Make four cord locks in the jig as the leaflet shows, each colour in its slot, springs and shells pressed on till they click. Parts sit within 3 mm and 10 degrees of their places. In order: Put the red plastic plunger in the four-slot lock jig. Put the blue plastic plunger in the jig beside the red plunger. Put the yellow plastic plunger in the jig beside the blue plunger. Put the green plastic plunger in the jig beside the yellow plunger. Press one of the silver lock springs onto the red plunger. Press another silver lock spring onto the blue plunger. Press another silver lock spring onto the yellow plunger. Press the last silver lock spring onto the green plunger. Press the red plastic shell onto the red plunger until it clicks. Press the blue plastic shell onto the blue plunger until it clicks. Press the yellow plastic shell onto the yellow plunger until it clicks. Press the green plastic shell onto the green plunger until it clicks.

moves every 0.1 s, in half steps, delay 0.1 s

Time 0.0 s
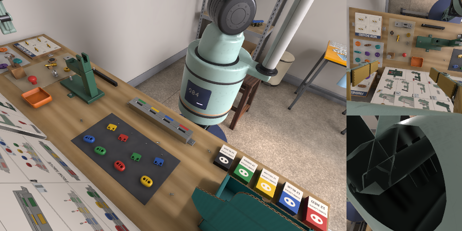C546 R371570400500600500580500440176e467420418

hold
B500502500
B500507500
B500514500
B500522500
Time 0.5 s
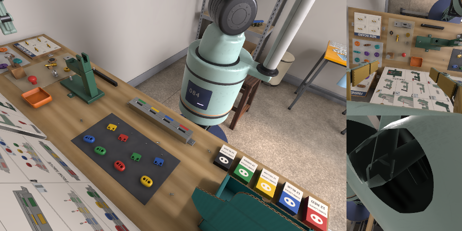C546 R372570399500600500580500440176e468420417

B500529500
B500536501
B500542501
B500548500
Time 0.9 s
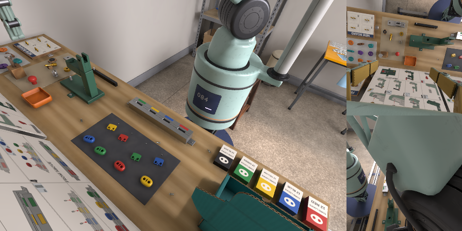C546 R383570391500600500580500440176e477420410

B500553500
B500557500
B500562501
B500565501
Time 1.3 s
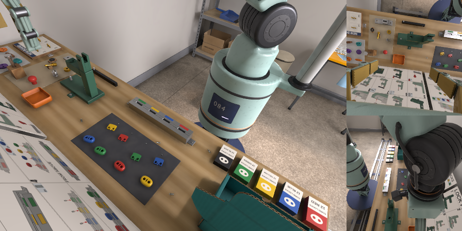C546 R401570377500600500580500441176e494420398

B500568501
B500570501
B501571500
B501571500
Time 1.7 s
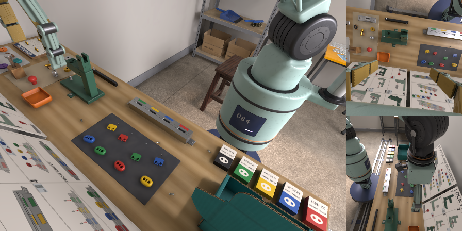C546 R424570360500600500581500441176e517420381

B500570501
B500570501
B500568501
B500565500
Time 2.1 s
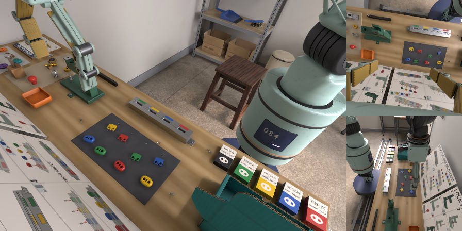C546 R447570342500600500581500441176e541420363

B501562500
B501558500
B500553501
B500548501
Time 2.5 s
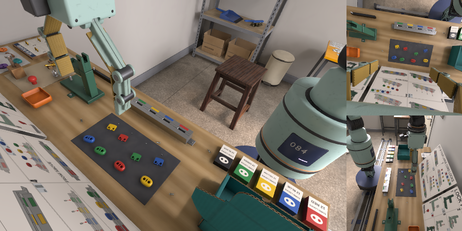C546 R468570327500600500581500441176e562420347

B500542501
B500536500
B501529500
B501523500
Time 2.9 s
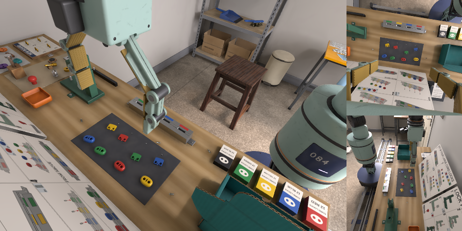C546 R481570316500600500581500441176e576420336

B500515500
B499508500
hold
hold
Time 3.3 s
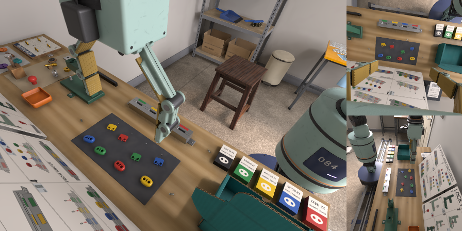C546 R486570313500600500581500441176e582419332

hold
hold
hold
R500500500500502500460
R500500500500516500460
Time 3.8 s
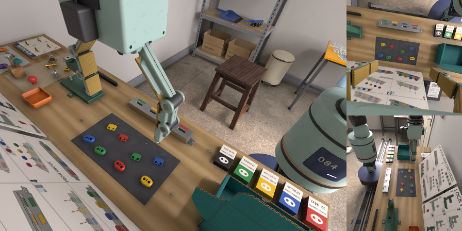C546 R486570313500600500581500441176e582420332

R500502502500530500460
R498506504500538500460
R498508504500540500460
R496510506500540500460
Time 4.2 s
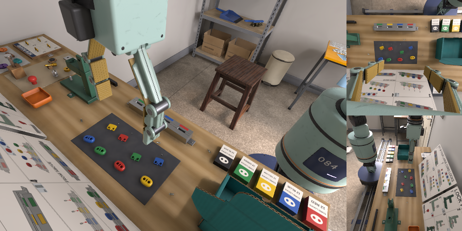C546 R486571314500600500569500428138e582420332

R497512508500540500460
R495516510500538500460
R495518510500538500460
R495520512500538500460
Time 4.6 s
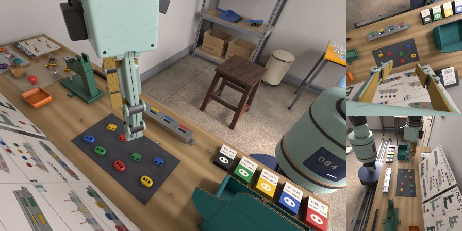C546 R485573315500600500545500411080e580421333

R495522514500540500500
R493526517500540500500
R491528517500538500500
R491528519500538502500
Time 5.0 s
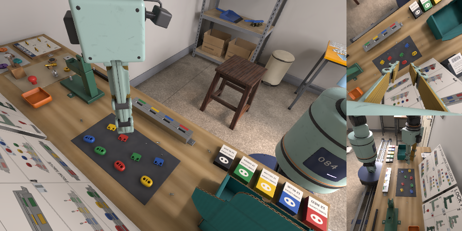C546 R484578318500600500518500402040e577423334

R493530517500538502500
R493530517500540500500
R491532517500540500500
R491530517502538500500
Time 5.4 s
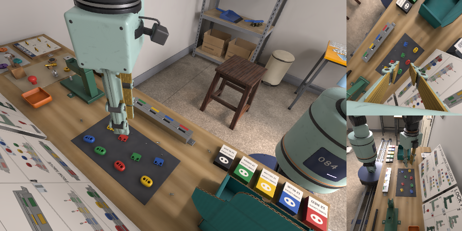C546 R482584322500600500489500401040e573426335

R493528517502538502500
R493530517500538502500
R493530519500540502500
R491530517500540500500
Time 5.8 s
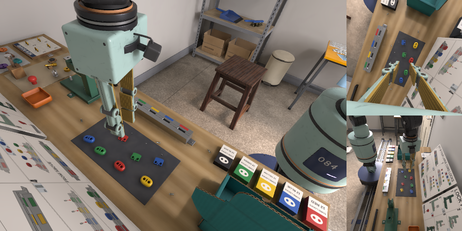C546 R481591325500600500462500408040e569429337

R493530515500538500500
R493530517500538500500
R493530517500538502500
R491530519500540502500
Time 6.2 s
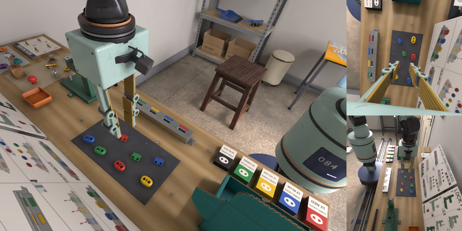C546 R479597329501600500437500422040e565433338

R493530519500540500500
R493532517500538500500
R493532517502538500500
R493526517502538502500
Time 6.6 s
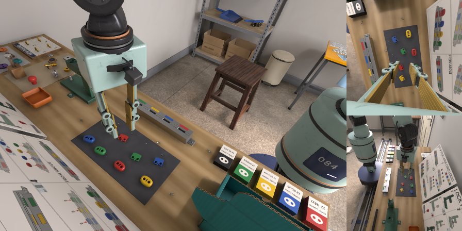C546 R477604332501600499417500444040e561436340

R491526517500540502500
R493524515500540500500
R493524515500538500500
R495520512500538500500
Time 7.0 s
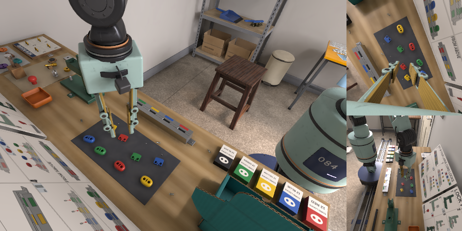C546 R476609336500600500405500470040e558440342

R497516512500540502500
R497514510500538502500
R497512508502538500500
R496510506502538500500
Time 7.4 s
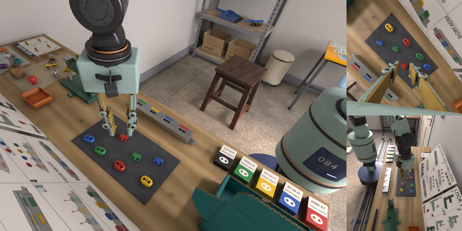C546 R475613338500600500400500498040e555442343

R498508504500538500500
R500506502500534502500
R500504500500528500500
R500502500500516500500
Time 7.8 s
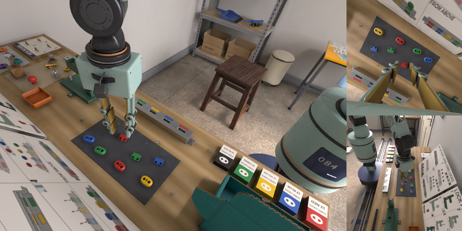C546 R474615339500600500403500525040e554443344

R498502502500506500500
R500500500
hold
R500502500
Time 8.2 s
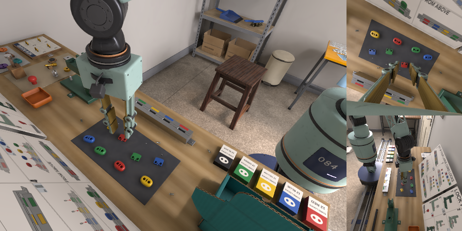C546 R474615339500600500405500532040e554444344

R498514496
R495528492
R495532490
R495530492
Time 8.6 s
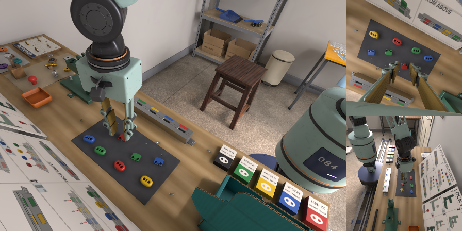C546 R474618339500600500405500532040e552445343

R498526496
R500524498
R502516500
R500512500
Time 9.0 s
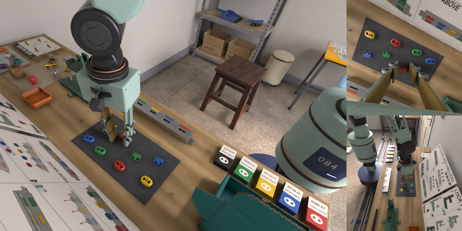C546 R473623337501600500405500532040e549449342

hold
R500504500
R500504500500502500500
hold
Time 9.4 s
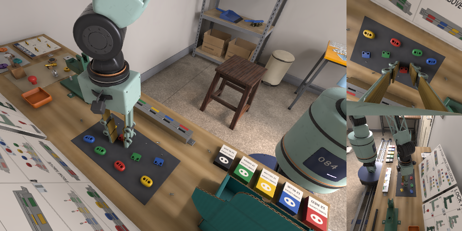C546 R473625337500600500405500532040e549450342

hold
R500504500500500500490
R500504500500500500490
R500504500500500500490
hold
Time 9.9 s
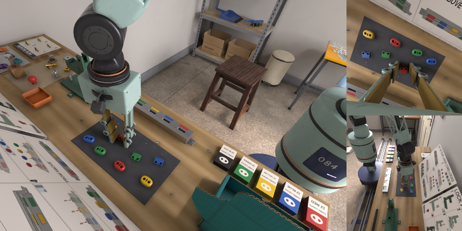C546 R473625337500600500405500532036e549450342

R500502500500500500470
hold
hold
hold
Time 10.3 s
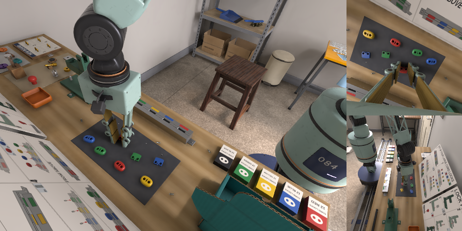C546 R473625337500600500405500532028e549450342

hold
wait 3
R500490500
R500476502498500500500
R504454502486500503500
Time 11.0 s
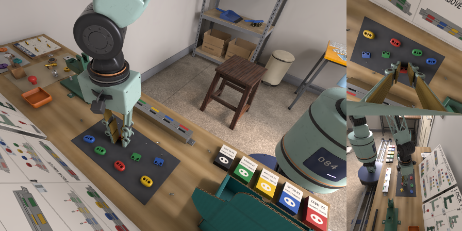C546 R473624337500600500405500532027e549450342

R508440501472502504500
R516428505462502507500
R527434506456502507500
R537456509457502509500
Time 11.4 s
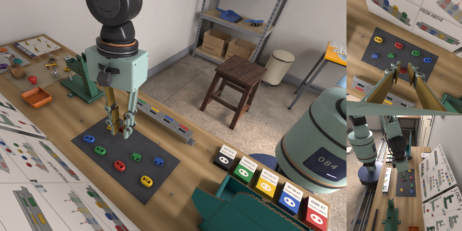C546 R476612338496598483406502533027e556441350

R543482513459502509500
R549498516461502511500
R556500518461504511500
R560500517461504513500
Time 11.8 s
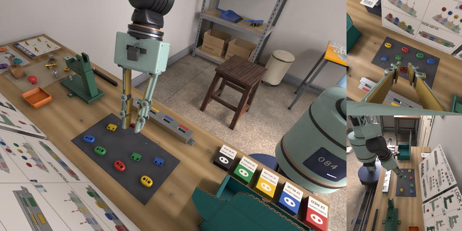C546 R485608340487590457406503534027e563435365

R560500517461504513500
R562498517459504515500
R562498517459504515500
R562498517461506517500
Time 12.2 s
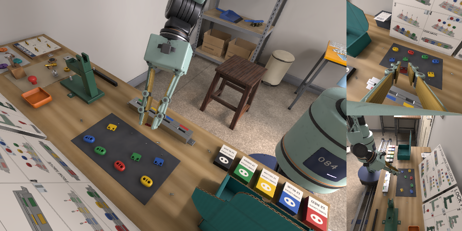C546 R498608344476573436407502537027e564437382

R560500517461506517500
R560500517463506519500
R560500517463508519500
R562498517463508519500
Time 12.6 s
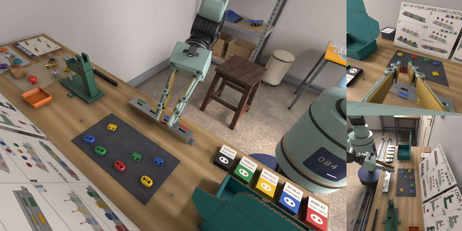C546 R510607348464552423409500542027e563446401

R560498517463510519500
R553498516464510521500
R545500512464512521500
R533508509466512521500
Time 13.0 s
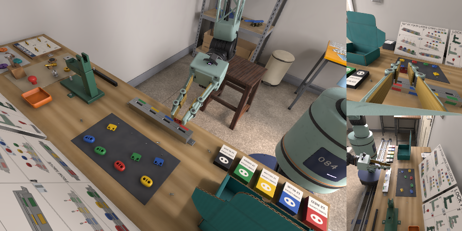C546 R522607351451527417414498551027e559463421

R523520508469512519500
R512530505473510516500
R508538501479508514500
R502540500487506509500
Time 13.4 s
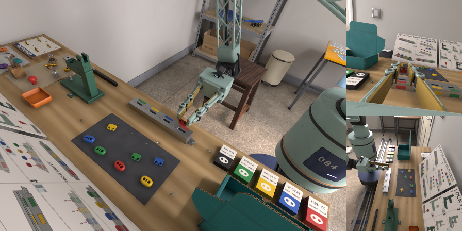C546 R526611353442505419418499558027e553489437

R500530500
R502518500
R502508500
hold
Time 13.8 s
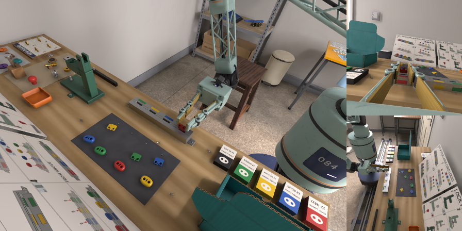C546 R526617352441500420420499559027e549504440

hold
hold
R504498502
R506496504
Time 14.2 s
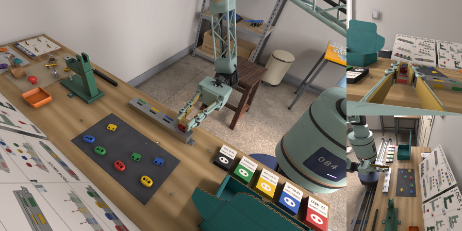C546 R526617353441500420420499559027e549503440

hold
R502498502
hold
hold
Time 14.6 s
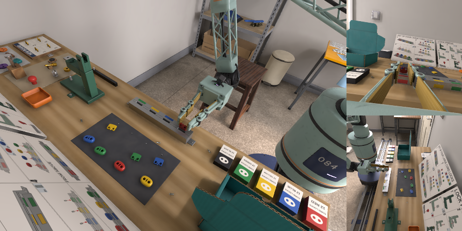C546 R527616353441500420420499559027e550503441

R500502500
R500504500
R500506500
R500508500
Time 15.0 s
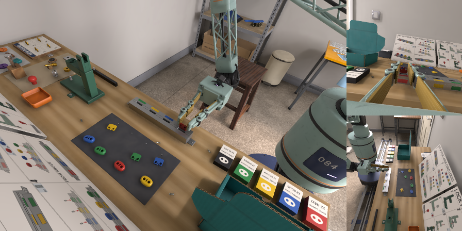C546 R527617353441500420420499559027e550503441

R500508500
R500508500
R500508500
R500510500
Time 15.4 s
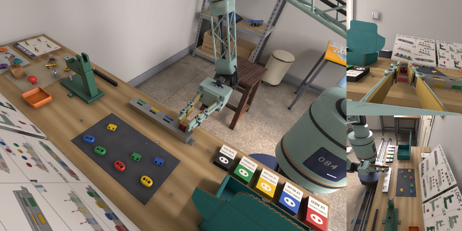C546 R527618353441499420420499560027e549505442

R500512500
hold
hold
R500506500
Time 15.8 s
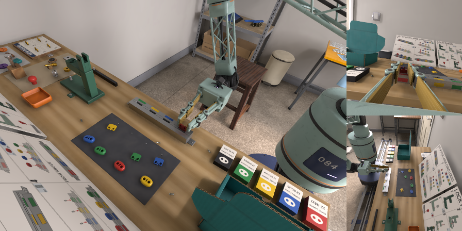C546 R527618353440498420420499560027e549507442

R500500500
R500496500
R500494500
R500494500
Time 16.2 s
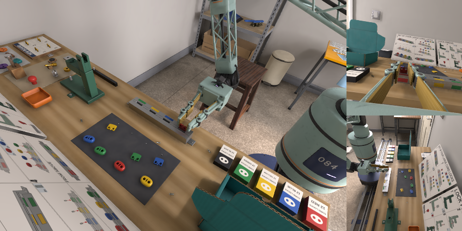C546 R527617353440500420420499560027e549504441

R500494500
hold
hold
hold
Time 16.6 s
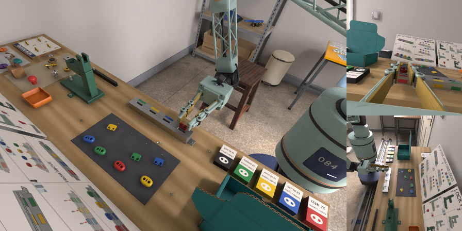C546 R527616353441500420420499559027e550503441

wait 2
R500502500
R500504500
R500506500
R500506500
R500508500
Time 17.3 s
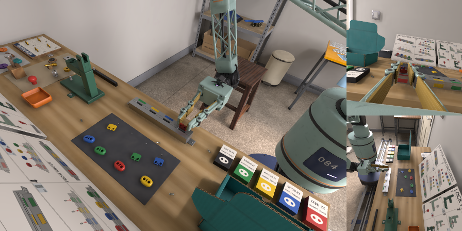C546 R527617353441500420420499559027e550504441

R500508500
R500508500
R500510500
R500512500
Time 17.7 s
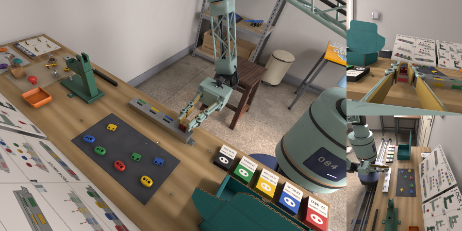C546 R527618353441499420420499559027e549506442

hold
hold
R500506500
R500500500
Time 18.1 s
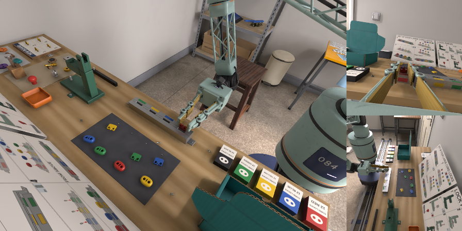C546 R527618353440498420420499560027e549507442

R500496500
R500494500
R500494500
R500494500
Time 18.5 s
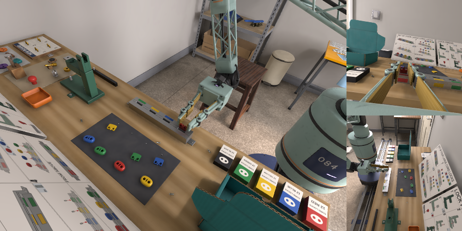C546 R527617353440501420420499559027e550504441

hold
hold
hold
hold
hold
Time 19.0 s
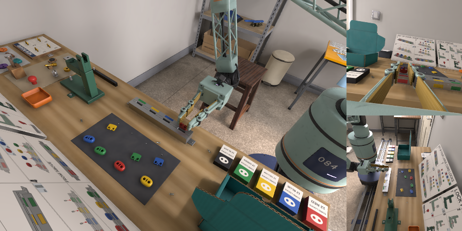C546 R527616353441500420420499559027e550503441

R500502498
R498504498
R498506498
R500506500
R500508500
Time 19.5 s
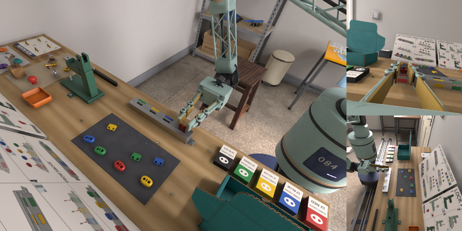C546 R527617353441500420420499559027e549504441

R500508500
R500508500
R500510500
R500512500
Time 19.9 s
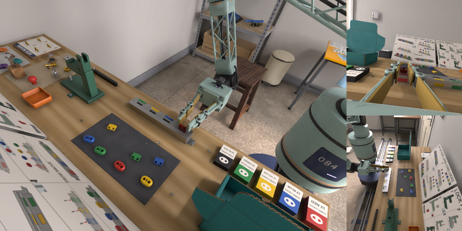C546 R527618353441499420420499560027e549506441

hold
hold
R498506498
R498500498
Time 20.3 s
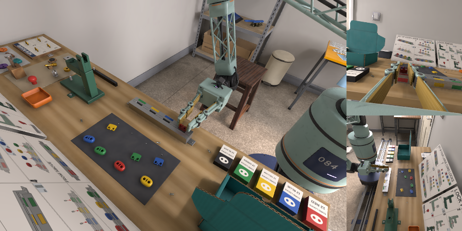C546 R527618353440498420420499560027e549507442

R500496498
R500494500
R500494500
R500494500
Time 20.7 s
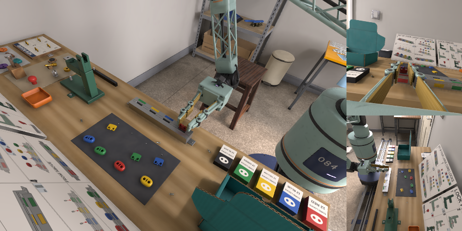C546 R527617353440501420420499560027e549504441

hold
hold
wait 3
R498502500
R496502498
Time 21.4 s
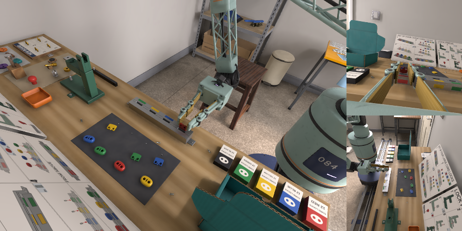C546 R527616353441500420420499559027e550503441

R496502498
hold
hold
hold
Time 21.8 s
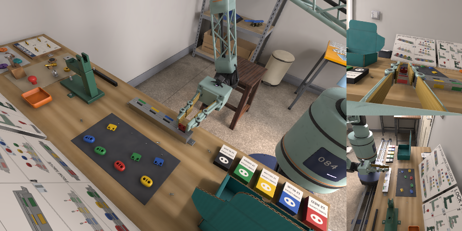C546 R527617353441500420420499559027e549503440

R500502500
R500504500
R500506502
R500508502
R500508500
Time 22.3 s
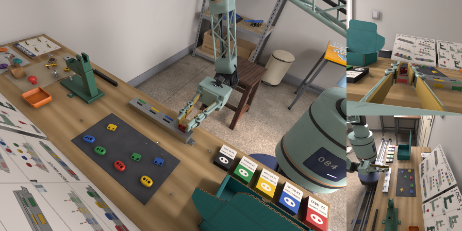C546 R527617353441500420420499559027e549504441

R500508498
R500508500
R500506502
hold
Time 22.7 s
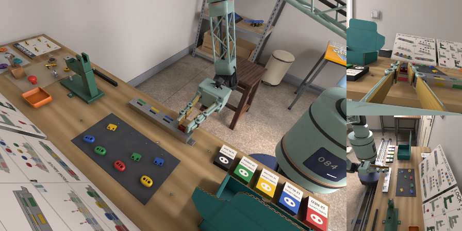C546 R527619353440500420420499560027e548506441

R500504500
hold
hold
R500500500
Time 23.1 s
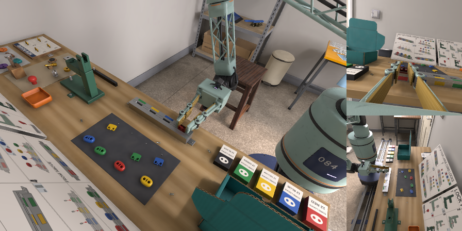C546 R527619353441500420420499559027e548507441

R500498500500500500511
hold
hold
hold
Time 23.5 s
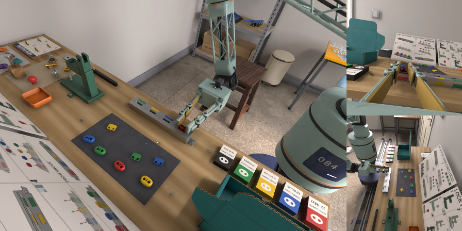C546 R527619353441500420420499559035e548507441

hold
hold
R500488500
R500474500502500500500
R500458498508496495500
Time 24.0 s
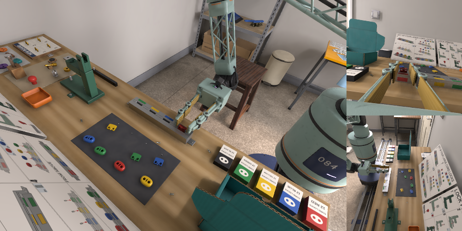C546 R527618353440500420420499560038e549506441

R500450498515490489503
R497452492521486486503
R493466489525484484503
R488482481529484482500
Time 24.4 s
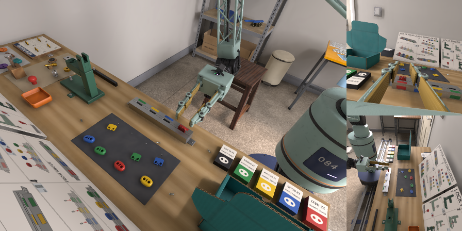C546 R526609352446513417416498554041e554484435

R484492477531486481500
R481500469533486481500
R479502466533488481500
R479500464533488481500
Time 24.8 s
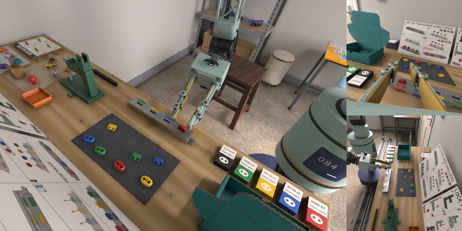C546 R523607346459537417410499544041e559461418

R477500464533490481500
R475502464535492481500
R477502462535492483500
R477500464535492485500
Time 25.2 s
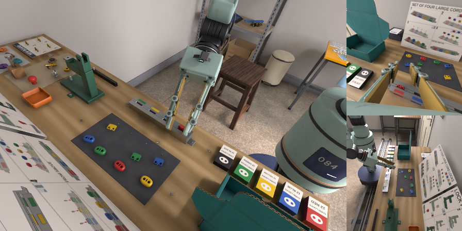C546 R518608339471559425407502537041e563443397

R477500464537494485500
R477500462537494485500
R477500462537496485500
R477500464537496487500
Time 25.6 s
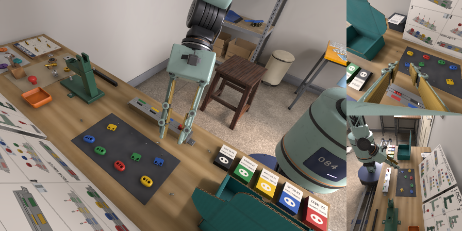C546 R513608331483578440406504533041e568432376

R479500464537496489500
R477500466535496489500
R477500468533498491500
R480500470531498491500
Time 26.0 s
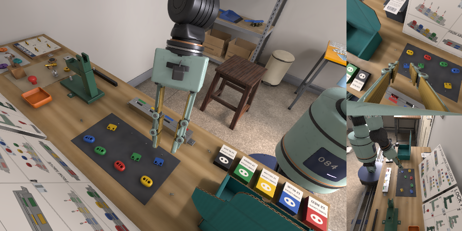C546 R509608324492592461405504531041e572426356

R484500471530498494500
R484502475530498494500
R488500481530498494500
R493506489530498496500
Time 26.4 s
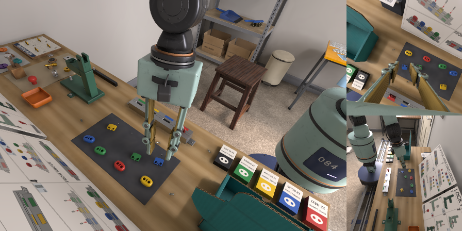C546 R505608318497598481405503530041e572426342

R496520494528500496500
R498536498524500496500
R500546500516500497500
R502544502
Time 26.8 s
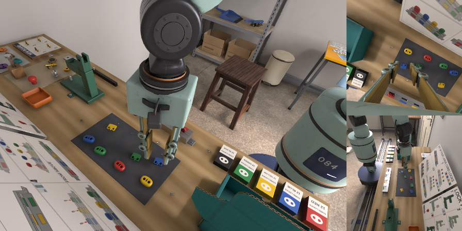C546 R504613317501600499404501529041e570429331

R502532502
R502522500
hold
R500502500
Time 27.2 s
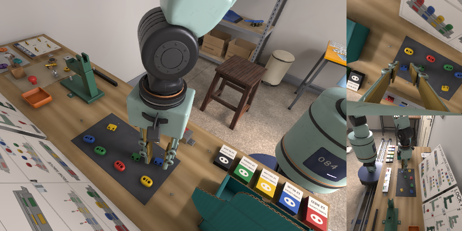C546 R504619317501600500404500529041e565434329

R500500502
hold
hold
R500502500
R500512500
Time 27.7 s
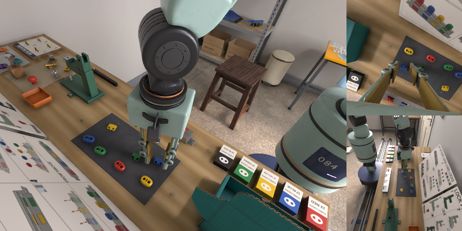C546 R504619317500600500404500529041e565434329

R502520502500498500500
R502526502
R500524500
R500518500
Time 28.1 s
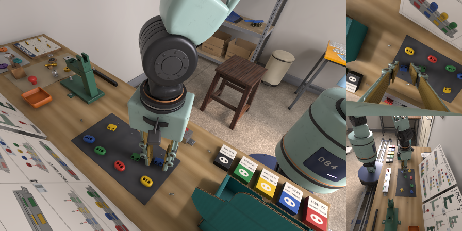C546 R504622317501600500404500528041e563436329

R500510500
R500506500
hold
hold
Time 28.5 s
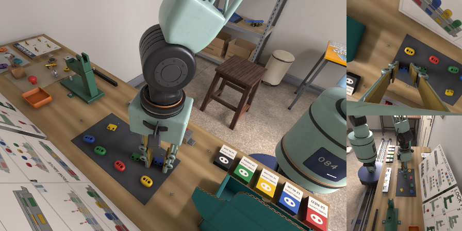C546 R504625317500600500404500529041e561438328

R500504500500500500460
hold
hold
hold
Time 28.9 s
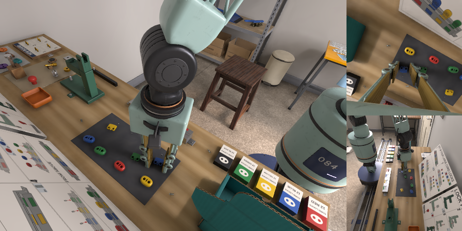C546 R504625317500600500404500529035e561438328

R500502500
hold
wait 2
R500490500
R500474500498500500500
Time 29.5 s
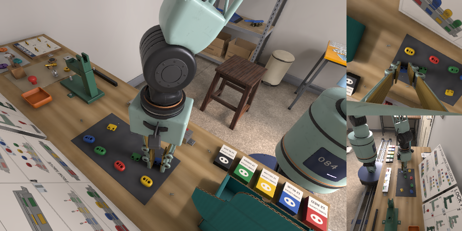C546 R504625317500600500404500528027e561438328

R502452502488500499500
R502440506476500500500
R503432512468502501500
R501436518464502501500
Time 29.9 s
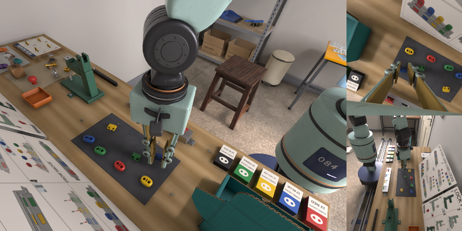C546 R505617318500600493404502528027e566432333

R504458526462502501500
R507484532462500503500
R507498538460502505500
R507498544460502507500
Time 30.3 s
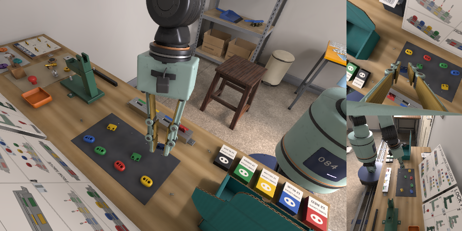C546 R506608322498595470404507528027e570427349

R508500550461504509500
R510500549461504511500
R510500549461506513500
R508500548463506513500
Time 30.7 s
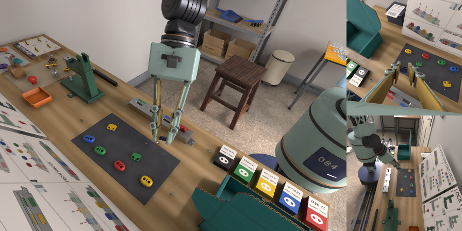C546 R508608332492584446404509528027e567432369

R510500547463508513500
R510500547463508515500
R510500549465510517500
R510500547465510517500
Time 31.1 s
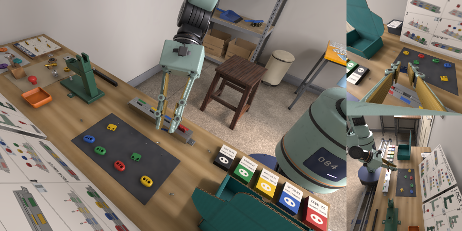C546 R509607341480566427405507531027e563440390

R512500547465512517500
R510500549465512519500
R510500547467514519500
R510500545467514519500
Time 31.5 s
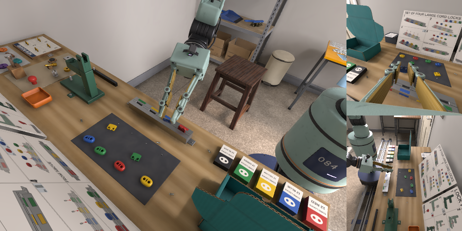C546 R511607352467544417408503538027e560454411

R511500537469516519500
R509502531470518520500
R506512522470520520500
R503528516469520519500
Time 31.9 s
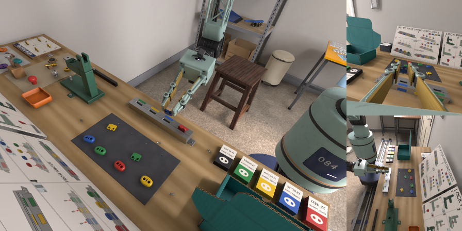C546 R513607360452521415413499549027e558471429

R503540510475516516500
R502546502483512511500
R502538498
R502526498
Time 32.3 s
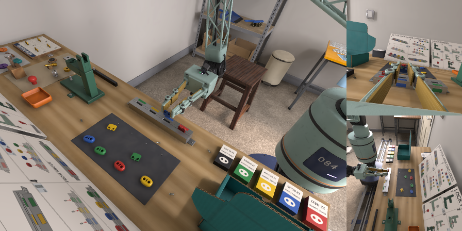C546 R513614363441501419419499559027e552495439

R502512498
hold
hold
R500500500
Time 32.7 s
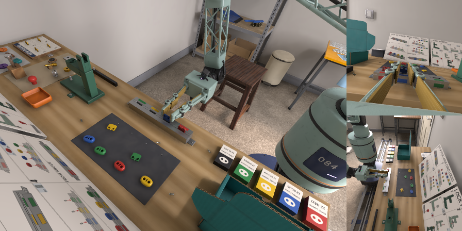C546 R513617363440500420420499560027e550500440

hold
R500502500
R500504500
R500506500
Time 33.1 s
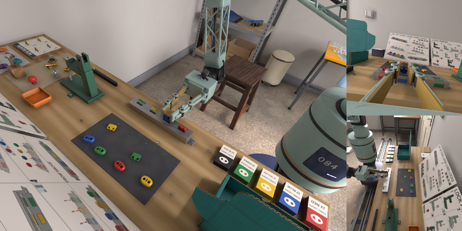C546 R513617363441501420420499559027e550500440

R500506500
R500506500
R500508500
R500508500
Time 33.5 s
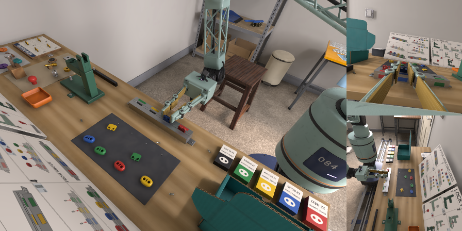C546 R513619363441500420420499559027e550501440

R500506500
R500504500
R500504500
hold
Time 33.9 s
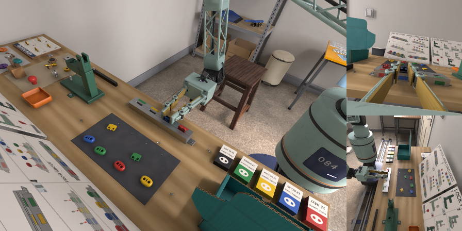C546 R513620363441500420420499559027e550503441

R500502500500500500500
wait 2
R500500500
R500498500500500500511
hold
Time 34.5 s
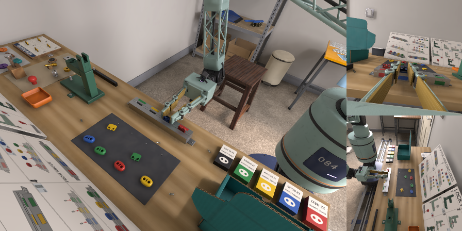C546 R513620363441500420420499559027e549503441

hold
hold
hold
hold
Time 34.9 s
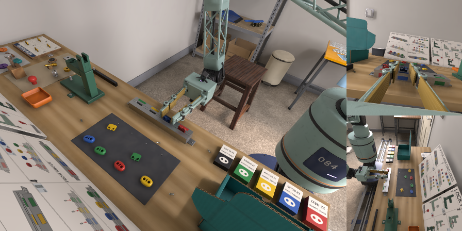C546 R513620363441500420420499559038e550503441

R500488500
R500474500502500500500
R498456498510498495500
R496446498517494491503
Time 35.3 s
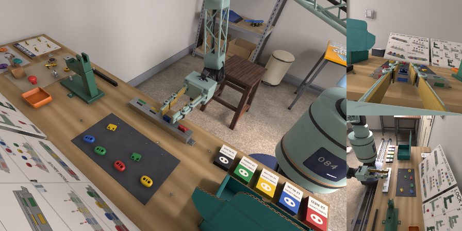C546 R513617363440500420420499559038e550500440

R490450495525492486500
R480466496531492483500
R467482489535490481500
R459492487535490481500
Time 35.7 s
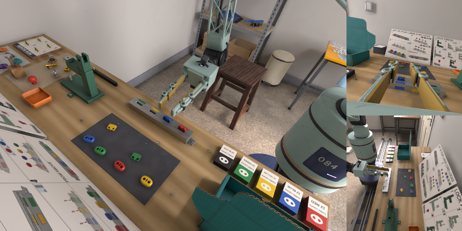C546 R511608362445518419417497556041e557475431

R451500486535490481500
R447502486535492481500
R443500485537494481500
R442500483539494481500
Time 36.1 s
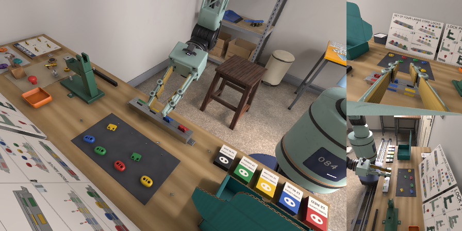C546 R502607359455543422412496548041e561455414

R442500483539494483500
R442502483537496483500
R443500485537496483500
R442500483539496485500
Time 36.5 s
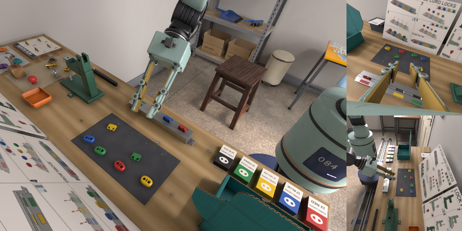C546 R490608356466566433409496542041e562444395

R440500483539496485500
R440500483537496485500
R443500485537496485500
R447502484535496487500
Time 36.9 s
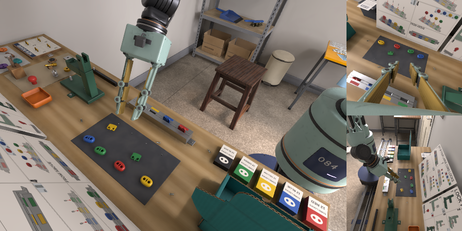C546 R477608352478584451407497536041e561439378

R453502484535496487500
R457504487535496487500
R463502489535496487500
R471504492537496487500
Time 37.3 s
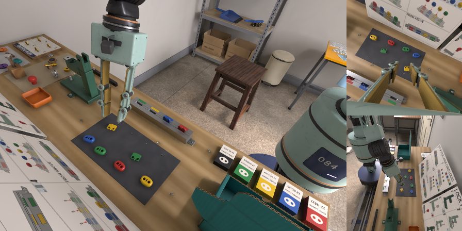C546 R467607349489595472405498532041e557441364

R482512495535494487500
R492528497531496487500
R498542502523498492500
R502550502514498497500
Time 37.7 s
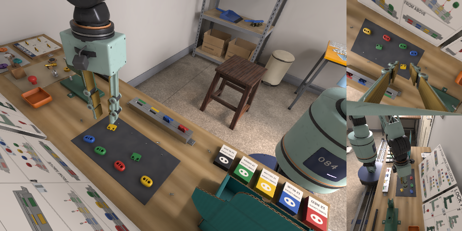C546 R462609348498600494404500529041e551447352

R506544502
R504532502
R502518500
R502508500
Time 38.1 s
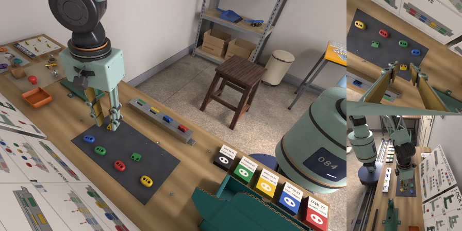C546 R462618348500600500404500528041e547452349

hold
hold
hold
R500510502
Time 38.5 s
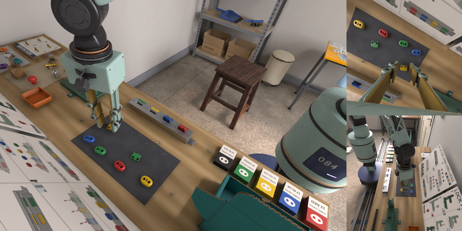C546 R462619348500600500404500528041e547452349

R498520504
R498528502
R500524500
R502518500
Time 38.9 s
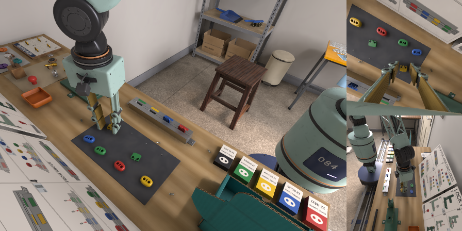C546 R462623348500600500404500528041e545454349

R502512500
R500506500
R498504500
R498504500500500500490
R500504500500500500490
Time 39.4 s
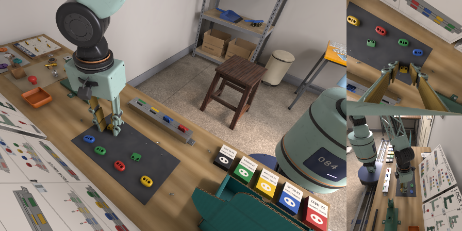C546 R462625348500600500404500528041e544456349

R500504500500500500490
hold
hold
R500504500500500500490
R498502500500500500490
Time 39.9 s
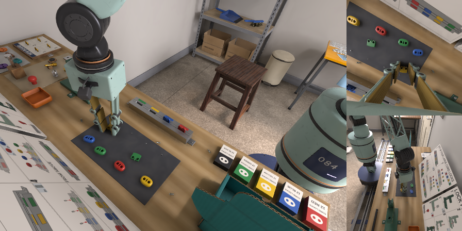C546 R462625348500600500404500528030e544456349

R498502500500500500490
R500502500500500500490
R500502500500500500490
R500502500500500500490
hold
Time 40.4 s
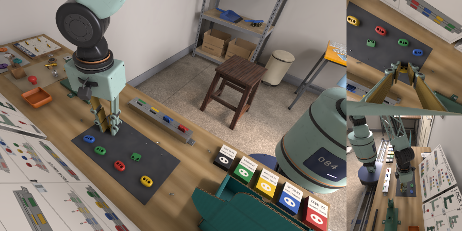C546 R462625348500600500404500528027e544456349

hold
R500490500
R500474500498500500500
R502452502486502505500
R506440504475504510500
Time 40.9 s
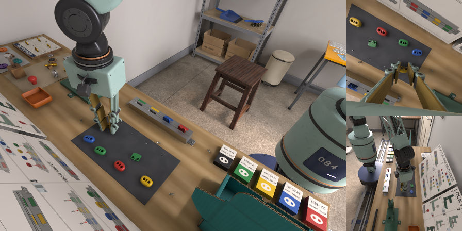C546 R462622348499600499404500528027e545454349

R513432507465504515500
R519434511461506515500
R528458518461506515500
R534484521461504515500
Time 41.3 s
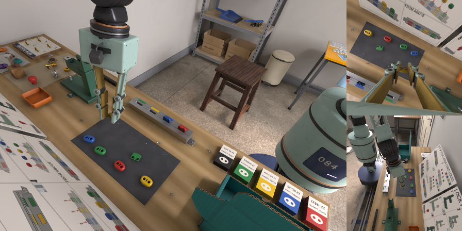C546 R465608350489597478405496532027e555443359

R538500523461504515500
R540498525461506515500
R542498527463506515500
R544500529463506515500
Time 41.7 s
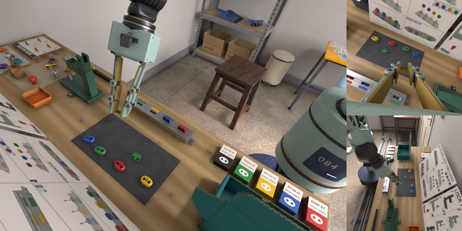C546 R473608355477586455407495537027e560440375

R544500529461506517500
R542500529461506517500
R542500529461506517500
R544500527463504517500
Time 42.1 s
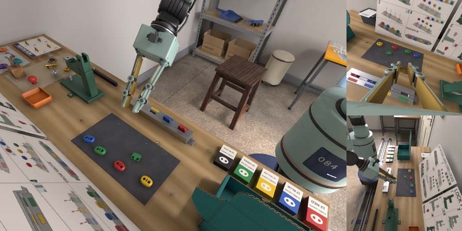C546 R482607361465569437410493543027e562443392

R546500526463504517500
R546500526461506517500
R544500529461506519500
R542498527461506519500
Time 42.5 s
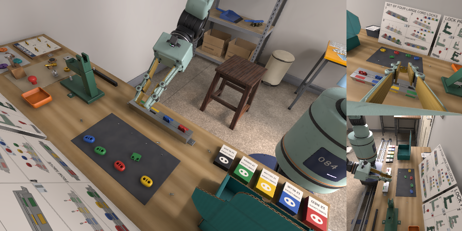C546 R491607366454547425413494549027e561453410

R538498525461506519500
R534500521461508519500
R525514516463508519500
R519528511463508519500
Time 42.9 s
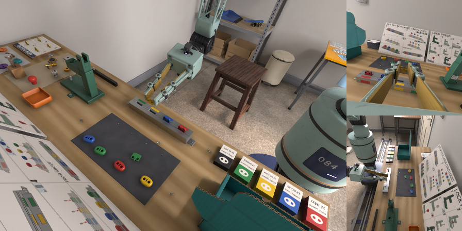C546 R498607371445522420417496556027e559469428

R510540505469506517500
R506544502477504512500
R502538500489502507500
R502526500
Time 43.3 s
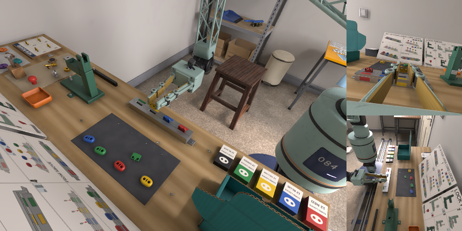C546 R500615373441501419419499559027e552493439

R502512500500500500500
R500506498
hold
hold
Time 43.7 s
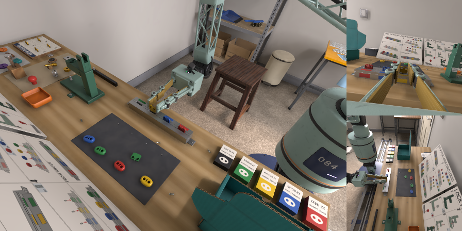C546 R500617373441500420420499559027e551499440

R500502500
R500504500
R500506500
R500508500
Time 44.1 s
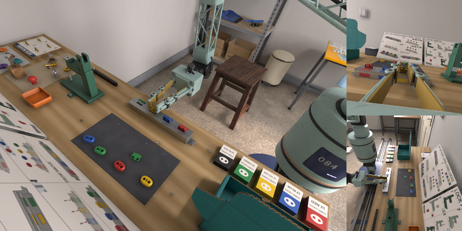C546 R500618372441500420420499559027e551499440

R500508500
R500508500
R500506500
R500506500
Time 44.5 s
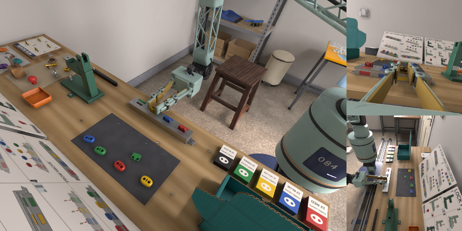C546 R500619372441500419419499559027e550501441

R500504500
R500504500
hold
hold
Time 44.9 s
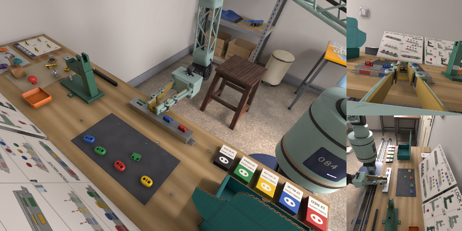C546 R500620372441500420420499559027e550502441

R500500500
R500498500500500498511
hold
hold
hold
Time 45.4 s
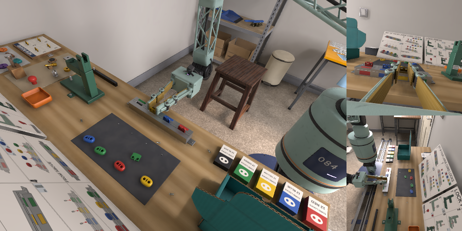C546 R500620372441500420420500559027e550502441

hold
hold
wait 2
R500488500
R500472498502500500500
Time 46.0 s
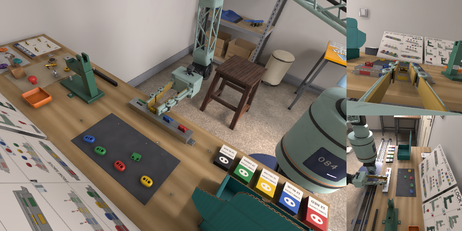C546 R500620372441500420420500559038e550502441

R500454496510496495500
R500444494519490488503
R497450486527486482500
R494466478530486480500
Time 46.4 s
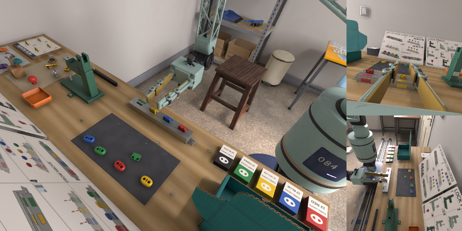C546 R500610372444509418417499556040e554488437

R489484465530486480500
R489494457532486479500
R486502447534488479500
R485500443534490479500
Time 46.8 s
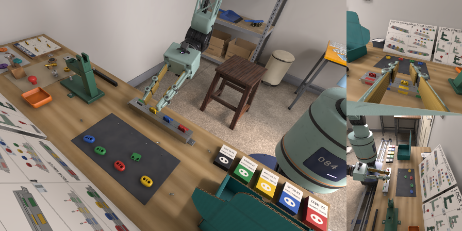C546 R498607364455535418412500548041e558465423

R483502441534490477500
R483502441534490479500
R483502441536492479500
R485500441537494481500
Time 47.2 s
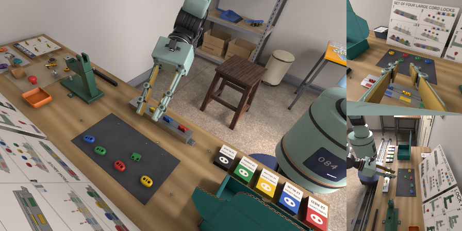C546 R495608352468559426409503541041e560449401

R483498441537494483500
R483500441537494483500
R483500441539496483500
R483500441539496485500
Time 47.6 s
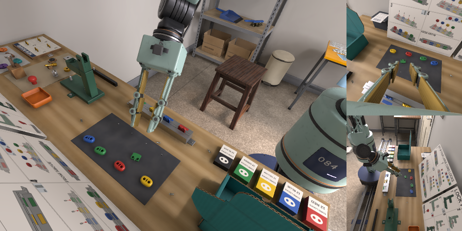C546 R492608339480579442407505538041e562438379

R486500445537498487500
R486500447535498487500
R488500451533498487500
R487500457533498489500
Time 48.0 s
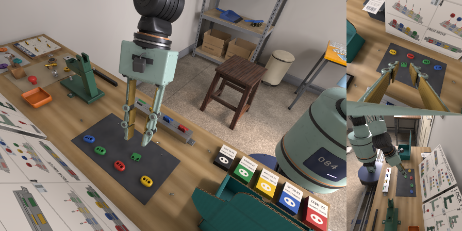C546 R489608328490592463407504536041e564433358

R489502465535498489500
R494502472535498491500
R496508480533500491500
R499522490530500494500
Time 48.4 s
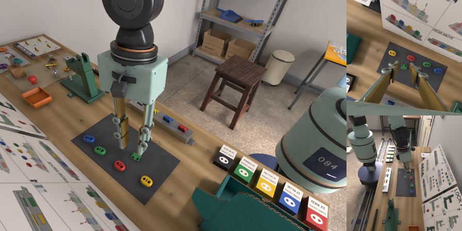C546 R487608321497599486407502536041e564433342

R498538496526500494500
R502548500
R500544502
R502532504
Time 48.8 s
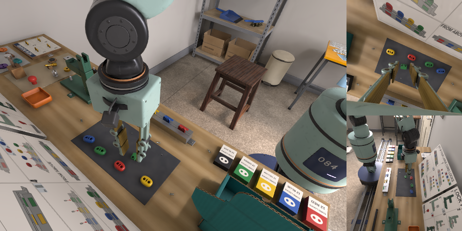C546 R486615320501600500407501536041e560439332

R502518500500500502500
hold
hold
hold
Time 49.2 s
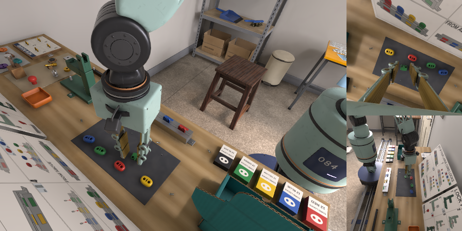C546 R486619320500600500407500536041e558441331

R500512502
R500522504
R500528502
R500524500
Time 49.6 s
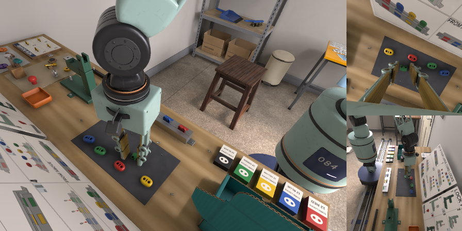C546 R486622320500600500407500536041e557442331

R500518500
R500512500
hold
R500504500
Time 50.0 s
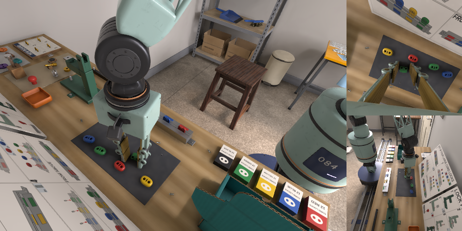C546 R486625320500600500407500536041e555445331

R500504500500500500490
R500504500500500500490
R500504500500500500490
R500502500500500500462
R500502500
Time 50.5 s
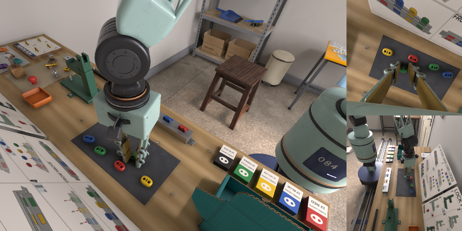C546 R486625320500600500407500536031e554445331

hold
hold
hold
hold
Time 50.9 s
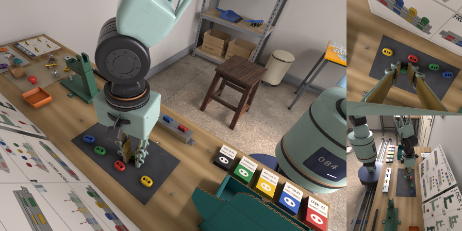C546 R486625320500600500407500536027e554445331

hold
R500490500
R500474502498500500500
R502452504486500503500
R501440508472502506500
R502432520465502509500
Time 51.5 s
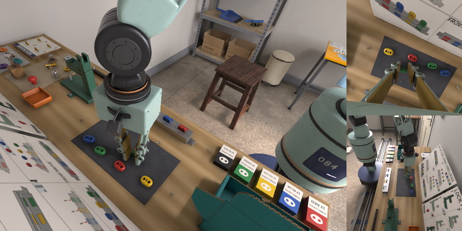C546 R486620321499600497407500536027e557441333

R498434530461502509500
R499458542463502511500
R500484550463502511500
R501500558463502511500
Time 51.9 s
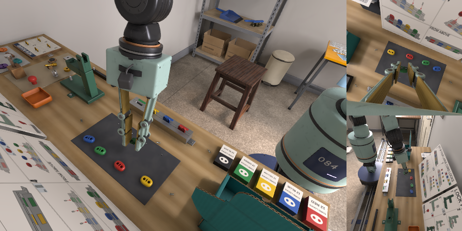C546 R487608326492596474407502537027e565432349

R501500564463502513500
R499500568463504515500
R500500570461504517500
R500500572461506517500
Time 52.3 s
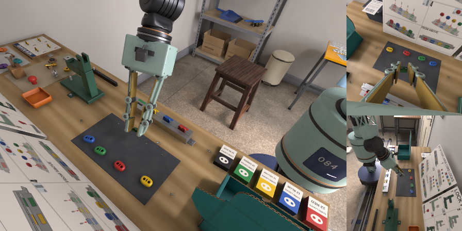C546 R487608338483586451408503538027e563435369

R500498572461506519500
R502500572463506519500
R502500572463506519500
R502500572463508519500
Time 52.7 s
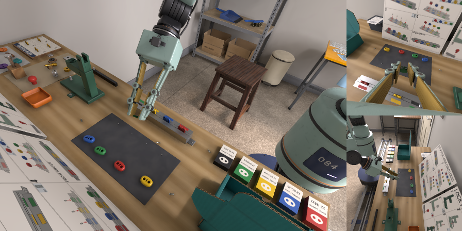C546 R487607353471568432409502541027e561444393

R504500572464508521500
R504500570466510521500
R504502570466510521500
R503500564466512521500
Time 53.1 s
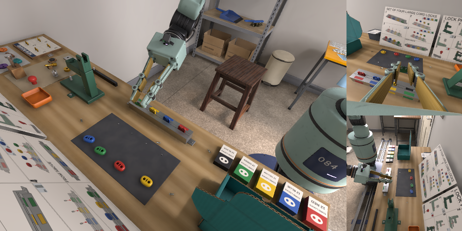C546 R487607368459545421411500546027e559459415

R502502556464512523500
R501510540464514523500
R500526530466514523500
R501538516469512519500
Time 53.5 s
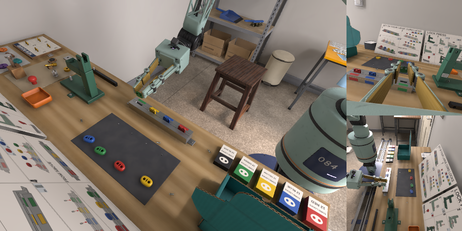C546 R487607380447519417416498554027e557477433

R502546506477508514500
R502540500487506507500
R502530498
R502514498
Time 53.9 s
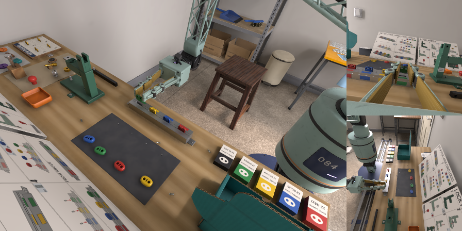C546 R487615383441500420420499559027e551498441

hold
hold
R500500498
R500502498
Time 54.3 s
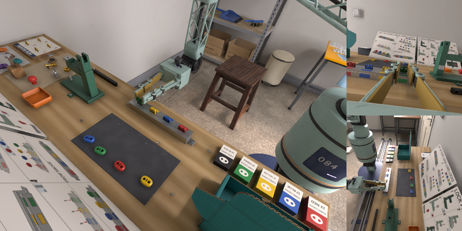C546 R487617383440500420420499560027e551500441

R500504498
R500508500
R500508500
R500508500
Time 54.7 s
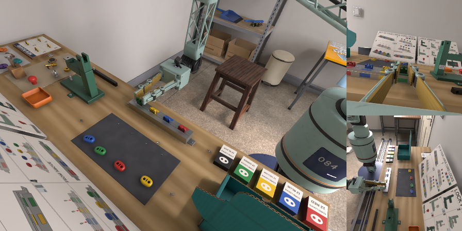C546 R487618382440500420420499560027e550501441

R500506500
R500506500
R500506500
R500506500
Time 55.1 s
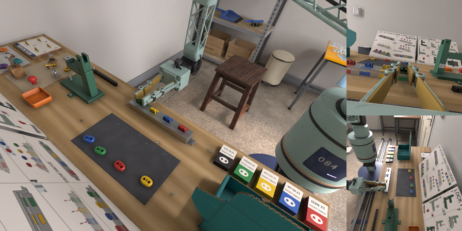C546 R487619382440500420420499560027e550502441

R500504500
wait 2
R500500500
R500498500500500500511
hold
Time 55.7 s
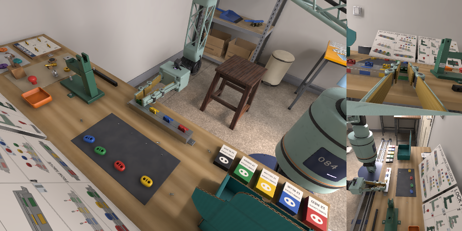C546 R487620382440500420420499560027e550503441

hold
hold
hold
hold
R500488500
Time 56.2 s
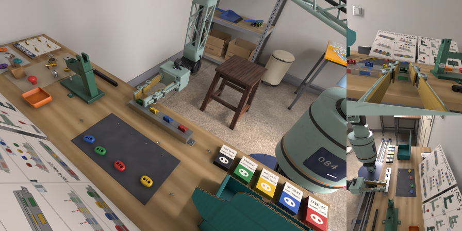C546 R487620382440500420420499560038e550503441

R500472500502498500500
R502454500510494503500
R504444498521490506478
R508450495529486508500
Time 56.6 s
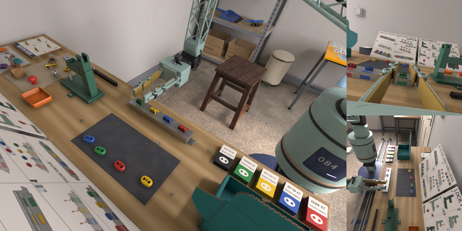C546 R487613382442502418418495558038e552497440

R511464491531482508500
R515484489531480510500
R519496484531478510500
R524500480531478510500
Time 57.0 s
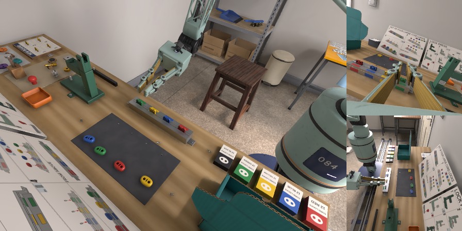C546 R490607380451517414413478545016e557480435

R528500476531478510500
R536500471531478510500
R537500467531476510500
R541500467531476510500
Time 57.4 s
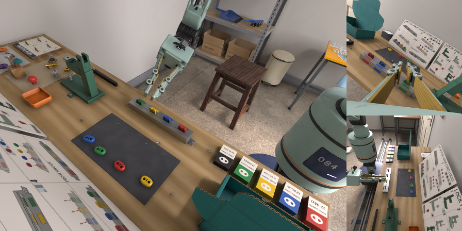C546 R496607375462532413410464525016e559469429

R541500467531474508500
R541500467531474508500
R541500465531474508500
R541500465529474508500
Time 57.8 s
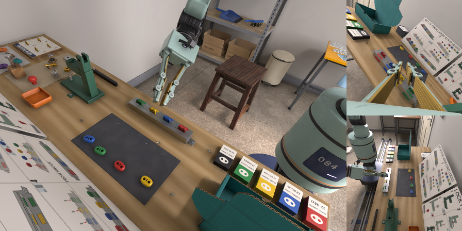C546 R505607368474548416411454501016e562458419

R541500467529474508500
R541502467529472508500
R543500464529472508500
R541500465529472508500
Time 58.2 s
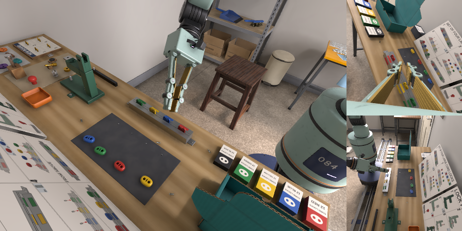C546 R514608361484562423417450476016e566446408

R541500467529472508500
R541500467529472506500
R543500466529472506500
R541500467527472506500
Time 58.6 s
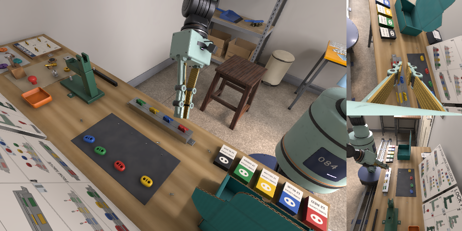C546 R523608354493576435427452452016e570436394

R541500465527472506500
R541500467527472506500
R541500467529472506500
R541502467527472506500
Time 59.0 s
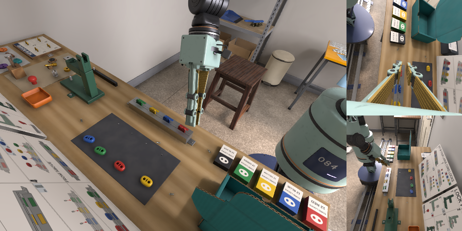C546 R532608347500586450442459430016e575427380

R541500467527472506500
R540500471526472504500
R534500473526472504500
R528500476527472506500
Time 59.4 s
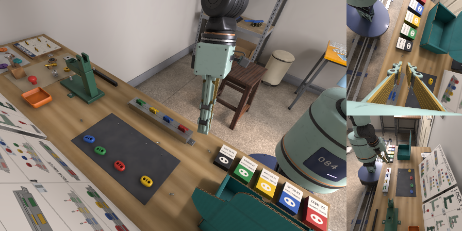C546 R540608341503594467459471413016e581420365

R526500480527472506500
R521500484527472506500
R513500489527472506500
R509500493525474506500
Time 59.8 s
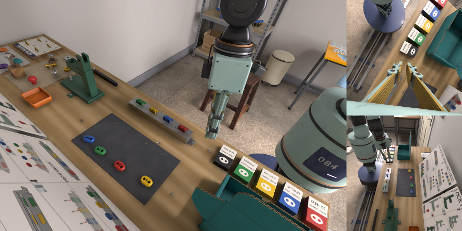C546 R545608337503599486479487403016e586415351

R506500496523476506500
R502500498516462505500
R500500498508438503500
R500500502504420502500
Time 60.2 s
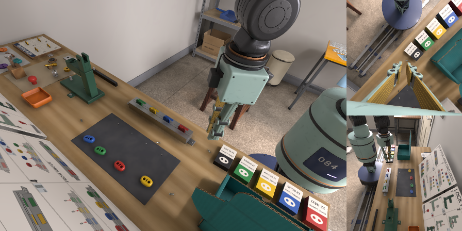C546 R546608336500600499504499400016e589414342

R502500502500416500500
R502500500500416500500
R500500500500416500500
R500500500500416500500
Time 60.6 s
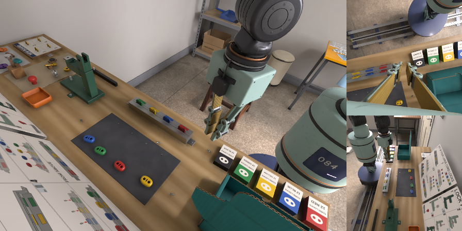C546 R546608336499600500561500420016e589414341

R500500502500416500500
R500500500500416500500
R500500500500416500500
R500500500502416500500
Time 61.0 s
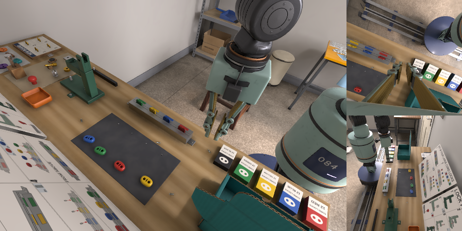C546 R546608336500600500595500470016e589414341

R500500500502416500500
R500500500500416500500
R500506500500424500500
R500524500500454500500
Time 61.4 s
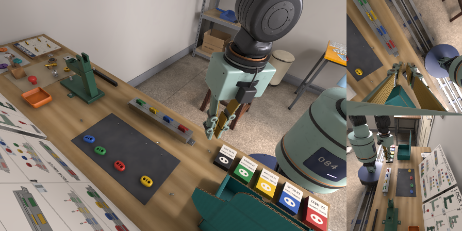C546 R546608337500600500595500530016e589414341

R500544500
R500550502500498500500
R500546500
R500532500
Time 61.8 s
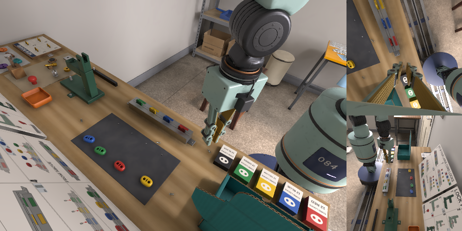C546 R546616337500600500590500543016e582418340

R500520500
hold
R500502500
hold
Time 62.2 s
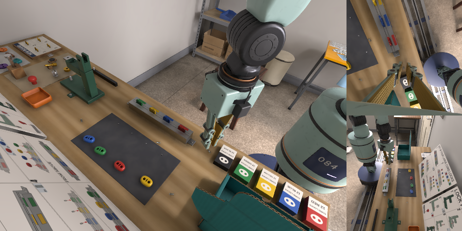C546 R546620337500600500590500543016e578422340

hold
R498510500500496500500
R498522500500494500500
R498528500
R500524500
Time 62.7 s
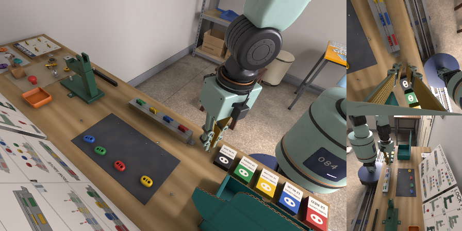C546 R546623337500600500589500545016e576424340

R500516500
R500512500
hold
R500506500
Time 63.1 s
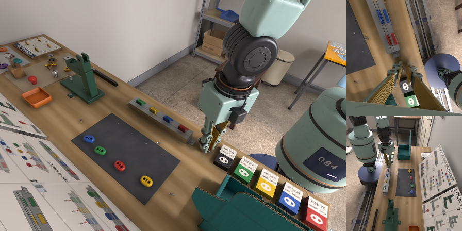C546 R546626337500600500589500545016e572426339

hold
R500506500500500500492
R500506500500500500492
R500506500500500500492
R500504500500500500490
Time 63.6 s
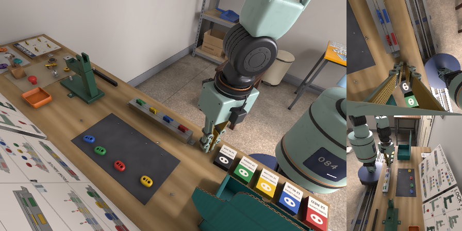C546 R546626337500600500589500545006e572427339

hold
hold
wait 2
R500490500
R500476500
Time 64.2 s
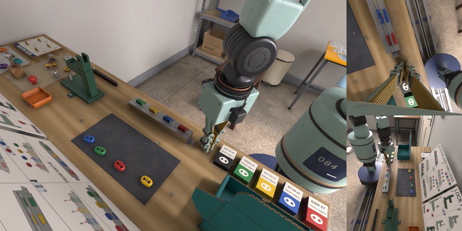C546 R546626337500600500589500545004e572427339

R500454500
R500440500
R502426500
R500426500500506498500
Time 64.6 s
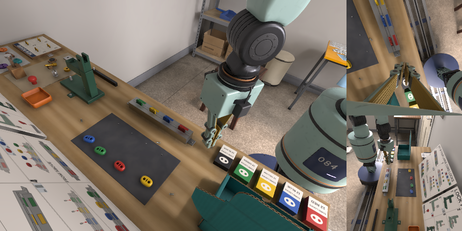C546 R546618337499600500589500545004e580420340

R500452500500534498500
R500484500500564498500
R500502500500582498500
R500500500500584500500
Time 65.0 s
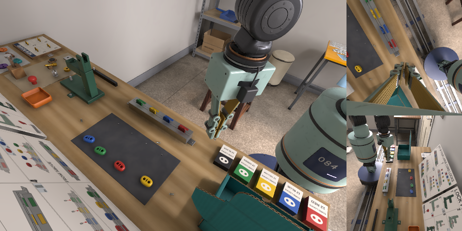C546 R546608337500600500597500523004e589414341

R500500500500584500500
R500500500500584500500
R500500500500584500500
R500500500500584500500
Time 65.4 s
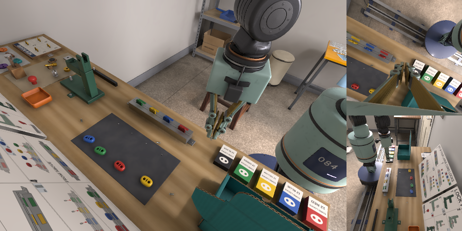C546 R546608337500600500593500463004e589414341

R500500500500584500500
R500500500500584500500
R500500500500584500500
R500500500500584500500
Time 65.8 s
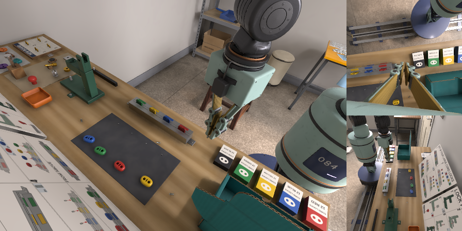C546 R546608337500600500555500416004e589414341

R500500500500584500500
R502500500496570496500
R500500500487546491500
R498502502481528487500
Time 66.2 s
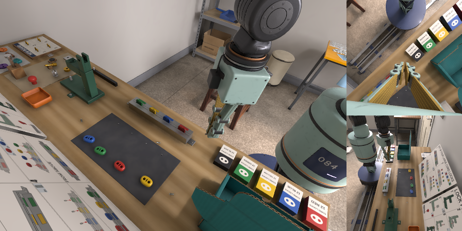C546 R546608337500600499500499400004e589414342

R496500502475524486500
R496500502473526488500
R494500504471528488500
R491500507471528490500
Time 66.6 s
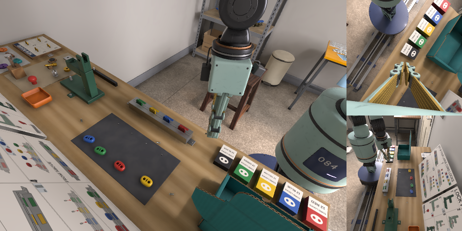C546 R545608337508598484479486403004e585416351

R489500509471528490500
R489500509471528490500
R487500511471528490500
R487498511471528490500
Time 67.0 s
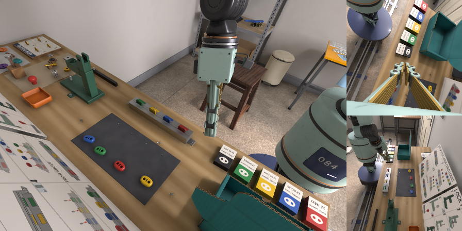C546 R543608338510593463458470414004e580421363

R487500511471528490500
R485500513473528490500
R485500513473528490500
R487500513471528490500
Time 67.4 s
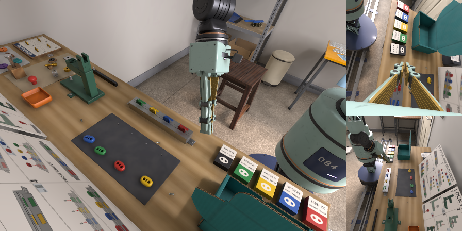C546 R540608341507583445440459431004e574427377

R487502511471530490500
R487500513471528490500
R487498511471528490500
R485498513471528490500
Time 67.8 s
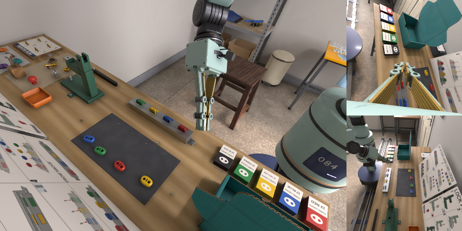C546 R537608343500570429424454454004e569435391

R485500511471528488500
R485500513471528488500
R487500513471528490500
R487500513471528490500
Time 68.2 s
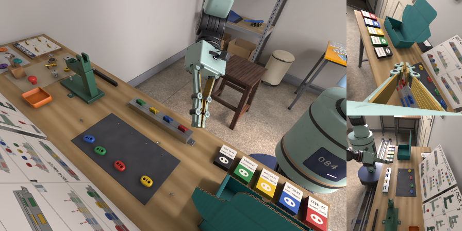C546 R534607346490555417414454479004e565445405

R487500511471526488500
R485500511471526488500
R485498513471526488500
R487500513471526488500
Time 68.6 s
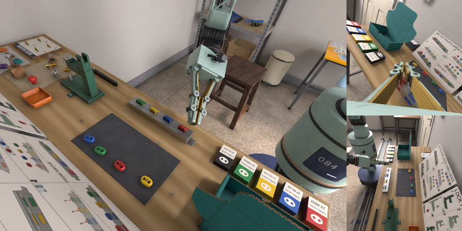C546 R531607348478540411408460505004e562456417

R489500513471526490500
R487500511469526490500
R489500509469526488500
R491500507469526488500
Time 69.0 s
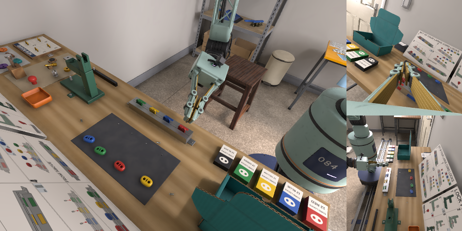C546 R528607351464524410409471529004e559469427

R494500506469526488500
R494502506469524490500
R496516502469522490500
R498530502471520490500
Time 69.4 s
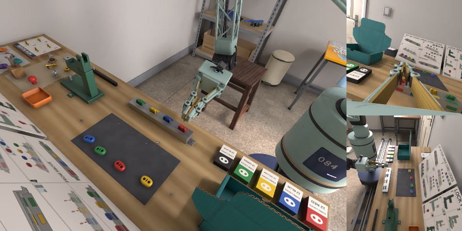C546 R527607352449509414414488550004e555482435

R500530500480514496500
R500522500492506499500
R500514498
R500510500
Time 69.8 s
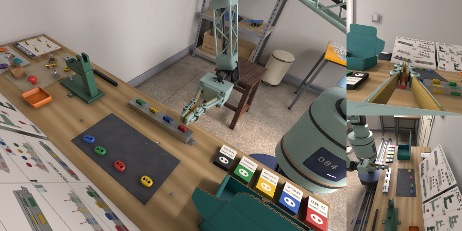C546 R526612353441499420420499559004e550499439

R500506500
hold
R500502500502502500500
hold
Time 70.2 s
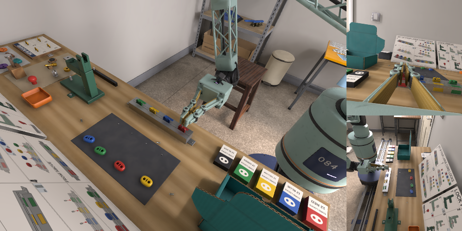C546 R526614353441500419419499559004e550500440

hold
hold
R500500498
R500502498502500498500
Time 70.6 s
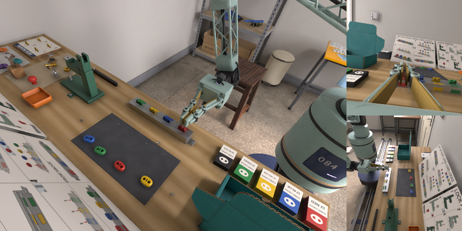C546 R526614353440500420420499560004e550500439

hold
R500504500
hold
R500504500
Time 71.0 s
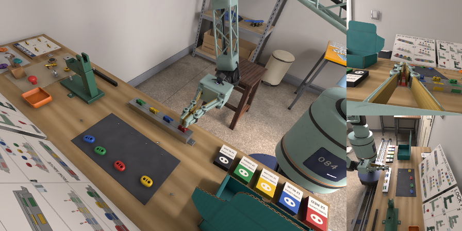C546 R526614352440502420420499560004e550499439

R500506500
R500508500
R500510500
R500510500
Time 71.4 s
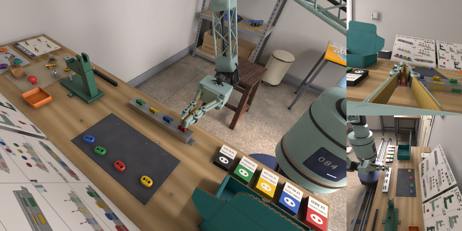C546 R526615352440501420420499560004e549501439

R500506500
R500508500
hold
hold
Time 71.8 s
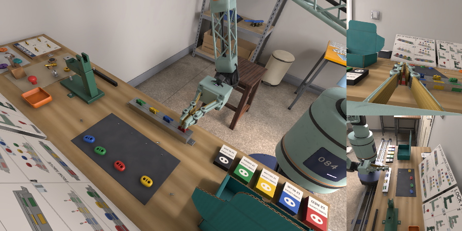C546 R526616352440500420420499560004e549502440

R500504500
R500500500504500498510
hold
hold
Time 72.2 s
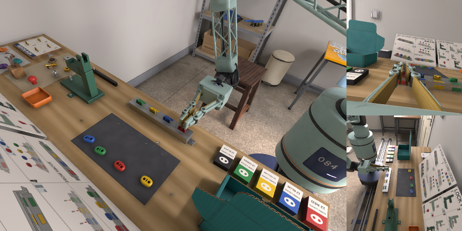C546 R526616352440501420420499560014e549502440

hold
R500498500
hold
hold
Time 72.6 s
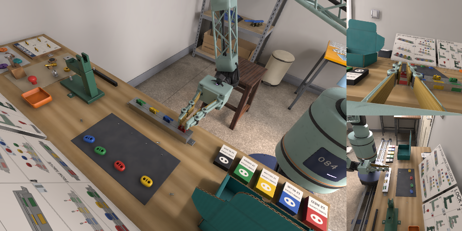C546 R526616352440502420420499560016e549501439

hold
R500488500
R500474500500498500500
R500458496510488503500
R500454494521480508500
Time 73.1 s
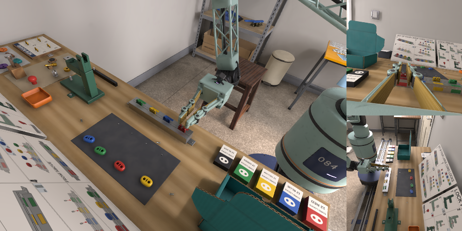C546 R526613352441502420420499559016e550498439

R499468490527474510500
R499490486527472508500
R496500478527472508500
R498500474527472510500
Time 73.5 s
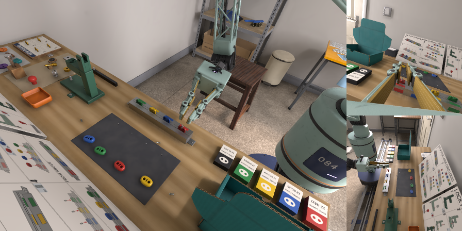C546 R526607350454513412411485544016e555479432

R496500470527472510500
R495502464527472510500
R495502460527472510500
R494500456527472510500
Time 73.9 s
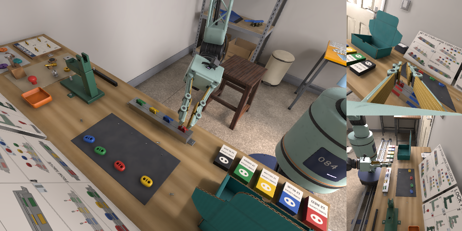C546 R526607344471526408406472521016e555467419

R493500456527472510500
R492500454527472508500
R493500456525472508500
R493500456525472510500
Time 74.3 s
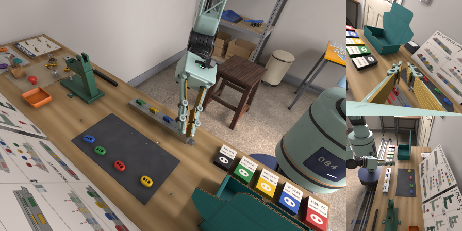C546 R524607335488542410407464496016e555456403

R493502456525470510500
R494500456525470510500
R493500456525472510500
R494500456525472510500
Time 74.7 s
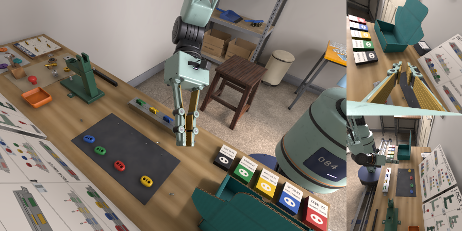C546 R523608326504556417413461469016e555448386

R493500456525470510500
R493502456525470508500
R493500456523470508500
R494502454523470510500
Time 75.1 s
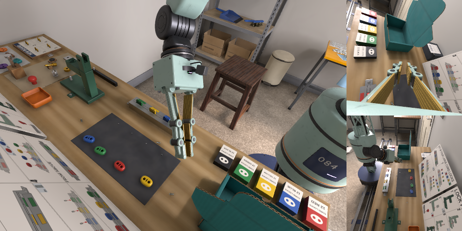C546 R521607317516570431425462445016e557441368

R493500456523470510500
R493500456525470510500
R493500458525470508500
R494500456523470508500
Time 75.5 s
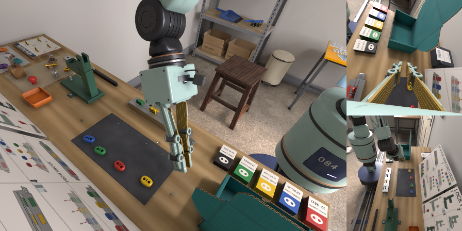C546 R520608308524582448442469424016e560437352

R493500462523470508500
R493500466523470510500
R496500472523470510500
R496500476523470510500
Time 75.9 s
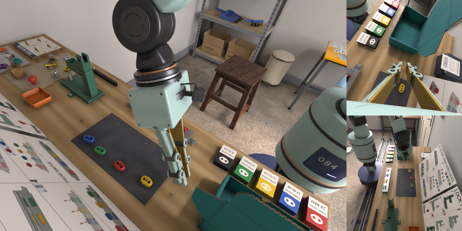C546 R519608300529590468463480409016e563435336

R497502482523470510500
R499504488523472510500
R499520492521476508500
R500536496517480507500
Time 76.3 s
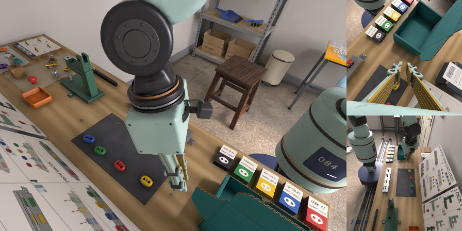C546 R518608296527596489484493402016e566434323

R500548500510488505500
R500544500
R500532500
R500522500
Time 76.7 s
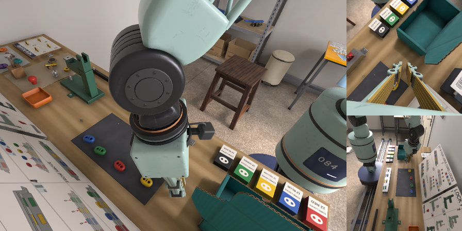C546 R518616296524597499494500400016e564439317

R500510502
hold
hold
hold
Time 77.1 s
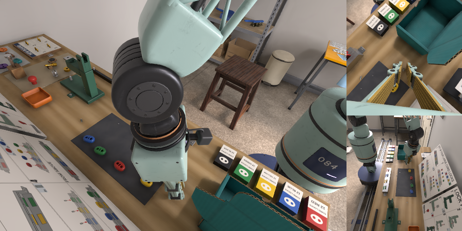C546 R518619296524597499493500400016e562440316

R500510500500496500500
R500522500500492500500
R500528498
R500524500500498500500
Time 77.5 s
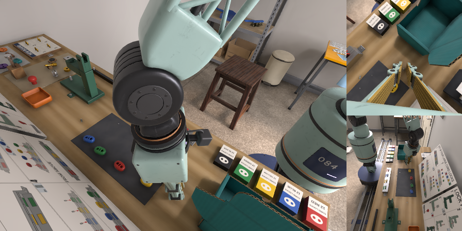C546 R518621296524597499496500400016e561441316

R500518500
R500512500
R500506500
R500506500500500500492
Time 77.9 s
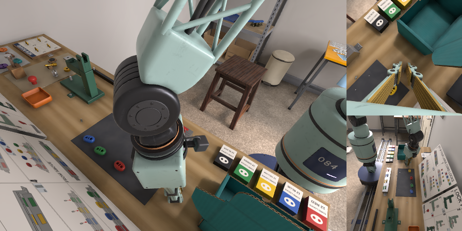C546 R518625296524597499497500400016e559444315

R500506500500500500492
R500506500500500500492
R502504502500500500492
hold
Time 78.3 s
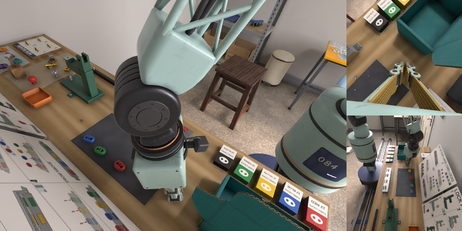C546 R518625296524597499497500400006e559444315

hold
hold
hold
R500490500
R500476500498500498500
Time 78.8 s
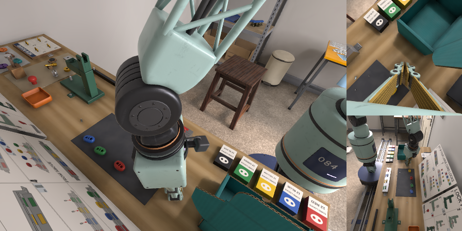C546 R518626296524597499497500400004e559444315

R500454502492508495500
R500440504483518491500
R499430508475526490500
R499430512473528488500
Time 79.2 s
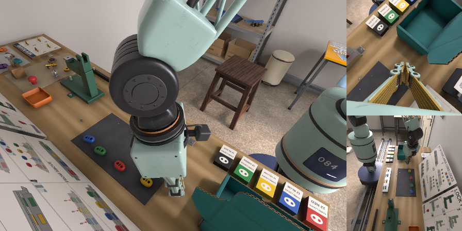C546 R518617296526596493491495400004e562439320

R499454518471528488500
R500482522471528488500
R498500528471528488500
R499502534473528488500
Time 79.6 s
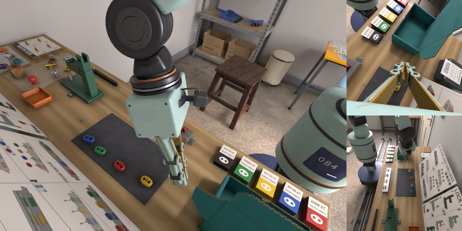C546 R518608299529591471472479406004e563435334

R497500540473530490500
R498500544473530490500
R498500548473528490500
R498500548473528490500
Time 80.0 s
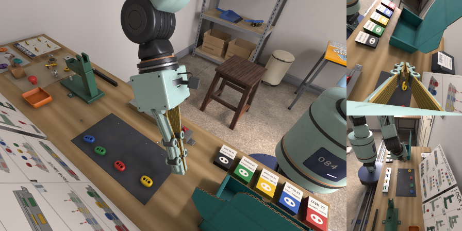C546 R517608307527582449451466420004e558439351

R498498548473526490500
R498500548475526492500
R498502546475526490500
R498500548473528490500
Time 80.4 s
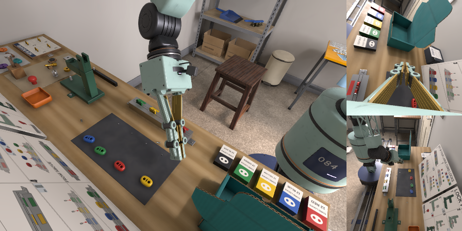C546 R517608317520569430435456438004e554445368

R498500548473528490500
R498498548473526490500
R498500546473526490500
R498500548473526490500
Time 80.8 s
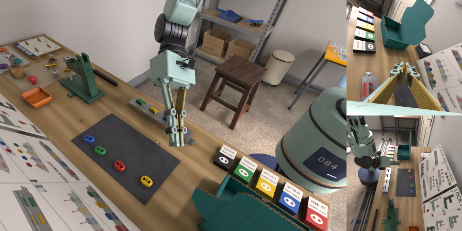C546 R516607327509554416421452461004e552453386

R498500548473526488500
R498498548473526488500
R496500546473524490500
R498500548471524490500
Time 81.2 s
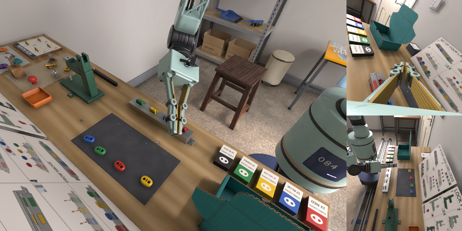C546 R516607337496537407412454486004e550462403

R498500548471524490500
R498500548471524490500
R496500548471524488500
R496500546471524488500
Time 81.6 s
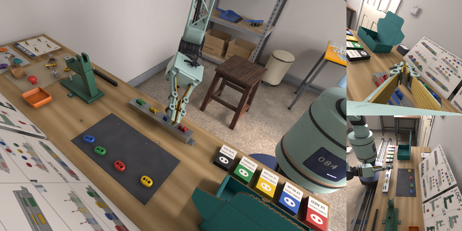C546 R515607348481519404409460510004e550474419

R499500542469524490500
R499500538469524490500
R497498534469524490500
R498500528469522490500
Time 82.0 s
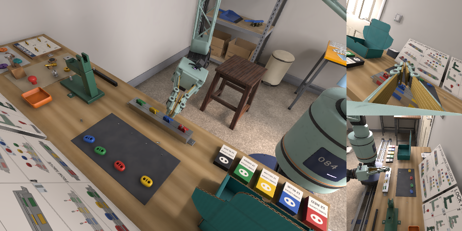C546 R514607357465502406410472533004e550487432

R500504520469522490500
R499510518469522490500
R499522512467520491500
R498536506469518492500
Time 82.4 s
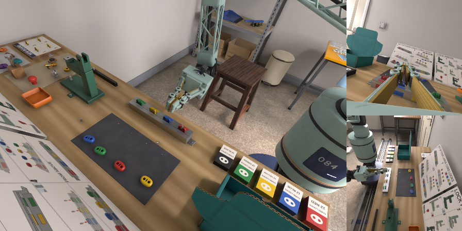C546 R514607362450486414415488551004e549501439

R498534502480512496500
R500524500
R500514500
R500510498
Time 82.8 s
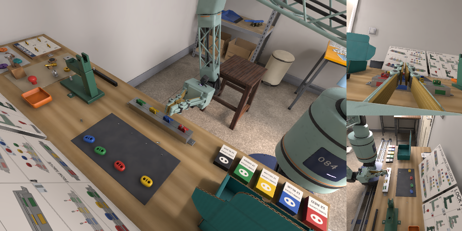C546 R514613363442475422420499560004e545518441

R500506498
R500504500
R500502500
hold
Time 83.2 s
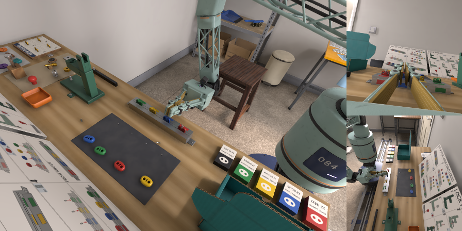C546 R514615363442476422420499560004e545519441

hold
R500502500498500502500
R502504500496498502500
R500504500496498502500
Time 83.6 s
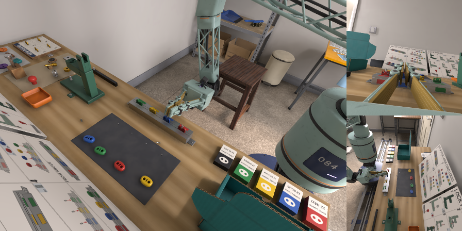C546 R514615363443476422420499559004e545519441

R500504500
R500504500
R500504500
R500506500
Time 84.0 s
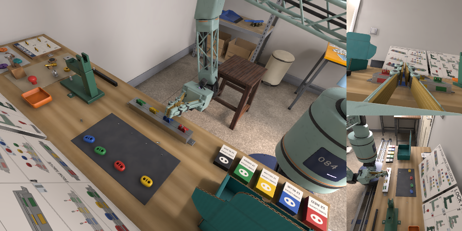C546 R514616363443474422419499559004e544522441

R500506500
R500508500
R500510500
R500510500
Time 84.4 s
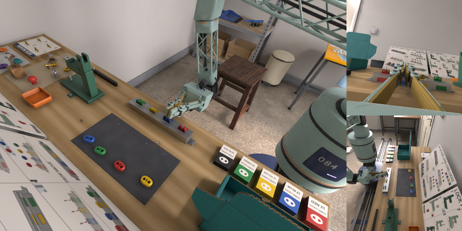C546 R514617363443474422419499559004e544523441

R502506500
R502506500
hold
hold
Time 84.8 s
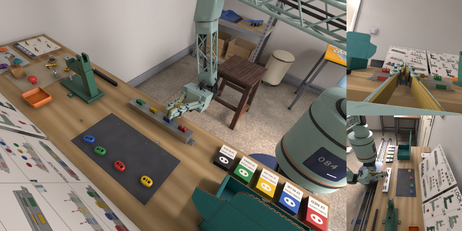C546 R514618363443473422419499559004e544524441

R500502500
R500500500502500498510
hold
hold
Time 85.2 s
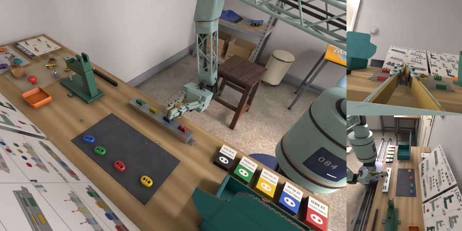C546 R514618363443474422419499559010e544524441

hold
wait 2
R500486500
R500472500502500500500
R500454498508496495500
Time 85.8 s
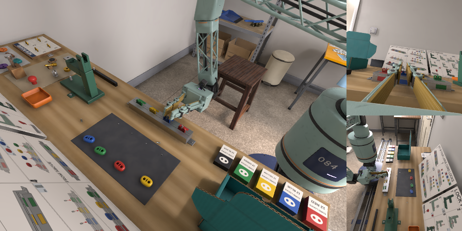C546 R514617363443474422419499559016e544523441

R500444498515492489508
R500456496521488482500
R500478494526486478500
R497496490528486478500
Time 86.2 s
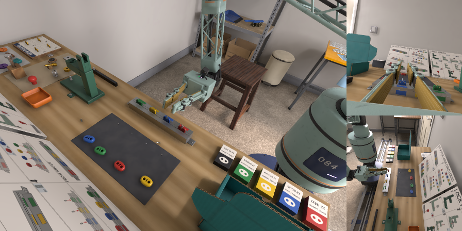C546 R514607362445485418417500556024e549502440

R495500488528486478500
R493502487528486476500
R495500482530488476500
R492500481532490475500
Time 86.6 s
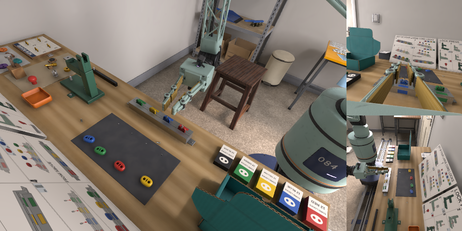C546 R513607360453509412412504548024e555481433

R492502481532492477500
R492502481532492477500
R494500480532494477500
R494500478534496477500
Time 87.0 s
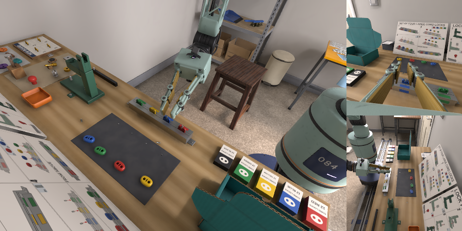C546 R512607356462535414410509543024e559462420

R492500479534496477500
R492500481534498477500
R492502481534498477500
R494500480534500479500
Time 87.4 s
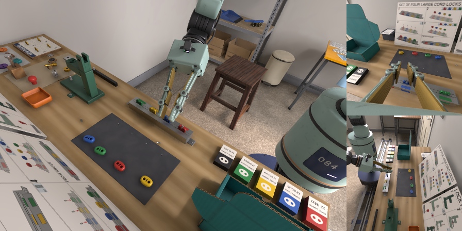C546 R510608352472558424411514543024e564445402

R492502481535500481500
R494500480537500481500
R492500479537502481500
R492500479537502483500
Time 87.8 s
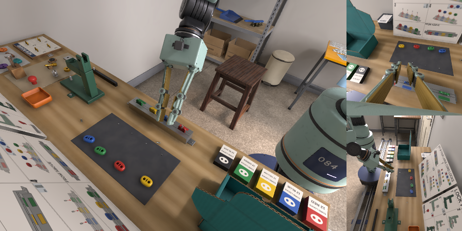C546 R509608348482578440413515546024e569434385

R492500481537502485500
R493502483535504487500
R495500482535504487500
R495500486533504489500
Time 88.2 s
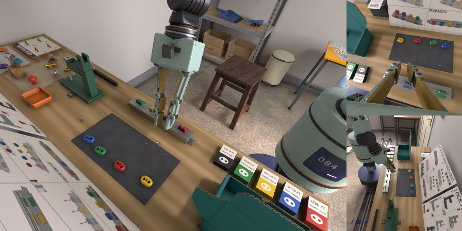C546 R507608344490592461415513552024e572427368

R495500486531504489500
R499502492531504489500
R498502494531504491500
R500512496530504494500
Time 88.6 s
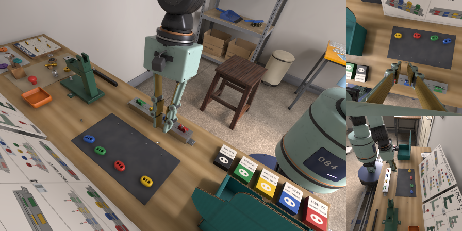C546 R506608342496598482418507556024e573425354

R500532498524504494500
R500550500518504497500
R502550502
R504540502
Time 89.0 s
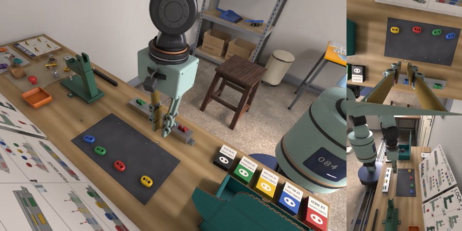C546 R506613341500600499419501559024e569429345

R502528500
R502516500
hold
hold
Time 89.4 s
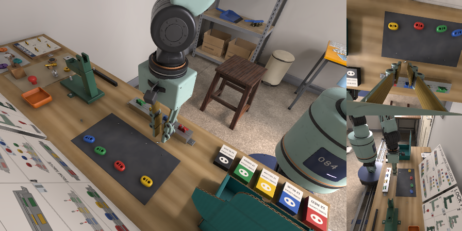C546 R506620341500600500419500559024e565433344

R500500500
hold
R500508500
R500516502
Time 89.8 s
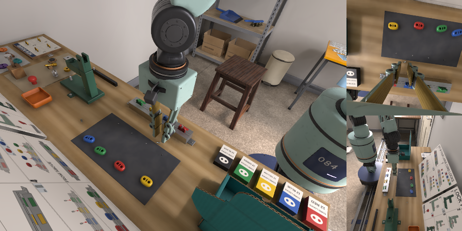C546 R506620341500600500419500559024e565433344

R500524502
R500526502
R500522500
R500516500
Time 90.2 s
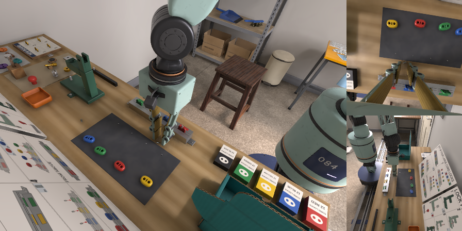C546 R506625341500600500419500559024e562435344

R500508500
hold
R500504500500500500490
R500506500500500500490
R500506500500500500490
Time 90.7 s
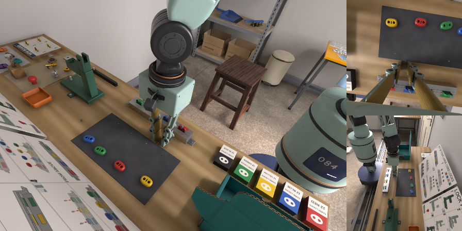C546 R506626341500600500419500559023e561437344

R500504500500500500486
hold
hold
hold
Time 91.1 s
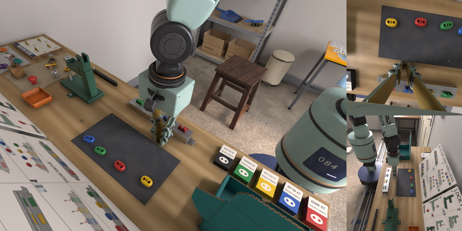C546 R506626341500600500419500559012e560437344

hold
R500494500
R500486500500496500500
R496482496500484500500
R491482493500472500500
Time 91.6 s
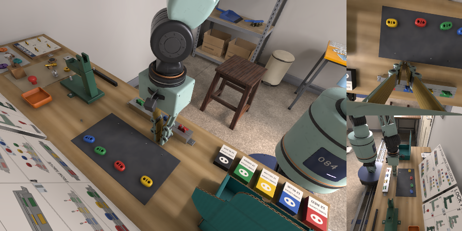C546 R506625341500600500419500558012e561436344

R489488489500466498500
R489490489500466500500
R489494489500466500500
R491494489500466500500
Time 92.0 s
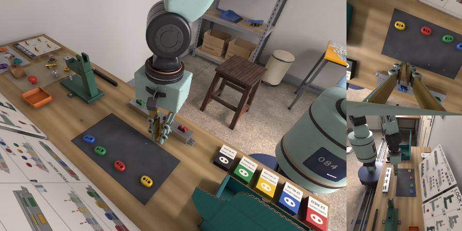C546 R504622339500600500408500539012e562435343

R489496489500466500500
R489498489500464500500
R489500489498464500500
R489502489498466500500
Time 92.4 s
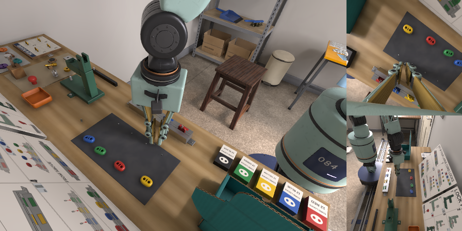C546 R502621337500600500401500514012e562435342

R489502489500466502500
R489500487500466502500
R489502487500466502500
R489506487500464500500
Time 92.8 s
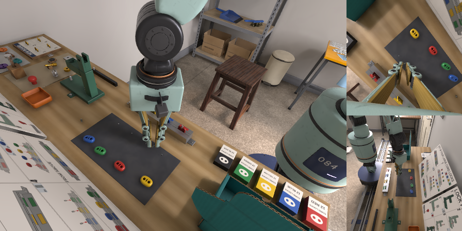C546 R500621335500600500401500489012e561436340

R489510487500464500500
R491510487500468500500
R493514493498480500500
R498514498
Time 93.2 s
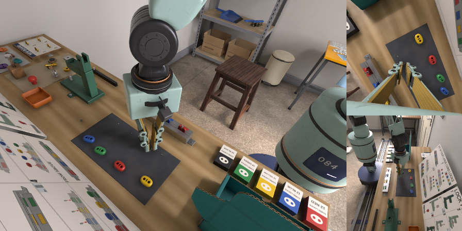C546 R498623332500600500407500464012e560438338

R500512502
R500506500500500500511
R500504500
hold
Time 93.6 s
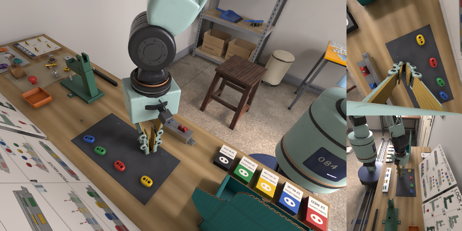C546 R497625332500600500408500461012e558440338

hold
hold
R500500500
R500498500
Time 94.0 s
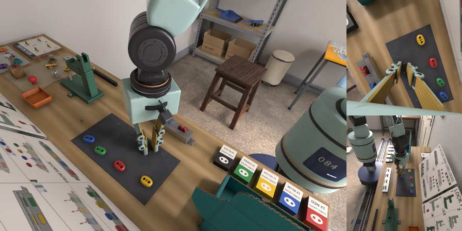C546 R497625332500600500408500461023e558440338

hold
R500498500
hold
hold
R500488500500500500493
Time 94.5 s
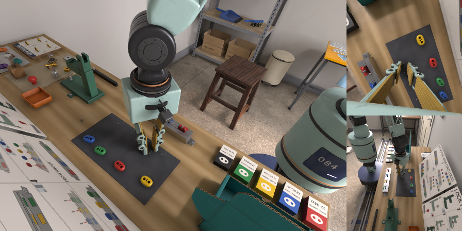C546 R497625332500600500408500461023e558439338

R500476500500502500500
R500468498500512500500
R498476494500524500500
R497486490500534500500
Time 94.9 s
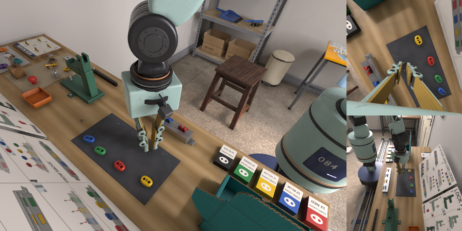C546 R497620331500600500406500466016e561437338

R497494486500536500500
R497500484500536500500
R497500482500536500500
R499500482500538500500
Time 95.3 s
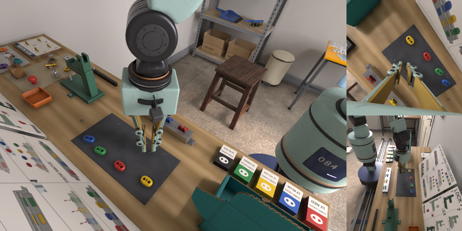C546 R497619328500600500400500492016e562436337

R499500484500536500500
R499502490500532500500
R498504496500532500500
R500504498500550500500
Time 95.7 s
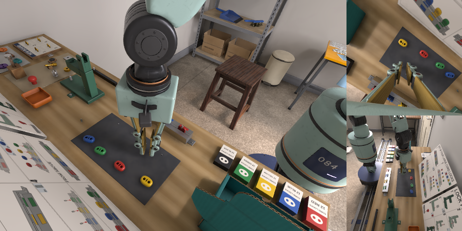C546 R496619326500600500401500517016e562436335

R500502500500570500500
R500500500500568500500
R500500500500540500500
hold
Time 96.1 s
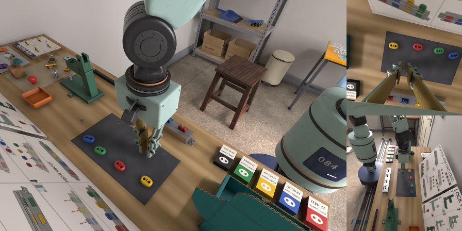C546 R496619326500600500418500557016e561437334

hold
hold
R500510500500490500500
R500520498500480500500
R500528498500482500500
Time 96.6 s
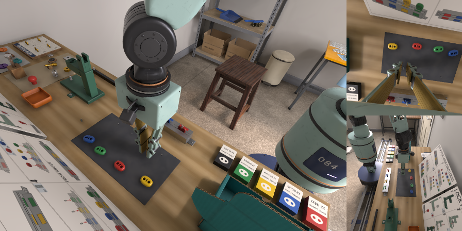C546 R496620325500600500418500557016e561437334

R502524498
R500518500
R500512500
hold
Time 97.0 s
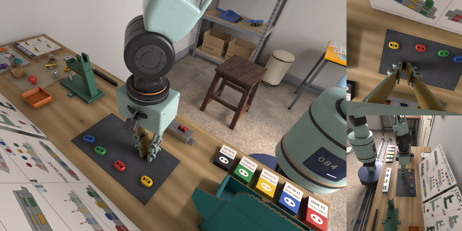C546 R496625325500600500414500550016e558440334

R500506500500500500492
R500506500500500500492
R500506500500500500492
R500504500500500500491
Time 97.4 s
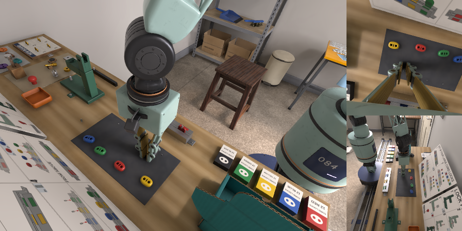C546 R496625325500600500414500550008e558441334

hold
hold
hold
hold
R500490500
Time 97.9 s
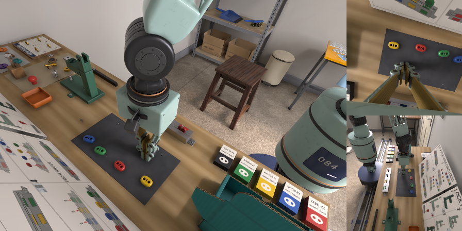C546 R496626325500600500414500550004e558441334

R500476500498500500500
R500454502488500503500
R500440506476500506500
R501428514468498507500
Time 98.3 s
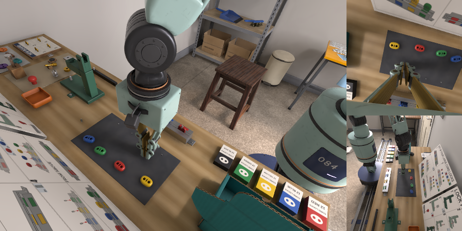C546 R496621325499600498413500550004e561437335

R502430520467498509500
R502454528467498509500
R503482536467498509500
R501500540467500511500
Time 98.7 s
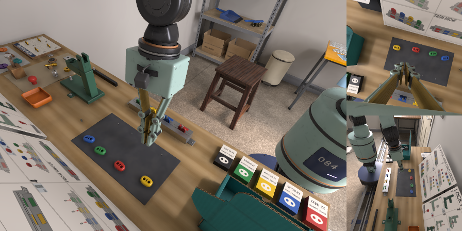C546 R497608329493597477413505549004e569428349

R503502542467500511500
R504500546465500515500
R502498550463500517500
R502498552463500517500
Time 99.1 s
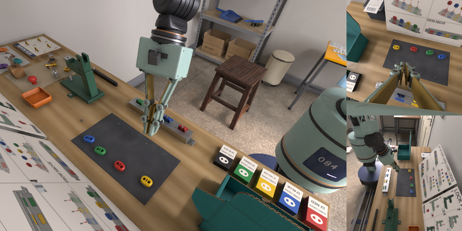C546 R498608337486589456412509546004e568431366

R504500552463502519500
R504500552463502519500
R504500552466504521500
R504500552466504521500
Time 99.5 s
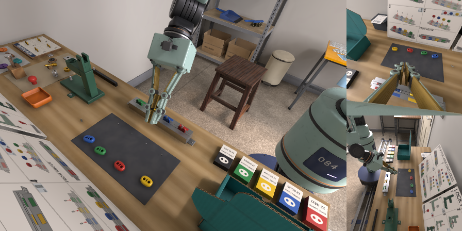C546 R498607348475573436411509545004e565438387

R504500550466506523500
R506500552466506523500
R506500550466506523500
R506500550466508525500
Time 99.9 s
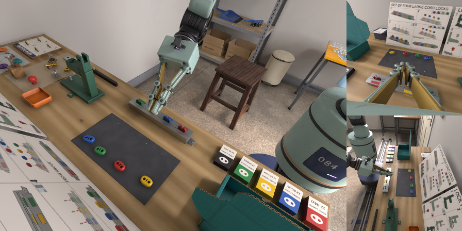C546 R499607359463552423412506547004e562451408

R504500546468510525500
R505500540468512525500
R505500532468512525500
R502508522468512525500
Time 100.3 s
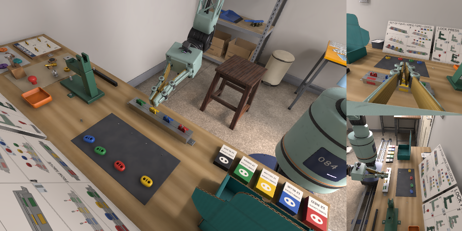C546 R500607368451527417414501552004e559468427

R503524514470512524500
R502532506476510520500
R502528502485506511500
R502518496
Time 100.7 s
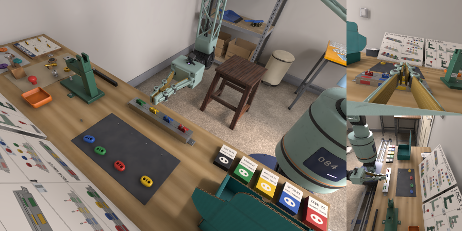C546 R500610372441503419419498559004e553490438

R502512496500500498500
R500510498
R500506500
hold
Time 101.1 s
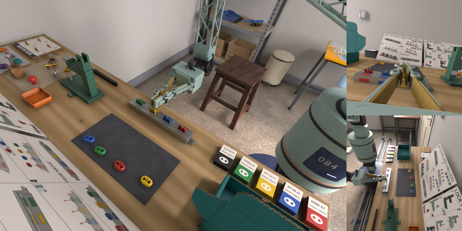C546 R500613372440500420420499560004e552495439

hold
R500502500498500502500
hold
R500504500496500502500
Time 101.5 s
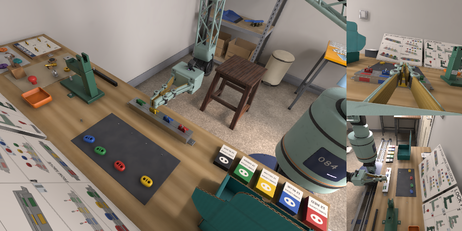C546 R500614372441499420420499559004e551496439

R502504500
R500506500
R500506500
R500506500
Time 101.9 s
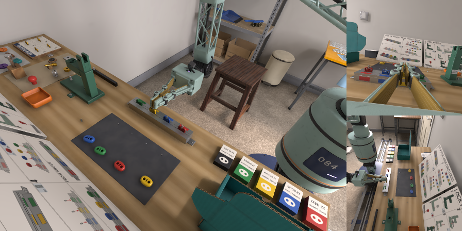C546 R500615372441498420420499559004e551498440

R500506500
R500506500
R500506500
R500506500
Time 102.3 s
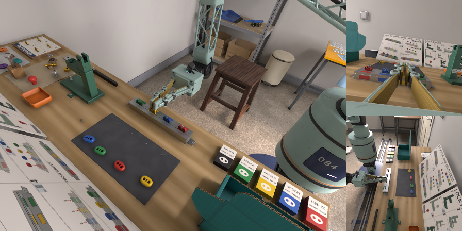C546 R500616372441498420420499559004e550500440

R500508500
hold
hold
R500504498
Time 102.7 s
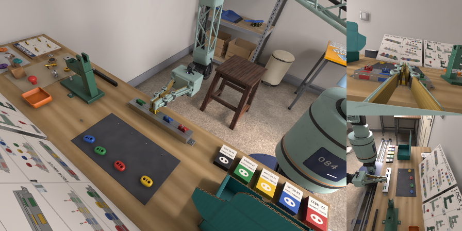C546 R500616372441496420420499559004e550501440

R500500498504500498510
hold
hold
R500500500
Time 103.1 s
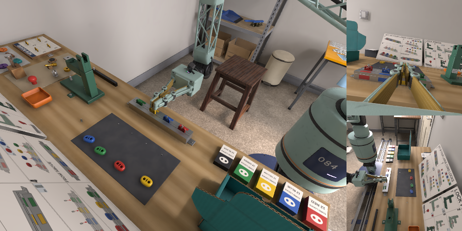C546 R500616372441498420420499560004e550499440

hold
hold
hold
hold
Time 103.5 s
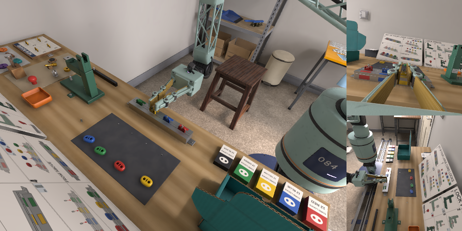C546 R500616372441498420420499559016e550499440

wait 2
R500488500
R500474500
R502458500512494499500
R500452500524486498500
R502464500532480497500
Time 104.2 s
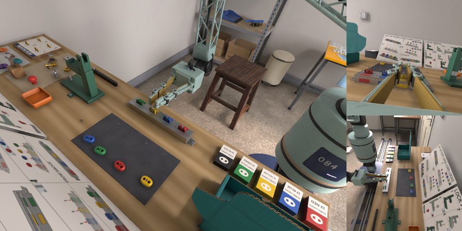C546 R500611372441500419419498559016e552493439

R500488500536480495500
R500500500536480495500
R500500498536482497500
R500502500536482497500
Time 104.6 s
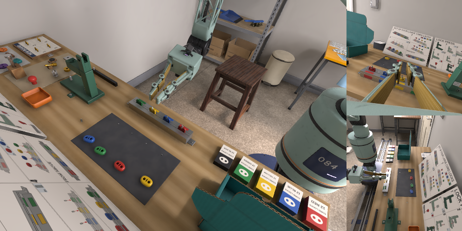C546 R500607372453521414412487545016e559473432

R502502500536482495500
R500502500536482495500
R500500498536482495500
R498500496536482497500
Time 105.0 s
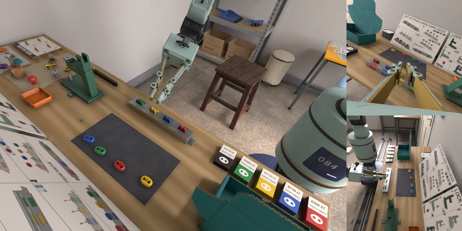C546 R501607372465542417407480529016e562460423

R492500495536482497500
R476500482538482495500
R459500469538482495500
R436502457538482497500
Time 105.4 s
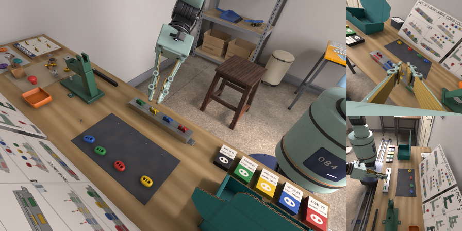C546 R499607371476562425404476511016e564449409

R420502450536482497500
R407500447536482497500
R404500454536484497500
R403500462536484499500
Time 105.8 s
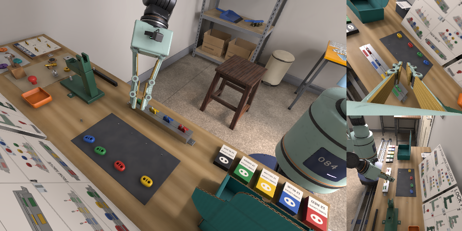C546 R483608361488580441403479491016e559445389

R399502468534484501500
R396502476534484501500
R394504482536484501500
R395502490536484501500
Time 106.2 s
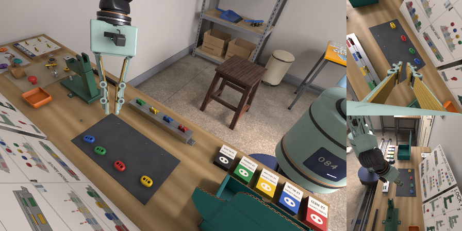C546 R462608354496592461405485474016e551449373

R400504498536484501500
R416504505536484501500
R438508505534484503500
R464526505528486504500
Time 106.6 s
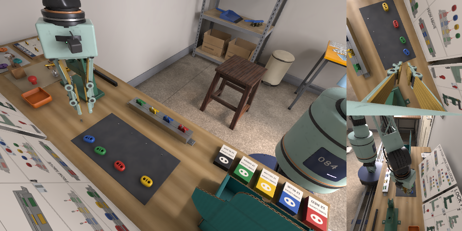C546 R442608353501599484409495459016e541461360

R484546503522490504500
R496556502
R502548502506500502500
R504538504
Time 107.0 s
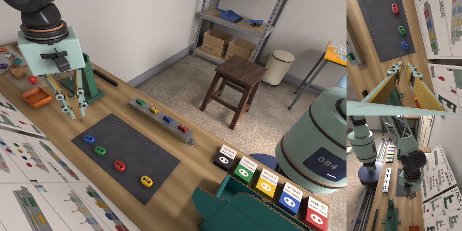C546 R437614354501600499412500452016e536468353

R504526500
hold
hold
hold
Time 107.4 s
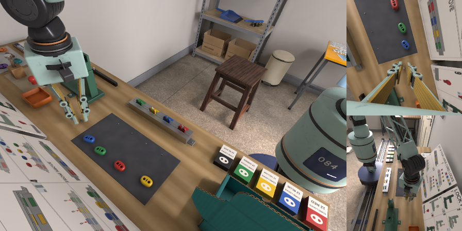C546 R437620354501600500412501452016e535470353

hold
R500512502
R500524502500498500500
R498530502
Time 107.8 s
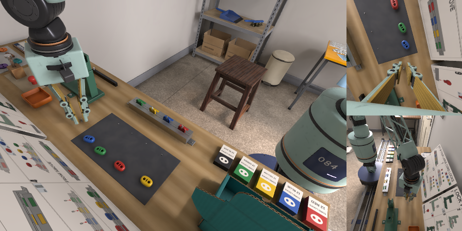C546 R437620354500600500412500452016e535470353

R500524500
R500516500
R500512500
hold
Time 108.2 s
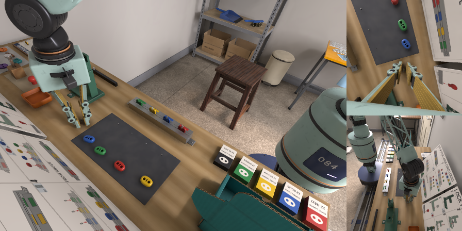C546 R437626354501600500413501452016e533473353

R500506500
R500506500500500500484
hold
hold
hold
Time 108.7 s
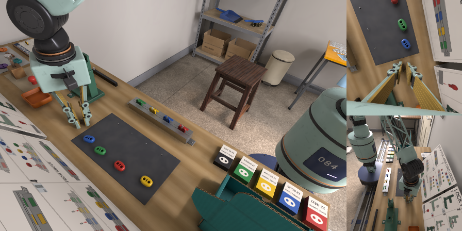C546 R437626354500600500413500452015e533473353

hold
hold
hold
hold
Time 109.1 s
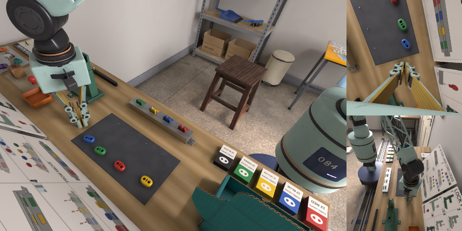C546 R437626354500600500413500452004e533474353

R500490502
R502476500498500500500
R504452498486506501500
R511438493474514502500
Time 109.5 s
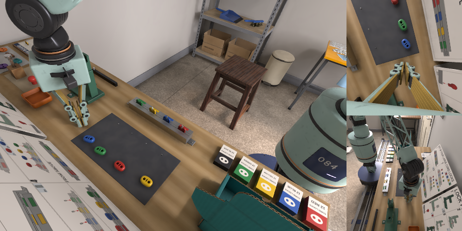C546 R437624354500600500413500452004e534472353

R523426488466518503500
R536426479462518503500
R550450474462518501500
R560480471460518499500
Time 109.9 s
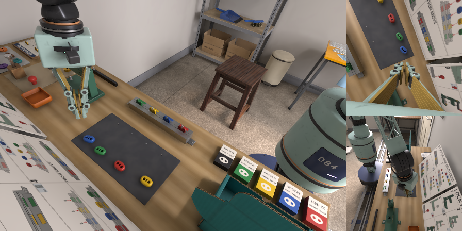C546 R441610352496598481408489463004e542460360

R570500472460518499500
R576498476460518501500
R577498482460520501500
R571498490462518501500
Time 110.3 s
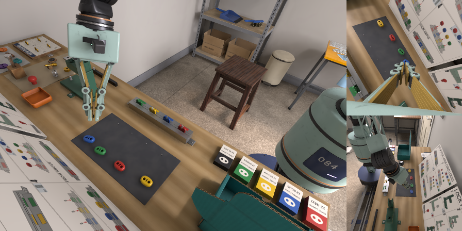C546 R455608346490590458404480480004e549451369

R566500499460518501500
R563500507460518501500
R558500517462518501500
R552498524462516501500
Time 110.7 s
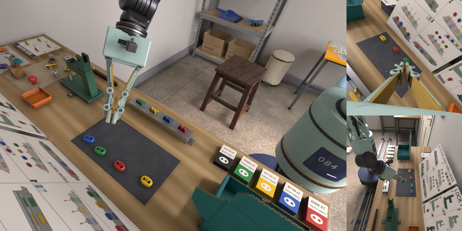C546 R469608345480576438403475500004e554448381

R547498532462516501500
R543500541460516501500
R538500551460516503500
R533500560462518503500
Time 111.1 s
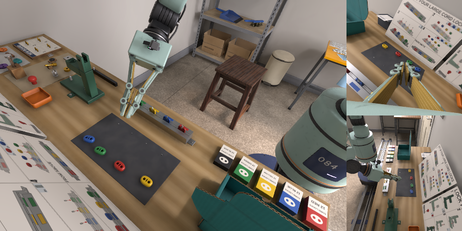C546 R479607352470559425405476519004e555453396

R528500568462518503500
R524500574462518503500
R518500577462516503500
R514500573460518503500
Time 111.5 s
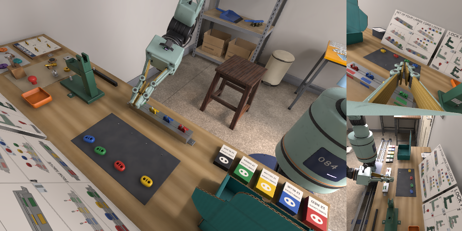C546 R485607365459538417409481537004e555464416

R507500564462518503500
R504502552462518505500
R503516536462518505500
R500530524464518505500
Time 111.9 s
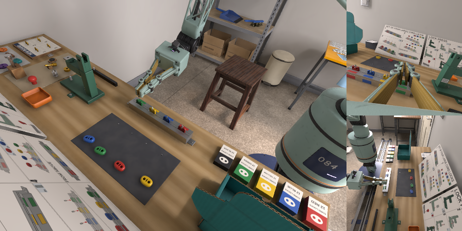C546 R487607379448516416415491551004e555479433

R501530510474512504500
R500522502
R500514500498502500500
R500512500
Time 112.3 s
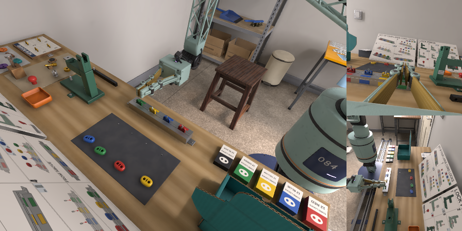C546 R487612382441499419419499559004e552496439

R502508500
hold
R500502500
hold
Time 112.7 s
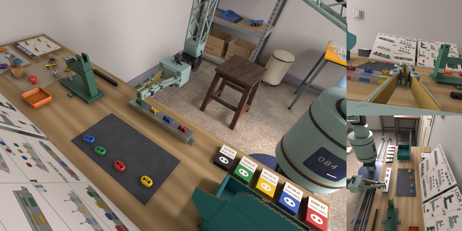C546 R487614382440500420420499560004e551497440

hold
hold
hold
R500502500498498500500
R500504500
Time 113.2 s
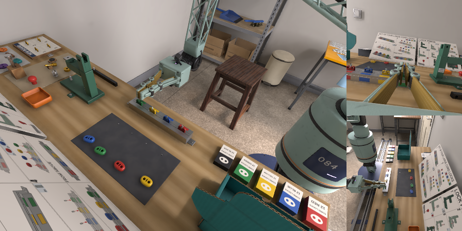C546 R487614382441500420420499559004e551497440

R500504500
R500504500
R500506500
R500506500
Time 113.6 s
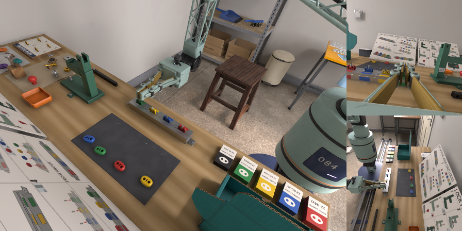C546 R487615382441499419419500559004e551498440

R500506500
R500506500
R500508500
R500506500
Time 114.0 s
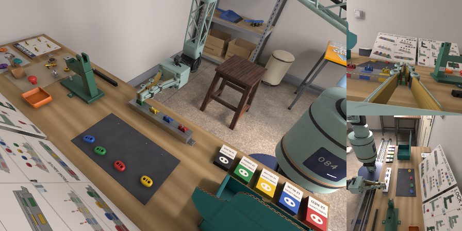C546 R487616382441499419419500559004e551500440

R500508500
R500508498502500500500
hold
hold
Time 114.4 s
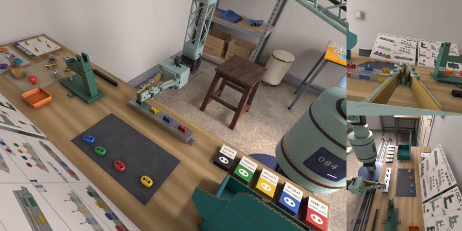C546 R487616382441498419419499559004e550501440

R500504500
R500500500502500498510
hold
hold
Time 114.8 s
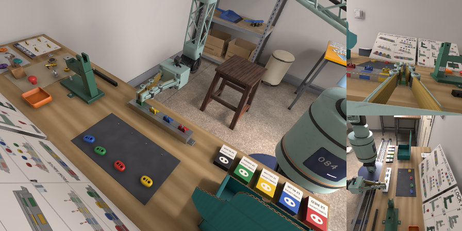C546 R487616382441498419419499559014e550500440

hold
hold
hold
R500486500
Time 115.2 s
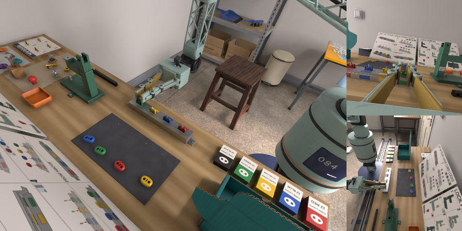C546 R487616382441499419419499559016e550500440

R500472498502498498500
R500458494511494489500
R499454488519490480533
R496466478526488476500
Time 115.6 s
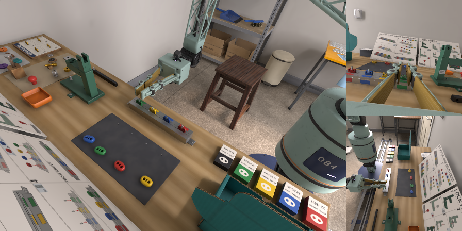C546 R487610381443505418418501557016e552493438

R493488466528488474500
R490500451528488474500
R489502441530490474500
R488502431532490473500
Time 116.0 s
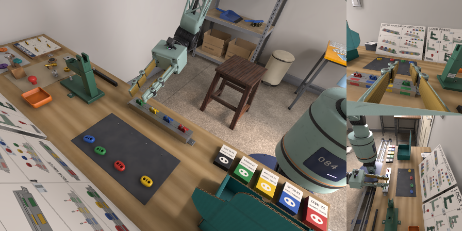C546 R485607373453529417414506551049e556472427

R488500427532492473500
R486500425532494473500
R488500423532496473500
R488500423534498475500
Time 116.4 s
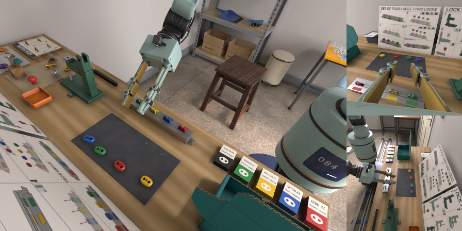C546 R483608358465554423413511548049e556456406

R488500423534498475500
R488500425534500477500
R486500425534500477500
R488500425534500479500
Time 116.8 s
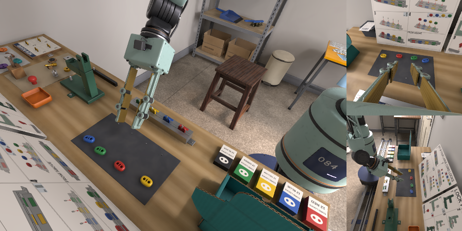C546 R481608342477575438415515550049e558444383

R488500425537502481500
R488500429535504483500
R489500435533504485500
R487502443531504487500
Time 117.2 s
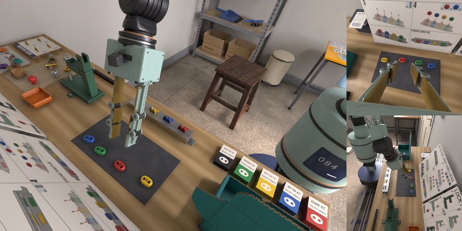C546 R478608327487590458417514554049e560438360

R490500447531504487500
R492500452531504487500
R495502460533504489500
R496506472533506491500
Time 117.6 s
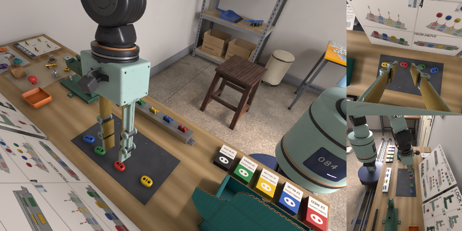C546 R476608316495598479420509559049e560438343

R499520484531506491500
R500538494526504494500
R500546498516502497500
R502542502
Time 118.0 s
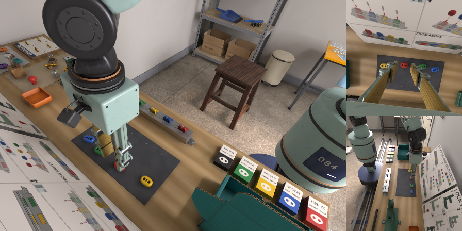C546 R476613313500600499422501562049e557442330

R500532502
R502520500
hold
R500504500
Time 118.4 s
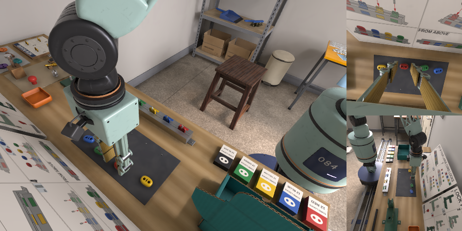C546 R476619313500600500422500562049e553447328

hold
hold
R500510502
R500520502500498500500
R500528502
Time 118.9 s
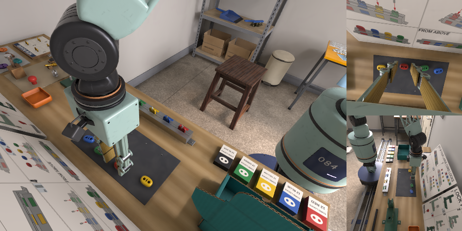C546 R476619313500600500422500562049e553447328

R500524502
R500516500
R500512500
hold
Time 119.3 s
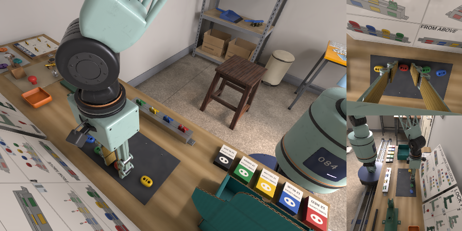C546 R475624314500600500421500562049e551450327

R500504500
R500504500
R500504500500500500490
R500504500500500500490
R500504500500500500490
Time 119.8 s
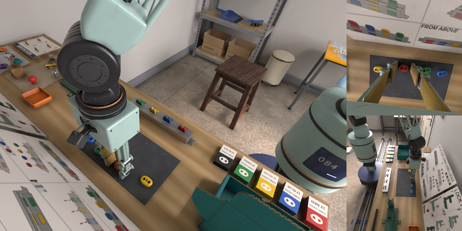C546 R475625314500600500421500562049e550450327

R500504500500500500490
R500502500500500500461
hold
hold
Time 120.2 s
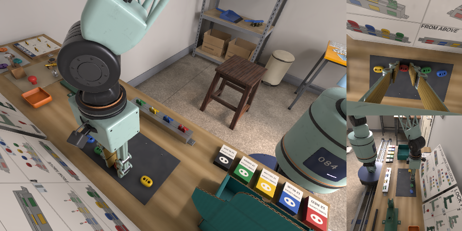C546 R475625314500600500421500562036e550450327

hold
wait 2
R502490500
R502476500498500500500
R504454502486498503500
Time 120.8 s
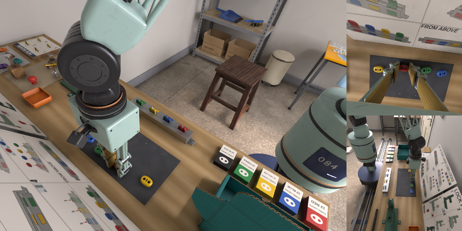C546 R476625314500600500421500562035e551450328

R506440504472496504500
R515430511464494507500
R524434518462494507500
R532458526462494507500
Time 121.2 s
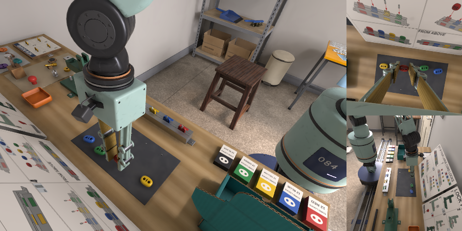C546 R477613314497599486420506559035e557441336

R537482531465496509500
R541498535467496511500
R547498536469496511500
R547500536469496511500
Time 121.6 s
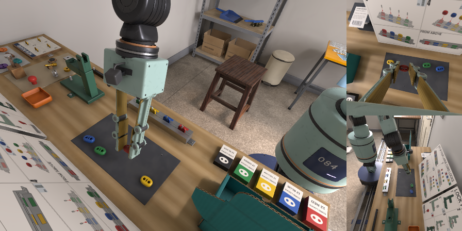C546 R485608320490592463417513554035e563434351

R547500536469498513500
R549500538467498515500
R551500540465498519500
R554500542463498519500
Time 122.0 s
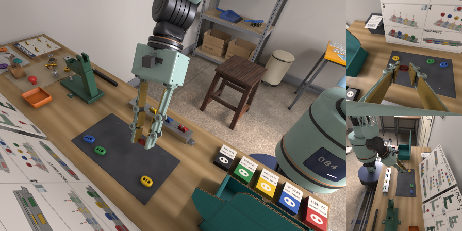C546 R495608328482581445415515550035e564434367

R556500542466500521500
R556498542466500521500
R556498542466502523500
R556500544466502523500
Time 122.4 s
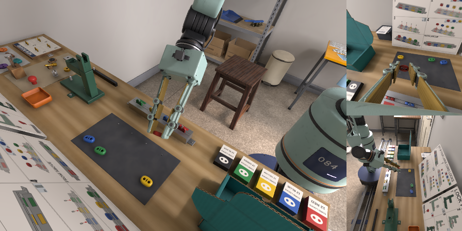C546 R506607336470563428413513547035e562441387

R557500542468504525500
R555500540468504525500
R551500538468506527500
R545500535468508527500
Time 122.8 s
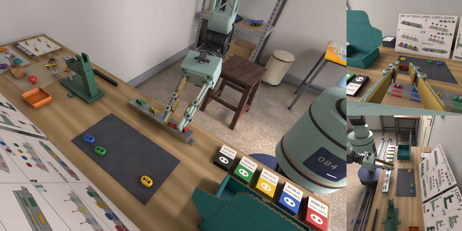C546 R517607345458540419413507549035e559456411

R536500527470510526500
R530504520472512526500
R519518511474512524500
R510530505476510522500
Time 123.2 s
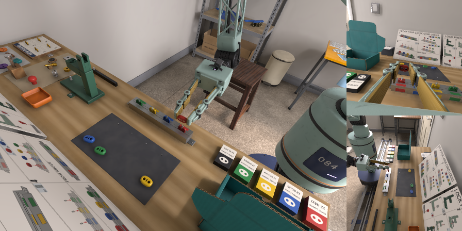C546 R525607352446515417417501555035e556478432

R504530500483506513500
R502524498
hold
hold
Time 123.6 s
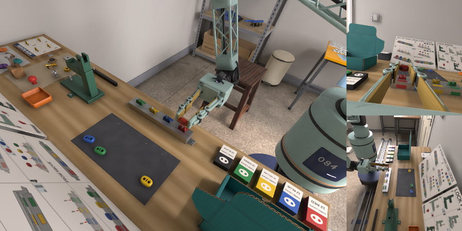C546 R526612352440499420420499560035e550500439

hold
R502500500502500500500
hold
hold
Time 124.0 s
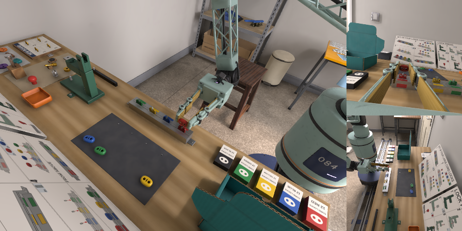C546 R526613352441500420420499559035e550499439

R498504500
R500506500
R500508500
R500508500
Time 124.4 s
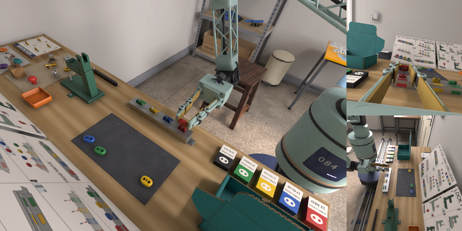C546 R526613352441500420420499559035e550500439

R500512500
R500514500
R500514500
R500512500
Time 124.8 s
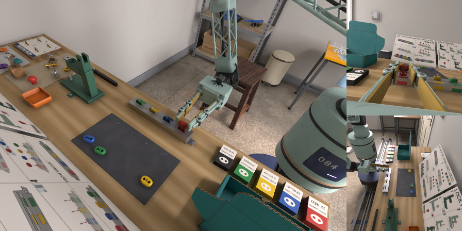C546 R526616352441500420420499559035e549502440

R500510500
R500510500
R500510500
R500508500
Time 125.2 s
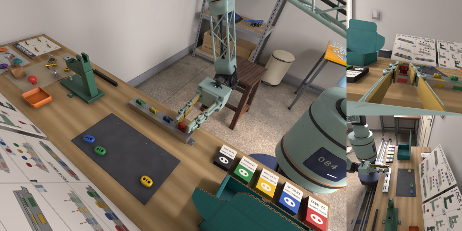C546 R526618352441500420420499559035e548505440

R500508500
R500510500500500500500
hold
hold
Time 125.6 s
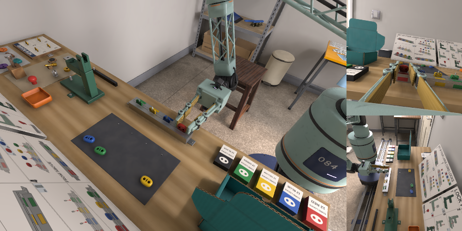C546 R526619352441499420420499559035e548507440

R500504500
R500500500502500498510
hold
R500500500
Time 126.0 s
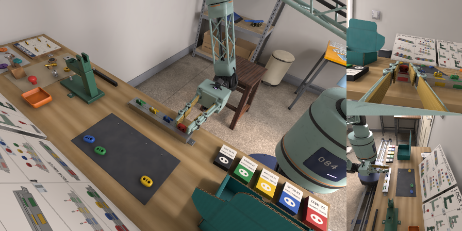C546 R526619352440499420420499560035e548507440

hold
hold
hold
hold
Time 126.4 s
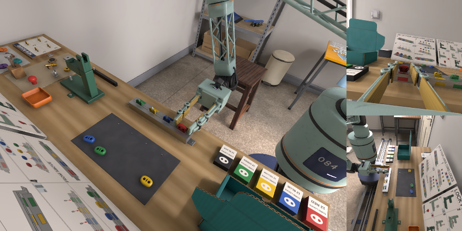C546 R526619352441500420420499559045e548507440

R500488500
R500472500502500500500
R498452500508498495500
R496444498513496493500
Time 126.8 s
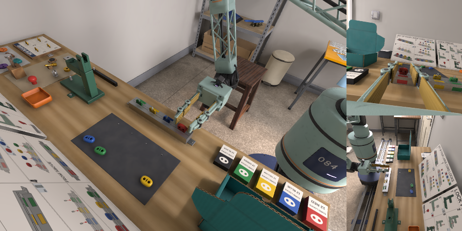C546 R526615352441501420420499559045e549503440

R488454497521492488500
R475472494527490486500
R459488489533490483500
R445496486535490481500
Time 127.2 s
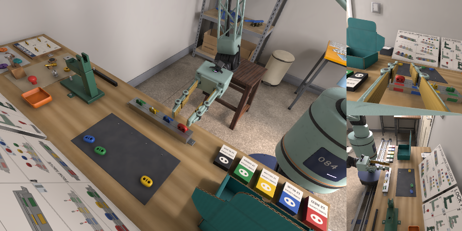C546 R523607351446518418416497555045e555478431

R429500486537490481500
R417502485537492481500
R410502481539494481500
R410500479539494483500
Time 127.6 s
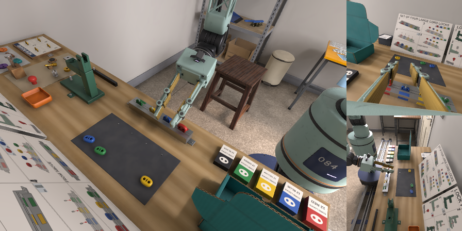C546 R507608348457544421411496546045e559456410

R410498481539494483500
R408500481539496483500
R408502479539496485500
R408500479539496485500
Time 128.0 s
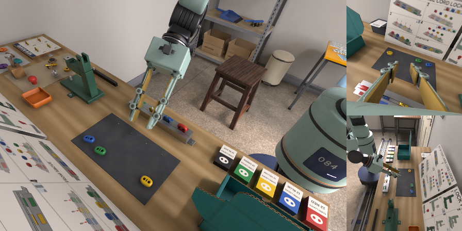C546 R489608344469568433408496539045e560443389

R410500481537496487500
R416500483537498487500
R420502484535498489500
R422502482533496489500
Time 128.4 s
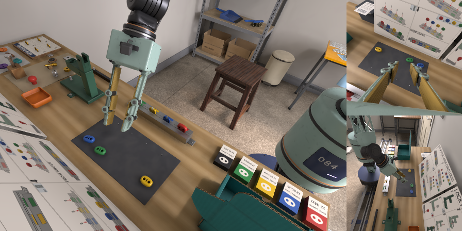C546 R471607340480585451406498534045e558441372

R424504484531496489500
R430506483533496489500
R437506485535496489500
R447506488537496489500
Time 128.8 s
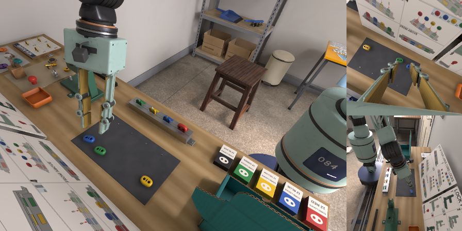C546 R455607337490595471405499530045e552446359

R459508493537494489500
R476520496535494489500
R488538499529496492500
R498550502520498494500
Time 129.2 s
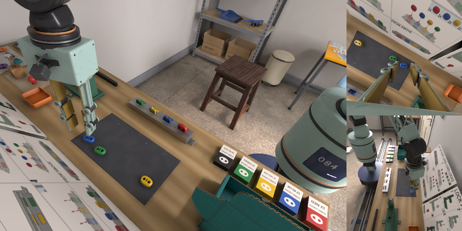C546 R447609335499600494403501526045e545455346

R504548504
R504540502
R502526502
R502512502
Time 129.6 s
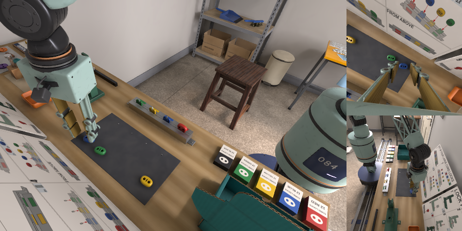C546 R447618335501600500403501525045e540462342

hold
hold
hold
R500512500500498500500
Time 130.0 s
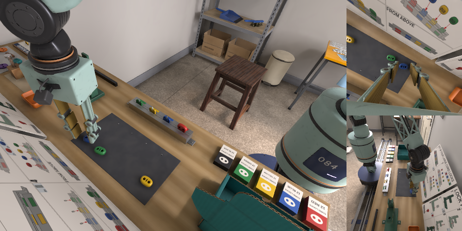C546 R447619336500600500403500525045e540462342

R498522500
R498528500500498500500
R500524500
R500516500
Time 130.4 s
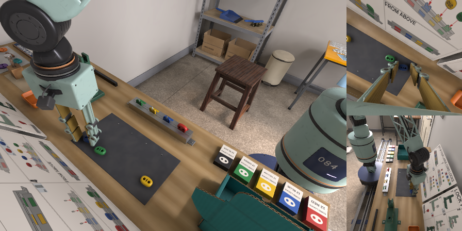C546 R447623336501600500403501524045e539464342

R500512500
R500506500
R500504500
hold
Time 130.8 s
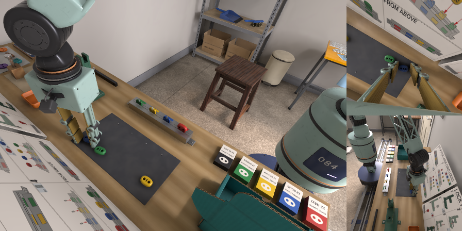C546 R447625336500600500403500524045e538466342

hold
R500504500500500500460
R500504500500500500490
R500504500500500500490
R500504500500500500460
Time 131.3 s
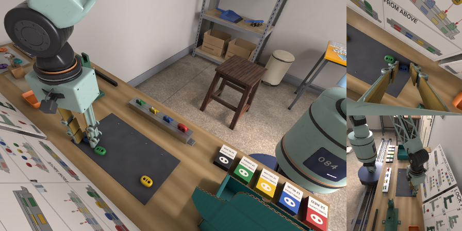C546 R447625336500600500403500524037e538465342

R500502500500500500490
R500502500500500500490
R500502500500500500490
hold
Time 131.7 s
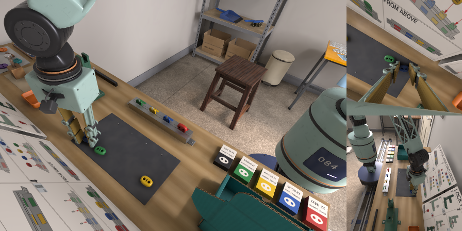C546 R447625336500600500403500524035e538465342

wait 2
R500490500
R500476500498500500500
R504452502488502505500
R508438503475504510500
R521430508465506513500
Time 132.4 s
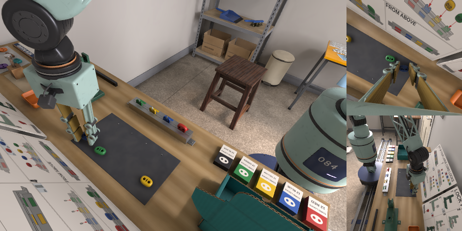C546 R447620335499600498403499525035e540462343

R531436512463506513500
R543458517463506513500
R552482520463506513500
R558498525463506513500
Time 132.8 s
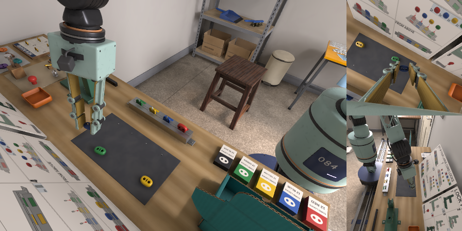C546 R453608337488596476404495529035e551447355

R564500527465504513500
R569500529465504511500
R572500528465506511500
R572500528463506513500
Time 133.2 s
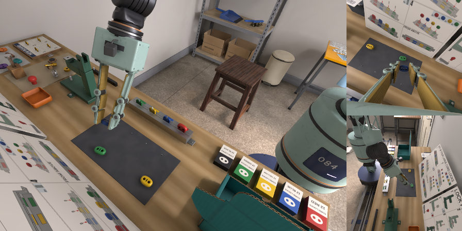C546 R466608343477586455406493535035e557442370

R572500528463506515500
R573500530463504515500
R572500528463504513500
R572500528463504515500
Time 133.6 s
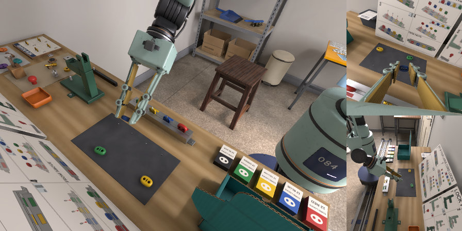C546 R481608349465570437409492542035e560443386

R572500528463506515500
R575500530463506515500
R574500528463504515500
R570500526463504517500
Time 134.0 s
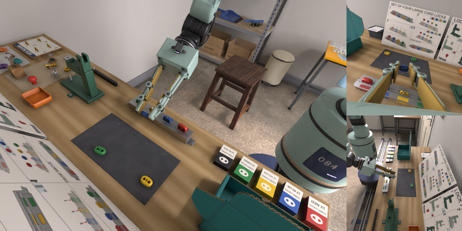C546 R496607355455549426413493549035e560451406

R562500525463506517500
R552500522463506517500
R541500517463506517500
R529510512465506517500
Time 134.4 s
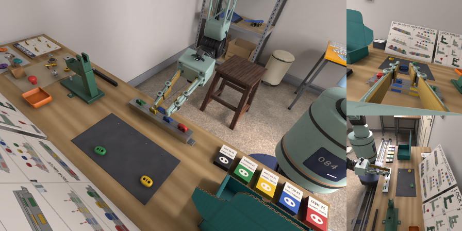C546 R509607360446525420417495555035e558468426

R519526507465506517500
R510532503475504514500
R504526502
R502514500496502502500
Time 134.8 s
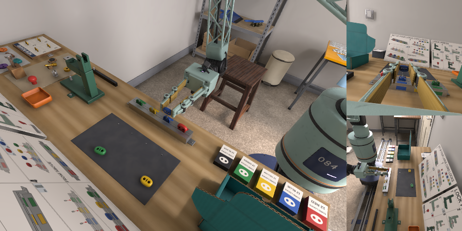C546 R513611362441502419419499559035e552492438

hold
R500502498502500498500
hold
R500500500
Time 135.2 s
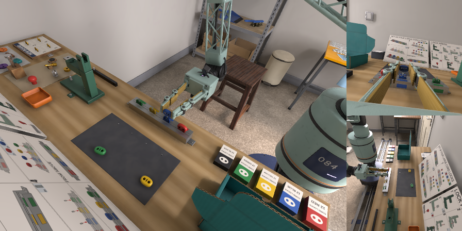C546 R513613362440500420420499560035e551496439

hold
R500502500
R500504498
R500506498
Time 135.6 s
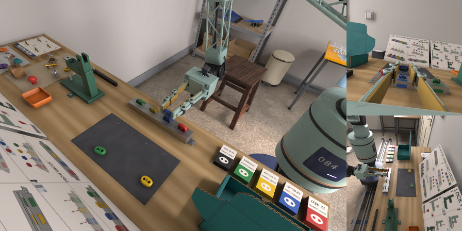C546 R513613362441501419419499559035e551495438

R500510500
R500512500
R500514500
R500514500
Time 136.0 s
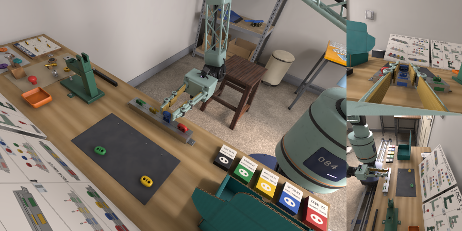C546 R513615362441500419419499559035e550497439

R500514500
R500512500
R500510500
R500508500
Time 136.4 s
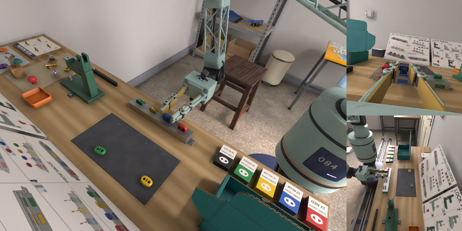C546 R513618362441500419419499559035e550500439

R500508500
R500510500
R500510500
R500510500
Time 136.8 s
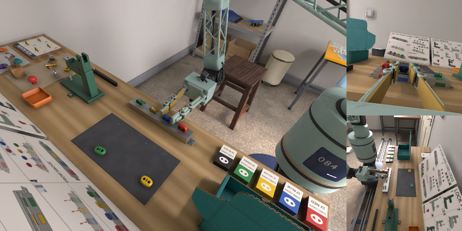C546 R513619362441500419419499559035e549502440

hold
hold
R500504500
R500500500502500498510
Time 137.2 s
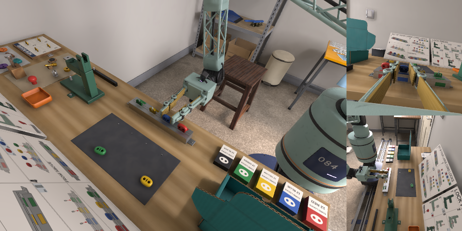C546 R513619362441499419419499559035e549503440

hold
hold
hold
hold
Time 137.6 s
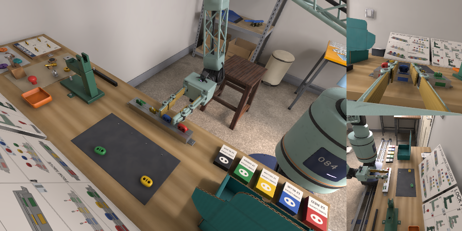C546 R513619362441500419419499559045e549502440

hold
R500486500
R500472498
R500454498506498496500
R498446496511492489504
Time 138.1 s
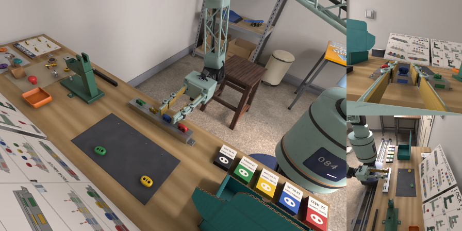C546 R513616362441500420420499559045e550499439

R497450490517488485500
R494472480522486478500
R492490471526486476500
R489496461528486476500
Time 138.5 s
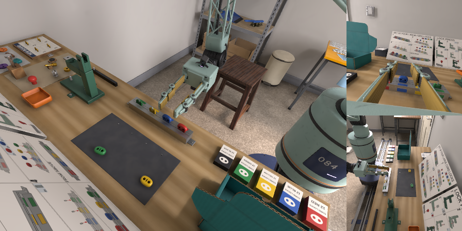C546 R513607360447515417416502554049e556477431

R486500451530488476500
R484500445532490475500
R483500441532492475500
R483500437532492475500
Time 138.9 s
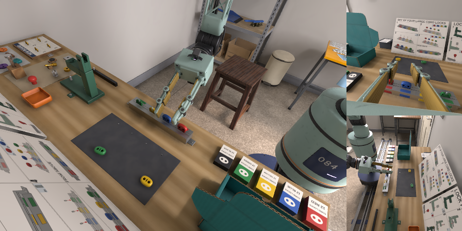C546 R510607350459539418412506547049e559457412

R483502437534494477500
R483502437534494477500
R483500437534496477500
R481500437534498479500
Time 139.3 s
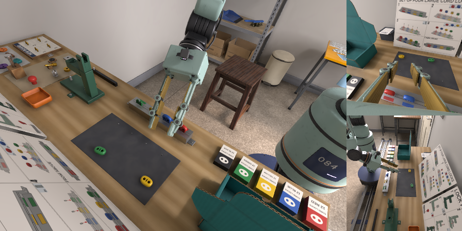C546 R506608337472563427411511544049e562441388

R483500437537500481500
R483500437537500483500
R485500441533500485500
R484500445531502485500
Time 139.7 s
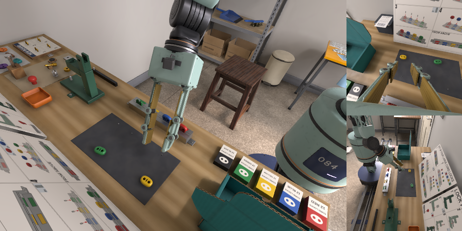C546 R503608324484582445412513546049e566432364

R484500449529502488500
R484500451527502490500
R486500453525502492500
R488502455525502492500
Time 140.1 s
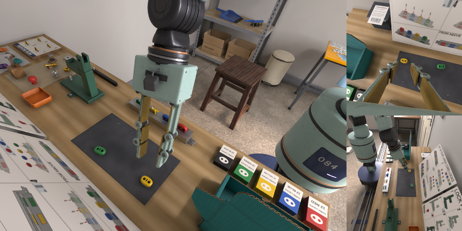C546 R500608313492593463413511549049e569429347

R491500457527502492500
R489500465530504494500
R492502475530504494500
R495514486530504494500
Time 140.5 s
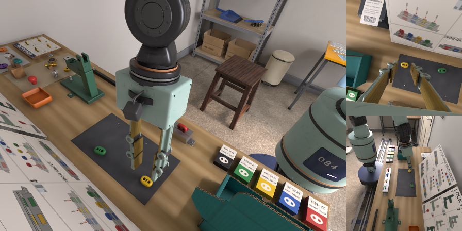C546 R497608304497598482415507552049e569430332

R498530494528502494500
R500544496518502497500
R502546500
R500536502502500502500
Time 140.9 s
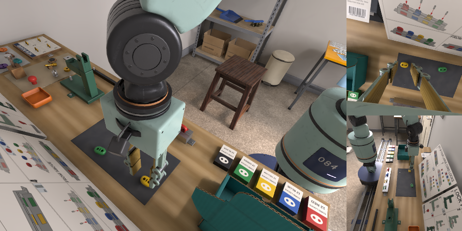C546 R496613302501600499416501554049e566435321

R500524502
R500510500
hold
hold
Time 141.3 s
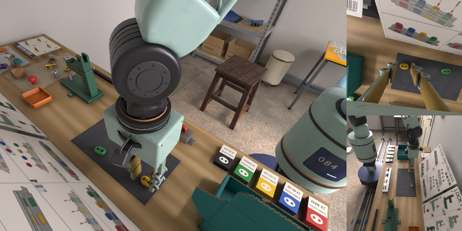C546 R496619302500600500416500554049e563438320

hold
R500512502
R500522504
R500528502
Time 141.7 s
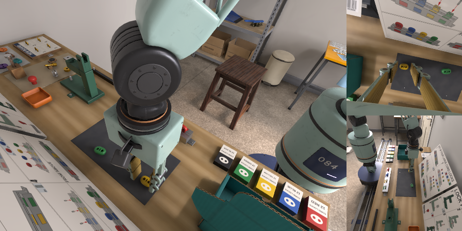C546 R497620302500600500416500554049e562439320

R500524500
R500516500
R500512500
R500506500
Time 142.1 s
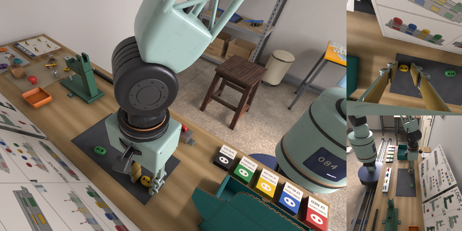C546 R496625303500600500416500554049e560442319

R500504500
R500504500500500500490
R500504500500500500490
R500504500500500500490
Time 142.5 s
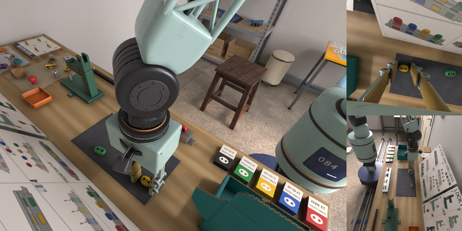C546 R496625303500600500416500554044e559442319

R500502500500500500461
hold
hold
hold
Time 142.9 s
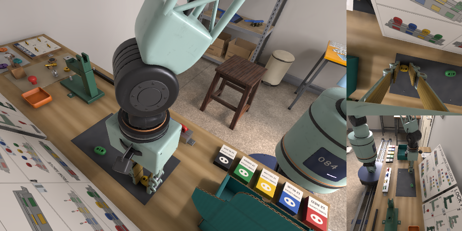C546 R496625303500600500416500554035e559442319

hold
R500490500
R500476500498498500500
R502454504488498503500
R501440510476498506500
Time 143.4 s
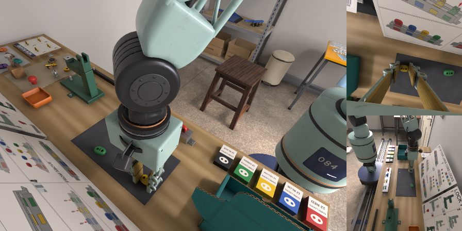C546 R496622302500600499415500553035e561441320

R502430522468498507500
R500434530466498507500
R501458542468498507500
R502484550471498508500
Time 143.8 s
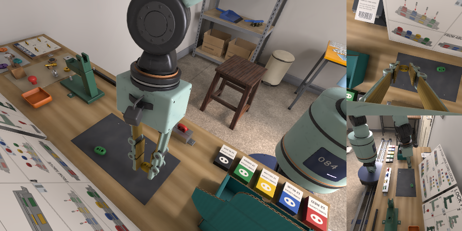C546 R497609307494598480414506552035e568430333

R500500554471498508500
R503500558473498510500
R503498560473498510500
R505498562471500512500
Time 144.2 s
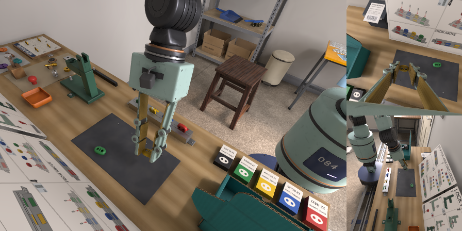C546 R497608319488591461413510549035e568429349

R503500566469500515500
R503500568465500517500
R504500572463500519500
R504500576464500521500
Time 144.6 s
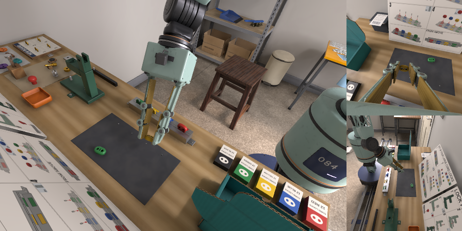C546 R498608332479579442412511546035e565433369

R504500576466502521500
R504500576466504523500
R506500576466504523500
R506500576466506525500
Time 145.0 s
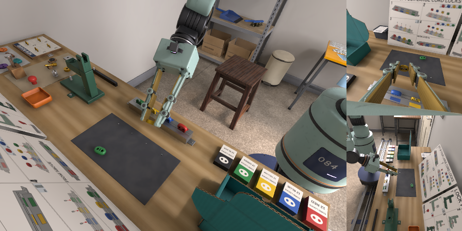C546 R499607348467559426412508546035e562444394

R506500574466508525500
R506500570466508525500
R505502564466510525500
R506502552468510527500
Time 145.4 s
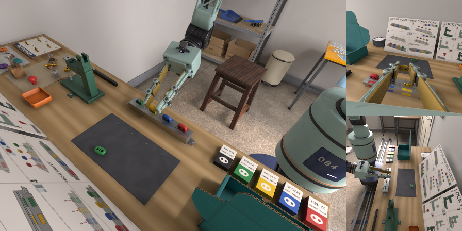C546 R499607364455534418413504550035e559460418

R503502540468512527500
R502512524470514524500
R501528514472514524500
R502532504479510518500
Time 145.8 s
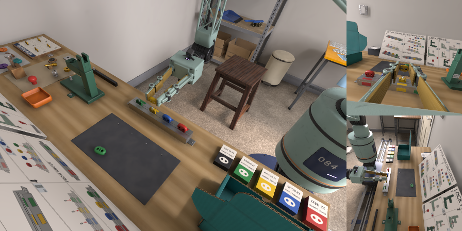C546 R500608372443509418418500557035e556480434

R502528500
R504514496
R502506496
hold
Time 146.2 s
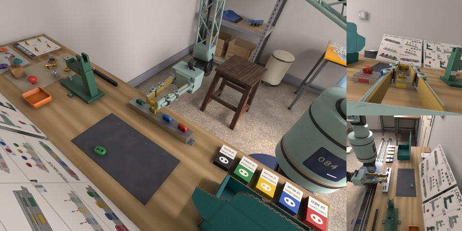C546 R500613372440499420420499560035e552495439

hold
R500502498
R500504498
R500508498
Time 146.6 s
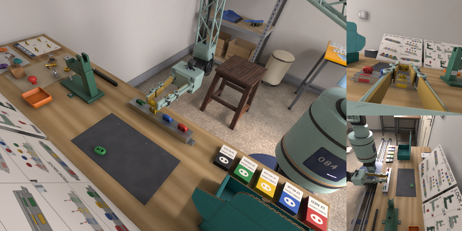C546 R500613372440500420420499560035e552495439

R500512500
R500514500
R500514500
R500512500
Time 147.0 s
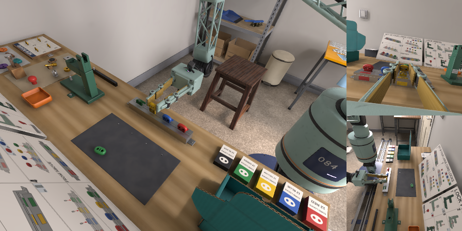C546 R500615372441500420420499559035e551497439

R500512500
R500512500
R500512500
R500510500
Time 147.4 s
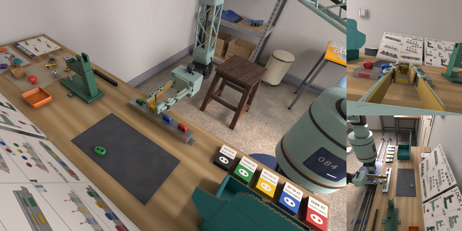C546 R500618372441500420420499559035e550500440

R500508500
R500508500
R500510500
R500510500
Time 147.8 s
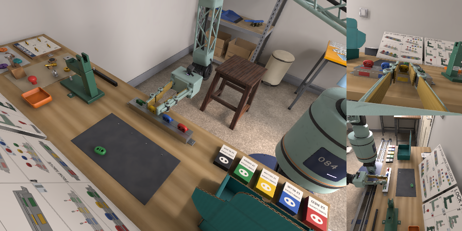C546 R500619372440499420420499560035e550502440

hold
hold
R500504498
R500500498502500498510
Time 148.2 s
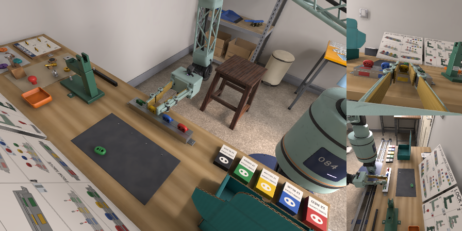C546 R500619372440499420420499560035e549502440

hold
hold
hold
hold
hold
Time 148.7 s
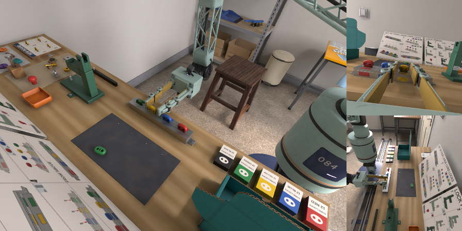C546 R500619372440500420420499560045e550501440

R500486500
R500472500502500500500
R500454500508498495500
R498446498513496491504
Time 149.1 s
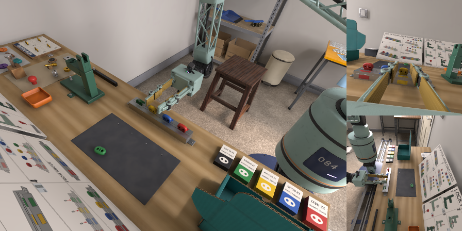C546 R500615372440501420420499560045e550498439

R491450491523492486500
R485470483531490481500
R476488472532490479500
R469498464534492479500
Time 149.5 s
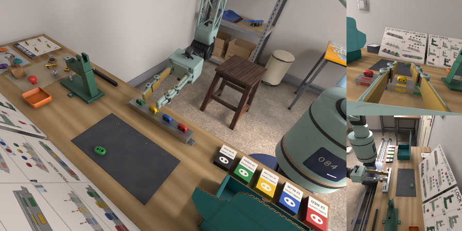C546 R498607369446520418417498555049e556476431

R460502455534492479500
R456500449536492479500
R454502448536494479500
R454500448536494479500
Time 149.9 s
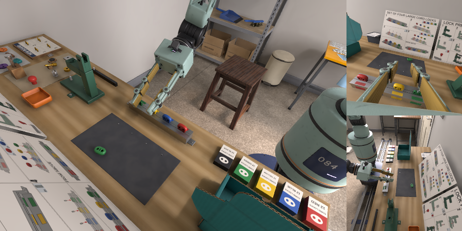C546 R489608360456546423413498549049e558458412

R452500448536496479500
R452500446537496481500
R454500446539496481500
R454500448539496481500
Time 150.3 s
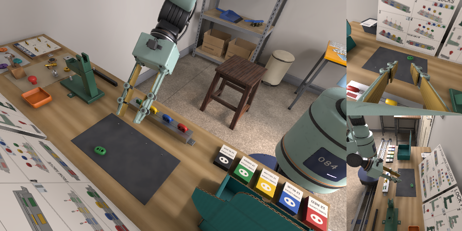C546 R480608349467569435410499544049e558446390

R454500448537498483500
R454500448537498485500
R456500449535498485500
R458500453533498485500
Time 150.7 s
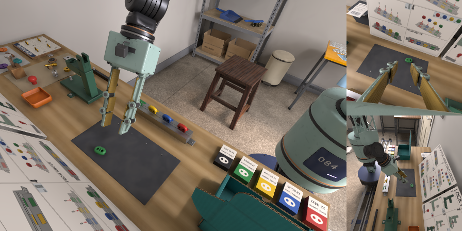C546 R470608338479586454409500541049e558441369

R462502457531498487500
R465502461531498487500
R469502464533498487500
R476504472535498485500
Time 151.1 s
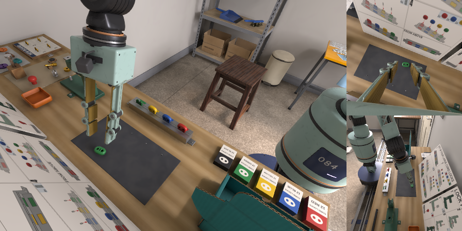C546 R462608329489596474408500539049e555442353

R482508477535498485500
R489522489531498487500
R498538496525498490500
R502546502
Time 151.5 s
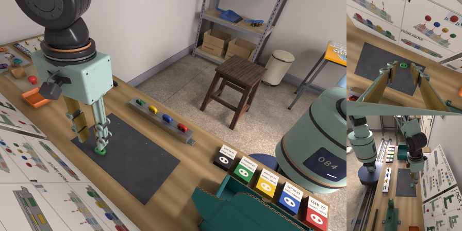C546 R458610325499600495407501538049e550449339

R502544502506500500500
R504534502
R504522498
hold
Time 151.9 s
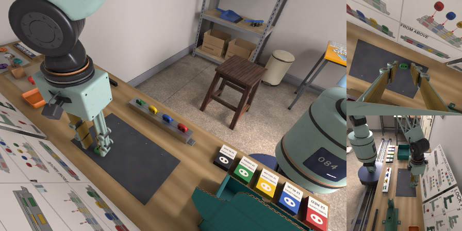C546 R459618325501600500407501537049e546455335

hold
R500500500
hold
hold
R500510502500498500500
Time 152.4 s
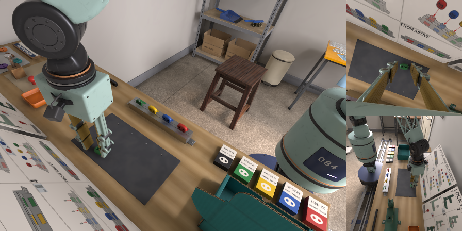C546 R459619325500600500407500537049e546455335

R500520504
R500528502500498500500
R498524500
R498518500
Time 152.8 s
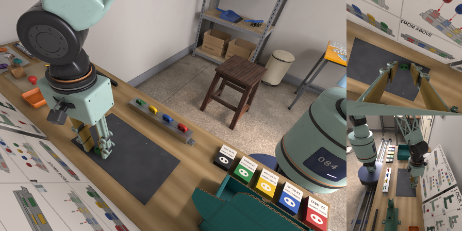C546 R459622326501600500407501536049e544457335

R500512500
R502506500
hold
R500504500
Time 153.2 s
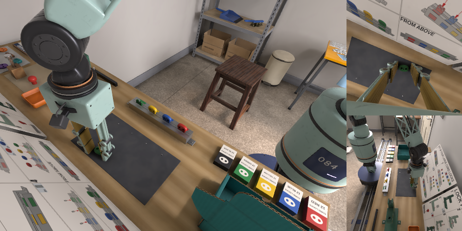C546 R459625325500600500407500536049e543459335

hold
R500504500500500500490
R500504500500500500490
R500504500500500500490
hold
R500504500500500500460
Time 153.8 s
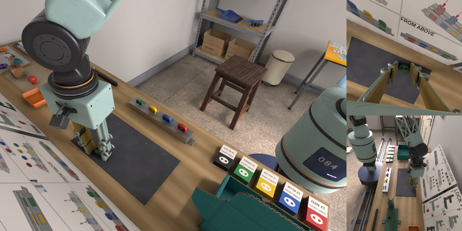C546 R459625325500600500407500536040e543458335

hold
hold
hold
hold
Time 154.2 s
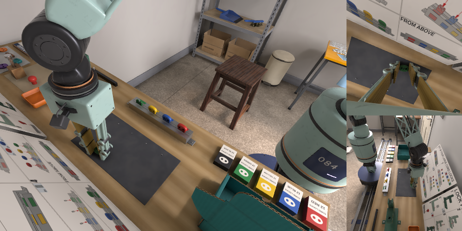C546 R459625325500600500407500536035e543458335

hold
R500490500
R500476500498500500500
R502452504488500505500
R505440508477502510500
R509430517467504515500
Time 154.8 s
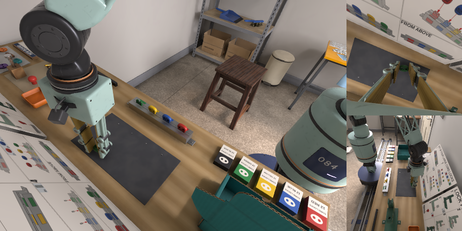C546 R459621325499600498407500536035e546455337

R512436525463504515500
R519458537463504513500
R522482544463502513500
R524498552465502515500
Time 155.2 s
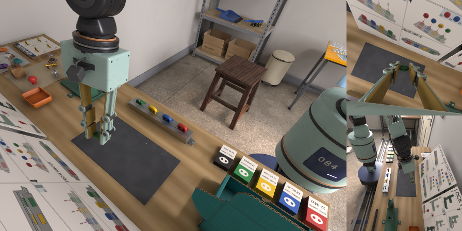C546 R462608330488596476408498539035e555443350

R527498558465504515500
R529498560465504515500
R529500562465504515500
R529500562465504517500
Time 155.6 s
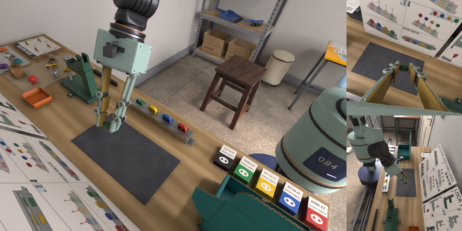C546 R467608341477586455409498542035e557441368

R529500564465504517500
R531500564465504519500
R531500562465504519500
R531500562465504517500
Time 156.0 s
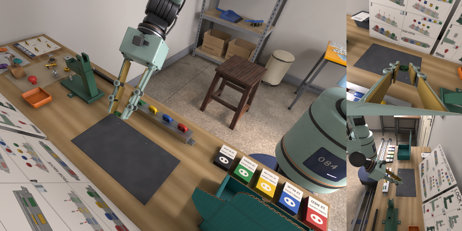C546 R473608354465570437411497545035e558446389

R531498562465506517500
R531498562465506519500
R531500562465506519500
R531502560465504519500
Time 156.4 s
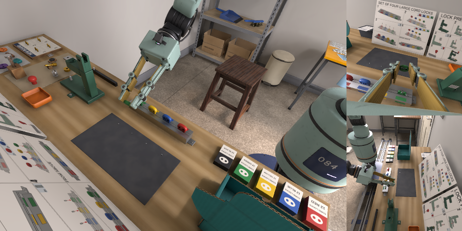C546 R479607367454549426414496550035e558456410

R528500552465504519500
R523500542466506521500
R519502535466506521500
R514514523465506519500
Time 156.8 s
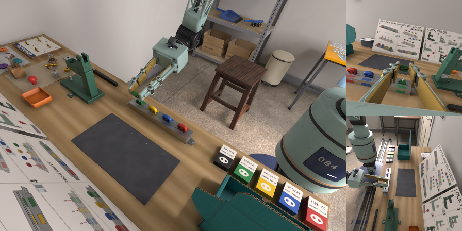C546 R485607378446525420417497555035e557472428

R507528513467506519500
R504532506475506514500
R502526502
R502516498
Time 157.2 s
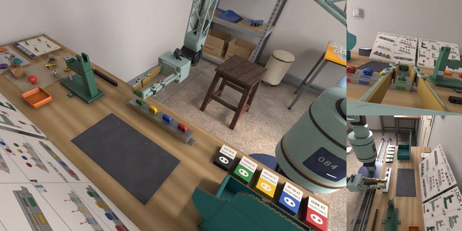C546 R486611382441501419419499559035e552493439

hold
hold
hold
R502502500
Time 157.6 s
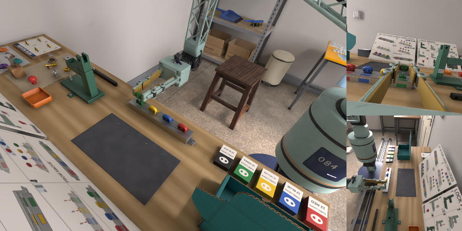C546 R486613382440500420420499560035e551496439

R502504500
R500508500
R500510500
R500512500
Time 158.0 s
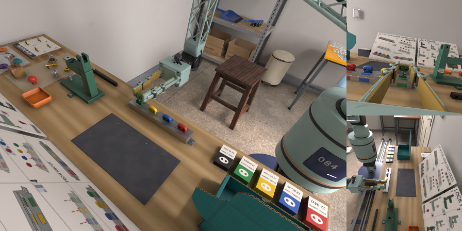C546 R487614382440500420420499560035e551497440

R500514500
R500514500
R500512500
R500510500
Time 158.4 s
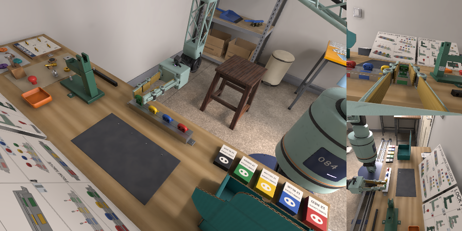C546 R487616382441500420420499559035e550500440

R500510500
R500510500
R500510500
R500510500
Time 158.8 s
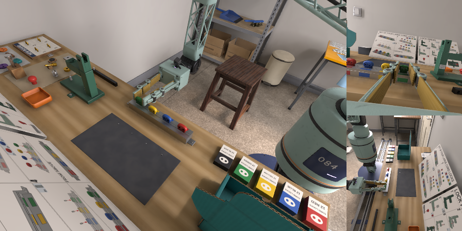C546 R487619382441500420420499559035e550502440

R500510500
hold
hold
R500504500
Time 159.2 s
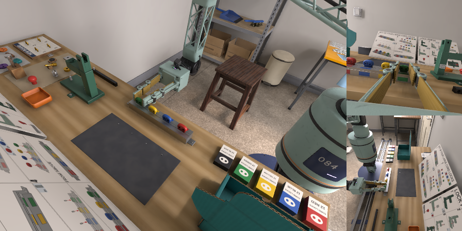C546 R487619382441499420420499559035e549503441

R500500500502500498510
hold
hold
hold
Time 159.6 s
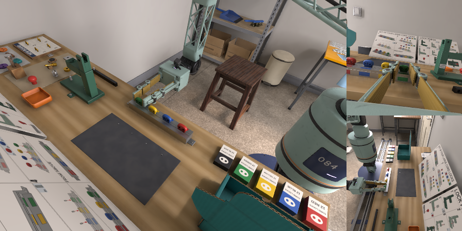C546 R487619382440500420420499560044e550502441

hold
hold
R500486500
R500472500
R504460504
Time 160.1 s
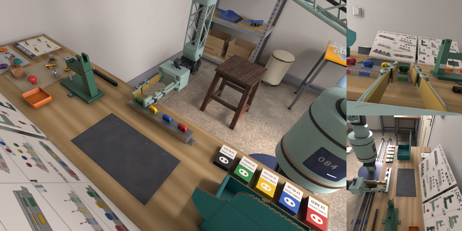C546 R487618382440500420420499560045e550501440

R509456511
R520448526
R531446542500498500525
R538452551
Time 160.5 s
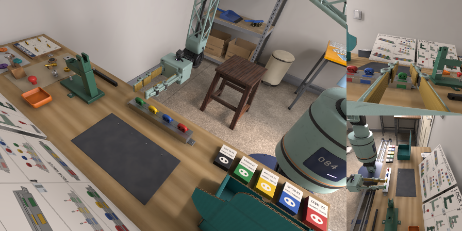C546 R489609384440500420420499560045e554492441

R538462551
R529476540
R520488524
R507498511
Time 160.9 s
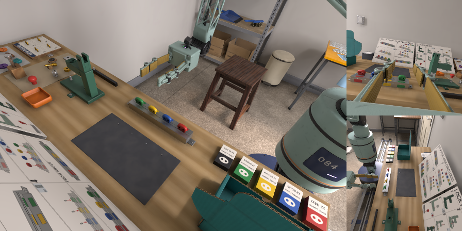C546 R496601394440501420420499560070e564484447

hold
hold
hold
hold
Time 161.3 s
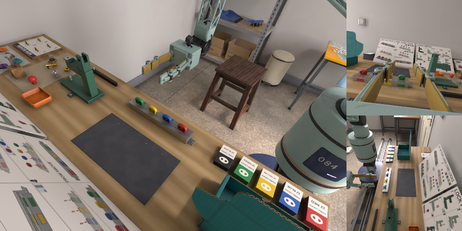C546 R497600396441500419419499559070e565484449

hold
hold
hold
hold
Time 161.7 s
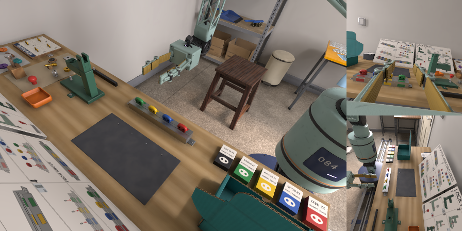C546 R497600396441500419419499559070e565484449

hold
hold
hold
hold
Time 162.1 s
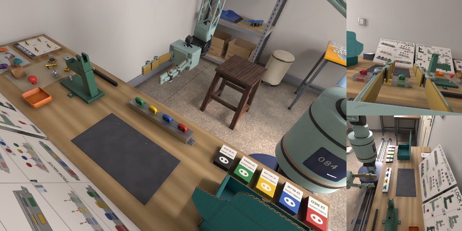C546 R497600396441500419419499559070e565484449

done
